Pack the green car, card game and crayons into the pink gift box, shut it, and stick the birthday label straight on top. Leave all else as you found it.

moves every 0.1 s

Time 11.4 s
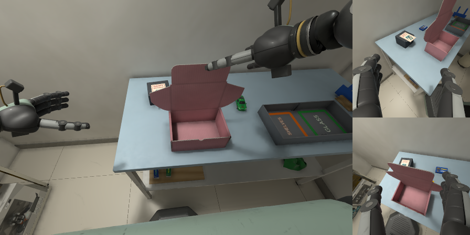C551 R538552342457564563587511548126t500425645i523574647m500574647r477574647e635531280 L420584326559553561571502430126t500576645i523426647m500426647r477426647e359576217 E494552

R500499499 L500499499
Li500498499r500498499
Li500490495r500490495
Li500486493r500486493
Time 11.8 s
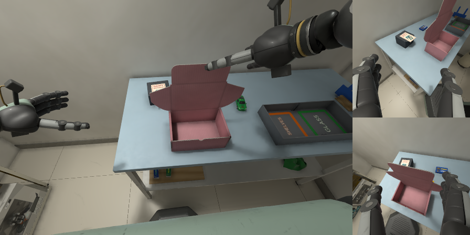C551 R538552342457564563587511548126t500425645i523574647m500574647r477574647e635530280 L420584326559553561571502430126t500576645i523421644m500426647r477421644e359575217 E494552

Li500480489r500480489
Li500485491r500485491
Li500487491r500487491
Li500491493r500491493
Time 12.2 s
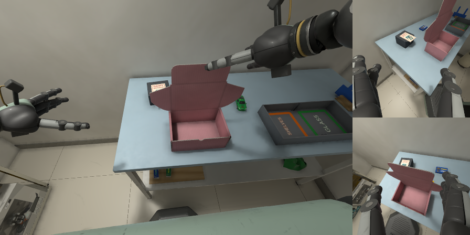C551 R538552342457564563587511548126t500425645i523574647m500574647r477574647e635530280 L420584326559553561571502430126t500576645i523401633m500426647r477401633e359576217 E494552

hold
hold
Ri500503499r500503499
Ri500511495r500511495
Ri500517491r500517491
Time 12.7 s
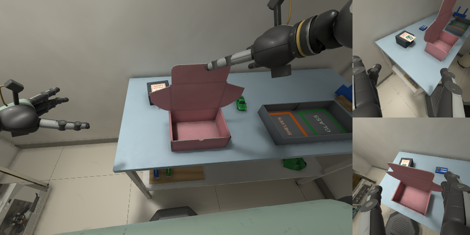C551 R538552342457564563587511548126t500425645i523580644m500574647r477580644e635530280 L420584326559553561571502430126t500576645i523398630m500426647r477398630e359576217 E494552

Ri500519489r500519489
Ri500516489r500516489
Ri500512491r500512491
Ri500508493r500508493
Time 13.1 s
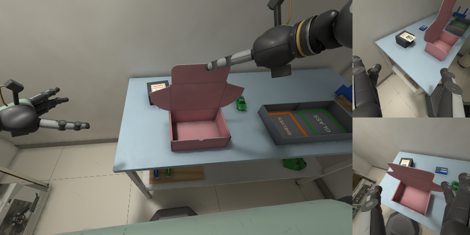C551 R538552342457564563587511548126t500424645i523599632m500574647r477599632e635530280 L420584326559553561571502430126t500576645i523398630m500426647r477398630e359576217 E494552

Ri500505496r500505496
hold
B502497506
B506489520
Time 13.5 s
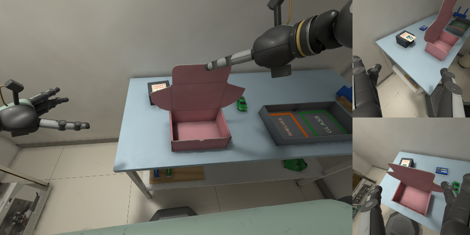C551 R538551342457564564587511548126t500424645i523603629m500574647r477603629e635530279 L420584326559553561571502430126t500576645i523398630m500426647r477398630e359576218 E494552

B512480539
R504501501 B517473552
L504499501 B520470558
B518472553
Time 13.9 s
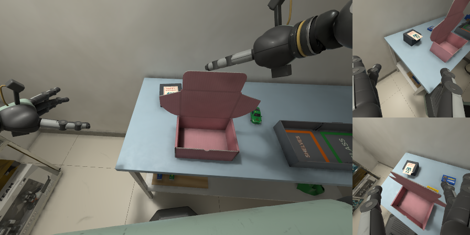C551 R538552343457564563587512548126t500424645i523603629m500574647r477603629e634531276 L420584326559553561571502430126t500576645i523398630m500426647r477398630e356575219 E494552

B514478542
B509487526
hold
hold
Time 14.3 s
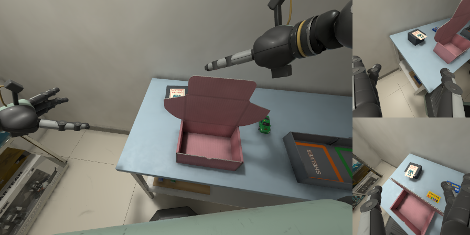C551 R538552342457564563587511548126t500424645i523603629m500574647r477603629e634530280 L420584326559553561571502430126t500576645i523398630m500426647r477398630e358576216 E494552

hold
hold
hold
hold
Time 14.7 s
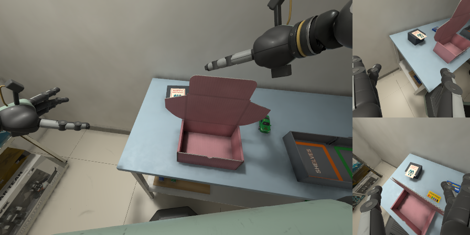C551 R538552342457564563587511548126t500424645i523603629m500574647r477603629e635530280 L420584326559553561571502430126t500576645i523398630m500426647r477398630e359575217 E494552

hold
hold
hold
hold
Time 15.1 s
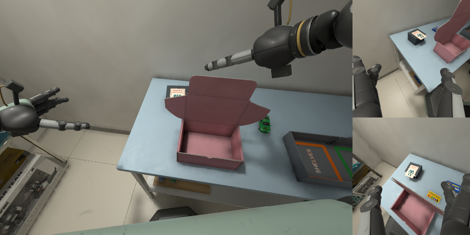C551 R538552342457564563587511548126t500424645i523603629m500574647r477603629e635530280 L420584326559553561571502430126t500576645i523398630m500426647r477398630e359576217 E494552

R509503505496507506500t500503500m500497500
R517506512491515513500t500507500m500494500
R525509518486521519500t500509500m500491500
R530511521483526522500t500510500m500490500
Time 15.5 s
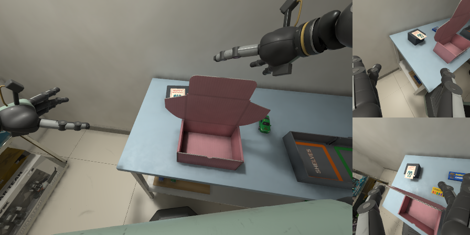C551 R546555349458565563590537522115t500432645i523603629m500565647r477603629e637534277 L420584326559553561571502430126t500576645i523398630m500426647r477398630e359576217 E494552

R532513523482528524500t500505501m500497501
R530513522483528524500t500511503i500496503m500482503r500496503
R530515521482530525500t500498499i500500501m500499499r500500501
R527515519482529525500t500500498i500501499m500500498r500501499
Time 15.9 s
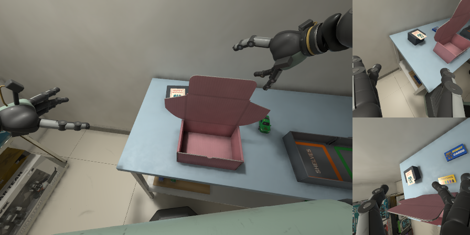C551 R559561358461567563569567471101t500438647i523601630m500556648r477601630e639540272 L420584326559553561571502430126t500576645i523398630m500426647r477398630e359575217 E494552

R525515518482529524500t500500498m500504498
R525516517482529523500t500502499
R522516516482529522500t500512502i500497503m500481501r500497503
R521517515481530523500t500502500i500501500m500500499r500501500
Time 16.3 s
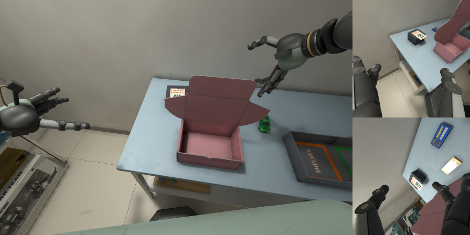C551 R568568365463571560528571435097t500440645i523602629m500555647r477602629e640542271 L420584326559553561571502430126t500576645i523398630m500426647r477398630e358576217 E494552

R519518513481529522500m500504499
R518519512481530522500i500501499r500501499
R515519510481530522500t500498499
R513520508481530522500
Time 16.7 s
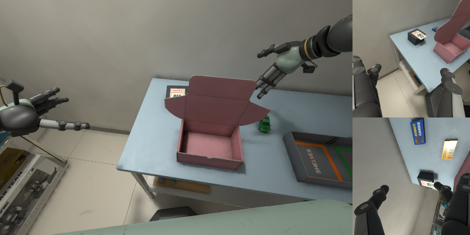C551 R576576371464575555472548417100t500440645i523601631m500558646r477601631e639544273 L420584326559553561571502430126t500576645i523398630m500426647r477398630e358576217 E494552

R511520507481530522500i500502498r500502498e498501504
R510520507480530522500e499499504
R509519506481529521500
R508521506481529520500
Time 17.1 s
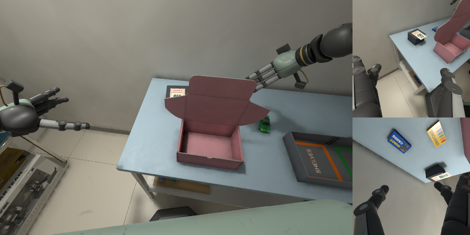C551 R581587374461578548424502436101t500440645i523601631m500558646r477601631e639544274 L420584326559553561571502430126t500576645i523398630m500426647r477398630e359576216 E494552

R507522506480530521500
R507521506479530520500
R508522506478530520500
R507522506479530519500
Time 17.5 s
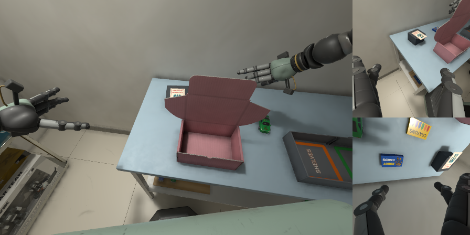C551 R584595377458580542410466474101t500440645i523601631m500558646r477601631e638546278 L420584326559553561571502430126t500576645i523398630m500426647r477398630e358576217 E494552

R506522506479530518500
R505522507477530519500
R505522508477530518500
R505522508477530517500
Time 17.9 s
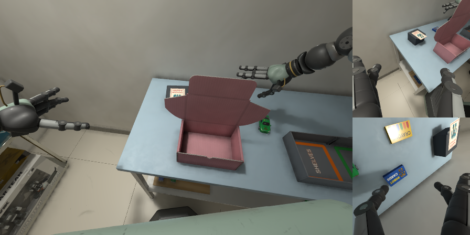C551 R586607381451581534428441536101t500440645i523601631m500558646r477601631e635548283 L420584326559553561571502430126t500576645i523398630m500426647r477398630e358576216 E494552

R505523508477530517500
R505522508477529516500e492504516
R505522508476529516500e489506516
R504521509476529516500
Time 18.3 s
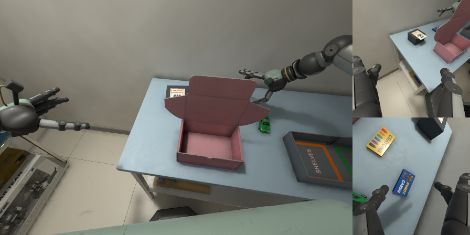C551 R588617385445579528469449580101t500440645i523601631m500558646r477601631e632551290 L420584326559553561571502430126t500576645i523398630m500426647r477398630e359576216 E494552

R504524509475530516500
R504522509475529515500
R504521509476528514500
R503520508478526513500
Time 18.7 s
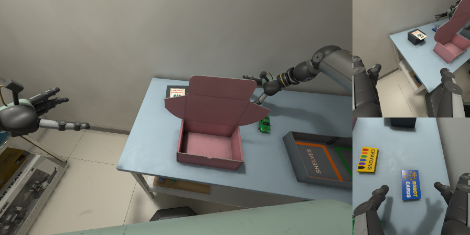C551 R590626389438575524516482597101t500440645i523601631m500558646r477601631e626557297 L420584326559553561571502430126t500576645i523398630m500426647r477398630e358576216 E494552

R502515506484520510500
R502510503489513506500
R501504501495506503500
hold
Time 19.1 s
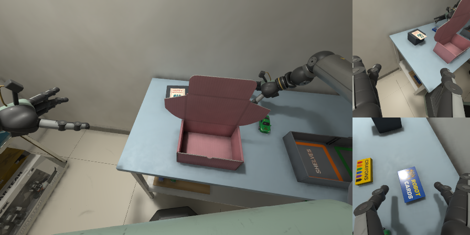C551 R591631391436573524533498594101t500440645i523601631m500558646r477601631e622561301 L420584326559553561571502430126t500576645i523398630m500426647r477398630e359576216 E494552

hold
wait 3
R500498498
hold
R499498498
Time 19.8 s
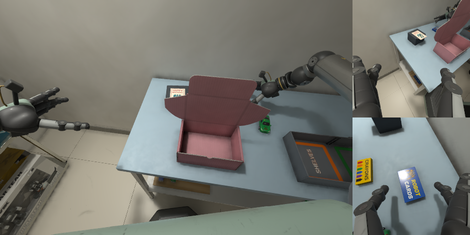C551 R591630391436573524533497594101t500440645i523601631m500558646r477601631e622561301 L420584326559553561571502430126t500576645i523398630m500426647r477398630e359576216 E494552

hold
hold
hold
R496506499t500504500i500502498m500496500r500502498
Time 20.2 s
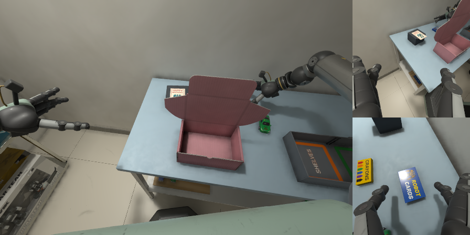C551 R591630391436573525533497594101t500440645i523601631m500558646r477601631e622561301 L420584326559553561571502430126t500576645i523398630m500426647r477398630e359576216 E494552

R492513500t500505500m500494500
R490518500500501500500
R491520501t500503500m500494500
R494517500t500502500m500494500
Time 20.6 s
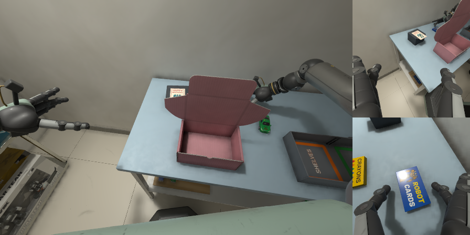C551 R587638392436573525534497594089t500444645i523600631m500551646r477600631e621565301 L420584326559553561571502430126t500576645i523398630m500426647r477398630e359576216 E494552

R496513500t500502500m500494500
R498507499t500503500m500494500
R499503499t500504500m500494500
Rt500505500m500494500
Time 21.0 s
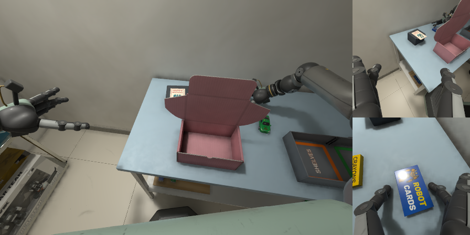C551 R586641392436573525534498594081t500446645i523600631m500544646r477600631e620566303 L420584326559553561571502430126t500576645i523398630m500426647r477398630e359576217 E494552

R500502499500500499500t500506500m500495500
Rt500506500m500495500
Rt500507500m500495500
Rm500495500
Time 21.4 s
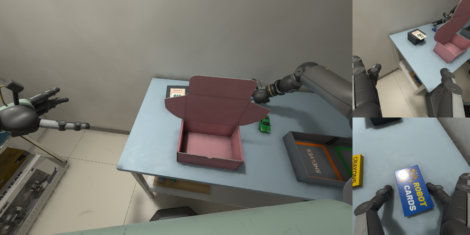C551 R586641392436573524534498594073t500448644i523600631m500539646r477601631e620566303 L420584326559553561571502430126t500576645i523398630m500426647r477398630e359576217 E494552

Rt500507500m500495500
Rt500507500m500495500
Rt500507501m500495500
Rt500507501m500495500
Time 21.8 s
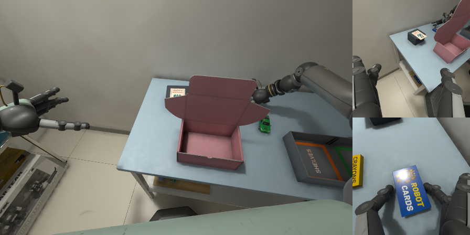C551 R586641392436573524534498594064t500451644i523600631m500534646r477601631e620566303 L420584326559553561571502430126t500576645i523398630m500426647r477398630e359576217 E494552

Rm500495500
Rm500495500
Rt500506500m500495500
Rm500495500
Rm500501500
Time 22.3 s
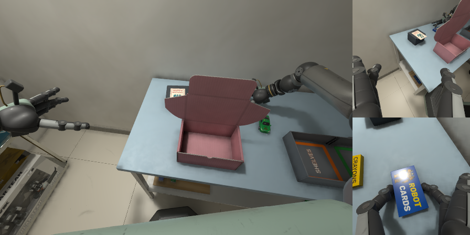C551 R586641392436573524534498594057t500453645i523600631m500528647r477601631e620566303 L420584326559553561571502430126t500576645i523398630m500426647r477398630e359576217 E494552

R501501500i500502498m500494498r500501499
R501495500t500511500i500499501m500486496r500498502
R500488500501500501500t500515499i500495504m500479494r500495504
R498481500503501505500i500493505m500481495r500493506
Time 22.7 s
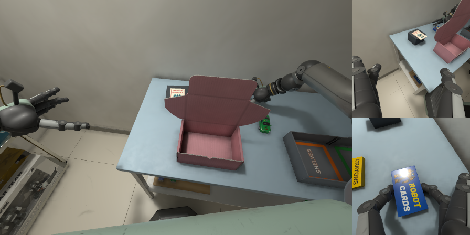C551 R585638392435572525534498594054t500455645i523597634m500527646r477597634e620565302 L420584326559553561571502430126t500576645i523398630m500426647r477398630e358575216 E494552

R495479499504502510500t500515498i500493505m500480494r500493505
R491482500505503517500i500493505r500493505e508507489
R487486502506503522500i500493504r500494504e505514487
R486488501507504525500t500514499i500493504r500493504
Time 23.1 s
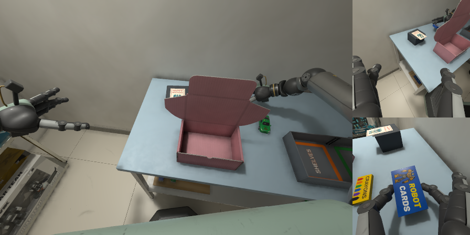C551 R581630393420550533538500592054t500456645i523588640m500527646r477589639e624568297 L420584326559553561571502430126t500576645i523398630m500426647r477398630e359576216 E494552

R487487500507505526500
R488483497506505526500i500494503r500495503
R489481494505506525500i500494503r500495503
R494479488502508523500
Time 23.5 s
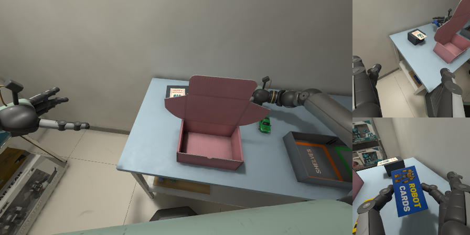C551 R575622392411516543544508589054t500456645i523581644m500527646r477583643e626581287 L420584326559553561571502430126t500576645i523398630m500426647r477398630e358576216 E494552

R499478482499508520500i500496502
R505477477497509514500e513515456
R510479474495509506500e518500454
R512480471494508502500e519490456
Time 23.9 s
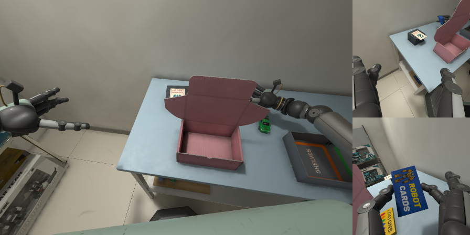C551 R578613383415504553553521582054t500456645i523578645m500527646r477581644e631587268 L420584326559553561571502430126t500576645i523398630m500426647r477398630e358576216 E494552

R513484471493506498500
R513487473493505494500e517476468
R513489475493504492500e513478471
R514490474493504491500e508486471
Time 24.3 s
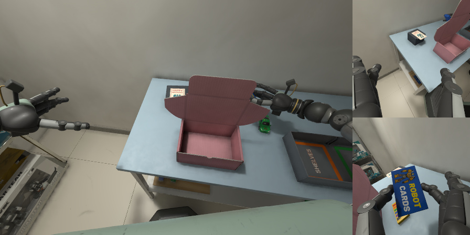C551 R583608371421518558561524576054t500456645i523578645m500527646r477581644e639578253 L420584326559553561571502430126t500576645i523398630m500426647r477398630e358576217 E494552

R516490471493503490500e504493470
R519491469493503489500e499504471
R521491466493504487500e496509471
R525492461493505486500e495507468
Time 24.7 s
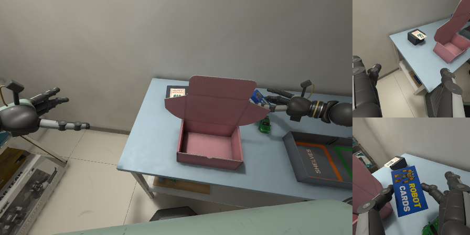C551 R591605358430538560570520569054t500456645i523578645m500527646r477581644e639579239 L420584326559553561571502430126t500576645i523398630m500426647r477398630e358576217 E494552

R529493455494506485500
R532494453496507486500
R532495454497508488500e485515462
R529497458499509490500e481520466
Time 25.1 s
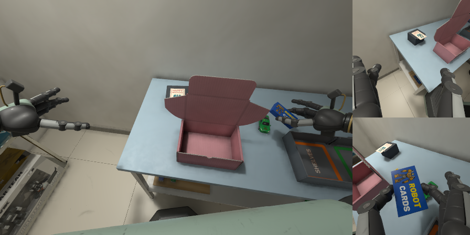C551 R605603339447554565580508559054t500456645i523578645m500527646r477581644e634583222 L420584326559553561571502430126t500576645i523398630m500426647r477398630e358576217 E494552

R526499462500509491500e480517467
R519499470501506493500
R512499481501504496500
R506500491500502498500
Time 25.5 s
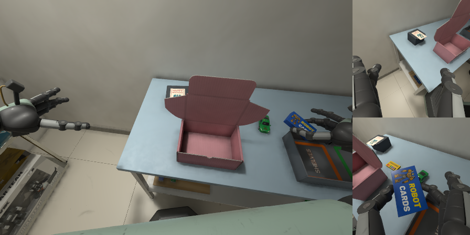C551 R612603328458557570586500551054t500456645i523578645m500527646r477581644e627588211 L420584327559553561571502430126t500576645i523398630m500426647r477398630e358575217 E494552

hold
hold
hold
R500498499 L500499499
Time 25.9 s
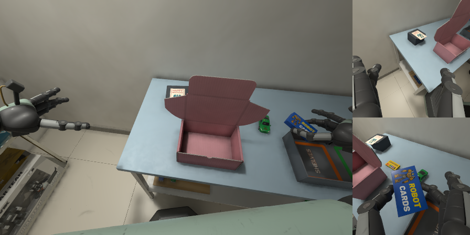C551 R612603328458558570586500551054t500456645i523578645m500527646r477581644e627588210 L420584327559553561571502430126t500576645i523398630m500426647r477398630e358575217 E494552

R500496499 L500496499
R500491499e500492500 L500491499e500492500
R500486499e500485499 L500486499e500486499
R500482499e500481499 L500482499e500482499
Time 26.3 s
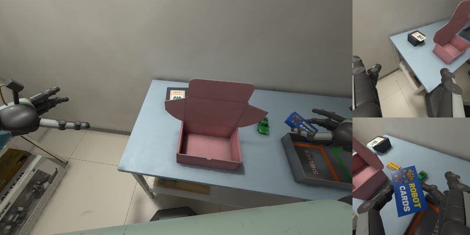C551 R613603328458558570586500551054t500456645i523578645m500527646r477581644e627589210 L420584327559553561571502430126t500576645i523398630m500426647r477398630e358576217 E494552

R500478499e500480500 L500478499e500480501
R500473499e501477501 L500473499e499477501
R499474499e501478501 L500475499e499477501
R499478499e500480500 L500479498e500480500
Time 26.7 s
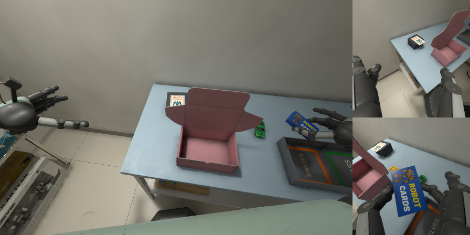C551 R612602328458558570586500551054t500456645i523578645m500527646r477581644e627588211 L420582327559553561571502430126t500576645i523398630m500426647r477398630e358576218 E494552

R500479499e500480500 L499480499e500481500
R500479499e500480500 L499479499e500480500
R500480499m500481495e500480500 L500480499e500480500
R500480499e500481500 L500480499e500480500
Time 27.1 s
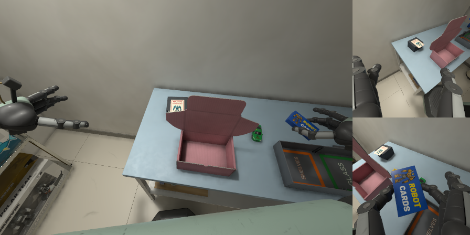C551 R612602328458558570586500551054t500456645i523578645m500527646r477581644e627588211 L420582327559553561571502430126t500576645i523398630m500426647r477398630e358576218 E494552

R500480499e500481500 L500480499e500481500
R500480499e500481500 L500480499e500481500
R500481499e500481500 L500481499e500482500
R500481499e499481500 L500481499e500481499
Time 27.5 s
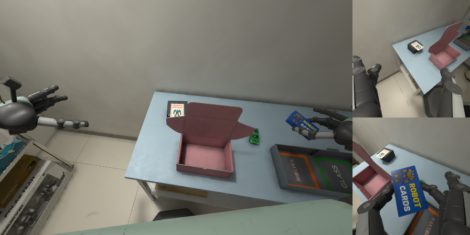C551 R612602328458558570586500551054t500456645i523578645m500527646r477581644e627588211 L420582327559553561571502430126t500576645i523398630m500426647r477398630e358575218 E494552

R500478499e500479500 L500479499e500479500
R500478499e500479499 L500479498e500479499
R500479499e500480500 L500479498e500480500
R500480499e499481500 L500480499e500481500
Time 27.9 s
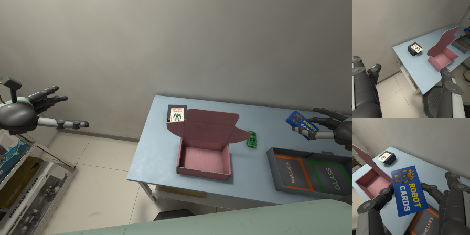C551 R612601328458558570586500551054t500456645i523578645m500527646r477581644e627587211 L420582326559553561571502430126t500576645i523398630m500426647r477398630e358574218 E494552

R500479499e499480500 L500480499e500480500
R500478499e500479499 L500478499e500479500
R500479499e500479499 L500478499e500479500
R500479498e500480499 L500479499e500480500
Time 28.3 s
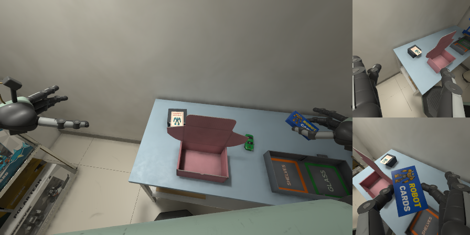C551 R613602328458558570586500551054t500456645i523578645m500527646r477581644e627589211 L420582327559553561571502430126t500576645i523398630m500426647r477398630e358576218 E494552

R500481498e499481499 L499482499e500481499
R499485499e498482499 L499485499e501483498
R500490499e498487499 L500490498e501488498
R500495499e499494499
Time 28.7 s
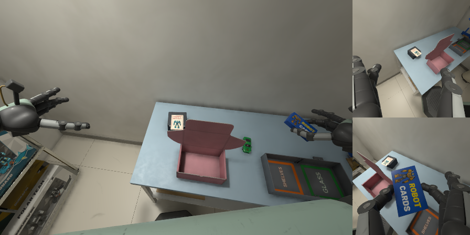C551 R613604328458558570586500551054t500456645i523578645m500527646r477581644e627588210 L420584326559553561571502430126t500576645i523398630m500426647r477398630e358576217 E494552

L500499499
hold
hold
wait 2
B500501498
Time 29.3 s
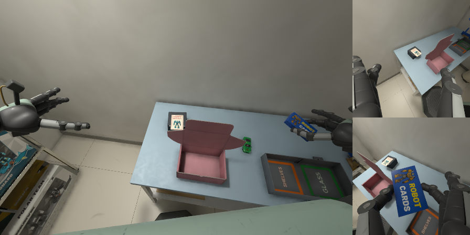C551 R612604328458558570586500551054t500456645i523578645m500527646r477581644e627588210 L420584327559553561571502430126t500576645i523398630m500426647r477398630e358575217 E494552

B500501497
hold
hold
hold
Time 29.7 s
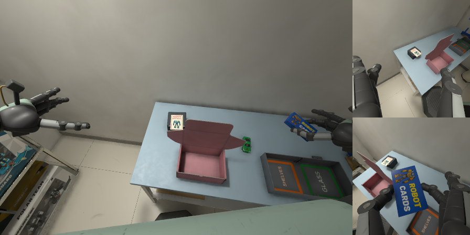C551 R613603328458558570586500551054t500456645i523578645m500527646r477581644e627588210 L420584327559553561571502430126t500576645i523398630m500426647r477398630e358575217 E494552

R500511506497500499500
R500523513493499497500
R500534520490499495500
R500542525488499494500
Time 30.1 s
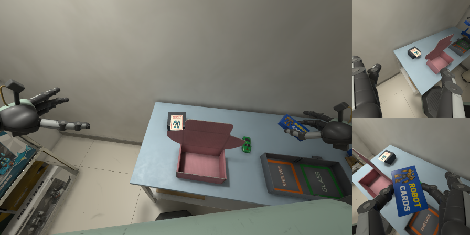C551 R613613334460565564585501552054t500456645i523578645m500527646r477581644e631585217 L420584327559553561571502430126t500576645i523398630m500426647r477398630e358575217 E494552

R499547525488500494500e519481534
R499547523491501493500e515483531
R498549520494503493500e510488526
R496549517497505493500
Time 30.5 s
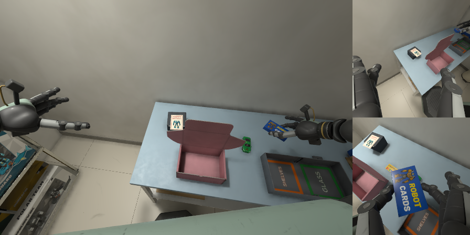C551 R612634344467577554586501551054t500456645i523578645m500527646r477581644e638578230 L420584326559553561571502430126t500576645i523398630m500426647r477398630e358575217 E494552

R495550513499507493500
R494551509502508492500
R491552503506511491500e490523495
R488552495509515491500e482534482
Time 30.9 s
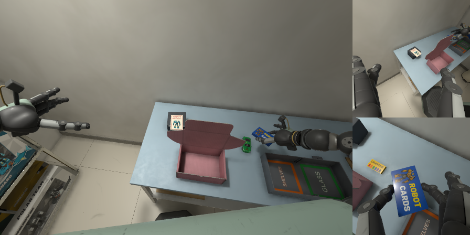C551 R610657349483579559591490540054t500456645i523578645m500527646r477581644e637582234 L420584326559553561571502430126t500576645i523398630m500426647r477398630e358575216 E494552

R483546484510518491500e471544467
R478538474511519491500e460549458
R473526466511520493500e455544454
R471515462509519495500
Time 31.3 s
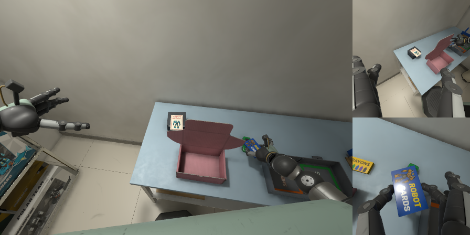C551 R603674341510570571596475511054t500456645i523578645m500527646r477581644e622601219 L420584326559553561571502430126t500576645i523398630m500426647r477398630e358575217 E494552

R467504459507518497500
R464493461506516499500
R460488466504514502500
R457486473502512504500
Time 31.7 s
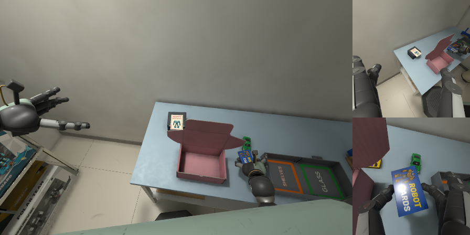C551 R588673324528564571595474486054t500456645i523578645m500527646r477581644e600612203 L420584327559553561571502430126t500576645i523398630m500426647r477398630e359575217 E494552

R453486484501509507500e447521488
R449488492500507509500e448520496
R447491498500505510500e446520502
R446494502499503509500e446518506
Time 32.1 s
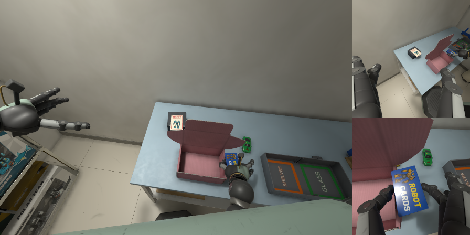C551 R567668319528568568596486475054t500456645i523578645m500527646r477581644e577621200 L420584327559553561571502430126t500576645i523398630m500426647r477398630e359575217 E494552

R447498506498501508500e452515511
R448502508498498507500e458512514
R450505509498497506500e463510514
R453504509498497506500e467508514
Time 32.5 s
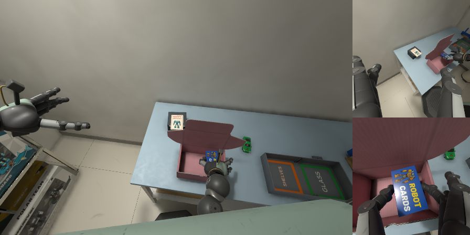C551 R544670322520572566597495477054t500456645i523578645m500527646r477581644e558627206 L420584327559553561571502430126t500576645i523398630m500426647r477398630e359575217 E494552

R464503507498497505500e476505512
R475502504e484503508
R488501501499499502500e492501504
R496500500500499501500
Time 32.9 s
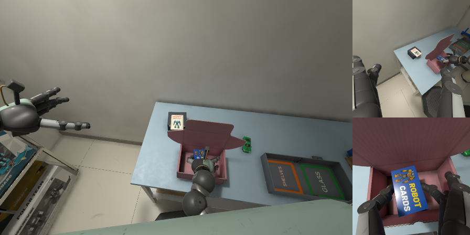C551 R532671325515575565598499479054t500456645i523578645m500527646r477581644e551628209 L420584327559553561571502430126t500576645i523398630m500426647r477398630e359575217 E494552

R501499499
hold
hold
hold
R502500499
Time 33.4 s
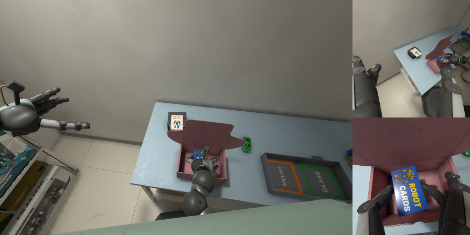C551 R532671325514574565598499480054t500456645i523578645m500527646r477581644e551628209 L420584327559553561571502430126t500576645i523398630m500426647r477398630e359575217 E494552

R503500499
hold
hold
R501500500
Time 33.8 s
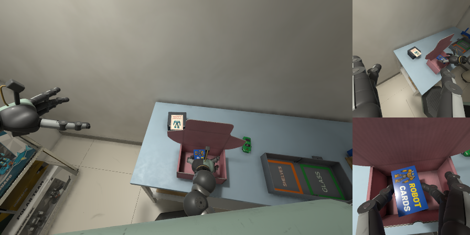C551 R532671325514574565598499480054t500456645i523578645m500527646r477581644e551628209 L420584327559553561571502430126t500576645i523398630m500426647r477398630e359575217 E494552

hold
R501503500498500501500
R503511502495500501500
R504521505491500501500
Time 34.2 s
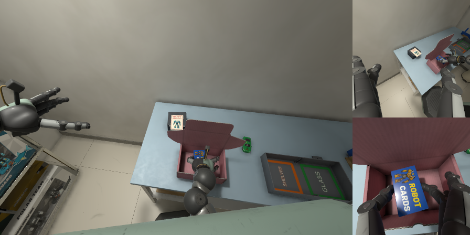C551 R533675326514578561598499480054t500456645i523578645m500527646r477581644e551629211 L420584327559553561571502430126t500576645i523398630m500426647r477398630e359575217 E494552

R504531507487500502500
R503536507485500503500
R502535505486500502500
R502529503488500502500
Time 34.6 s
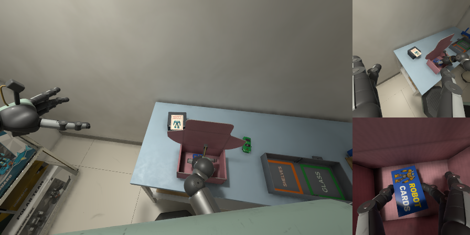C551 R534690328511589544598497480054t500456645i523578645m500527646r477581644e546632221 L420584326559553561571502430126t500576645i523398630m500426647r477398630e359575217 E494552

R501521501492500502500e498504515
R501514499495500501500
R502508499
R501504500
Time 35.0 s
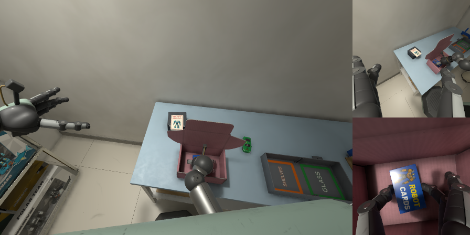C551 R534695329510592538598497480054t500456645i523578645m500527646r477582644e546633226 L420584326559553561571502430126t500576645i523398630m500426647r477398630e359575217 E494552

hold
hold
R502503499499500500500t500511499m500483496
R502502499498500500500t500505500m500493499r500499500
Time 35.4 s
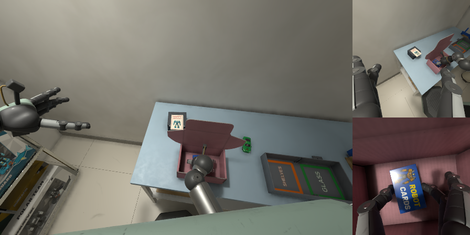C551 R534695329510592537598497480054t500456645i523578645m500528647r477582644e546633226 L420584327559553561571502430126t500576645i523398630m500426647r477398630e359575217 E494552

R502501499498500500500t500499500m500499500r500499500
R501499499498500501500m500500499r500501500
R501496499498500501500t500499500m500500499r500500501
R501490499498500500500t500499500m500500499r500500501
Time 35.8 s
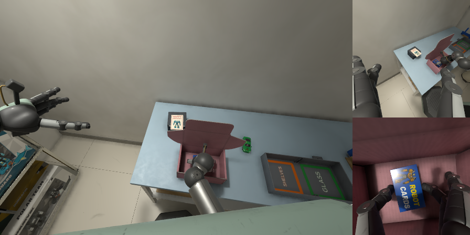C551 R534694328509594534598497480057t500455645i523578645m500529646r477583644e546634228 L420584326559553561571502430126t500576645i523398630m500426647r477398630e359575217 E494552

R501480497501500500500t500498500m500502500r500499500
R501471495506500499500t500494500i500506497m500507500r500504497
R500465493511500498500t500491500i500514492m500514500r500509494
R500460493515500498500t500489500i500518489m500517500r500519486e496492469
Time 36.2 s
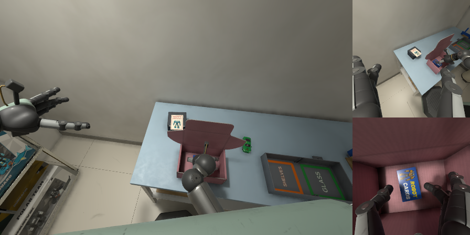C551 R533681327511589545598498480072t500449645i523587641m500539646r477584643e549634226 L420584326559553561571502430126t500576645i523398630m500426647r477398630e359575217 E494552

R504460493518500496500t500488500i500515490m500517500r500516488e500489463
R508461493520500494500i500511492m500512500r500511492
R518465494521499491500t500495500i500507494m500507500
R529470495521497487500t500499500r500506495
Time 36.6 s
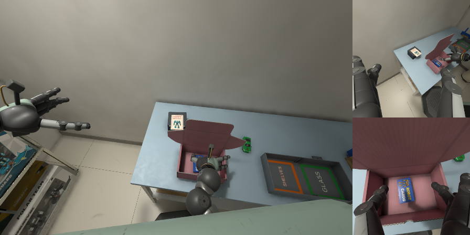C551 R539665325519571568598493481095t500440645i523600631m500553647r477596635e554629212 L421584327559553561571502430126t500576645i523398630m500426647r477398630e359575217 E494552

R537473495521496483500t500501500i500503498
R540474496521496482500t500502500r500504497
R542473499520496484500t500502500e555484488
R542471502519495486500t500502500r500504497e557483495
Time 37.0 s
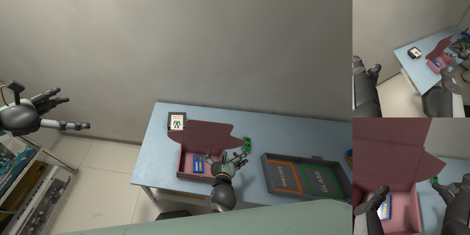C551 R556652324528542586595474482094t500442645i523603629m500553647r477599632e576623203 L420584327559553561571502430126t500576645i523398630m500426647r477398630e359575217 E494552

R544469507517494489500t500503500r500504497e558479500
R544468511514494491500e557476505
R543467514512493492500
R541468517512492492500
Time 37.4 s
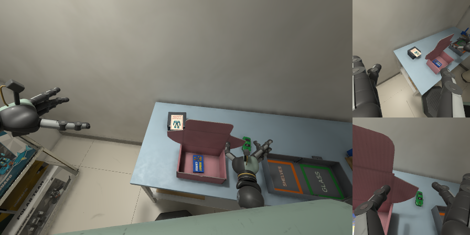C551 R571639329524522595593466485092t500444645i523603629m500553647r477602630e601613205 L420584327559553561571502430126t500576645i523398630m500426647r477398630e359575217 E494552

R535471525511491490500
R529476533511490488500
R523481542510488486500
R518484548509486485500e534481543
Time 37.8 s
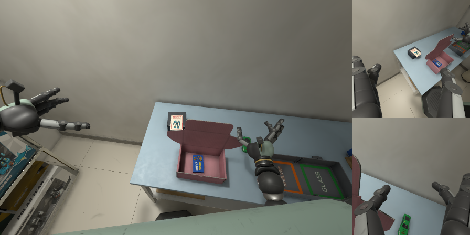C551 R584627346507501600586449495092t500444645i523603629m500553647r477602629e620602217 L420584327559553561571502430126t500576645i523398630m500426647r477398630e359575217 E494552

R514490547505485486500e532477544
R510496544500483487500
R505503537494481489500
R502509531489479491500
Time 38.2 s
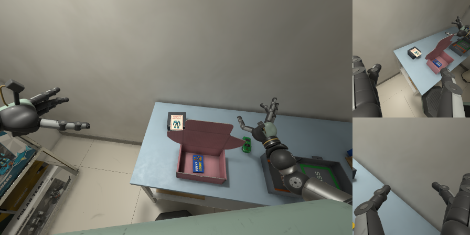C551 R586626364480505598573435518092t500444645i523603629m500553647r477602629e634589235 L420584326559553561571502430126t500576645i523398630m500426647r477398630e358575217 E494552

R500517526488477494500
R499524521488476496500
R498531516489476498500
R498535511490476499500
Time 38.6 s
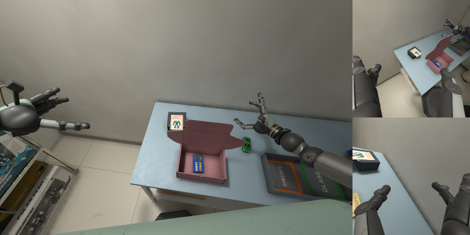C551 R585639373448522583557437553092t500444645i523603629m500553647r477602629e638580248 L420584326559553561571502430126t500576645i523398630m500426647r477398630e358575217 E494552

R496541505490476496500
R493544500490477493500
R490546495488478491500
R487546492486481490500
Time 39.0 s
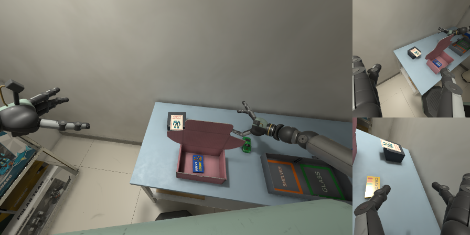C551 R582659372428540557529443577092t500444645i523603629m500553647r477603629e633587262 L420584326559553561571502430126t500576645i523398630m500426647r477398630e358575217 E494552

R483543491482485490500
R480538489479487489500
R478533488477488489500
R476528487476489489500
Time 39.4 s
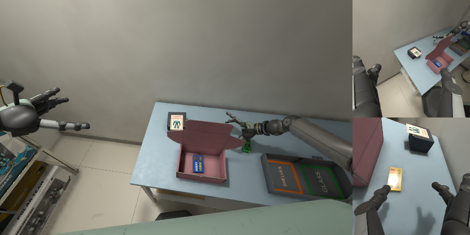C551 R574677367428564527506468594092t500444645i523603629m500553647r477603629e625590280 L420584326559553561571502430126t500576645i523398630m500426647r477398630e358576216 E494552

R476521486477489489500
R478516486480490489500
R482511489484492491500
R489506492489495494500
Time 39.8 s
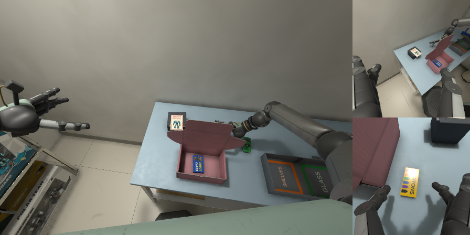C551 R566684361436577499491495599092t500444645i523603629m500553647r477603629e613590296 L420584326559553561571502430126t500576645i523398630m500426647r477398630e359576216 E494552

R495502495495497497500
hold
R500500498
hold
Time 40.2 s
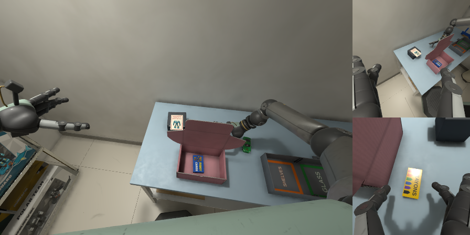C551 R565684361437578496490497599092t500444645i523603629m500553647r477603629e610590300 L420584326559553561571502430126t500576645i523398630m500426647r477398630e359576216 E494552

hold
hold
R499499499
R498498499
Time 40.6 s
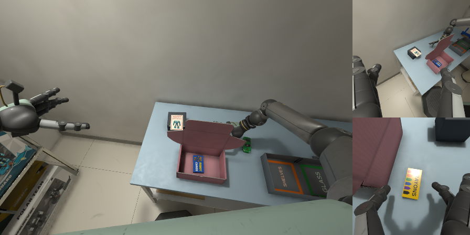C551 R565684361437578496490497599092t500444645i523603629m500553647r477603629e610590300 L420584326559553561571502430126t500576645i523398630m500426647r477398630e359576216 E494552

hold
hold
hold
R498507500t500501500m500498500
R494514501t500504500m500495500
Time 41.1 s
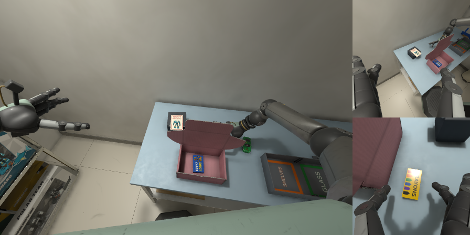C551 R564685361437578496490497599091t500444645i523603629m500553647r477603629e609591300 L420584326559553561571502430126t500576645i523398630m500426647r477398630e359576216 E494552

R492518501
R493519501t500504500m500495500
R495517500t500503500m500495500
R496514499t500503500m500495500
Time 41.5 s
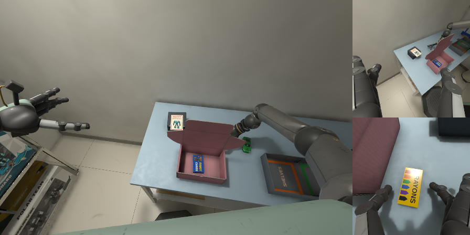C551 R561694362437578495490497599082t500448645i523603629m500547647r477603629e602594304 L420584326559553561571502430126t500576645i523398630m500426647r477398630e359576216 E494552

R498509499t500503500m500495500
R499505499t500504500m500495500
R500502499t500504500m500495500
Rt500505500m500495500
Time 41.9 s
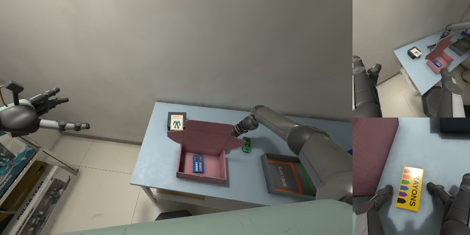C551 R561697362437578495490498599074t500450645i523603629m500541647r477603629e598595305 L420584326559553561571502430126t500576645i523398630m500426647r477398630e359576216 E494552

Rt500505500m500495500
Rt500506500m500495500
Rm500495500
Rt500506500m500495500
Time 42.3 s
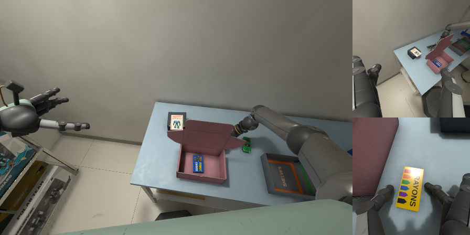C551 R561697362437578495490498599067t500452645i523603629m500537647r477603629e598595306 L420584326559553561571502430126t500576645i523398630m500426647r477398630e359576216 E494552

Rm500495500
Rt500506500m500495500
Rm500495500
Rt500506500m500495500
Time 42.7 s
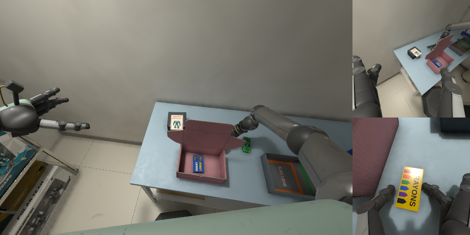C551 R560697362437578495490498599058t500455644i523603629m500530647r477603629e598595306 L420584326559553561571502430126t500576645i523398630m500426647r477398630e359576216 E494552

Rm500495500
Rt500506501m500495500
Rm500495500
Rt500505500m500495500
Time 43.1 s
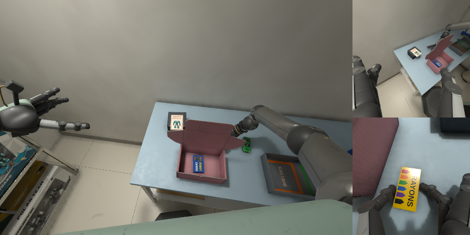C551 R560696362437578495490498599050t500457645i523603629m500525647r477603629e598595306 L420584326559553561571502430126t500576645i523398630m500426647r477398630e359576216 E494552

Rt500505500m500495500
Rt500501500m500499500
R501500499t500505500i500499501m500494498r500499501
R501494499t500509499i500495504m500488496r500494505
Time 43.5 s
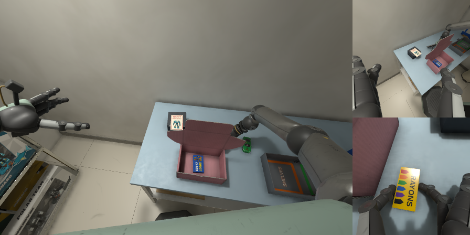C551 R561696362437578495490498599047t500458645i523602629m500523647r477602629e598595306 L420584326559553561571502430126t500576645i523398630m500426647r477398630e359576216 E494552

R503486499503500500500t500513498i500494505m500484494
R512480500508498502500i500494505r500494505
R524476500515496503500i500494505m500483494r500494505
R536477500523493504500i500494505r500494505
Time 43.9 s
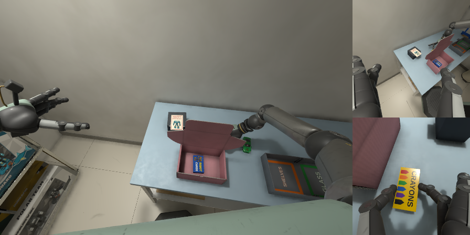C551 R566689362436577503487486598044t500460645i523596635m500522646r477596635e611593297 L420584326559553561571502430126t500576645i523398630m500426647r477398630e359576216 E494552

R544479499530491504500t500511499i500493505r500493505e543485461
R546481494533491504500e541484456
R545483488535491503500e536484453
R542484480534492500500i500497502r500497502
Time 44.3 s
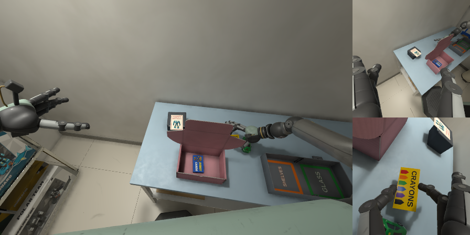C551 R584681361431567528475442578044t500460645i523589640m500522646r477589640e628586278 L420584326559553561571502430126t500576645i523398630m500426647r477398630e358576216 E494552

R539485473533494498500
R532487467530497497500
R528489461527499495500
R519489457522503493500e515471472
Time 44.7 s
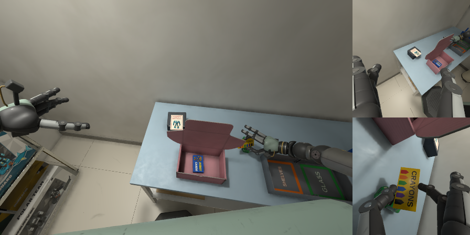C551 R599674348432553550466416543044t500460645i523587641m500522646r477587641e638576259 L420584326559553561571502430126t500576645i523398630m500426647r477398630e358576217 E494552

R510489454518507493500e512468480
R496487453514513494500
R481486455510519495500
R467485462506524500500
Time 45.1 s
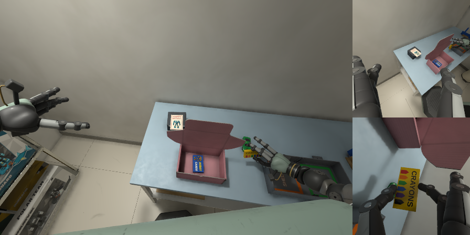C551 R597668329448547571464412531044t500460645i523587641m500522646r477587642e642563253 L420584326559553561571502430126t500576645i523398630m500426647r477398630e358575217 E494552

R457486471503528506500
R451487478500530513500
R450488486498528520500
R449491490496528525500
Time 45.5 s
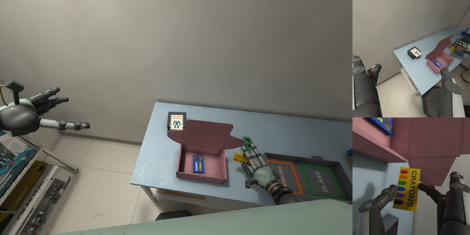C551 R578663320474540588495409540044t500460645i523587641m500522646r477587642e640576245 L420584327559553561571502430126t500576645i523398630m500426647r477398630e358575217 E494552

R452495495495527528500
R454499498494526529500e467557475
R457502501493526530500
R460505503491525529500
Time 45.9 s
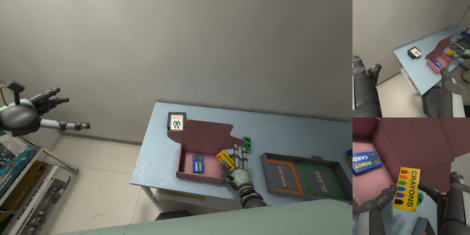C551 R559663320493542591550423539044t500460645i523587641m500522646r477587642e626601233 L420584327559553561571502430126t500576645i523398630m500426647r477398630e359575217 E494552

R462506504490524529500
R465507506488523527500
R467508507486523526500
R470508508485521525500e454532503
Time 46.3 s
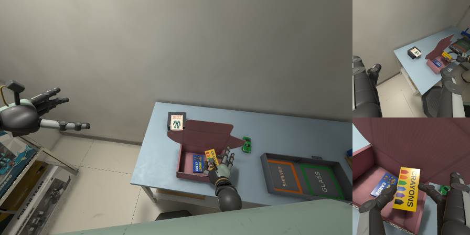C551 R544666322505557582588458524044t500460645i523587641m500522646r477587642e605620228 L420584327559553561571502430126t500576645i523398630m500426647r477398630e359575217 E494552

R472508508484520525500e458526508
R477507507486517521500e464520508
R484505504490512514500e474512506
R492503502495507508500e486506504
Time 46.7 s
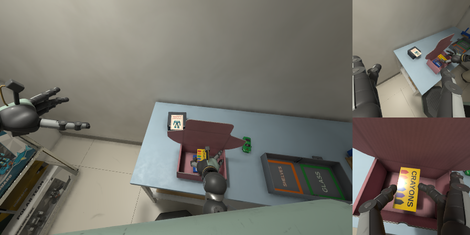C551 R534670325504573568599490506044t500460645i523587641m500522646r477587642e590629231 L420584327559553561571502430126t500576645i523398630m500426647r477398630e359575217 E494552

hold
hold
hold
hold
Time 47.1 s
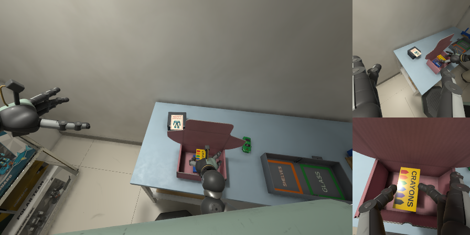C551 R533670325503574567600493503044t500460645i523587641m500522646r477587642e589629231 L420584326559553561571502430126t500576645i523398630m500426647r477398630e359575217 E494552

hold
hold
R502499499
hold
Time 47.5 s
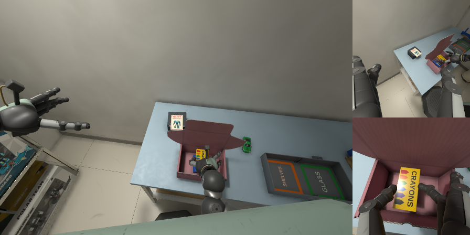C551 R533670325503574567600493503044t500460645i523587641m500522646r477587642e589629231 L420584326559553561571502430126t500576645i523398630m500426647r477398630e359575217 E494552

R502500499
hold
hold
R501512503496500501500
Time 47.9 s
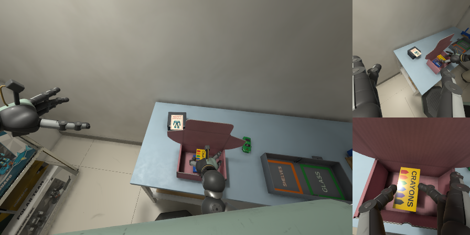C551 R533671326503575566600493503044t500460645i523587641m500522646r477587642e589629231 L420584327559553561571502430126t500576645i523398630m500426647r477398630e359575217 E494552

R502526506492500502500
R503536508489500502500
R503539507487500502500
R502532504489500502500
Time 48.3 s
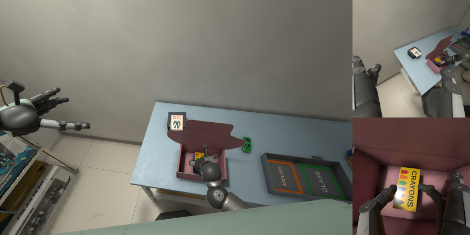C551 R534687329501585553600496504044t500460645i523587641m500522646r477587642e589629233 L420584326559553561571502430126t500576645i523398630m500426647r477398630e359575217 E494552

R501523500493500501500
R500513498496500501500
R501506498
hold
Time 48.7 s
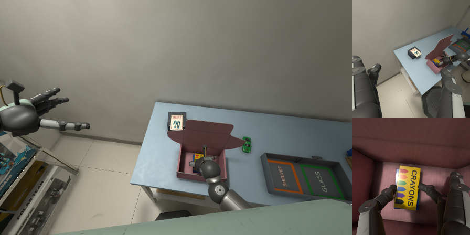C551 R534691329500587549600497504044t500460645i523587641m500522646r477587642e586630231 L420584327559553561571502430126t500576645i523398630m500426647r477398630e359575217 E494552

R501503499
hold
hold
R501502499499499500500t500509499m500487496 L494509504504496498500
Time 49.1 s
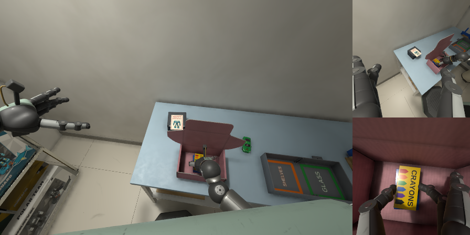C551 R534691329500587549600498504044t500460645i523587641m500521646r477587642e585630230 L420584327559552562571503430126t500576645i523398630m500426647r477398630e359575217 E494552

R501501499498499500500t500503500m500496499 L487521510509492495500
R500500498498500499500t500499500m500500501 L481530516513489493500
R500499499498500499500m500501500 L479535520516485494500
R501495499497500500500t500499500 L482539525515481495500
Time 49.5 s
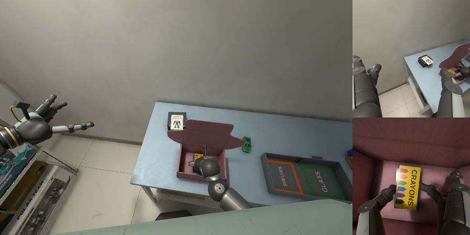C551 R534691329501589546600497504047t500459645i523587641m500524647r477587642e585631231 L411598336549533581584507446126t500576645i523398630m500426647r477398630e370594207 E494552

R501489498t500499500m500500499 L487537527513478496500
R501480497502499500500t500497500m500502500e518495513 L492531529509476498500
R501471497505499499500t500493500i500505496m500509500r500505496e533491526 L495527529505475500500
R501469496508500499500t500495500i500508494m500512500r500508494e536487540 L499519526501478501500
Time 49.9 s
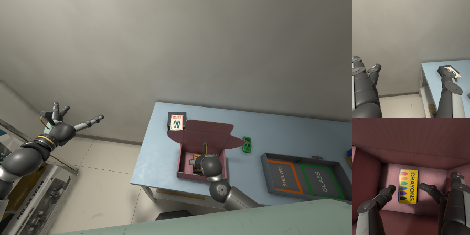C551 R533681328501587549600496505056t500455645i523589640m500528646r477588640e592629237 L406611349519522596597509478126t500576645i523398630m500426647r477398630e389614206 E494552

R501472495510500499500t500498500i500510493m500512500r500509493e528487545 L501512522497482501500
R503473494511500498500t500501500i500511492r500511492e511494536 L500510521495483500500
R512475494511502497500t500502500i500508493r500509493e496502508 L499508524491482499500
R524478494510505496500t500503500e492504481 L498507527486481498500
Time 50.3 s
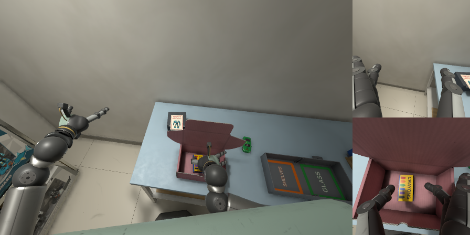C551 R537670326504578562600493502065t500455645i523599632m500537646r477601631e598626248 L405615359494532595600507504126t500576645i523398630m500426647r477398630e400624217 E494552

R539486496507507495500t500503500i500503497r500502498e499499465 L498504528482482497500
R551494498505509494500t500503500i500502498r500502498e507494460 L498502527480483496500
R556499500504509494500t500504500e510490460 L497500526479485495500e532507576
R557501500504509494500r500503497e510488463 L497498524480488493500
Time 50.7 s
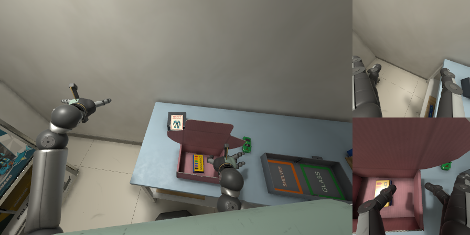C551 R558667326518573566598485489062t500458645i523598633m500538646r477600631e601623233 L402617371477558578597505526126t500576645i523398630m500426647r477398630e408629246 E494552

R558502500503510494500i500502498e515486476 L499498518484492493500
R557503502503510494500e521484492 L499498511489495495500
R554506505502509493500t500501500r500504497e521485502 L498498504
R552511508501509492500e515490506
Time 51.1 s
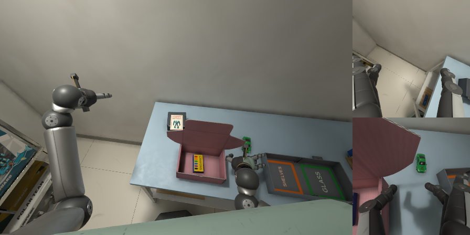C551 R582669327534568565594476475061t500459645i523596635m500538646r477601630e609616226 L402617375476569568595502531126t500576645i523398630m500426647r477398630e422628264 E494552

R551513511501510492500r500502498e509495509
R550514513501510492500e505498511
R550515514500510492500e504499512
R551514515499509492500
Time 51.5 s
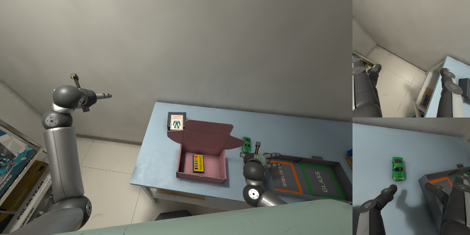C551 R605676334551563559586466462060t500459645i523596635m500538646r477603629e613615231 L402617375476569568595503531126t500576645i523398630m500426647r477398630e421628264 E494552

R548509518497505493500
R547504523494501494500
R545497528491497495500
R544492531488495496500
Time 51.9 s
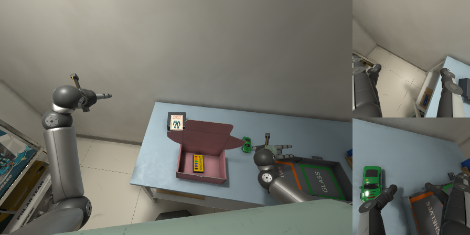C551 R626677345557563552582454466060t500460645i523596635m500538646r477603629e616612235 L401617375476569568595503531126t500576645i523398630m500426647r477398630e421628264 E494552

R543489532488493496500i500504497
R538486530490491497500e498503510
R531477527494487499500e498502504
R526467524500483502500i500504496e499501497
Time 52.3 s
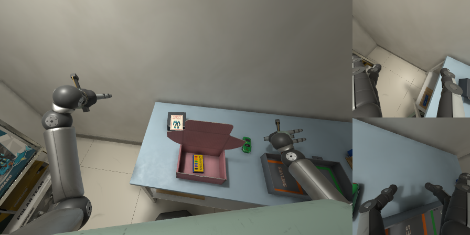C551 R642669358552567553584447485060t500460645i523599632m500538646r477602629e616613238 L401617375476569568595503531126t500576645i523398630m500426647r477398630e421628263 E494552

R520458520505480504500i500504496e501499493
R515452516507479505500e506494494
R509448512508480505500i500503498e511489497
R501447508507480505500e515485500
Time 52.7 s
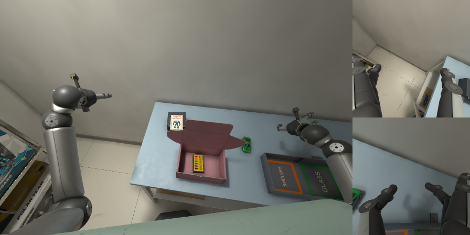C551 R647648366528563572588454506060t500460645i523600632m500538646r477602629e618610236 L401617375476569568595503531126t500576645i523398630m500426647r477398630e421628264 E494552

R494446502506481506500i500504496e518481500
R489447497504482506500i500502498e521475498
R483451488503483506500e518476493
R479455480503484507500
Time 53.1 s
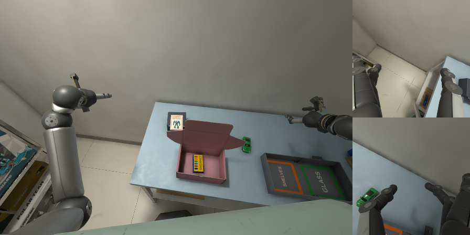C551 R640626363502560580588460527060t500460645i523602629m500538646r477602629e626601233 L401617375476569568595503531126t500576645i523398630m500426647r477398630e421628264 E494552

R477462471502484507500
R475470465501485507500
R475482458499487508500
R475492453497489508500
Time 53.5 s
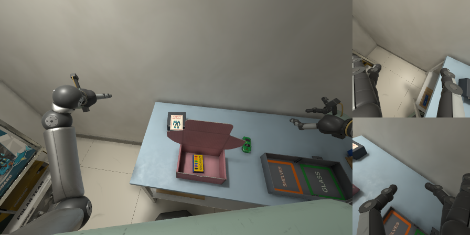C551 R630616347480559578584470545060t500460645i523602629m500538646r477603629e626598225 L401617375476569568595503531126t500576645i523398630m500426647r477398630e421628264 E494552

R477501452496491508500e494492466
R478508450496493509500e494484458
R480515449496496510500e488487456
R482520450496499511500e479498460
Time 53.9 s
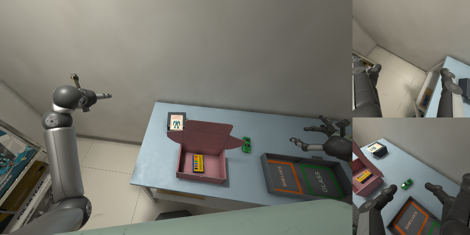C551 R621621326466560572583484553060t500460645i523602629m500538646r477603629e621595208 L401617375476569568595503531126t500576645i523398630m500426647r477398630e421628264 E494552

R483523454496501511500e474505465
R484524458497502511500
R487519467498501509500
R492512478498500505500
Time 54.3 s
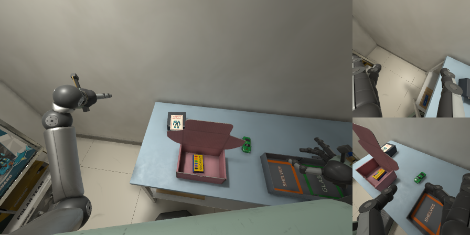C551 R615629310459557571586498552060t500460645i523602629m500538646r477603629e610597195 L401617375476569568595503531126t500576645i523398630m500426647r477398630e421628265 E494552

R496506489499500502500
R498502496
hold
hold
hold
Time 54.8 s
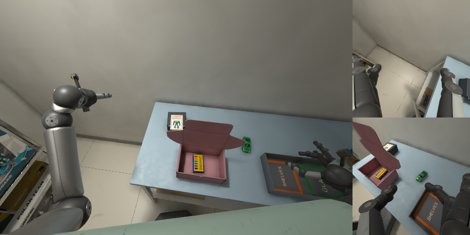C551 R614631308458557570586499552060t500460645i523602629m500538646r477603629e608597193 L401617375476569568595503531126t500576645i523398630m500426647r477398630e421628264 E494552

hold
R499499498 L499499498
R498499498 L498499497
hold
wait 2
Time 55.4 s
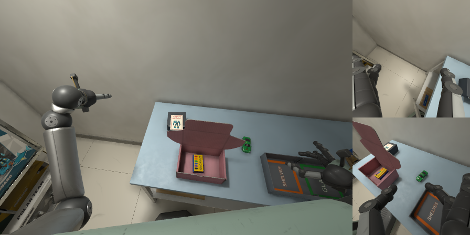C551 R614631308458557570586499552060t500460645i523602629m500538646r477603629e608597193 L401617375476569568595503531126t500576645i523398630m500426647r477398630e422628264 E494552

B500499497
B499495489
L500499499 B497488476
R501500498500500501500 B494481463
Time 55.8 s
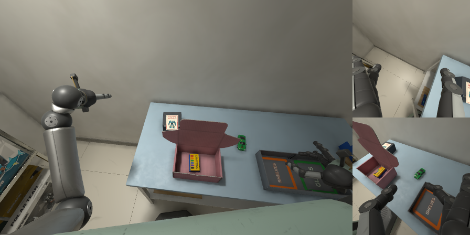C551 R615630308458558570586499551060t500460645i523602629m500538646r477603629e609597194 L402617375476569568595502531126t500576645i523398630m500426647r477398630e422628263 E494552

B492475451
B491471441
B490467433
R500499499 B488464428
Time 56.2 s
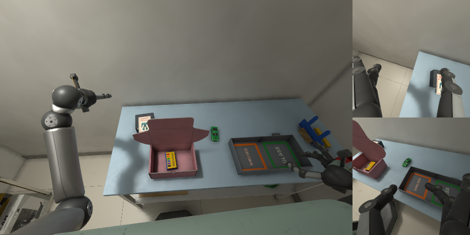C551 R614631308458557570586500551060t500460645i523602629m500538646r477603629e607597196 L401617375476569568595502531126t500576645i523398630m500426647r477398630e419628262 E494552

B488463425
B488464425
B488465427
B489467433
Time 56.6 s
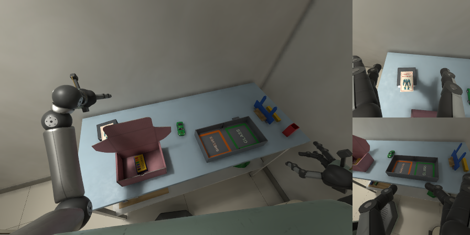C551 R614631308458557570586500552060t500460645i523602629m500538646r477603629e606597196 L401617375475569568595503532126t500576645i523398630m500426647r477398630e418628262 E494552

B491471440
B493475449
B494480460
B496487473
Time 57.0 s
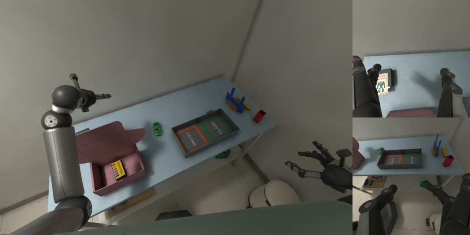C551 R613631308458557570586500552060t500460645i523602629m500538646r477603629e606597194 L400617375475569568595503532126t500576645i523398630m500426647r477398630e419628264 E494552

B498494486
hold
hold
hold
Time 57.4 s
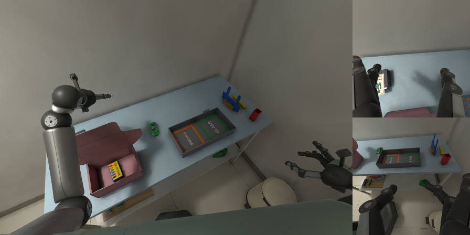C551 R614630308458557570586500552060t500460645i523602629m500538646r477603629e608597193 L401617375476569568595502532126t500576645i523398630m500426647r477398630e422628264 E494552

hold
hold
hold
hold
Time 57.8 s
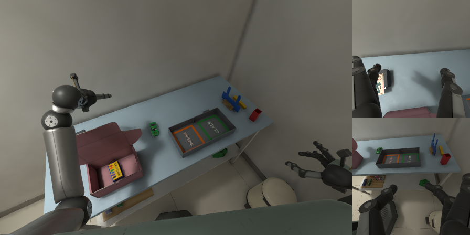C551 R614631308458557570586500552060t500460645i523602629m500538646r477603629e608597193 L401617375476569568595503531126t500576645i523398630m500426647r477398630e421628264 E494552

hold
hold
E510502
E535505
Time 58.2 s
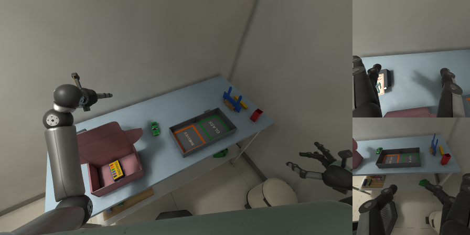C551 R616631306459557571587500550060t500460645i523602629m500538646r477603629e607597191 L404617377477569568596503530126t500576645i523398630m500426647r477398630e422628266 E495552

E566510
E588513
E588514
E566510
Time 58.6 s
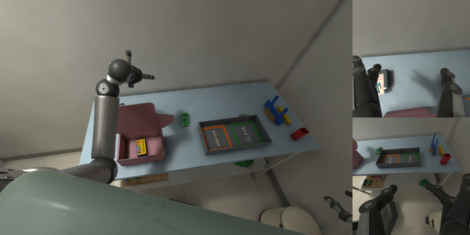C554 R633630263486557581598500518060t500460645i523602629m500538646r477603629e586596158 L458616402501569572600503496126t500576645i523398630m500426647r477398630e437627291 E515555

hold
hold
hold
hold
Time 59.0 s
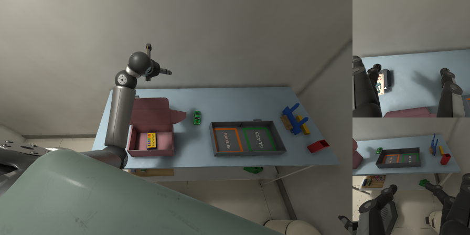C555 R635630252493557582600500509060t500460645i523602629m500538646r477603629e579596151 L473616405508569572599503487126t500576645i523398630m500426647r477398630e442627296 E520556

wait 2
L501500499
L512503497500501497500t500496500m500504500
L525507495500503494500t500493500m500507500
L538510493500505492500t500490500m500510500
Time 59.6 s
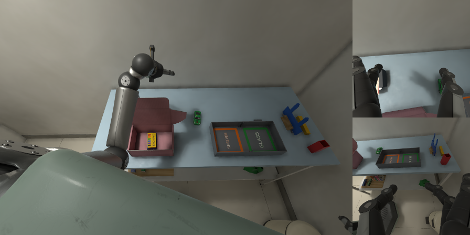C555 R635630252493557582600500509060t500460645i523602629m500538646r477603629e579596151 L479617404512569571599498485124t500572645i523398630m500430647r477398630e444628295 E520556

L547513492500505490500t500490500m500510500
L551515490499505489500t500491500m500510500
L549516488499505489500t500492500m500510500e507503492
L550518486500505489500t500494500m500504500
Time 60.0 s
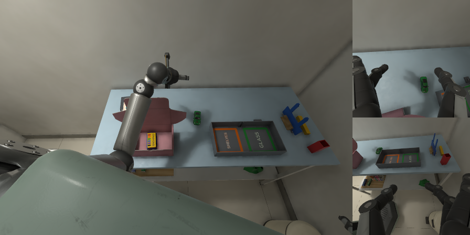C555 R635630252493557582600500509060t500460645i523602629m500538646r477603629e579596151 L498623401526567569596485478103t500562646i523398630m500441647r477398630e448629292 E520556

L547520486500505490500t500494499m500504500
L545525484501504491500t500498501i500500499m500511501r500500499
L543529484501503493500t500504500i500499499m500501500r500499499e487501496
L539535486502502496500t500501499m500499499e488499501
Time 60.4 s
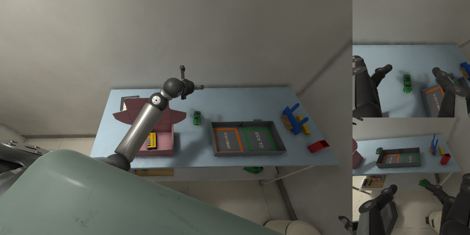C555 R635630252493557582600500509060t500460645i523602629m500538646r477603629e579596151 L519633394539562568592472472090t500557646i523400631m500450647r477400631e444630289 E520556

L535539490t500497499e495499505
L529544492501499503500t500489500i500499499m500515499r500499499e502497510
L524546494500496507500t500497500i500497497m500499500r500497497e509495514
L516549492499494511500m500497500e514493515
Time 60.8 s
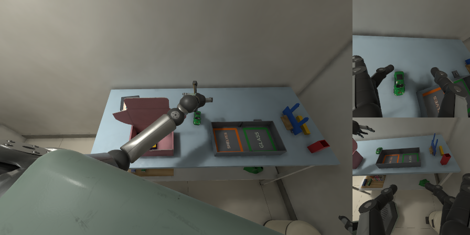C555 R635630252493557582600500509060t500460645i523602629m500538646r477603629e579596151 L536654390537563569593475473081t500553645i523400632m500455647r477400632e445628293 E520556

L507549490499493514500e517493514
L496547487500492515500e516493512
L489543485501492515500e515495509
L487532487501494512500m500499500e512496505
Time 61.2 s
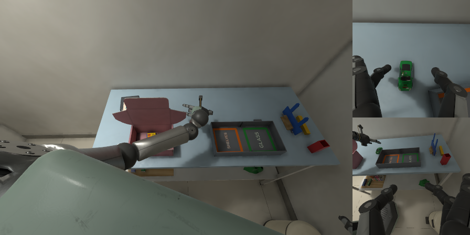C555 R635630252493557582600500509060t500460645i523602629m500538646r477603629e579596151 L535675385515569571599496484089t500555645i523400631m500448646r477400631e452626298 E520556

L490519491500496507500
L494509495
hold
L499499500500500500500
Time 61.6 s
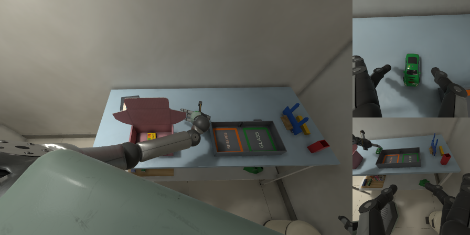C555 R635630252493557582600500509060t500460645i523602629m500538646r477603629e579596151 L533681383508569572599502487090t500554645i523400631m500447647r477400631e454625298 E520556

hold
L500500500t500498500i500498498m500502500r500497498
L500506502t500495500m500505500
L500513504m500505500
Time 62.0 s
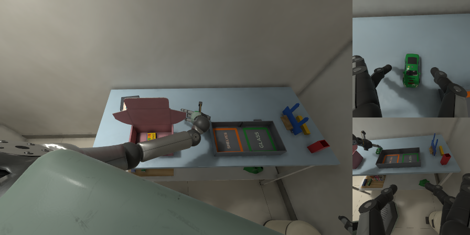C555 R635630252493557582600500509060t500460645i523602629m500538646r477603629e579596151 L533683384508569572599502487084t500552645i523401632m500450646r477398630e455625298 E520556

L501519505i500497497m500505500
L500520506m500505500
L500517505500500500500t500498500m500505500
L499513503t500497499m500505500
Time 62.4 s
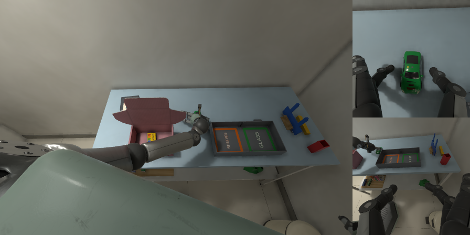C555 R635630252493557582600500509060t500460645i523602629m500538646r477603629e579596151 L534691386507569572599502488076t500550645i523401632m500456646r477397629e459625297 E520556

L500508500m500505500
L499504500t500497500m500505500
Lt500497500m500505500
Lt500496500m500505500
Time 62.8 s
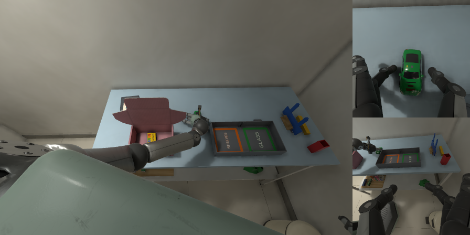C555 R635630252493557582600500509060t500460645i523602629m500538646r477603629e579596151 L534693386507569572599502487067t500546645i523401632m500461646r477397629e461625297 E520556

Lm500505500
Lt500495500m500505500
Lt500495500m500505500
Lt500495500m500505500
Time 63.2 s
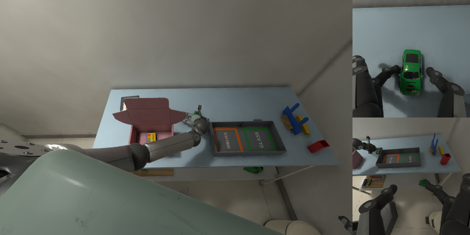C555 R635630252493557582600500509060t500460645i523602629m500538646r477603629e579596151 L534693386507569572599502487057t500541645i523401632m500467647r477397629e461625297 E520556

Lt500495500m500505500
Lt500495500m500505500
Lt500495500m500505500
Lt500495500m500505500
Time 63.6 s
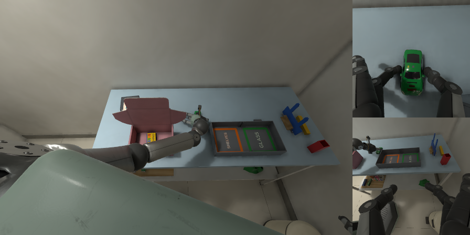C555 R635630252493557582600500509060t500460645i523602629m500538646r477603629e579596151 L534693386507569572599502487046t500536645i523401632m500472647r477397629e461625297 E520556

Lt500495500m500505500
Lt500499500m500501500
Lt500494499i500498498m500509497r500502502
Lt500488498i500501500m500519494r500506505
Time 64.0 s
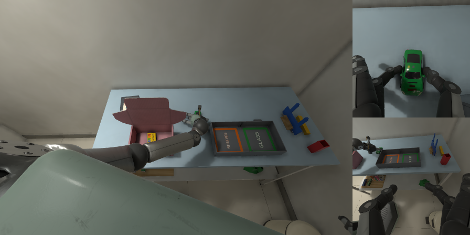C555 R635630252493557582600500509060t500460645i523602629m500538646r477603629e579596151 L534693386507569572599502487043t500535645i523402633m500474646r477398630e461625297 E520556

Lt500483496i500504503m500525491
L499493500i500505504m500523492r500506505
L499486498t500482496i500504503m500524492r500506505e494499504
L501480493498501501500t500483496i500502502r500507505e490500505
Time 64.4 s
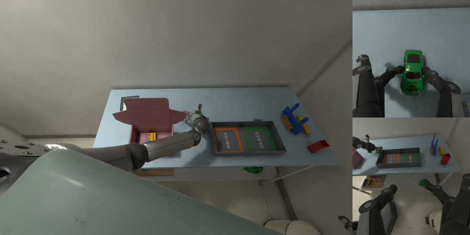C555 R635630252493557582600500509060t500460645i523602629m500538646r477603629e579596151 L534690386507570571599503487041t500534645i523409639m500475646r477406636e459625298 E520556

L504476486496503502500i500502501r500507505
L508473476494506504500i500502501m500525491r500507504
L510474467493507505500r500507504
L511475461495507506500
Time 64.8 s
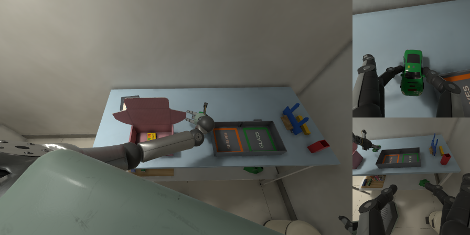C555 R635630252493557582600500509060t500460645i523602629m500538646r477603629e579596151 L538678374509576564597507478041t500534645i523415642m500475646r477414641e455625298 E520556

L510475458497507505500i500497498r500506503
L510475458500507503500e491492515
L507476458502506500500r500504502e489489521
L503476457503507497500r500504502e485488523
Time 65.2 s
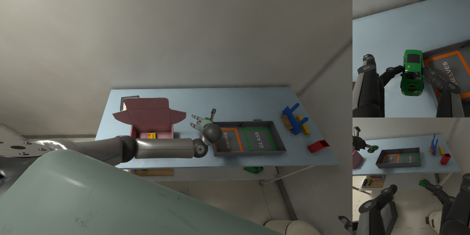C555 R635630252493557582600500509060t500460645i523602629m500538646r477603629e579596151 L542668355514576564594510468041t500534645i523415642m500475646r477419644e450622304 E520556

L498476458503508495500e483486523
L493475461501508494500e481485522
L491477467499507494500e482486518
L492482476498505495500
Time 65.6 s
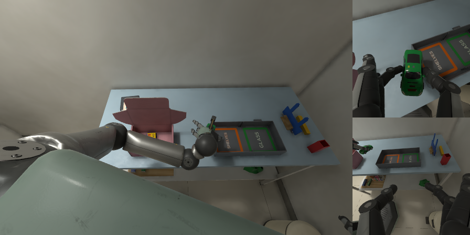C555 R635630252493557582600500509060t500460645i523602629m500538646r477603629e579596151 L540659339527574562590502457041t500534645i523415642m500475646r477422645e443616314 E520556

L494488484498503497500
L496494492
hold
hold
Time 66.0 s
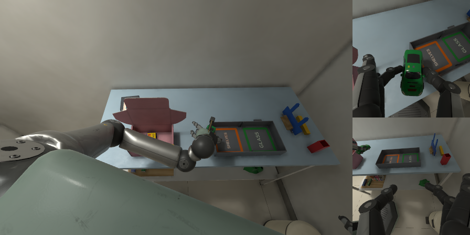C555 R635630252493557582600500509060t500460645i523602629m500538646r477603629e579596151 L539656337529574560590500456041t500534645i523415642m500475646r477422645e440615316 E520556

hold
L499499499
hold
B498502504
B494507516
B487515532
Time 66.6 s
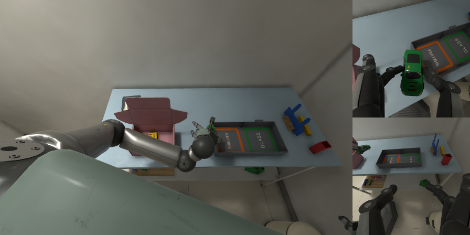C555 R634630252492557582600500509060t500460645i523602629m500538646r477603629e578596151 L538657336529575560590500456041t500534645i523415642m500475646r477422645e439614316 E520556

B480523548
B475527558
B472530565
B471530567
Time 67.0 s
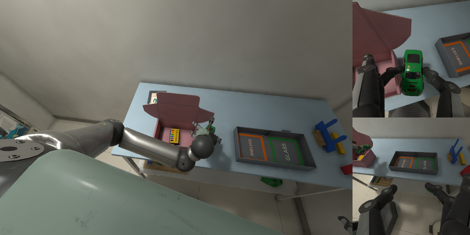C555 R634629251493557582600500509060t500460645i523602629m500538646r477603629e578596150 L538657336529574560590500456041t500534645i523414642m500475646r477422645e440614316 E520556

B474528561
B478523552
B484517539
B491510524
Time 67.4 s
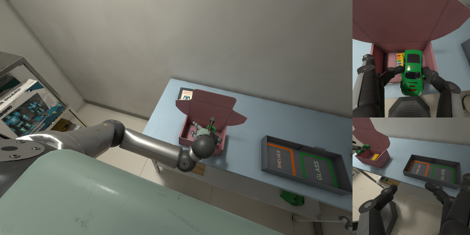C555 R635629252493557582600500509060t500460645i523602629m500538646r477603629e581596151 L540656337530574560590500456041t500534645i523414642m500475646r477422645e442615316 E520556

hold
hold
hold
hold
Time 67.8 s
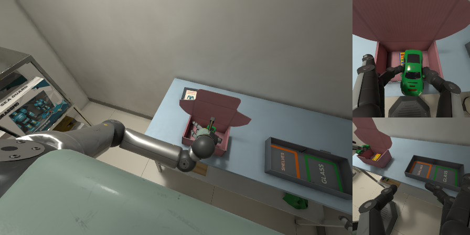C555 R635630252493557582600500509060t500460645i523602629m500538646r477603629e579596151 L539657336529574560590500456041t500534645i523414642m500475646r477422645e440615315 E520556

hold
hold
hold
hold
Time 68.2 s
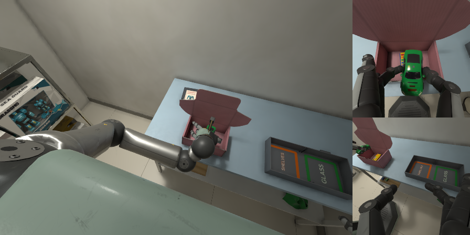C555 R635630252493557582600500509060t500460645i523602629m500538646r477603629e579596151 L539656337529574560590500456041t500534645i523414642m500475646r477422645e441614316 E520556

hold
hold
L502507508500499500500
L505515517501498501500
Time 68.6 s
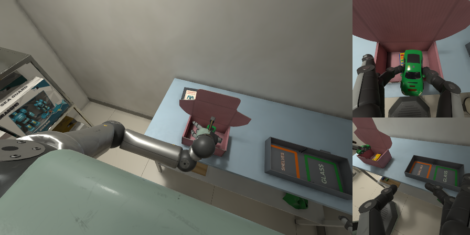C555 R635630252493557582600500509060t500460645i523602629m500538646r477603629e579596151 L540658338529574560590500457041t500534645i523414642m500475646r477422645e440617313 E520556

L508525523500498502500
L509532526499498502500
L506539521498498502500
L503540516497499502500
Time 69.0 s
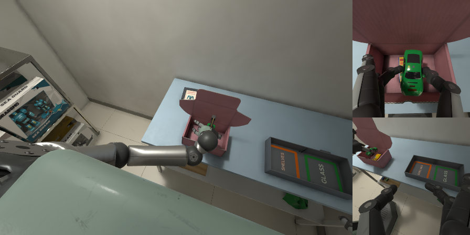C555 R635630252493557582600500509060t500460645i523602629m500538646r477603629e579596151 L544671349524576560591503460041t500534645i523414642m500475646r477422645e445627297 E520556

L500536510495500502500e509509479
L498529506495500501500
L497521504496500500500
L497515501498500500500
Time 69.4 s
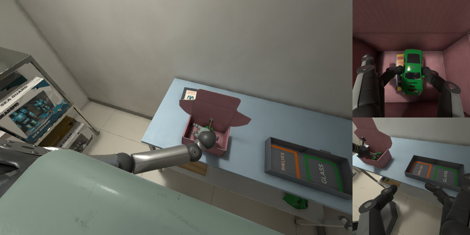C555 R635630252493557582600500509060t500460645i523602629m500538646r477603629e579596151 L544684352522580555592503460041t500534645i523414642m500475646r477422645e448630290 E520556

L498509500
L497509499499500501500
hold
hold
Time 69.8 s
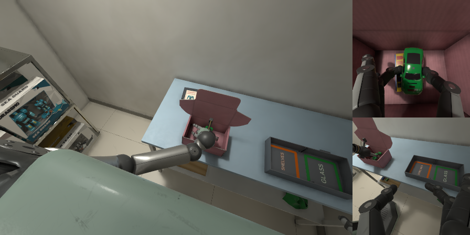C555 R635630252493557582600500509060t500460645i523602629m500538646r477603629e579596152 L544686353522580555592502460041t500533645i523414642m500475646r477422645e449630289 E520556

hold
hold
R499495513501496499500t500502500m500498500 L498506500t500488497i500498499m500519494
R498490528503491499500t500505500m500495500 L498505500498500502500t500496500i500499500m500507499
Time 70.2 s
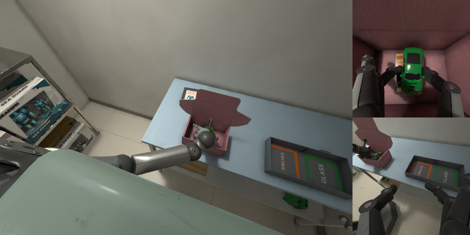C555 R635629254491557582599500511060t500460645i523602629m500538646r477603629e581596152 L544686353522580555592502460041t500533645i523414642m500475646r477422645e449630289 E520556

R498486541504487499500t500508500 L498503500497500502500t500501500m500500501
R498484549505484499500t500505500m500495500 L499501500497500502500i500501500m500499500
R496484552506483500500t500505500m500495500 L499496499498500501500
R493485552507482501500t500505500m500495500 L499490499t500501500m500500499
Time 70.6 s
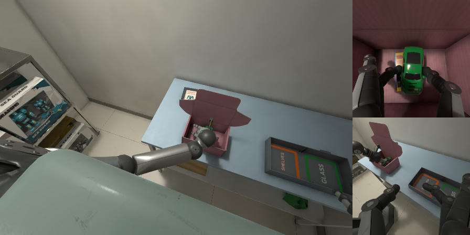C555 R633623273473551582594497533048t500466645i523602629m500532646r477603629e600595162 L544686352520583552592503460045t500535645i523417644m500473647r477422645e449630288 E520556

R490487553509482503500t500503500r500499501 L499481497t500503500i500496497m500498500r500498499
R488490551512482505500t500501500m500499500r500501500 L498472496502500499500t500507500i500494496m500491500r500491495
R486494549516485506500t500502500m500498500e531497539 L495465495506501498500t500506500i500488492m500490500r500486492e484491522
R483498548520488507500t500506499i500498502m500492499r500498502 L491463496510502497500t500503500i500482487m500493500r500486492
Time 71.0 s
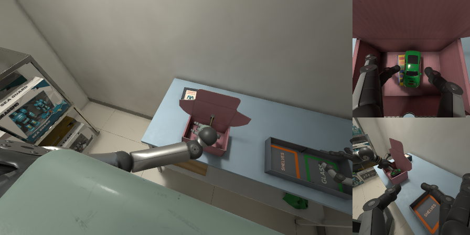C555 R628619296448534578582495556043t500468645i523602629m500529646r477603629e618593179 L543675351522581555591503459056t500540645i523417643m500466647r477414641e445628293 E520556

R479503545523491507500t500502500i500501500m500498500r500499500 L479472501513506496500t500499500i500485490r500487491
R477506542525493507500m500502500 L468484506514512495500r500489492
R473509539527495507500t500498500r500502498 L456495511514517494500t500498500i500495496r500492493e430490493
R472510537527497506500r500502498 L450501515513520495500i500494495e423481492
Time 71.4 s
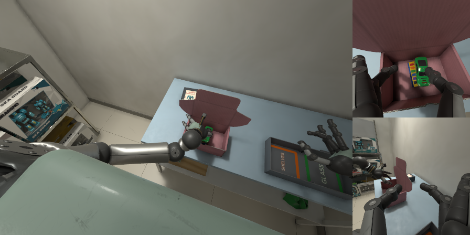C555 R619620314437499577576482562039t500471645i523602630m500528646r477599632e619602196 L531666353537567565584506446058t500539645i523403634m500464646r477400631e423623298 E520556

R469513538527497504500t500499500 L447500518511522496500i500495495e423467499
R468513538526496500500 L450497520507523496500e433457507
R467514536521494495500 L456495522504524498500i500498498r500499499e447452515
R467514534517492490500r500503498 L460492523501525501500i500498498e460452519
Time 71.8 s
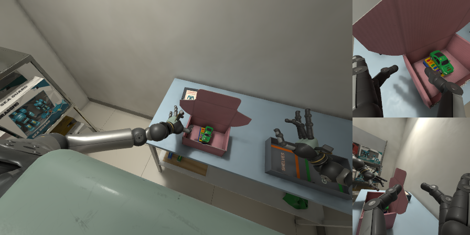C555 R609625328433472568573463557041t500470645i523602630m500529646r477598633e620607220 L514666361558557559566511425058t500539645i523401632m500464646r477398629e395606300 E520556

R469512531511489485500 L464488527499526502500
R472510528506487481500r500504496 L467485529497526503500
R476507524501486478500 L472482531496527504500
R479505521497485476500 L478478532495527504500i500497498
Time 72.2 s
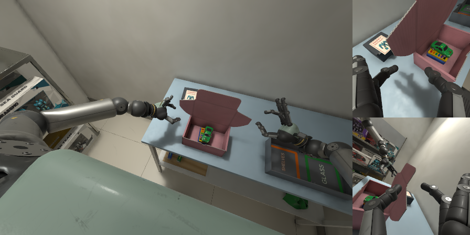C555 R595631343415484549547437562041t500470645i523602630m500529646r477601630e624595244 L498660373575561528526512404058t500539645i523402633m500464646r477398629e388590309 E520556

R483505519493486477500 L489477529493525503500
R484503520492487477500 L501475525493524502500i500496496
R485502519491488478500 L508478517493519501500
R486502517490489479500 L509485509495513501500
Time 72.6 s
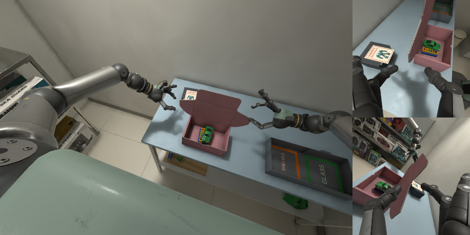C555 R588634351407518532513435575041t500470645i523602630m500529646r477602629e625578261 L497651383577564496493502400058t500539645i523399630m500464646r477398629e400583324 E520556

R488500514492491482500 L506490503497507500500
R491499509494494487500 L502495500
R495499503497497493500
R497498500499499497500
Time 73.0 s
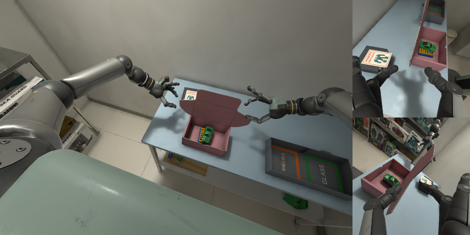C555 R585635356410539520493442581041t500470645i523602630m500529646r477602629e621569273 L498649383576564489486500401058t500539645i523398629m500464646r477398629e405581328 E520556

hold
hold
hold
hold
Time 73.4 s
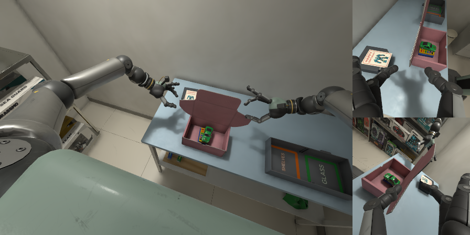C555 R584635356410539520493442581041t500470645i523602630m500529646r477602629e620568273 L498649384576564489487500401058t500539645i523398629m500464646r477398629e405581328 E520556

hold
R499499497 L501499498
hold
hold
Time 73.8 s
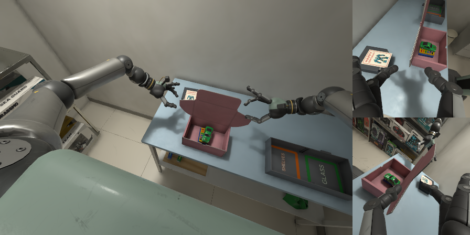C555 R584635356410539520493442581041t500470645i523602630m500529646r477602629e620568273 L499649384576564490487500401058t500539645i523398629m500464646r477398629e406582328 E520556

R499499498
hold
Lt500498500m500502500
R497499500 L503501498t500495500m500505500
R494499501 L506504497
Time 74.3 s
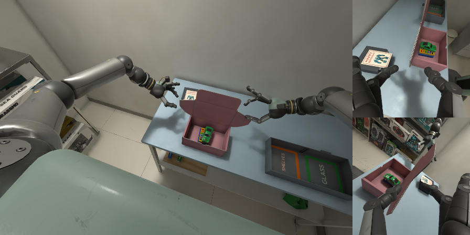C555 R584635356410539520493442581041t500470645i523602630m500529646r477602629e620569273 L499649384576564490487500401055t500537645i523398629m500465647r477398629e406582329 E520556

R492499501 L508507496500499500500t500495500m500505500
R492499501501500500500 L509508496500498500500t500495500m500505500
R492499501 L508507496t500495500m500505500
R493499501 L506505497t500495500m500505500
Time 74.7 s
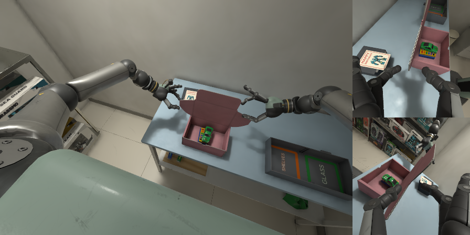C555 R581635357410539520493442581041t500470645i523602630m500529646r477602629e620569273 L503653383576564491488500401044t500532645i523398629m500471647r477398629e407584328 E520556

R494499500 L506503498t500495500m500505500
R494499500 L505503498t500495500m500505500
R495499500 L504503498t500495500m500505500
R495499500 L504503498t500495500m500505500
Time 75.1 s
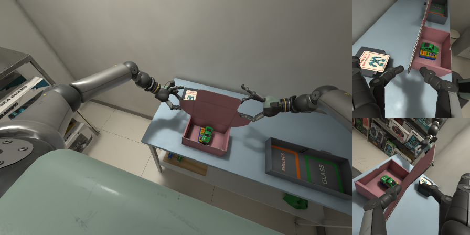C555 R578635358410539520493442581041t500470645i523602630m500529646r477602629e619570274 L505655382576564491488500401032t500527645i523398629m500477647r477398629e409585328 E520556

R494499500 L504502498t500495500m500505500
R494499500 L504502498t500495500m500505500
R494499499 L504503498t500495500m500505500
R494499500 L504503498t500495500m500505500
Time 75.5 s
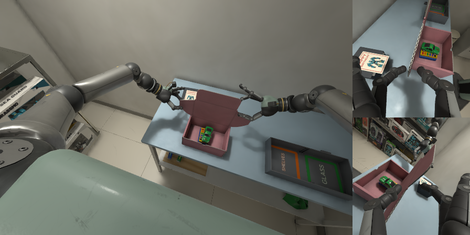C555 R576635359410539520493442581041t500470645i523602630m500529646r477602629e619571274 L507656382576564491488500401021t500521645i523398629m500483647r477398629e411586329 E520556

R495499500 L504502498t500495500m500505500
R494499500 L504502498t500495500m500505500
R494499500 Lt500495500m500505500
R494498500502500499500 L501500499t500495500m500505500
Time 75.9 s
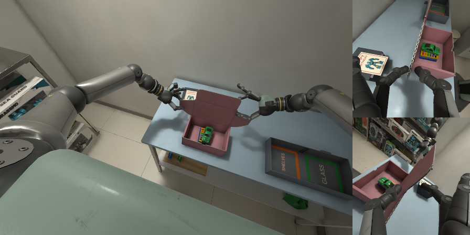C555 R574635360410539520493442581041t500470645i523602630m500529646r477602629e618571274 L508657382576564491488500401010t500516645i523398629m500488647r477398629e412587329 E520556

R495498499509500497500 Lt500495500m500505500
R497497497517499495500 Lt500495500m500505500
R499496495526499492500 Lt500495500m500505500
R499495495533498489500 L500499497t500495500m500501500
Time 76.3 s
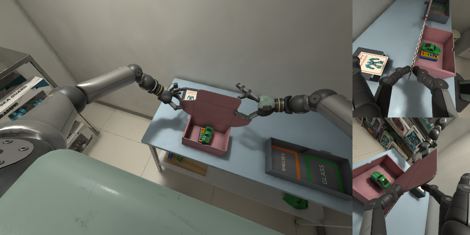C555 R572634360413540529486425565041t500470645i523602630m500529646r477602629e624574265 L509658382576564491488500401001t500511645i523398629m500493647r477398629e412587329 E520556

R498495491537497488500 L500499496t500496498i500501501m500508496r500501501
R496497488538496489500 L500499496t500489494i500504503m500521489r500503503
R495501484538495488500 L499500495t500483490i500506505m500531481r500505504
R494503482538494487500e510504472 L498500495t500481490i500506505m500530481r500506505
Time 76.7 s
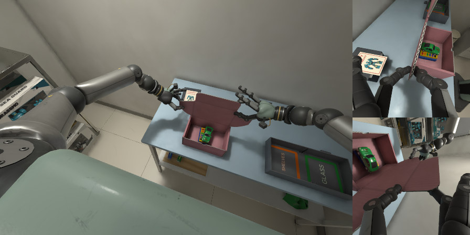C555 R571633356418535545468407515041t500470645i523602630m500529646r477602629e631578249 L508658381576564491488500401000t500509644i523401632m500494646r477400631e411588329 E520556

R493504480538493485500 L498499494t500481490i500506505m500530481r500506505e497498499
R493506481538492484500 L498500494i500507505r500506505
R493508482538492483500 L498500495i500507504r500507505
R493510483537493481500m500500501 L498501495i500507504r500507504
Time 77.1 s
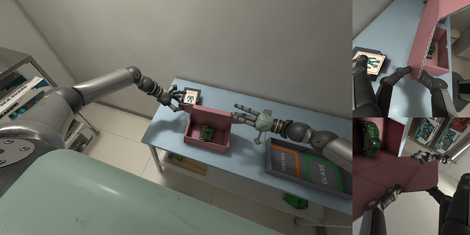C555 R568636348420527554448424461041t500469645i523602630m500528646r477602629e634579240 L508658379576564491488500401000t500509645i523409638m500494646r477407637e409587328 E520556

R494511485537493480500 L499500496i500507504r500507504
R495513488537494479500m500501501 L499500497t500480489i500506503r500507504
R496514492536496479500 L499499497i500506503r500507504
R497515494536497479500 Li500505503r500507504
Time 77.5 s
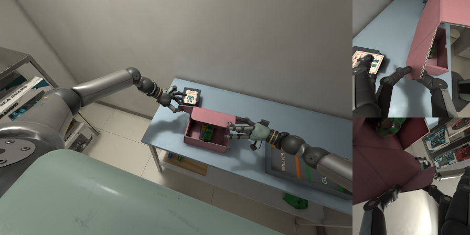C555 R567641344423520561436473428040t500470645i523602630m500527647r477602629e634581236 L507658378576564491488500401000t500510645i523417642m500494646r477416642e408587327 E520556

R498515496536498480500m500502500 Lr500506503
R499514498534500481500m500502500 Li500503502
R500511500528501485500e491515507 Li500504502r500503501
R500508501519500490500
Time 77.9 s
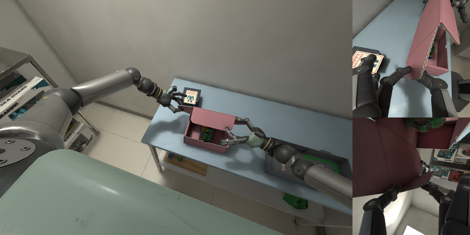C555 R567647344427509568437527428042t500469645i523602630m500529647r477602629e631588237 L507658378576564491488500401000t500510645i523421644m500494646r477422645e408587327 E520556

R500500502502500499500t500502500 L500498501
R501493503487500507500 L500498502
R502487505475500513500 L501498503
R503484506468500516500 L501497503
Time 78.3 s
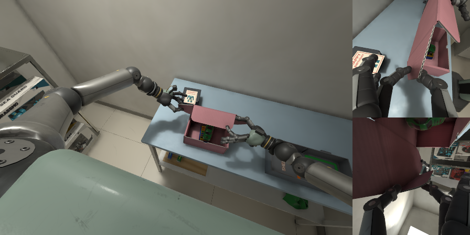C555 R567645345426512566435511425042t500469645i523602630m500529647r477602629e632586237 L507658379576564491488500401000t500510645i523422645m500495646r477423645e409587328 E520556

R503484507465501518500t500502500 L502497503
R503485509464502520500t500502500 L502498503
R503487509464503521500t500501500 L502498503
R503488510465504520500t500499500e499493513 L501499502
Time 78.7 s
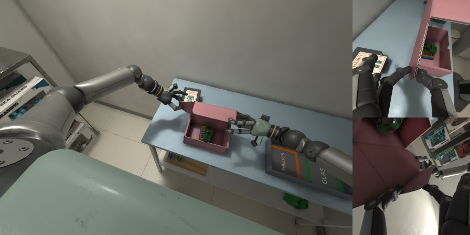C555 R568639349422522559438460433041t500471645i523602630m500529647r477602629e633581239 L508657381576564491488500401000t500509644i523422645m500495646r477423645e411587329 E520556

R504489509465505519500t500499500m500499499e498494514 L501499501
R506490508466506518500e498496512 L500499501
R511493503472506515500e499497508
R518495498478505511500 L500499500
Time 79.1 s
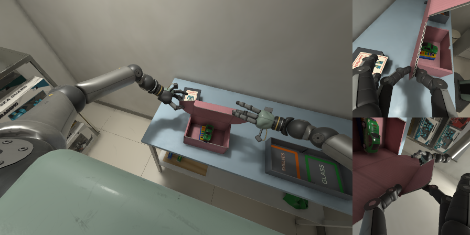C555 R571635352419528552453416473041t500470645i523602630m500529646r477602629e633579243 L509658382576564491488500401000t500509644i523422645m500495646r477423645e412587329 E520556

R525496492483504508500 L500498499
R528497487485505507500m500500501
R524499485480509509500
R520502486473512511500
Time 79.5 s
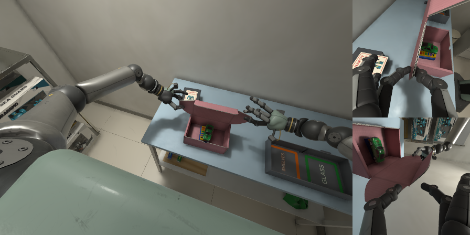C555 R582635348421532552464407503041t500470645i523602630m500529647r477602629e635576238 L509658382576564491488500401000t500509644i523422645m500495646r477423645e412587329 E520556

R518504491470515513500
R518506496467518514500
R517508500466519513500
R517509501467519512500
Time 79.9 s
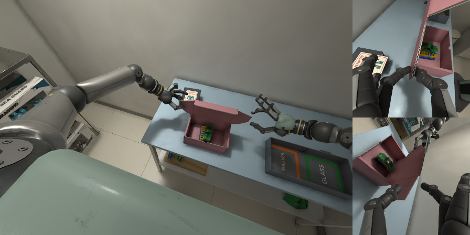C555 R591638346427542553490416553041t500470645i523602630m500529647r477602629e636576235 L509658382576564491488500401000t500509644i523422645m500495646r477423645e412587330 E520556

R517510501468520512500e499499508
R517511501468521513500e498499509
R514510501468521513500
R511511500467522513500
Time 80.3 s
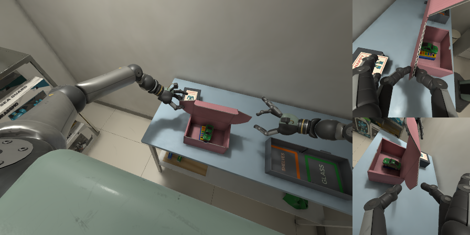C555 R598643347433554551526452584041t500470645i523602630m500529647r477602629e636576238 L509658382576564491488500401000t500509644i523422645m500495646r477423645e412587329 E520556

R504511500469520512500
R499510500472518511500
R496507500480513508500
R496505499487508505500
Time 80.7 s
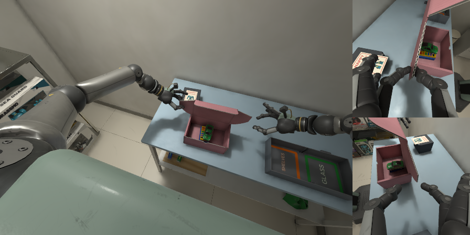C555 R600648347436562545552491585041t500470645i523602630m500529647r477602629e633578243 L509658382576564491488500401000t500509644i523422645m500495646r477423645e412587329 E520556

R497502498494504502500
hold
R499499498500500500500
R500499499
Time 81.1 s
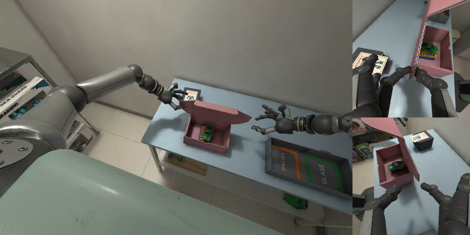C555 R599649347437564543556500583041t500470645i523602630m500529647r477602629e633578244 L509658382576564491488500401000t500509644i523422645m500495646r477423645e412587329 E520556

hold
R499500500500499500500t500503500i500501499m500497500 L500499499500499500500t500481490m500528483
R499500503500498500500t500505500m500494500 L500499499500497500500t500483491m500526485
R498501507500498500500t500505500 L499499498500496500500t500484492m500525486
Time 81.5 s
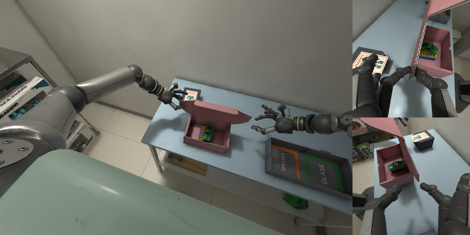C555 R599649348436564542555500583037t500472645i523601630m500526647r477602629e632578246 L509658382576564492490500400000t500509644i523422645m500495646r477423645e411587329 E520556

R497503509500497500500t500506500m500494500 L499499498501495499500m500524487
R495506510500497499500t500505500m500494500 L499499498500495500500t500485492m500523487
R493507510500498499500t500505500m500494500 L499499499500496500500t500485493
R491508508t500505500m500494500 Lt500486493m500522488
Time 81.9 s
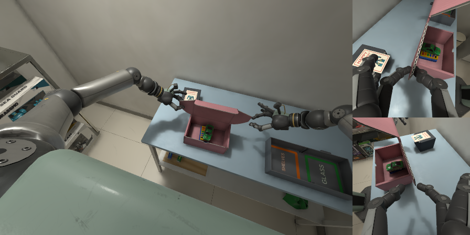C555 R597652353434564540552500585024t500478645i523601631m500519647r477602629e629579254 L509658382577564498497500400000t500509644i523422645m500494646r477423645e408589326 E520556

R489510505t500505500m500494500
R488510505t500505500m500494500
R490508504t500505500m500494500
R493505502t500505500m500494500
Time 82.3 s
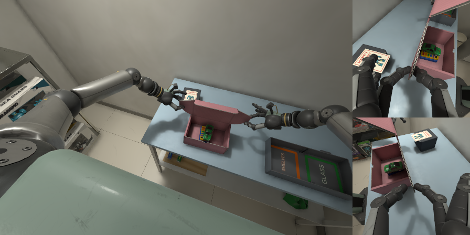C555 R593656355434564540552500586012t500483645i523601631m500513647r477602629e626581257 L509658382577564498497500400000t500509644i523422645m500494646r477423645e408589326 E520556

R496502500t500505500m500494500
R498500500t500505500m500498499
Rt500505500
Rt500505500
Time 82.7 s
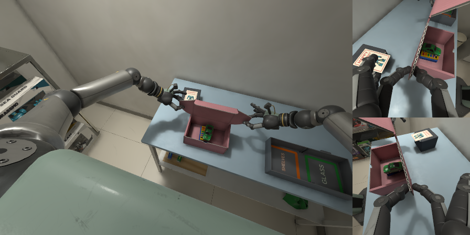C555 R592657356435564540552500585003t500489645i523601631m500509647r477602629e625582257 L509658382577564498497500400000t500509644i523422645m500494646r477423645e408589326 E520556

R500499498t500505500 L500499498500499500500
R499499497500502500500t500503498i500501499m500494498r500500501 L499499497500498500500
R498500495500506500500t500507496i500499501m500485494r500496503 L499499495500495500500
R496500492501510500500t500512493i500495504m500478488r500494505e509507476 L499500492500491500500
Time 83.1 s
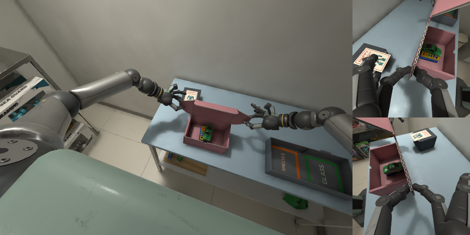C555 R592657356435564541554500584000t500491645i523601631m500509647r477602629e627583254 L508658382577564500500500400000t500509644i523422645m500494646r477423645e406589324 E520556

R494500488501515501500t500513493i500493506m500479488r500494505 L499500488500486500500
R493500487501518501500i500493506m500479489r500494505 L500501486500483499500
R492500487501519501500i500494505r500494505 L501501485501482498500
R490500488502520502500i500495504r500493505 L502501484501481498500e484508480
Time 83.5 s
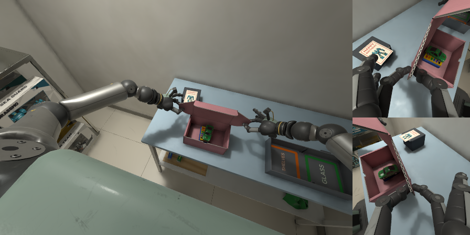C555 R590657351448564557574500567000t500492644i523593637m500507646r477594636e631587238 L508658377575563519524500403000t500509644i523422645m500494647r477423645e397593316 E520556

R488500489503520502500r500493504 L503502484501481497500
R487500490503519502500i500498501r500493504 L505502484501481496500
R486501491504519503500r500493504 L507502484501481496500
R485501493504519504500r500493504 L508502485501482495500
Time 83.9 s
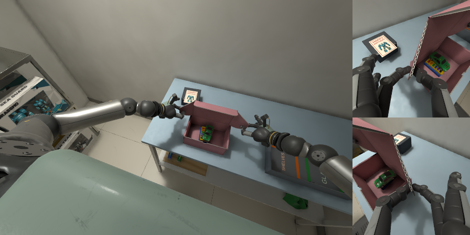C555 R586658348464560571589500546000t500493644i523587641m500508646r477587640e631592226 L509658372570560538548500412000t500509644i523423645m500494647r477423645e393598308 E520556

R484501494504518505500r500493504e492514488 L509502486501482495500
R483501495504518505500 L511502486501482494500
R479501496504517506500 L515502484500483493500
R475501497505515507500 L519503483500486492500
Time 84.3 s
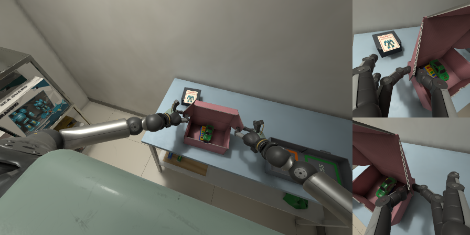C555 R580658345482554583598506517000t500492644i523585643m500507646r477579645e627598220 L513658367561553559572494431000t500509644i523423645m500494646r477423645e395607300 E520556

R471500500507512507500 L524503483502489490500e524528483
R470501503509510507500 L526502485503490489500
R476500504508507505500 L522502489504493491500
R483500503506504503500 L516501492504496494500
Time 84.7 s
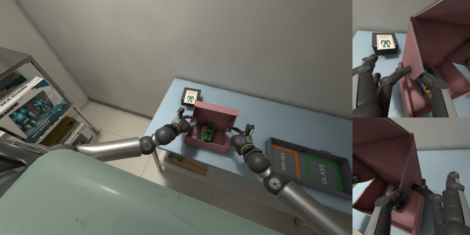C555 R570659346492544590599515502000t500490645i523585643m500508646r477579645e617609219 L521659362558543569580485443000t500511645i523423645m500493646r477423645e405618292 E520556

R488499502504501501500 L510500495
hold
hold
L505499496
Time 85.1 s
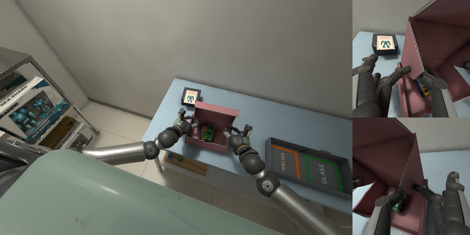C555 R569659346495541591599515499001t500490645i523585643m500509646r477579645e615612219 L522659362556541572582484445000t500510645i523423645m500493646r477423645e407620290 E520556

R494503497502497501500t500519490m500471484r500499500 L505503493502503499500t500480489m500529483
R494508493503496501500t500521489m500469483 L505508490502503498500m500531482
R495514489504495500500 L503515487502504498500t500479489
R495519487504495500500m500469482e500500496 L500520486503505498500
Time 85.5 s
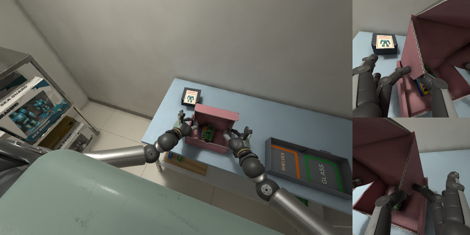C555 R569662344494538592599516500001t500491645i523585643m500509646r477578645e614613217 L522662360557539572581484444000t500510645i523423645m500493646r477423645e407621288 E520556

R497521488503495501500e501499497 L497522487502506498500
R500520491502494501500e500500496 L495521490501506498500
R501516493e500500497 L495517493501505499500
R500510495501496500500e501499500 L497511495500504499500
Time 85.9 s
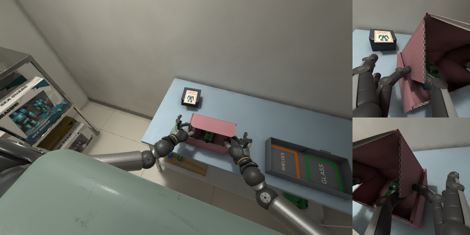C555 R570670340490535593599516505000t500491645i523585643m500508645r477578645e614613214 L519669357561534571578484440000t500510645i523423645m500494646r477423645e406621286 E520556

L499506496
R498502499 L500504496
hold
hold
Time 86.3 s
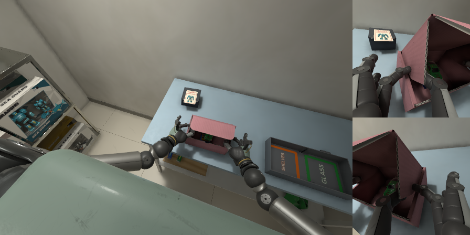C555 R571671339489534593599516506000t500491645i523585643m500508645r477578645e614612214 L519671356562534570578483439000t500510645i523423645m500494646r477423645e405621286 E520556

R497500500500499501500t500515492i500503498m500477488
Rt500505498i500501499m500492497
R497500499499499502500t500499500i500501500m500500501
Rm500501500
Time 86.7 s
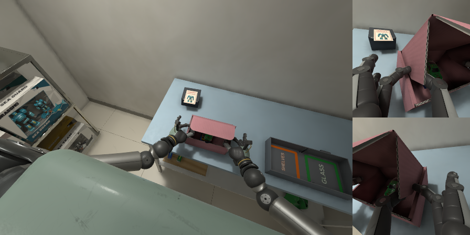C555 R570671339488534593598518506002t500490645i523584643m500509646r477578645e614613214 L519671356562534570578483439000t500510645i523423645m500494646r477423645e405621286 E520556

R498499496t500499500i500502499
R498498492m500500499
R497495484501499499500t500496499i500502499m500502499r500503499
R496491476501497498500t500492499i500507495m500506499r500510495
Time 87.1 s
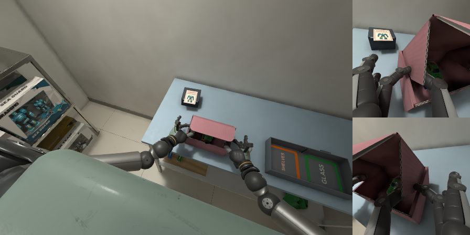C555 R569670334487534593598517507007t500488645i523586642m500512646r477580644e615611212 L519671356563534570577483439000t500510645i523423645m500494646r477423645e405620286 E520556

R496486466502493496500t500489500m500511500r500515491
R494480461503488493500t500488500i500511492m500515500r500514492
R490473461504483492500t500488500m500513501r500513491
R485467466505478491500t500488500i500508494m500511501r500510492
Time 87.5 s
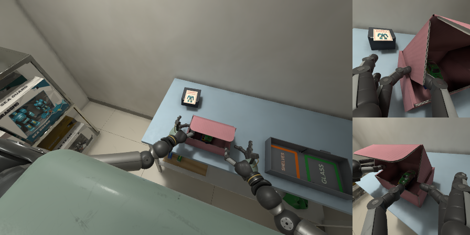C555 R565660318472532590596506528035t500475645i523595636m500527646r477597634e623600203 L519671356563534570577483439000t500510645i523423645m500494646r477423645e405620286 E520556

R479461475506474490500t500488500i500508493m500510500r500504496 Lt500479488m500529483
R474457486506472490500t500488500i500507494m500510500r500503498
R472458501504472490500t500491500i500507494m500507500
R472460515501472490500i500504496m500503500r500504497
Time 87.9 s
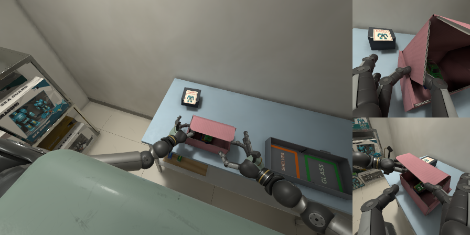C555 R553643314443533575577489563056t500463645i523601630m500537647r477599632e633585204 L519671356563534570577483439000t500510645i523423645m500494646r477423645e405620286 E520556

R474466531497473489500i500502498r500504496e509494546
R476472543493475487500
R478480550489479485500r500503497
R479488551486483484500r500502498
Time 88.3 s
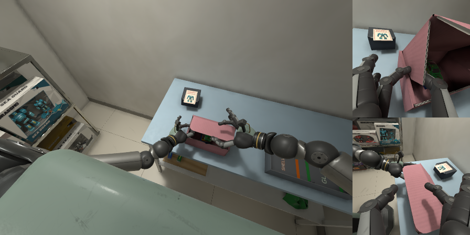C555 R543634331430553548549487586058t500461645i523602630m500537647r477599632e634585229 L519671356563534570577483439000t500510645i523423645m500494646r477423645e405620286 E520556

R478495550486485481500
R479504543488488480500
R483513530495492482500
R487521519500495485500r500503498 Lm500528484
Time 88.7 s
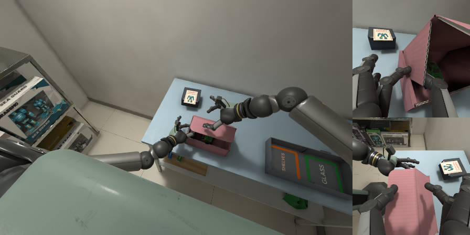C555 R536638347441575529532488594058t500461645i523602629m500537647r477598633e622582264 L519671355563534570577483439000t500510645i523423645m500494646r477423645e405620285 E520556

R495527509502498491500
R501528506r500504496
R504527507496501501500e490505509
R504522509491500503500
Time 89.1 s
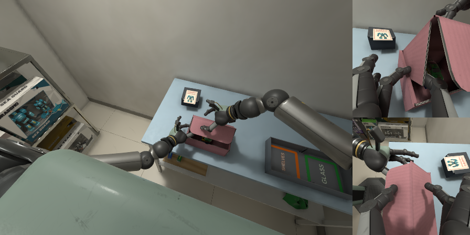C555 R536649352444578526531490595059t500460645i523602629m500537647r477602630e616585270 L519671356563534570577484439000t500510645i523423645m500494646r477423645e405620286 E520556

R503515508490500503500 L501500499500501500500
R501509505492500502500
hold
Rt500502500
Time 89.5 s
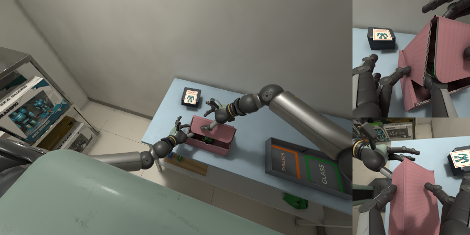C555 R537652353441579518530500595060t500459645i523602629m500537647r477602629e612584275 L519671355563534570577484438000t500510645i523423645m500494646r477423645e405620285 E520556

hold
Rt500503500
Rt500501500m500498500
R501501500502501499500t500501500m500495500
R501502500505501498500t500500501m500492500
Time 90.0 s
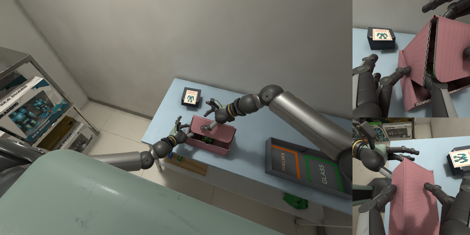C555 R537652354442579520531499595058t500459645i523602629m500535647r477602629e612584275 L519671355563534570577484438000t500510645i523423645m500494646r477423645e405620286 E520556

R502503499507501498500t500501500m500497500
R502504499508502498500t500507500i500499501m500493499r500498502
R502505500509502497500t500516498i500494505m500484496r500496504
R502504500510502497500t500523496m500473491r500494505
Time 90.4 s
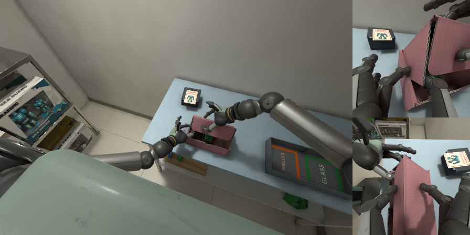C555 R537654354446578530532487594040t500464645i523599632m500522644r477600631e614586271 L519671356563534570577484438000t500510645i523423645m500494646r477423645e405620286 E520556

R503504500509502497500t500521495i500494505m500476491r500494505
R503504500508501497500t500524494i500494505m500476491r500494505
R502503498506501498500i500493505m500478492r500494505
R502503497503501499500t500514497i500493505m500485496r500493505
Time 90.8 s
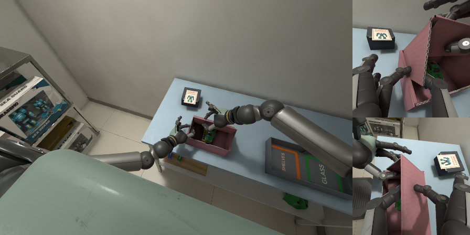C555 R538655355449576540534475591014t500480642i523592638m500512642r477593637e616589267 L520671355563534570577484438000t500510645i523423645m500494646r477423645e405620285 E520556

Rt500505499i500495504m500494499
R501503496500500500500t500499501i500495503m500500501
Rt500496501i500498501m500503502r500496502 Lt500478487m500527485
Rt500496501i500501499m500505502
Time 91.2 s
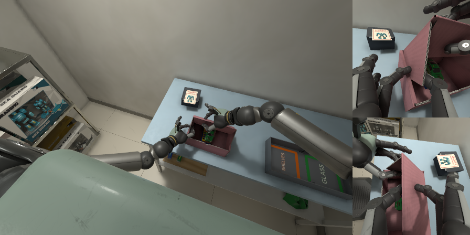C555 R538655355449576540534475591021t500477644i523584643m500515644r477587641e616589266 L519671355563534570577484438000t500510645i523423645m500494646r477423645e405621286 E520556

Rt500496501i500507495m500504502r500499501
Ri500510494m500504501
Rt500498500i500511493m500503501r500503498
Rt500499500i500510493r500508494
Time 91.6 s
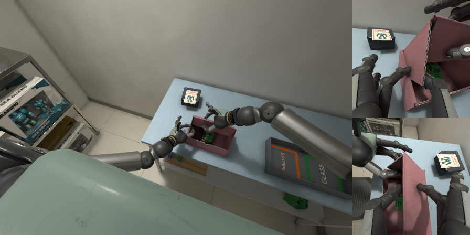C555 R538656355449576540534475591030t500472644i523592638m500520645r477588641e616589266 L519671356563534570577484438000t500510645i523423645m500494646r477423645e405620286 E520556

R500499499i500508494m500502500r500509493
Ri500505496m500502500r500506496
Ri500504497r500503497
Rt500501500i500506495m500505501r500507494 Lt500479488m500526486
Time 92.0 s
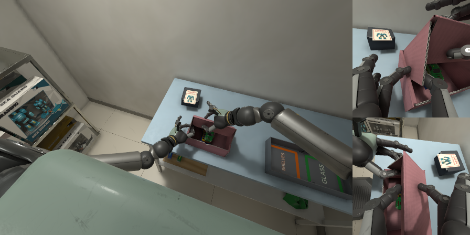C555 R538655355449576540534475591033t500471645i523598633m500522646r477596635e616589266 L519671356563534570577484438000t500510645i523423645m500494646r477423645e405620286 E520556

Rt500500501i500504496m500506501r500504496 Lt500490495m500513494
Ri500504497r500504497 Lt500501500m500501500
R500500499 L499500498500501501500m500499500
Ri500503497m500501500r500504497 L499500498501501501500
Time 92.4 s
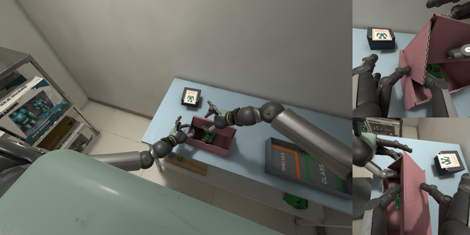C555 R538655355449576540534475591040t500469646i523602630m500527646r477598633e617589266 L519671355563534569577485438002t500512645i523423645m500492647r477423645e405620286 E520556

R500500498500501500500t500502499r500504496 L499500497501501501500t500500499m500499499
Rt500503499r500504497 L499499496t500501499
R499499498 L497499491t500505500i500497499m500494500r500497499
R499500498 L494498485t500509500i500487493m500489500r500487493
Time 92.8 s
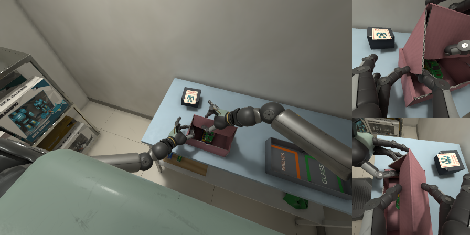C555 R538655354449576540535475591041t500470645i523603629m500529647r477602630e617589265 L518671352563535569576486437008t500515645i523421644m500489646r477421644e404620285 E520556

R499501497501501499500 L486496482500499499500t500511500i500483491m500488500r500486492e487494494
R499502495502501499500m500498500 L477493483499499498500t500509500i500484490m500490501r500486492
R498505493506500498500t500502500 L468491486i500488491r500488492
R497510490510500496500t500504499i500499501m500493498r500499501 L462489490i500495496m500497500r500490492
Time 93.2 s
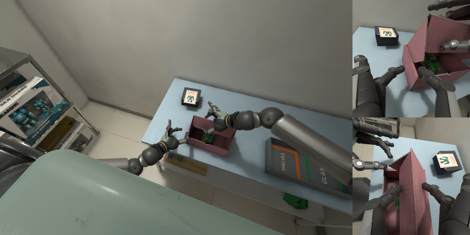C555 R538657353451575545535469588042t500471645i523603629m500531647r477602629e618591263 L507668346563535569577483438029t500524645i523404635m500478647r477404634e395615282 E520556

R495515487514500494500t500508498i500495504m500486496r500495504 L466489494t500501500i500496496r500493494
R495517486516500494500t500512497i500494505m500479494r500494505 L476491496i500496497r500495496
R495519485517500494500i500494505r500494505 L487495498i500496496
R496519487516500494500i500494505m500483496r500494505e499516477 L495498499i500496497
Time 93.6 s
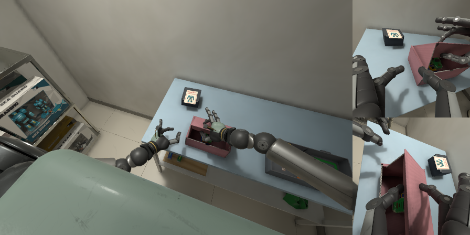C555 R536664348458566562531446578028t500477644i523597634m500523645r477596634e619598252 L498666345564534569577483438030t500525645i523402633m500477646r477397629e386608281 E520556

R497517489513500495500t500504499i500494505m500492498r500494505e497513484 Li500496496
R498512492509500496500t500501500i500493505m500496500r500493505
R499508494505500498500t500499500i500493504m500499500r500496503 Li500497497
Rt500498501i500497502m500499501r500500499
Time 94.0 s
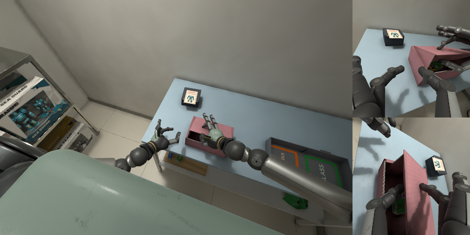C555 R535668346461561569528436572032t500476644i523588640m500526646r477590639e618602247 L498666345564534569577483438030t500525645i523398630m500477646r477397629e386607281 E520556

Rt500497500i500499501m500499500r500503498
Rt500498500i500502498m500499500r500505496
Ri500504497m500499500r500507495
Ri500506496m500499500r500507495
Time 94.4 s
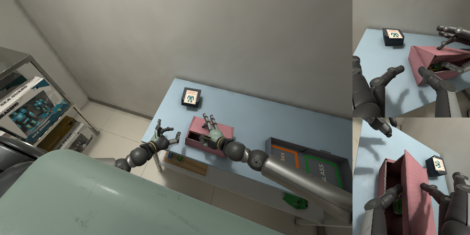C555 R535668346461560569528436572037t500472644i523591638m500527646r477594637e618602247 L498666345564534569577483438030t500525645i523398629m500477646r477397629e386608282 E520556

Ri500507496m500499500r500506495
Rt500500501i500503498m500499500r500503498 L501500501501500502500t500502500m500498500
R500500499497500501500t500501500i500498501m500499500r500498501 L504501511505502508500t500506500m500494500
R500500497492500503500t500500499i500495503m500499500r500496503 L508502522508505515500t500507500m500493500
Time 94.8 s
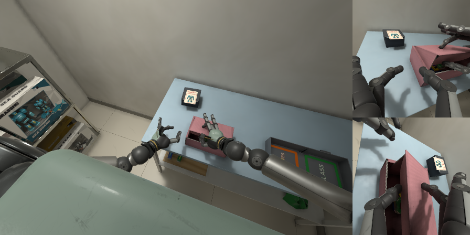C555 R535668346460562567529439574041t500471645i523592638m500530647r477595635e618602248 L499666349562536570576493436036t500528645i523398629m500474646r477397629e387608283 E520556

R499499496489499504500t500500499m500499500 L512502534512507522500e514502525
R499499495487499505500t500500499i500497501m500499500 L514504540514509527500e519503530
R498500493485499506500t500499500i500503497 L516504544515510530500e523503531
R498502492484499506500t500498500m500499499 L517503544514511530500e526503532
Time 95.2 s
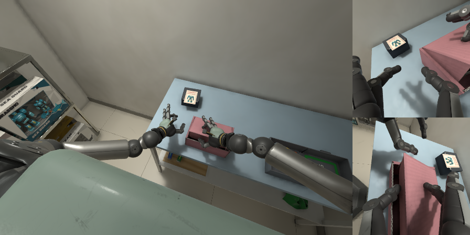C555 R534668343454571554532457584049t500469644i523585643m500535647r477591639e619599251 L505669366555545570561536429044t500532645i523398629m500470646r477397629e395610294 E520556

R498502492485499505500t500493500i500509493m500501499r500506496 L518502544513511531500e528501534
R498503492485500505500t500489500i500510493m500504499r500504497 L519501545512512531500e532499535
R498503493485500505500t500486500i500514489m500504499r500505496 L520500545511512531500e534496536
R498505494486500505500t500492500i500514489r500506495 L519499544510512531500e536493536
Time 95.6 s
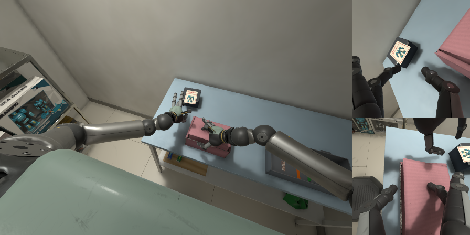C555 R533670340448577538534478591069t500458645i523593637m500544646r477595635e618596256 L514670386544555571523569432044t500532645i523398629m500470646r477397629e408609308 E520556

R499506495488500504500t500497500r500507494 L518499541508512529500e537491533
R499506496489500504500t500501500i500506495r500506495 L516498537505511525500e535489529
R499506496490500504500i500504496m500496500 L511499525503508518500
R499506496492500503500i500504496m500495500 L507498515502505511500
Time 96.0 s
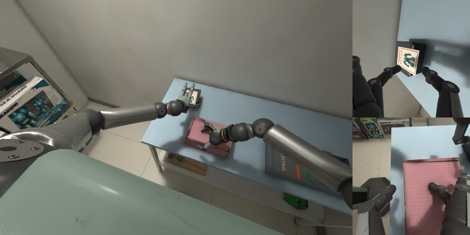C555 R532672338444578526536495593071t500457645i523599632m500546646r477602629e614596260 L519670400535563570489577437044t500532645i523398629m500470646r477397629e421605320 E520556

R499506497495500502500m500494500 L502498505501503506500
R498505498497500501500i500502498m500493500
R498504498498499500500i500502498r500501499
R499505498498499500500m500493501
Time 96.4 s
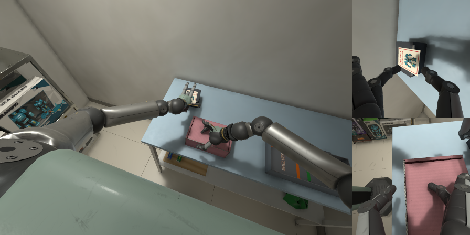C555 R533673338443579523535498594069t500457645i523598633m500544646r477603629e613596262 L520670401534563570485577438044t500532645i523398629m500470646r477397629e423604322 E520556

Rr500501499 L500500500
Ri500503498m500492501
Ri500505496m500492501
Ri500504496
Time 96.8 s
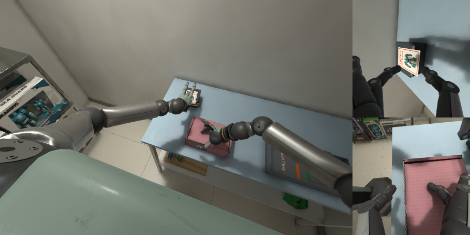C555 R533673339443579523536498593068t500457645i523601631m500543646r477603629e613596262 L520670401534563570485577438044t500532645i523398629m500470646r477397629e423604322 E520556

R498504496t500502500i500503497m500495501r500499500 L500500500t500497500m500502500
R498500496t500505501m500494501 L501506500t500495500m500505500
R500494498t500505500m500494500 L502512501t500495500
R507488503500499501500i500503497m500495500r500502498 L502515502t500494500m500505500
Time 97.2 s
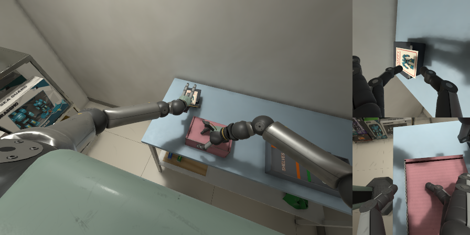C555 R533672338443579522535499594061t500460645i523600632m500539647r477600632e614596262 L520673402534563570485577437037t500528645i523398629m500474646r477397629e425605321 E520556

R517484508504499501500m500498500 L503515503t500494500m500504500
R530486513507499501500t500506499i500501499m500491499r500502498 L503510506t500495500m500504500
R540489517510498501500t500501500i500503497m500499500r500504497e515487491 L503505508t500494500m500504500
R546491520512498501500i500504496m500500501 L502502509t500495500m500504500
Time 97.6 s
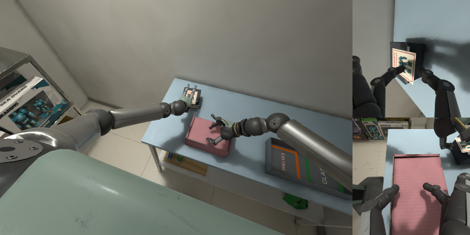C555 R545667343441576528533491594052t500464644i523598633m500533646r477598633e619592259 L522678405534563570485577437027t500522645i523398629m500478646r477397629e430607321 E520556

R548493521513499500500i500504496m500503501 L502502507t500495500m500504500
R546495521513500500500m500501500 L501500505t500495500m500504500
R542496519513501500500t500499500r500503497 Lt500495500m500504500
R531496513510501499500 L499499500t500495500m500504500
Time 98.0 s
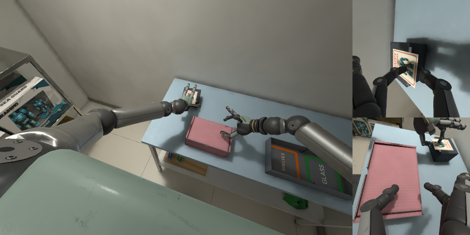C555 R566664353441568543533471590055t500463645i523598633m500536647r477601631e624589253 L522679407534563569485577437015t500516645i523398629m500483646r477397629e431607321 E520556

R518497507507501499500i500504496 Lt500495500m500504500
R509498503 L499499499t500495500m500504500
Rr500503497 Lt500495500m500504500
R499499500 Lt500495500m500505500
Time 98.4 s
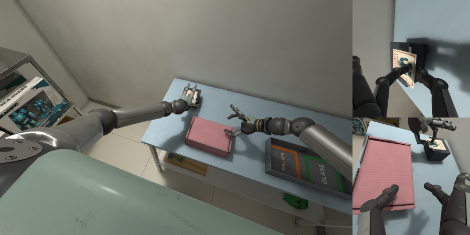C555 R570664355442567547533467588055t500463645i523598633m500536647r477600631e625589252 L522679407534563570485577437005t500511645i523398629m500488646r477397629e432607322 E520556

Ri500504496 Lt500495500m500505500
Lt500496500m500505500
L499498499t500497498i500501501m500505497
L499497499t500492496i500504504m500512494r500503503
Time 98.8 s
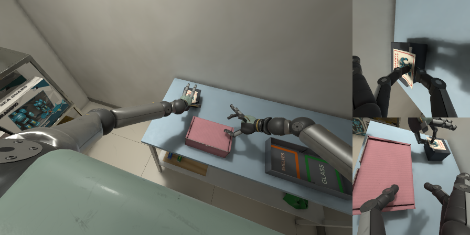C555 R570664355442567547533467588055t500463645i523598633m500536647r477600631e625589252 L522678407534563570485577438000t500508645i523398630m500490647r477397629e431607322 E520556

Ri500504496 L499495499t500488493i500506505m500518490r500507506
L499490497t500489494i500506505r500508506
L498486495t500489495i500506505m500518492r500507506
L498481494i500506505r500506505
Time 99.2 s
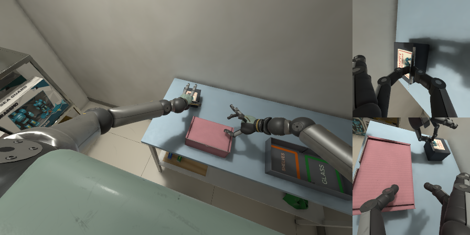C555 R570664355442567547533467588055t500463645i523597634m500536647r477600631e625589252 L522674406534563570485577438000t500505643i523405635m500492645r477406636e429606322 E520556

Ri500504496 L499476495t500491496i500507505r500507504e492493505
L499472495r500505503e491491505
L500470494e491492504
L500467492i500503502e491493503
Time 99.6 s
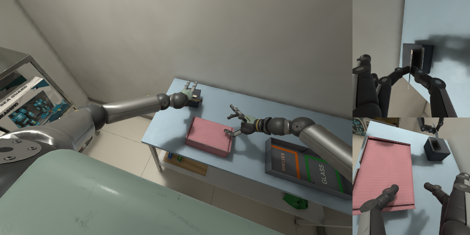C555 R570664355442567547533467588055t500463645i523597634m500536647r477600631e625589252 L522662404534563570485577438000t500505644i523411640m500492646r477416643e424603323 E520556

Ri500504497 L504468488501501499500i500504502e492495502
L511477478503502498500e495498500
L518486467504503498500
Ri500504496 L523494457504504499500i500504502
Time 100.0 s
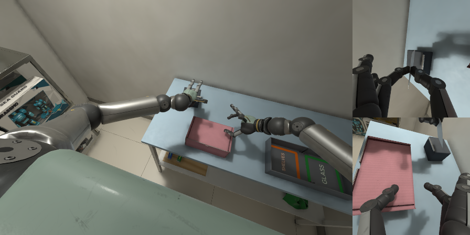C555 R570664355442567547533467588055t500463645i523599632m500536647r477600631e625589252 L527653393538559571485580441000t500505644i523415642m500492646r477416643e421602323 E520556

L526498452504504499500
Ri500504497 L525499450503504499500i500504502
R499499499i500503498 L524497449502503499500e512503501
Ri500503497 L522495447500503500500i500503501r500495497e514503502
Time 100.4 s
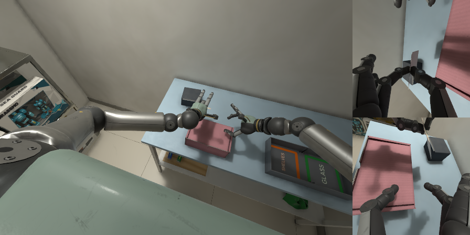C555 R570664355442567547533467588055t500463645i523602630m500536647r477600631e625589252 L538652371542557570483581445000t500505644i523419644m500492646r477416643e424604322 E520556

L519494449498503501500e515504501
Ri500502498 L518494450496503502500i500503501e516505500
L515494455496502502500
L510495464497501502500
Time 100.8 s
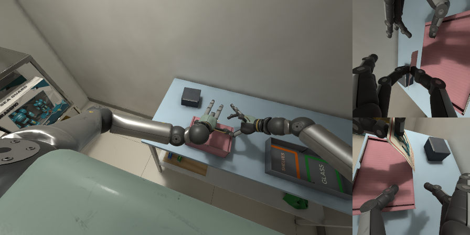C555 R570664355442567547533467588055t500463645i523601631m500536647r477600631e625589252 L545650351543562566478578441000t500505644i523422645m500492646r477412640e431605323 E520556

L506496477498501502500
L502498489
L500499496499500500500
hold
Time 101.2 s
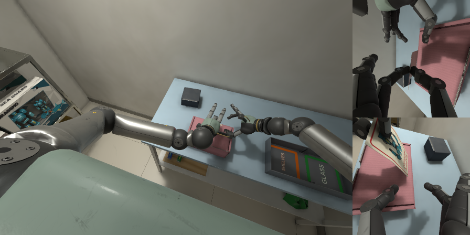C555 R570664355442567547533467588055t500463645i523601631m500536647r477600631e625589252 L546650347543564564477576440000t500505644i523422645m500492646r477411640e433606323 E520556

hold
hold
hold
R500499500
hold
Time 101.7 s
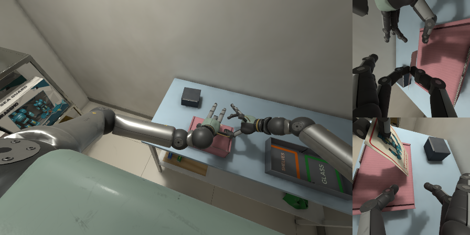C555 R570664355442567547533467588055t500463645i523601631m500536647r477600631e624589252 L546650347543564564477576440000t500505644i523422645m500492646r477411640e433606323 E520556

hold
L498500499
L499504499
L500508500
L501512499
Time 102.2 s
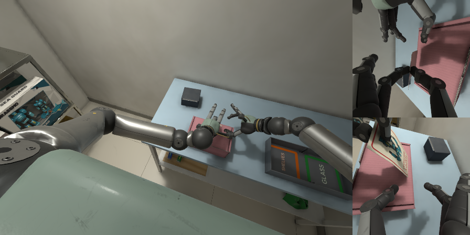C555 R570664355442567547533467588055t500463645i523601631m500536647r477600631e625589252 L546651347543564564477576440000t500505644i523422645m500492646r477411640e433606323 E520556

L500516498t500492496m500517491
L499516497501500499500
L498516494502500499500
L497515491503500499500
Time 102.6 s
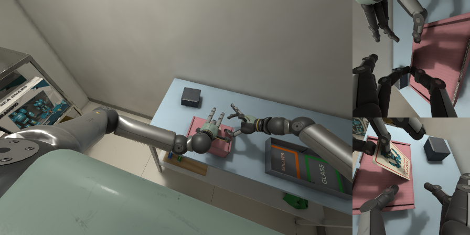C555 R570664355442567547533467588055t500463645i523601631m500536647r477600631e624589252 L546659346543563565478577440000t500505644i523422645m500493645r477411640e436606323 E520556

L496514489503500499500
L495515490502500499500e510496505
L495515491502500499500
L496514492502500499500
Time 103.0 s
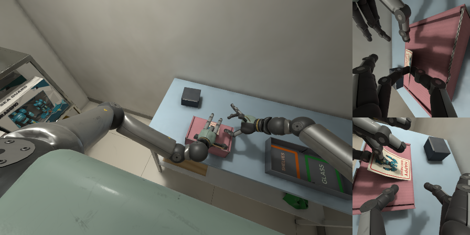C555 R570664355442567547533467588055t500463645i523601631m500536647r477600631e624589252 L545666342544560567479580443000t500505644i523422645m500493645r477411640e441603326 E520556

L497513492502500500500
L497510494
L498506496501500499500
L498503498
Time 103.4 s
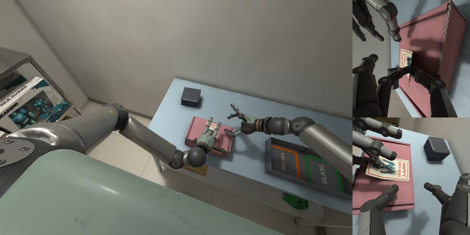C555 R570664355442567547533467588055t500463645i523601631m500536647r477600631e624589252 L544671340544558568479581445000t500505644i523422645m500493645r477411640e444604325 E520556

hold
hold
hold
hold
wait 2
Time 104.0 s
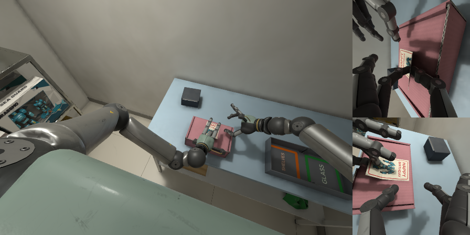C555 R570664355442567547533467588055t500463645i523601631m500536647r477600631e624589252 L544671340544558568480581445000t500505644i523422645m500493645r477411640e444604325 E520556

L499494500
L499489502499500501500
L500485504
L500483505498500501500
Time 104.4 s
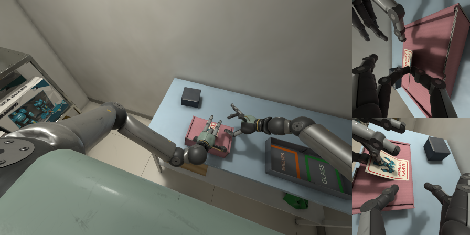C555 R570664355442567547533467588055t500463645i523601631m500536647r477600631e624589252 L545666341544559568479580444000t500505644i523422645m500493645r477411640e442603326 E520556

L500483503
L498486500499499500500
L497493496
L496501493500499499500
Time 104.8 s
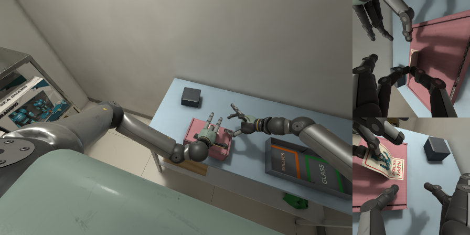C555 R570664355442567547533467588055t500463645i523601631m500536647r477600631e625589252 L544662341543560567479579442000t500505644i523422645m500493645r477411640e440603326 E520556

L496509492501499499500e510497503
L497513492502499500500
L497514493502500500500
L497514493
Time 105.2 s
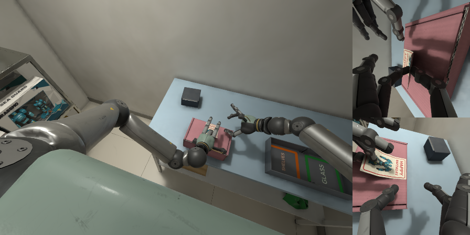C555 R570664355442567547533467588055t500463645i523601631m500536647r477600631e624589252 L543668338543559569480580444000t500505644i523422645m500493645r477411640e444602327 E520556

L497511494501500499500
L498506496
L498502497
L498501498
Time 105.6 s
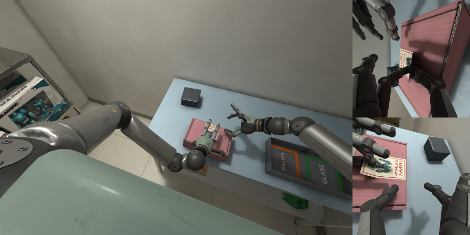C555 R570664355442567547533467588055t500463645i523601631m500536647r477600631e625589252 L543671337543558569480581444000t500505644i523422645m500493645r477411640e446603327 E520556

hold
hold
R496504494500501500500
R493509490500502500500
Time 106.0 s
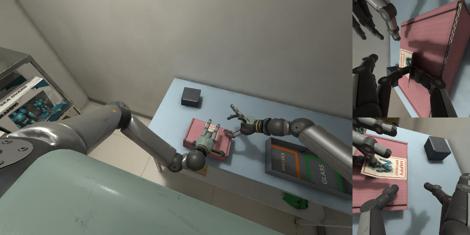C555 R569665354443567547534468588055t500463645i523601631m500536647r477600631e625589252 L543671337543558569480581444000t500505644i523422645m500493645r477411640e446603326 E520556

R493512488500503500500
R495512491 L499499499
R498510494e498502499 L499498499
R500506497e499500502 L499496500
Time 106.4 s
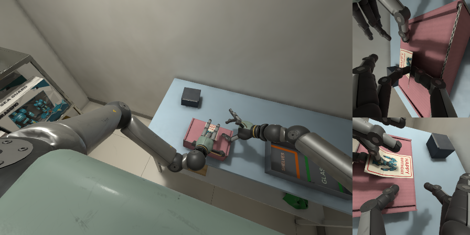C555 R568670351443567548536468587054t500464644i523601631m500536647r477600631e624592249 L543671338543558569480581444000t500505644i523422645m500493645r477411640e446603327 E520556

R500505498e499500502 L500490502
Rt500497501 L500484504499500501500
L501479507498500501500
Rt500496501 L503476509497500501500
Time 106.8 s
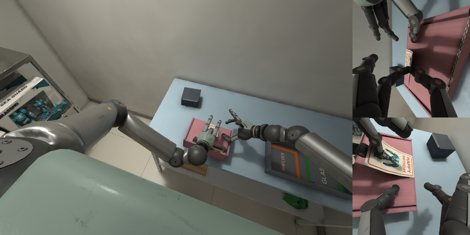C555 R568670351443567548536468587053t500465644i523601631m500536647r477600631e625591250 L544664340542560568479579443000t500505644i523422645m500493645r477411640e443602328 E520556

L504475511497500501500
Rt500495501 L502476511497500501500
L499481506497500500500
Rt500494501 L496487500499501500500
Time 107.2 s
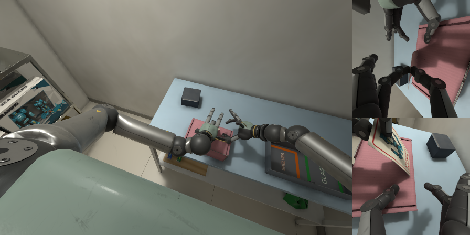C555 R568670352443567548536468587054t500464644i523601631m500536647r477600631e625591250 L544655344542563565478577439000t500505644i523422645m500493645r477411640e435605325 E520556

L495496494
L495504491501501499500
Rt500493502 L495512489501501499500e508490509
L495515488502500499500
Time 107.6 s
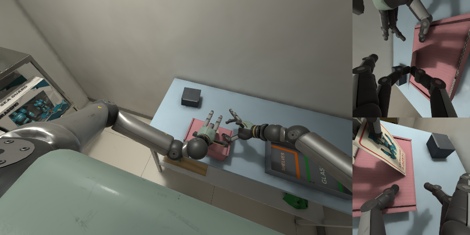C555 R568670352443567548536468587055t500464645i523601631m500536647r477600631e625591250 L542658340543562565478578441000t500505644i523422645m500493645r477411640e436601328 E520556

L495517488503500499500
Rt500493501 L496518488503500499500
L496518490502500499500
L496516492502500499500
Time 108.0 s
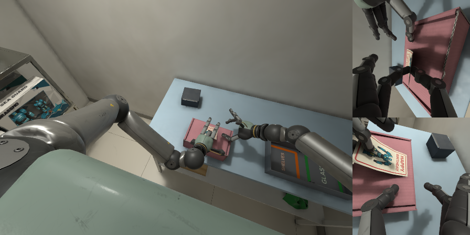C555 R568670352443567548536468587055t500463645i523601631m500536647r477600631e624591250 L541666336544559568479580444000t500505644i523422645m500493645r477411640e445598330 E520556

R499505498 L497512494
Rt500493500 L498507496501500500500
L498504497
Rt500493500
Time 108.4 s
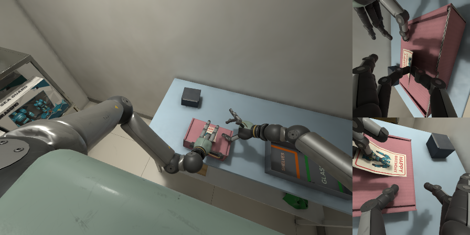C555 R568670352443567548536468587055t500463645i523601630m500536647r477600631e625591250 L540669335544558568479581445000t500505644i523422645m500493645r477411640e448599330 E520556

hold
hold
R498498498
R495492499
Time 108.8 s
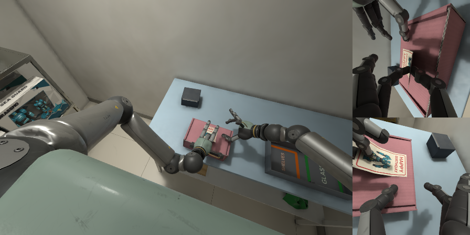C555 R568669351443567548536468588059t500459645i523601630m500536647r477600631e625591249 L540669334544558568479581445000t500505644i523422645m500493645r477411640e448599329 E520556

R486487503
R476487506t500502500
R470493507t500505500
R470498508
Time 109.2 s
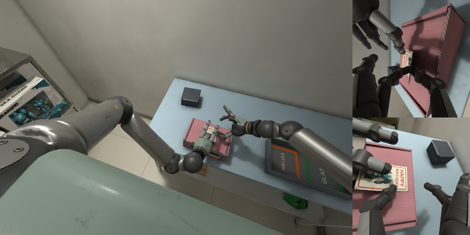C555 R558665354444567548536468587058t500460645i523601630m500536647r477600631e623592252 L540669334544558568479581445000t500505644i523422645m500493645r477411640e448599329 E520556

R477504507
R486508504
R494510500
R500509498
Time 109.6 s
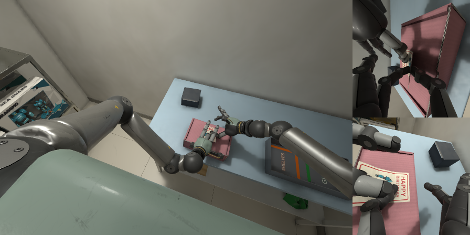C555 R553669356444567548536468587056t500462645i523601630m500536647r477600631e619595255 L540669334544558568479581445000t500505644i523422645m500493645r477411640e448599329 E520556

R501506498
R501505499
R502505499
Rt500499500
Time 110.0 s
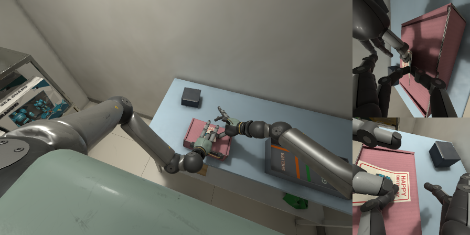C555 R553670356443567548536468588055t500463645i523601630m500536647r477600631e619596255 L540669335544558568479581445000t500506644i523422645m500493645r477411640e448599330 E520556

hold
hold
Lt500496498m500509496
L499498499t500501500m500501500
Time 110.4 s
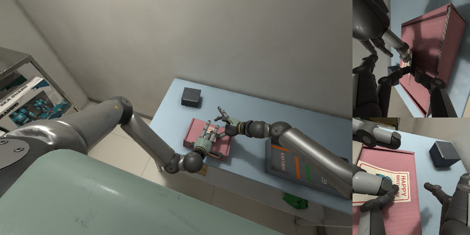C555 R553670356443567548537469588055t500463645i523601630m500536647r477600631e619596255 L540669335544558568479581445000t500506644i523422645m500493646r477411640e448599329 E520556

L499498500499500501500m500499500
Rt500498500 L499497500498500501500
L499497500t500501500m500499500
L500497501500500500500t500501500m500499500
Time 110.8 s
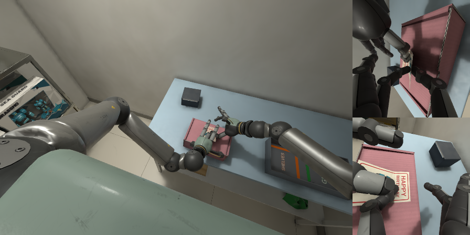C555 R553670356443567548537468588055t500463644i523601630m500536647r477600631e619596256 L541668335544560567479580443000t500508644i523422645m500491646r477411640e446600329 E520556

L500497501501500500500t500506500i500498499m500495500r500499499
Rt500498501 L500497501502500499500t500513500i500488494m500491500r500493495
L499497498t500518500i500486492m500488501r500491493
L498497495t500517500i500486492m500492501r500492494e509494504
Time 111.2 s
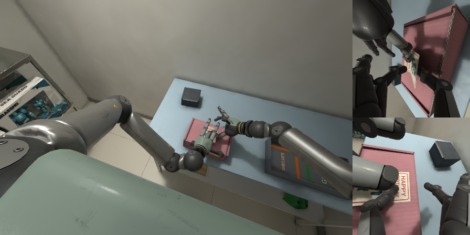C555 R553670356443567548537469588056t500463645i523601630m500536647r477600631e619596255 L541667335544558568479581445022t500521645i523411639m500482646r477407637e447599330 E520556

L495497487t500513499i500487491r500496497
L493497479i500490492r500496497
L491497475499501500500t500503499i500492494r500496497
Rt500505500 L490496475498502499500t500499499r500496496
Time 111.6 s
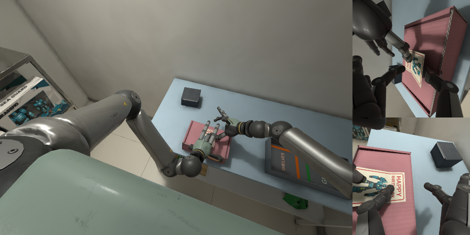C555 R553669355442567546536470588065t500453645i523601630m500536647r477600631e619595255 L538666330545557568480581445034t500530645i523399630m500480647r477403634e456594332 E520556

Rt500510500 L489494480493504499500t500497499r500496496
Rt500510500 L491491490490506499500t500496499
Rt500510500 L490490496488508497500t500495498r500497497
Rt500508500 L491489499488509496500t500495498
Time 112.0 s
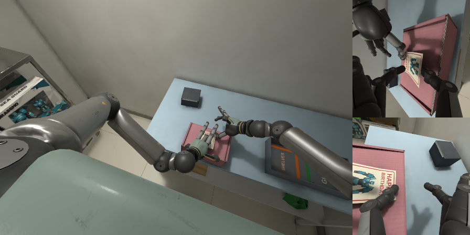C555 R554670356443567547537469588053t500465644i523601630m500536647r477601631e619595255 L536663327553564556477574437030t500527644i523398629m500480647r477404635e437596331 E520556

Rt500505501 L492488502488509497500t500495499
Rt500501501 L494488505487510497500t500496500
L494489507486510496500t500496500r500495496
Rt500498501 L496490512487509496500
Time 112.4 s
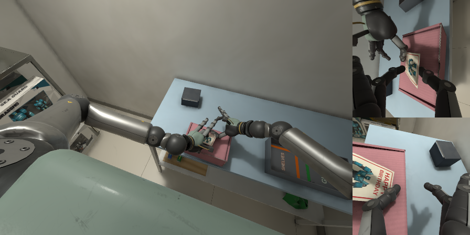C555 R554670356443567548536469588051t500467645i523601630m500536647r477601631e619595256 L534658330563569537472564429025t500522644i523398629m500479647r477403635e415594327 E520556

R500504501501501499500t500497501 L501490520490507497500r500496497
Rt500496501 L507493529493505499500t500499501r500496496
Rt500496501 L512495535r500496497e513487513
Rt500495501 L514500536t500500501e517492512
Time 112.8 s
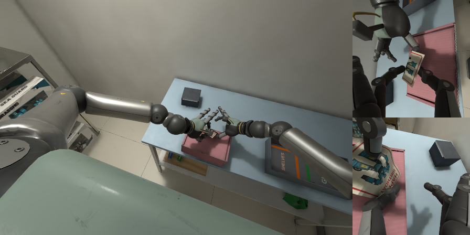C555 R554670356443567548537469588052t500466645i523602630m500536647r477601631e619595256 L539655342566570528468559426024t500521644i523398629m500479647r477399630e414587331 E520556

Rt500495501 L513508530t500501501e516499507
Rt500495501 L508513521
Rt500495501 L504512513
Rt500495501 L501509505t500501500
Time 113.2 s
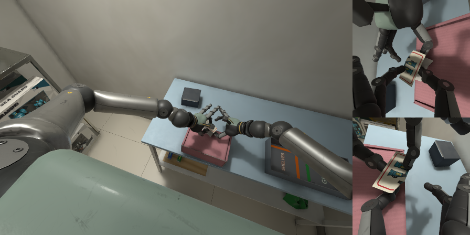C555 R554670356443567548537469588054t500465645i523602630m500536647r477601631e619595255 L542660350566570527468559426025t500522645i523398629m500479647r477398629e419588332 E520556

Rt500494501
hold
Rt500493501
hold
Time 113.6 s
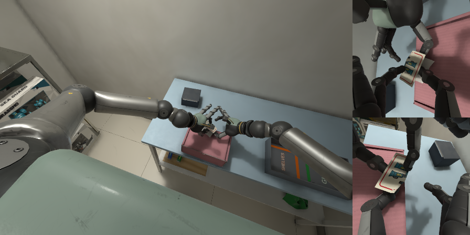C555 R554670356443567548537468587054t500464645i523602630m500536647r477601631e619595255 L542661350566570528468559426026t500523645i523398629m500479647r477398629e420588332 E520556

hold
Rt500493501 L500500500
hold
Rt500492501 L500500500
Lt500501500
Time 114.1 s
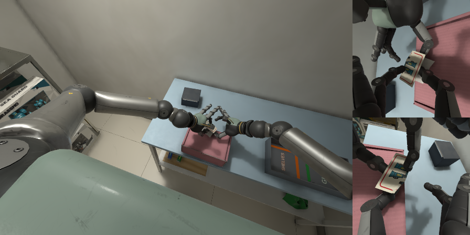C555 R554670356443567548537468587055t500464645i523602630m500536647r477601631e619595255 L542661351566570528468559426026t500523645i523398629m500479647r477398629e420589332 E520556

hold
hold
R501501498t500492501 L499499498t500499500m500502500
R504497497 L498499497m500505500
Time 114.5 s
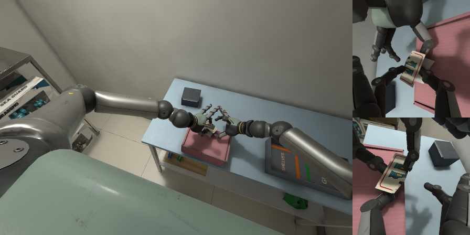C555 R554669356443567548537468587055t500463645i523602630m500536647r477601631e619595255 L542661351566570528468559426026t500523645i523398629m500479647r477398629e420589332 E520556

R510492495 L498498495m500505500
R517489493t500495500 L498497493t500497499m500503499
R522488488t500503499e514488489 L497497492t500494498i500502502m500508496r500503502
R521491483t500505499 L497497492t500491497i500506505m500513495r500506505
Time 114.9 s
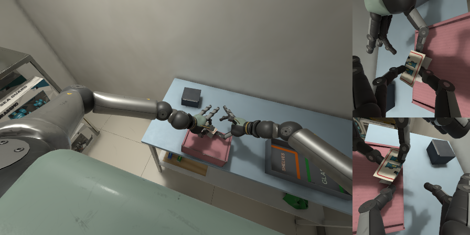C555 R560666353444567549537468587062t500457646i523602630m500536647r477601631e624592251 L541660348566570528468559426024t500522645i523398630m500480647r477398630e418588331 E520556

R518493479500499500500t500506499 L497495492t500491497i500506505r500506505
R513495477t500504500 L497494493t500493498i500506505m500512495r500506505
R509496480500499500500 L497493494t500497500i500506505m500508497r500506505
R504497486 L497492494t500499500i500506504m500507497r500507505
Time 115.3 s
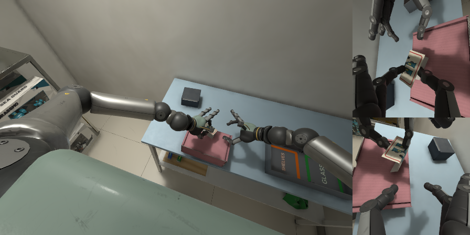C555 R567663344443567548536468588056t500462645i523602630m500536647r477601631e629588242 L540658345566570528468559426022t500519644i523405636m500480647r477406636e417588331 E520556

R501498493 L498492493501499500500i500502501r500505503
L498492492502498501500r500501501
L500490490506496503500t500498500i500502501r500501501e507500503
L502489488509493504500t500498500i500504503m500503500e513503503
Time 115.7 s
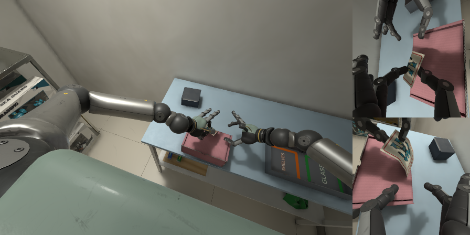C555 R568663343443567548536468588056t500462645i523602630m500536647r477601631e630588241 L539654342563570533470561427015t500519644i523408637m500486645r477409639e417588331 E520556

L504488486512491505500t500497499i500506503m500504499r500500499
L505488486513490506500t500497499i500505503m500504499r500501500
L504488487513490506500t500497499i500505503m500504498r500503502
L503489489512491505500t500497499i500507503m500504498r500507504
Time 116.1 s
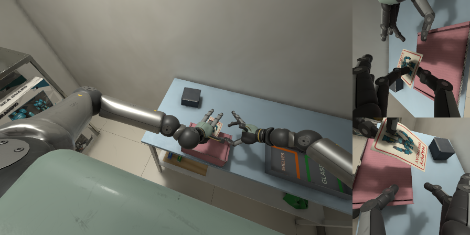C555 R567663343443567548536468588056t500462645i523602630m500536647r477601631e629588241 L541649337552567553474572435008t500516643i523414641m500490644r477411639e427591333 E520556

L502492492508494503500t500497499i500506503m500504499
Lt500497500i500505502r500504502
Lt500500501m500498502r500503501
Li500498499r500501500
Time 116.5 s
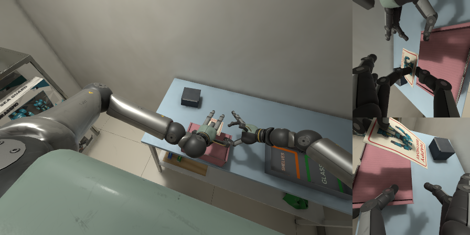C555 R567663343443567548536468588056t500462645i523602630m500536647r477601631e629588241 L541647335547565560476575439003t500513643i523421644m500493643r477418643e433590335 E520556

R496501499 L498500498498500500500t500500501i500495498m500499501r500498499
R493507500 L499503496494499499500t500498500m500502500
R491511501 L499505494490498499500t500497499i500499499m500503499r500499500
R493511500 L497506495487498499500t500497499i500503501m500504499r500503501e486553453
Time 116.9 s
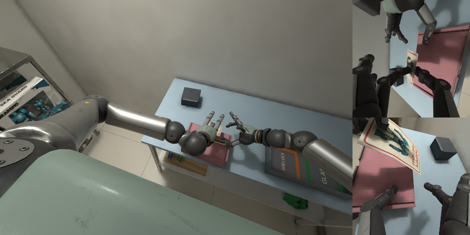C555 R565666343443567548535468588056t500462645i523602630m500536647r477601631e628590242 L542648334547569556477570432002t500513643i523417642m500493644r477416642e428601326 E520556

R495510500 L495508495486497499500t500497499i500504502m500504498r500504502
R497508499 L496508495485497499500t500497499i500503502m500504498r500504502
R500506498 L496510495484497499500t500495499i500503501m500505498r500503501
R501503499 L495512496487497500500i500502501r500503501
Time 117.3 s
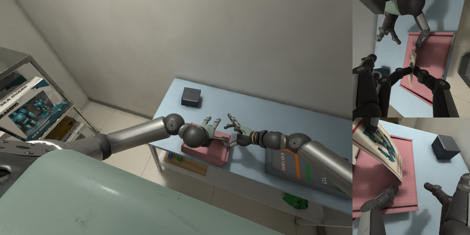C555 R564670343443567548536468588055t500463645i523602630m500536647r477601631e627592243 L540653332546579540481553417000t500511643i523421644m500495643r477420644e431623301 E520556

R501502499 L496513497491498501500t500497499m500503499e517516474
Rt500499500 L497515497494499501500t500500501m500500501r500499500
L497516496i500496498m500499501r500496498
L496516494i500494497m500500501r500494497
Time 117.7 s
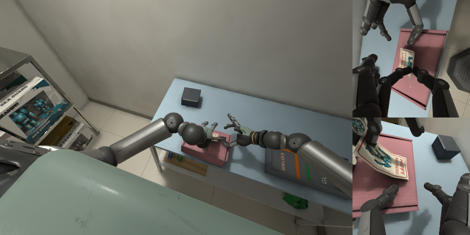C555 R564670344443567548536468588055t500463645i523602630m500536647r477601631e627592243 L539660331544583533482544412000t500511644i523421645m500494644r477421644e433627295 E520556

L496516493i500493496m500501500r500493497
Rt500499500 L496516493502500499500t500498499i500494497r500494497
Rt500498500 L497515495503500499500
L497511497502500499500
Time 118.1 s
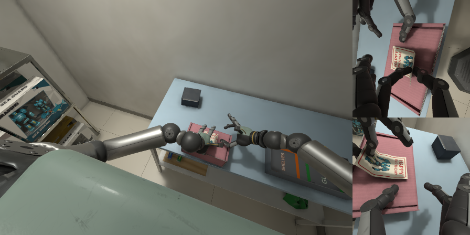C555 R564670344443567548536468588055t500463645i523602630m500536647r477601630e627592243 L538667328544583535482546413000t500511644i523413641m500494644r477413641e425623299 E520556

L498507498501500499500m500502500r500499499
L499503498t500499500
Li500499499
Lt500498500
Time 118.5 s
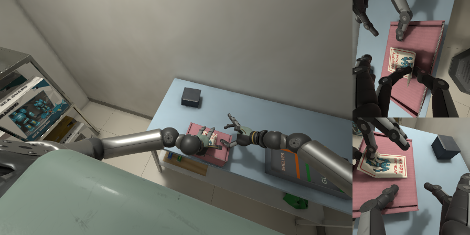C555 R564670344443567548536468588056t500463645i523602630m500536647r477601630e627592243 L538669328545582535483547413000t500511644i523413640m500494645r477413640e423621301 E520556

Lr500499500
Rt500498501 L499499500501500500500
R501503499 L499497498504501501500m500503499
L500494496508501503500t500497499
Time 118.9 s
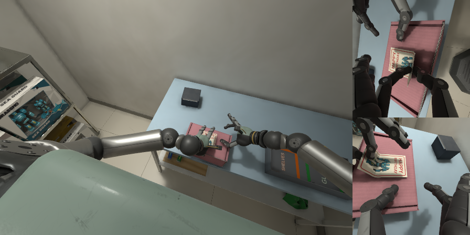C555 R564670344443567548536468588056t500462645i523602630m500536647r477601630e627592243 L537668328545581537482549415000t500510644i523412639m500494645r477411640e423620302 E520556

R501504498 L501490495512501505500e507480532
L501487495514502505500e515469547
R501504499 L501485498515502504500e524458555
L501485500515501502500e534451554
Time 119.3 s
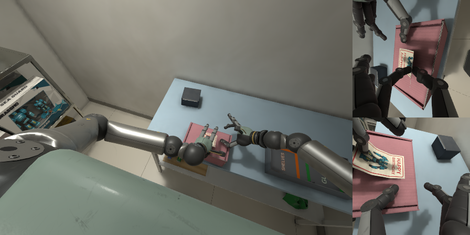C555 R565670344443567548536468588055t500463645i523602630m500536647r477601630e627592244 L538663326541575552476563426000t500510644i523412639m500494645r477412640e429607322 E520556

L501482505514500500500
L502480510512500498500t500497499i500501501m500505498
L503481511508500498500t500496499i500502502m500506498r500501500
L502486510505500499500t500498499i500503502m500503499
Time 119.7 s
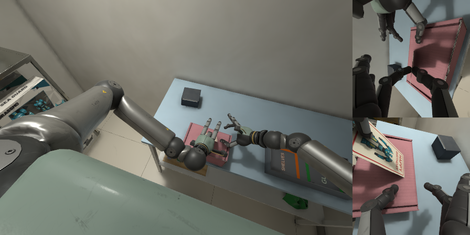C555 R564670344442567547536468588056t500462645i523602630m500536647r477601630e626592244 L539655330542565564478575438000t500510644i523412640m500494645r477412640e443587337 E520556

L501495505503500499500i500501501r500501500
L500503502t500497499m500504499
L498511496501500500500i500499499
L497515491502500499500i500499499r500499500
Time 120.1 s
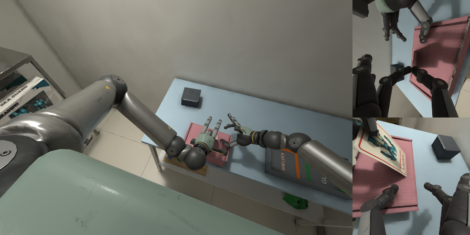C555 R565670344442567547536468588056t500462645i523602630m500536647r477601630e627592244 L539656331542562566479577440000t500510644i523413641m500494646r477413640e447583339 E520556

L497517489503500499500
L496518489503500499500m500504498
L496517490502500499500
L496516492502500500500
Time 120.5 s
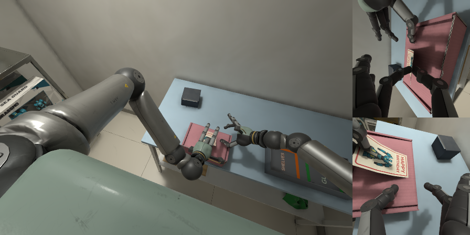C555 R564670344442567547536468588056t500462645i523602630m500536647r477601630e626592244 L537664326543559568480580444000t500510644i523412640m500495646r477412640e463578339 E520556

L497513495501500500500
L498509496
L498505498501500500500
hold
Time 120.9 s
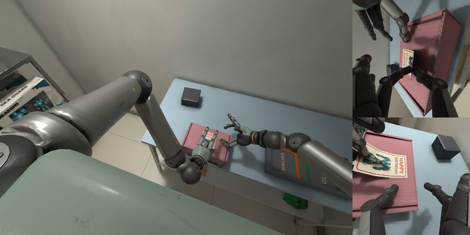C555 R564670344442567547536468588056t500463645i523602630m500536647r477601630e627592244 L537669325543558569480581445000t500510644i523412640m500495646r477412640e468579337 E520556

Rt500497500 L499500499500500500500
hold
hold
R499499499
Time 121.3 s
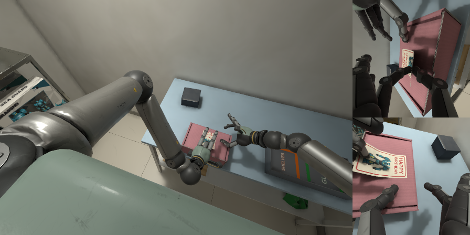C555 R564670344442567547536468588056t500462645i523602630m500536647r477601630e627592244 L537669325543558569480581445000t500510644i523412640m500495646r477412640e468579337 E520556

R497492499
R487488502t500498500
R475488505t500501500
R468493506
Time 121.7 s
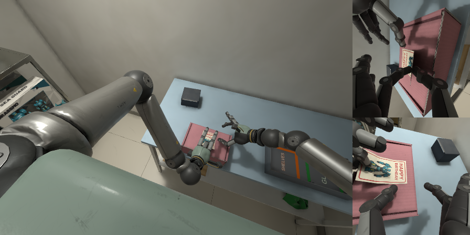C555 R559666344443567548536468588058t500460645i523602630m500536647r477601630e626592244 L536669325543558569480581445000t500510644i523412640m500495646r477412640e468579337 E520556

R468499507t500502500
R477505506 L499499500
R488509503
R496510500
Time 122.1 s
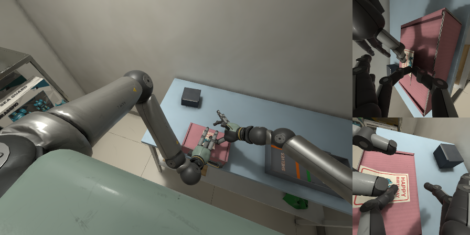C555 R550668347443567548536468588056t500462645i523602630m500536647r477601630e622596249 L537669325543558569480581445000t500510644i523412640m500495646r477412640e468579337 E520556

R500509498e498501504
R501506499
R502506501
R502505503
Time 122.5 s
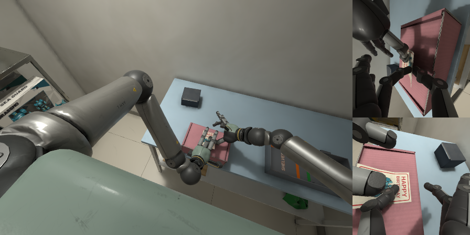C555 R550670348443567548536468588054t500464645i523602630m500536647r477601630e621596250 L537669325543558569480581445000t500510644i523412640m500495646r477412640e468579338 E520556

R504504507t500498501
R505504510
R506504512
R506505512 Lt500496498m500505498
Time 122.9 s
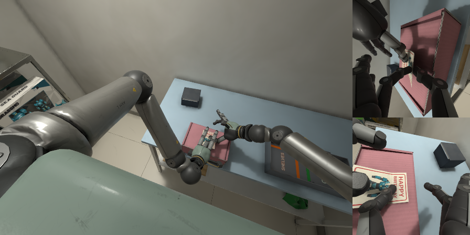C555 R551669351442567546535470588061t500457645i523602630m500536647r477601630e620595253 L537669326543558569480581445000t500510645i523412640m500495646r477412640e468579338 E520556

R506505512t500506500 Lt500494498i500502501m500506498r500501500
R506505510t500509500 Lt500493497i500504502m500507497r500503501
R505504507t500513500 Lt500492496i500506503m500508496r500504502
R500500501t500511500 Lt500492496i500506503m500510495r500507503
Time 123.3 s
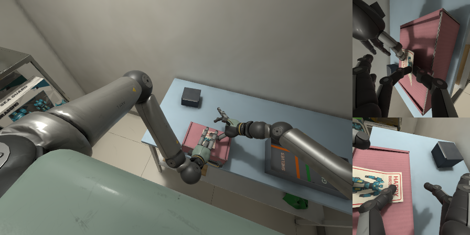C555 R552669354442567546536470588060t500458645i523602630m500536647r477601630e619595255 L537669326543558569480581445000t500510645i523415641m500495646r477414641e468579338 E520556

R496495496t500509500 Lt500492496i500505503m500511495r500506503
R492492489 Lt500493497i500504502m500510495r500505503
R490493480t500499500 Lt500496498m500506497
R491497479t500496500 Lt500498499i500498499m500504498r500498499
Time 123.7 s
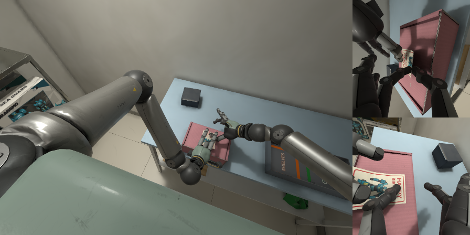C555 R550667349443567548536468588051t500467645i523602630m500536647r477601630e621595250 L537669325543558569480581445000t500509644i523421645m500495646r477421645e468579337 E520556

R494502482 Li500495497r500495497
R497506488t500497500 Li500493497r500493496
R500509494 Li500494497
R501509498
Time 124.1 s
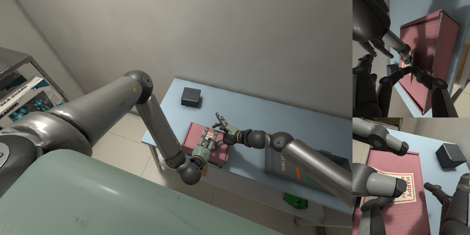C555 R548669344443567548536468588054t500464645i523602630m500536647r477601630e622596247 L537669325543558569480581445000t500510645i523414641m500495646r477415641e468579337 E520556

R501508498t500498500 Li500498499r500497499
R501508498t500497500 Lt500494498i500500499m500505498r500499500
Lt500493497i500502501m500506498r500502501
Rt500495501 Lt500491496i500504502m500506497
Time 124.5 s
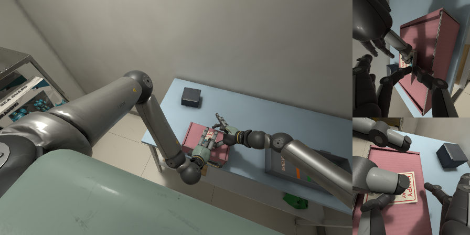C555 R548670344442566548536468588053t500465644i523602630m500536647r477602630e622597247 L537669325543558569480581445000t500512646i523414641m500496645r477413641e468579337 E520556

Lt500490495i500506503m500507497r500504502
Rt500495501 Lr500505502
Rt500494501 Lt500496498i500501500m500503498r500501501
L499497498499500500500t500501500i500496498m500499500r500498499
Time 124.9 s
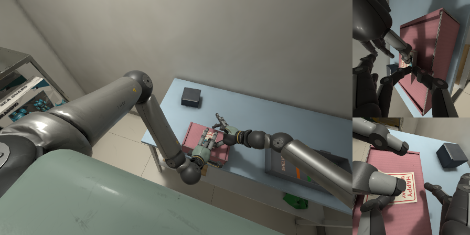C555 R548670344442566548536469588054t500464644i523602630m500536647r477602630e622597247 L537669325543558569480581445000t500511645i523419643m500496646r477418643e468579337 E520556

L499497499
Rt500493501 L499497499498500500500t500501500m500499500
L499497499497500501500t500501500m500498500
Rt500493502 L499497499497500501500t500501500m500497500
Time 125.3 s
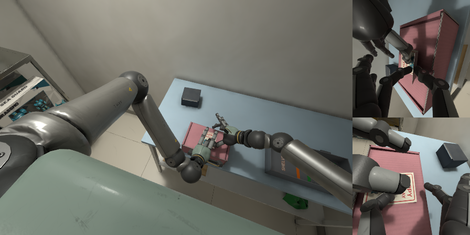C555 R548670345442566548536468588054t500464644i523602630m500536647r477602630e622597247 L537668325543560567479579442002t500515646i523415641m500495645r477415642e463581338 E520556

Rt500493502 L499497499497500501500t500504499i500497498m500493500r500496498
Rt500493502 L499498500497500501500t500507498i500490494m500489501r500490494
Rt500492501 L499498499497500501500t500510498i500489493m500487501r500487491
L498497499497500501500t500509498i500489493r500489491
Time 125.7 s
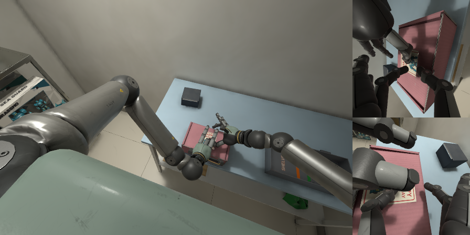C555 R549670345442566548536468588055t500463645i523602630m500536647r477602630e622597247 L537667325542564565478576439020t500522646i523407637m500485646r477407637e455585338 E520556

L498498498496500502500t500506498i500491493r500492493
L497498496495500502500r500495496
L497499494495500502500t500500498
L497499493494501502500t500498499i500498498r500498499
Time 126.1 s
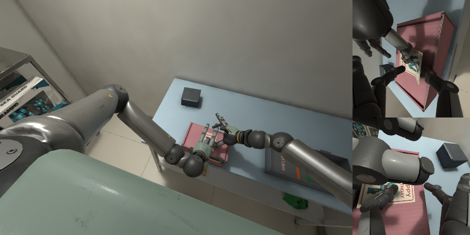C555 R549670344442566547536469588057t500461645i523602630m500536647r477602630e622597247 L537667325540569561476572434032t500529644i523399630m500479646r477398630e445592334 E520556

L497499494495501502500t500496499
L496499495496500501500t500495499
Lt500495499
Rt500496501 Lt500496501
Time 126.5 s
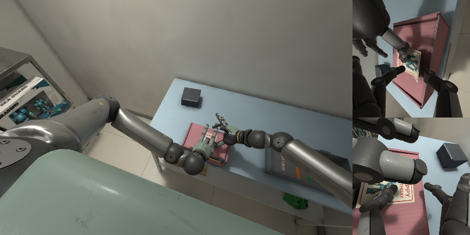C555 R549670345442566547536469588058t500460645i523602630m500536647r477602630e622597248 L536667324539573557475567431029t500525644i523398629m500479646r477397629e438598330 E520556

L500500500
Rt500496501
Rt500497500
hold
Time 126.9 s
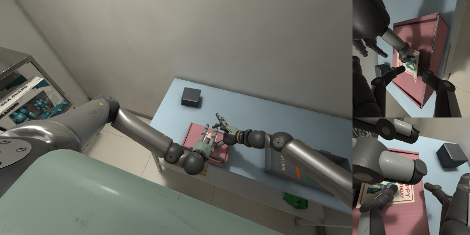C555 R549670345442566547536469588057t500461645i523602630m500536647r477602630e622597248 L536667324539573557475567431026t500523645i523397629m500479646r477397629e437598330 E520556

L499499499499500501500
Rt500497501 L499499497498500501500
Rt500498501 L498500495497500501500
L498499494496500501500
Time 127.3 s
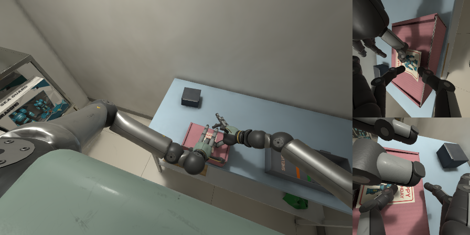C555 R549670345442566547536469588057t500461645i523602630m500536647r477602630e622597248 L536667323538575555474565429026t500523645i523397629m500479646r477397629e434602327 E520556

Rt500498501 L497499495495500502500
Rt500498501 L497499496496500502500
L498500497498500501500
Rt500498501 L499499499
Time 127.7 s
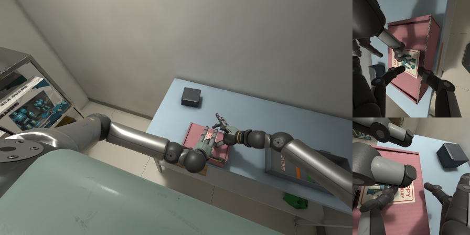C555 R549670345442567547536469588056t500462645i523602630m500536647r477602630e622597248 L535667321536579550472561425026t500523645i523397629m500479646r477397629e429610319 E520556

Rt500498501
hold
L500500500
Rt500499501
hold
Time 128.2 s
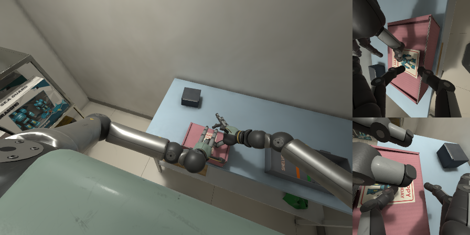C555 R549670344442567547536469588056t500462645i523602630m500536647r477602630e622597248 L535667321536578550472561425026t500523645i523397629m500479646r477397629e429610319 E520556

L499494500
L499487500499501499500
L498486501498503496500
Rt500499500 L497488504496506493500
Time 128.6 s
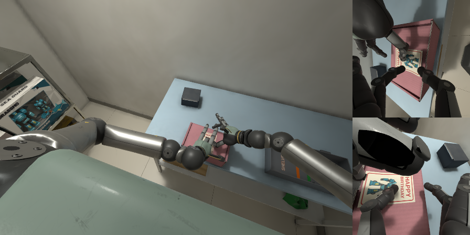C555 R548670345442566547536469588056t500462645i523602630m500536647r477602630e622597248 L535662322541578548472560425026t500523645i523397629m500479646r477397629e425611316 E520556

L497492509495509490500
L496497511495511488500e466497485
L498499514495511488500
L500501518495509489500
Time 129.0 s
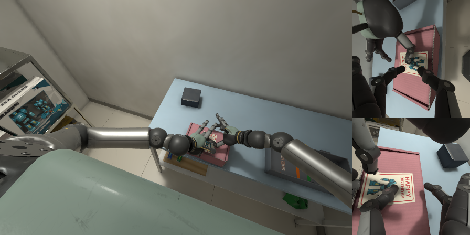C555 R549670345442567547536469588056t500462645i523602630m500536647r477602630e622597248 L535660327559573534471559425026t500523645i523397629m500479646r477397629e412611309 E520556

L503504522496506492500
L507507527498504496500
L509512523499502498500
Rt500499501 L507516517
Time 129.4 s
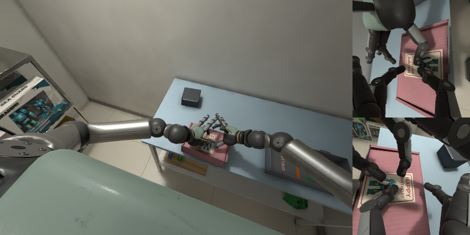C555 R549670344442567547536469588056t500462645i523602630m500536647r477602630e622597248 L538665337566570529470559425026t500523645i523397629m500479646r477397629e412610311 E520556

L503517509
L501515504
L500511501
L500507500
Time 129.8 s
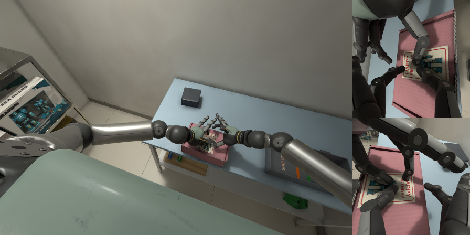C555 R549670345442567547536469588056t500462645i523602630m500536647r477602630e622597248 L539670339566570529470559425024t500520644i523397629m500479646r477397629e414611311 E520556

L499505500
Lt500503501
Lt500505502
hold
Lt500506502
R501506500 L499503500t500507502
R501505500501500498500 L499501499t500508503
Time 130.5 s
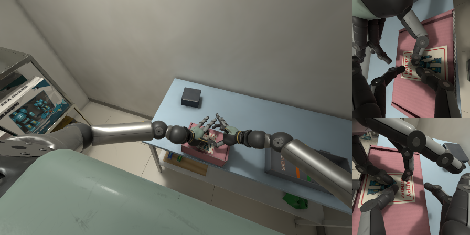C555 R549670345442567547536469588055t500463645i523602630m500536647r477602630e622597248 L539670339566570529470559425023t500519644i523397629m500479646r477397629e414611311 E520556

L498501495
R500505501 L496501490t500509503e496499499
R500505500 L494502486
L493502484t500509502
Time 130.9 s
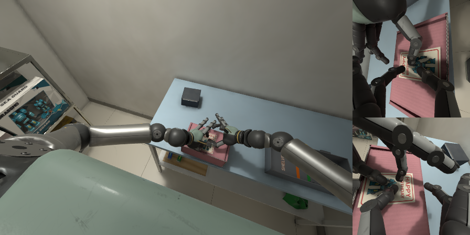C555 R548670344442567547535469588056t500462645i523602630m500536647r477602630e622597248 L538669335566569529471559425024t500521645i523397629m500479646r477397629e412611310 E520556

L493503484
L494503485
R501504501 L495504488t500509502
R501503503 L496504492
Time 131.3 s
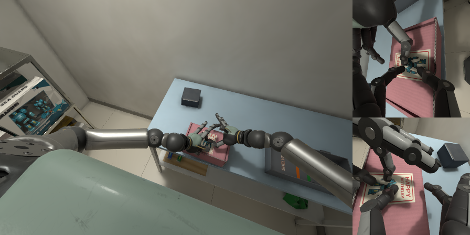C555 R549670345442567547535469588056t500462645i523602630m500536647r477602630e622597248 L536670330566569529471559425025t500522645i523397629m500479646r477397629e410612307 E520556

R502503506 L497504495
R504503510
R506503514
R506503516t500501500e496498512 L498504498t500510502
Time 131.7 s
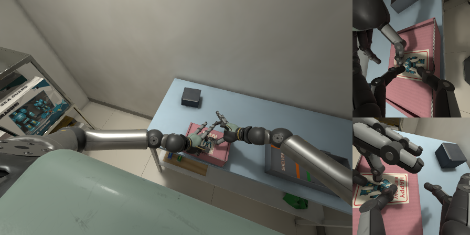C555 R550669349442567546535469588060t500458645i523602630m500536647r477602630e621597251 L536670330566569529471559425025t500522645i523397629m500479646r477397629e409612307 E520556

R506504514t500503500
R507505514t500507500
R504506509502500499500t500508500 Lt500511502
R503507505t500507500
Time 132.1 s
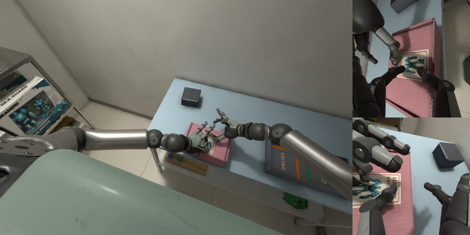C555 R552669353441567546535469589058t500460645i523602630m500536647r477602630e620595254 L536670329566569529471559425025t500522644i523397629m500479646r477397629e409612307 E520556

hold
Rt500505500
Rt500505500
Lt500511502
Rm500501500 Lt500513502m500499500
R502500501t500499500m500504500 L498499498t500517502m500495500
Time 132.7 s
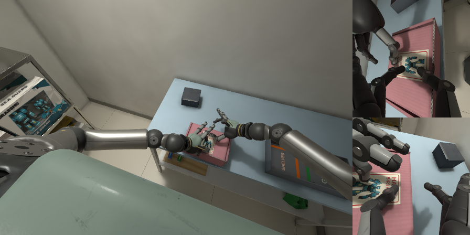C555 R552670353441567546535469588055t500463645i523602630m500536647r477602630e620596255 L536670330566569529471559425025t500522644i523397629m500479646r477397629e409612307 E520556

R503493501t500498500 L498492497t500522502m500492500
R505483498t500496500 L498487492503500501500t500522501m500492500
R508475491t500496500 L497485483506499500500t500517500
R516473482t500496500 L496493477507499499500t500501499
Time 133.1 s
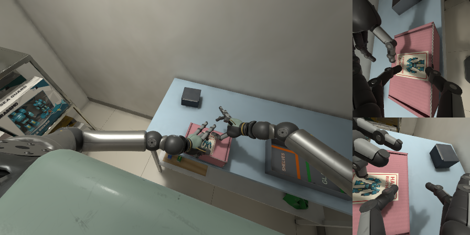C555 R554664350443567547535468588061t500461645i523602630m500539647r477602630e623593250 L535665325565569532471562427054t500543646i523397629m500471646r477397629e407611304 E520556

R525473475 L495505477507499499500t500491499
R531474471e523477471 L497516485505499499500t500489499e502508489
R533476470e522475469 L500525494t500491499e506507494
R534476471 L502525503t500495500
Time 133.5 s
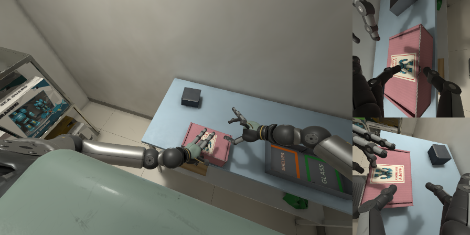C555 R565654341443567548535467588063t500459645i523602630m500539647r477602630e633583238 L534669320566566537472567431048t500536645i523397629m500470646r477397629e407615301 E520556

R531477472 L503516508
R525480476 L503508511
R517486483 L504503513
R509492490 L505500514t500499500
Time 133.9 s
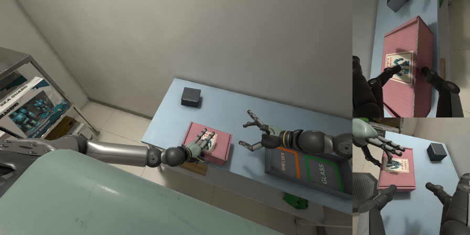C555 R578644329443567548535467588063t500459645i523602630m500539647r477602630e638575226 L535676324566565537473567431045t500532645i523397629m500470646r477397629e410616301 E520556

L505500515
L505500515
L504500514
L503499510
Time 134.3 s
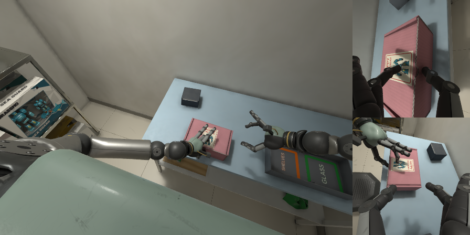C555 R579644329443567547535468588063t500459645i523602630m500539647r477602630e638574225 L538676330566566537472567431045t500532645i523397629m500470646r477397629e412616303 E520556

R499499499 L502499507t500498500
L501499504
hold
hold
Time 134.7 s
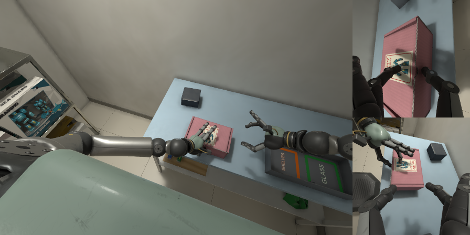C555 R579643328443567547535468588063t500459645i523602630m500539647r477602630e638574225 L539676333566566537472567431044t500531645i523397629m500470646r477397629e413615304 E520556

L497497494t500500499
L493493489t500504499m500496500e494497500
L486486489t500508500m500492500e487492501
L480478493t500510500m500491500e480488502
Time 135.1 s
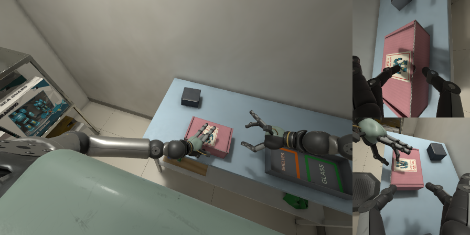C555 R578644328443567547535468588063t500459645i523602630m500539647r477602630e638574225 L536673330566565537472567431050t500534644i523397629m500467647r477397629e409614304 E520556

L474471498m500493500e474482503
L469466504e470475505
L465467511e468469507
L463471515e467466506
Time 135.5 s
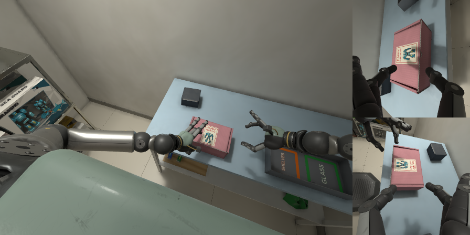C555 R579644329443567547535468588063t500459645i523602630m500539647r477602630e638574225 L524659331566565537473567431063t500541645i523397629m500460646r477397629e397604306 E520556

L461474517500500500500e468463504
L461475518e469461502
L462476518e471460500
L465478516
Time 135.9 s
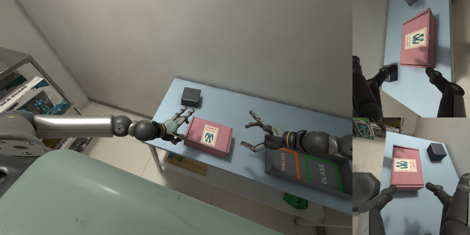C555 R579644328443567547535468588063t500459645i523602630m500539647r477602630e639574225 L507649339566565537472567431064t500541645i523397629m500460646r477397629e383586306 E520556

L473482512
L482489507
L492494504
L498498500
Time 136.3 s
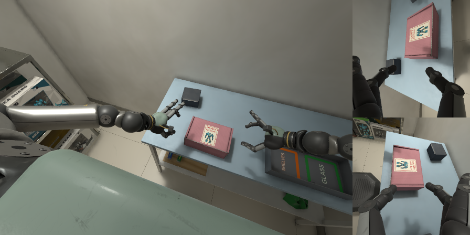C555 R579644329443567547535468588063t500459645i523602630m500539647r477602630e639574225 L499643343566565537472567431064t500541645i523397629m500460646r477397629e377577305 E520556

L500500499
hold
hold
hold
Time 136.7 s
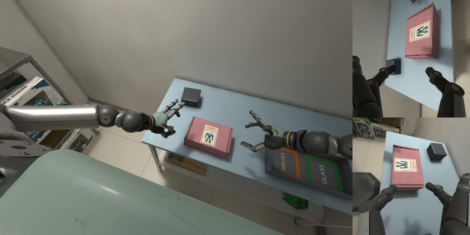C555 R579644329443567547535468588063t500459645i523602630m500539647r477602630e639574225 L499643343566565537472567431064t500541645i523397629m500460646r477397629e377577305 E520556

hold
hold
hold
hold
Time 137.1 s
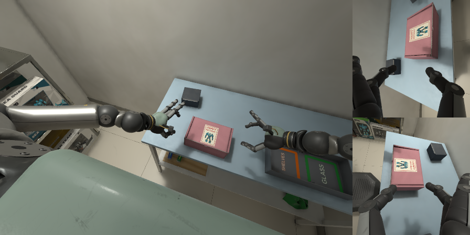C555 R579644329443567547535468588063t500459645i523602630m500539647r477602630e639574225 L499643343566565537472567431064t500541645i523397629m500460646r477397629e377577305 E520556

done
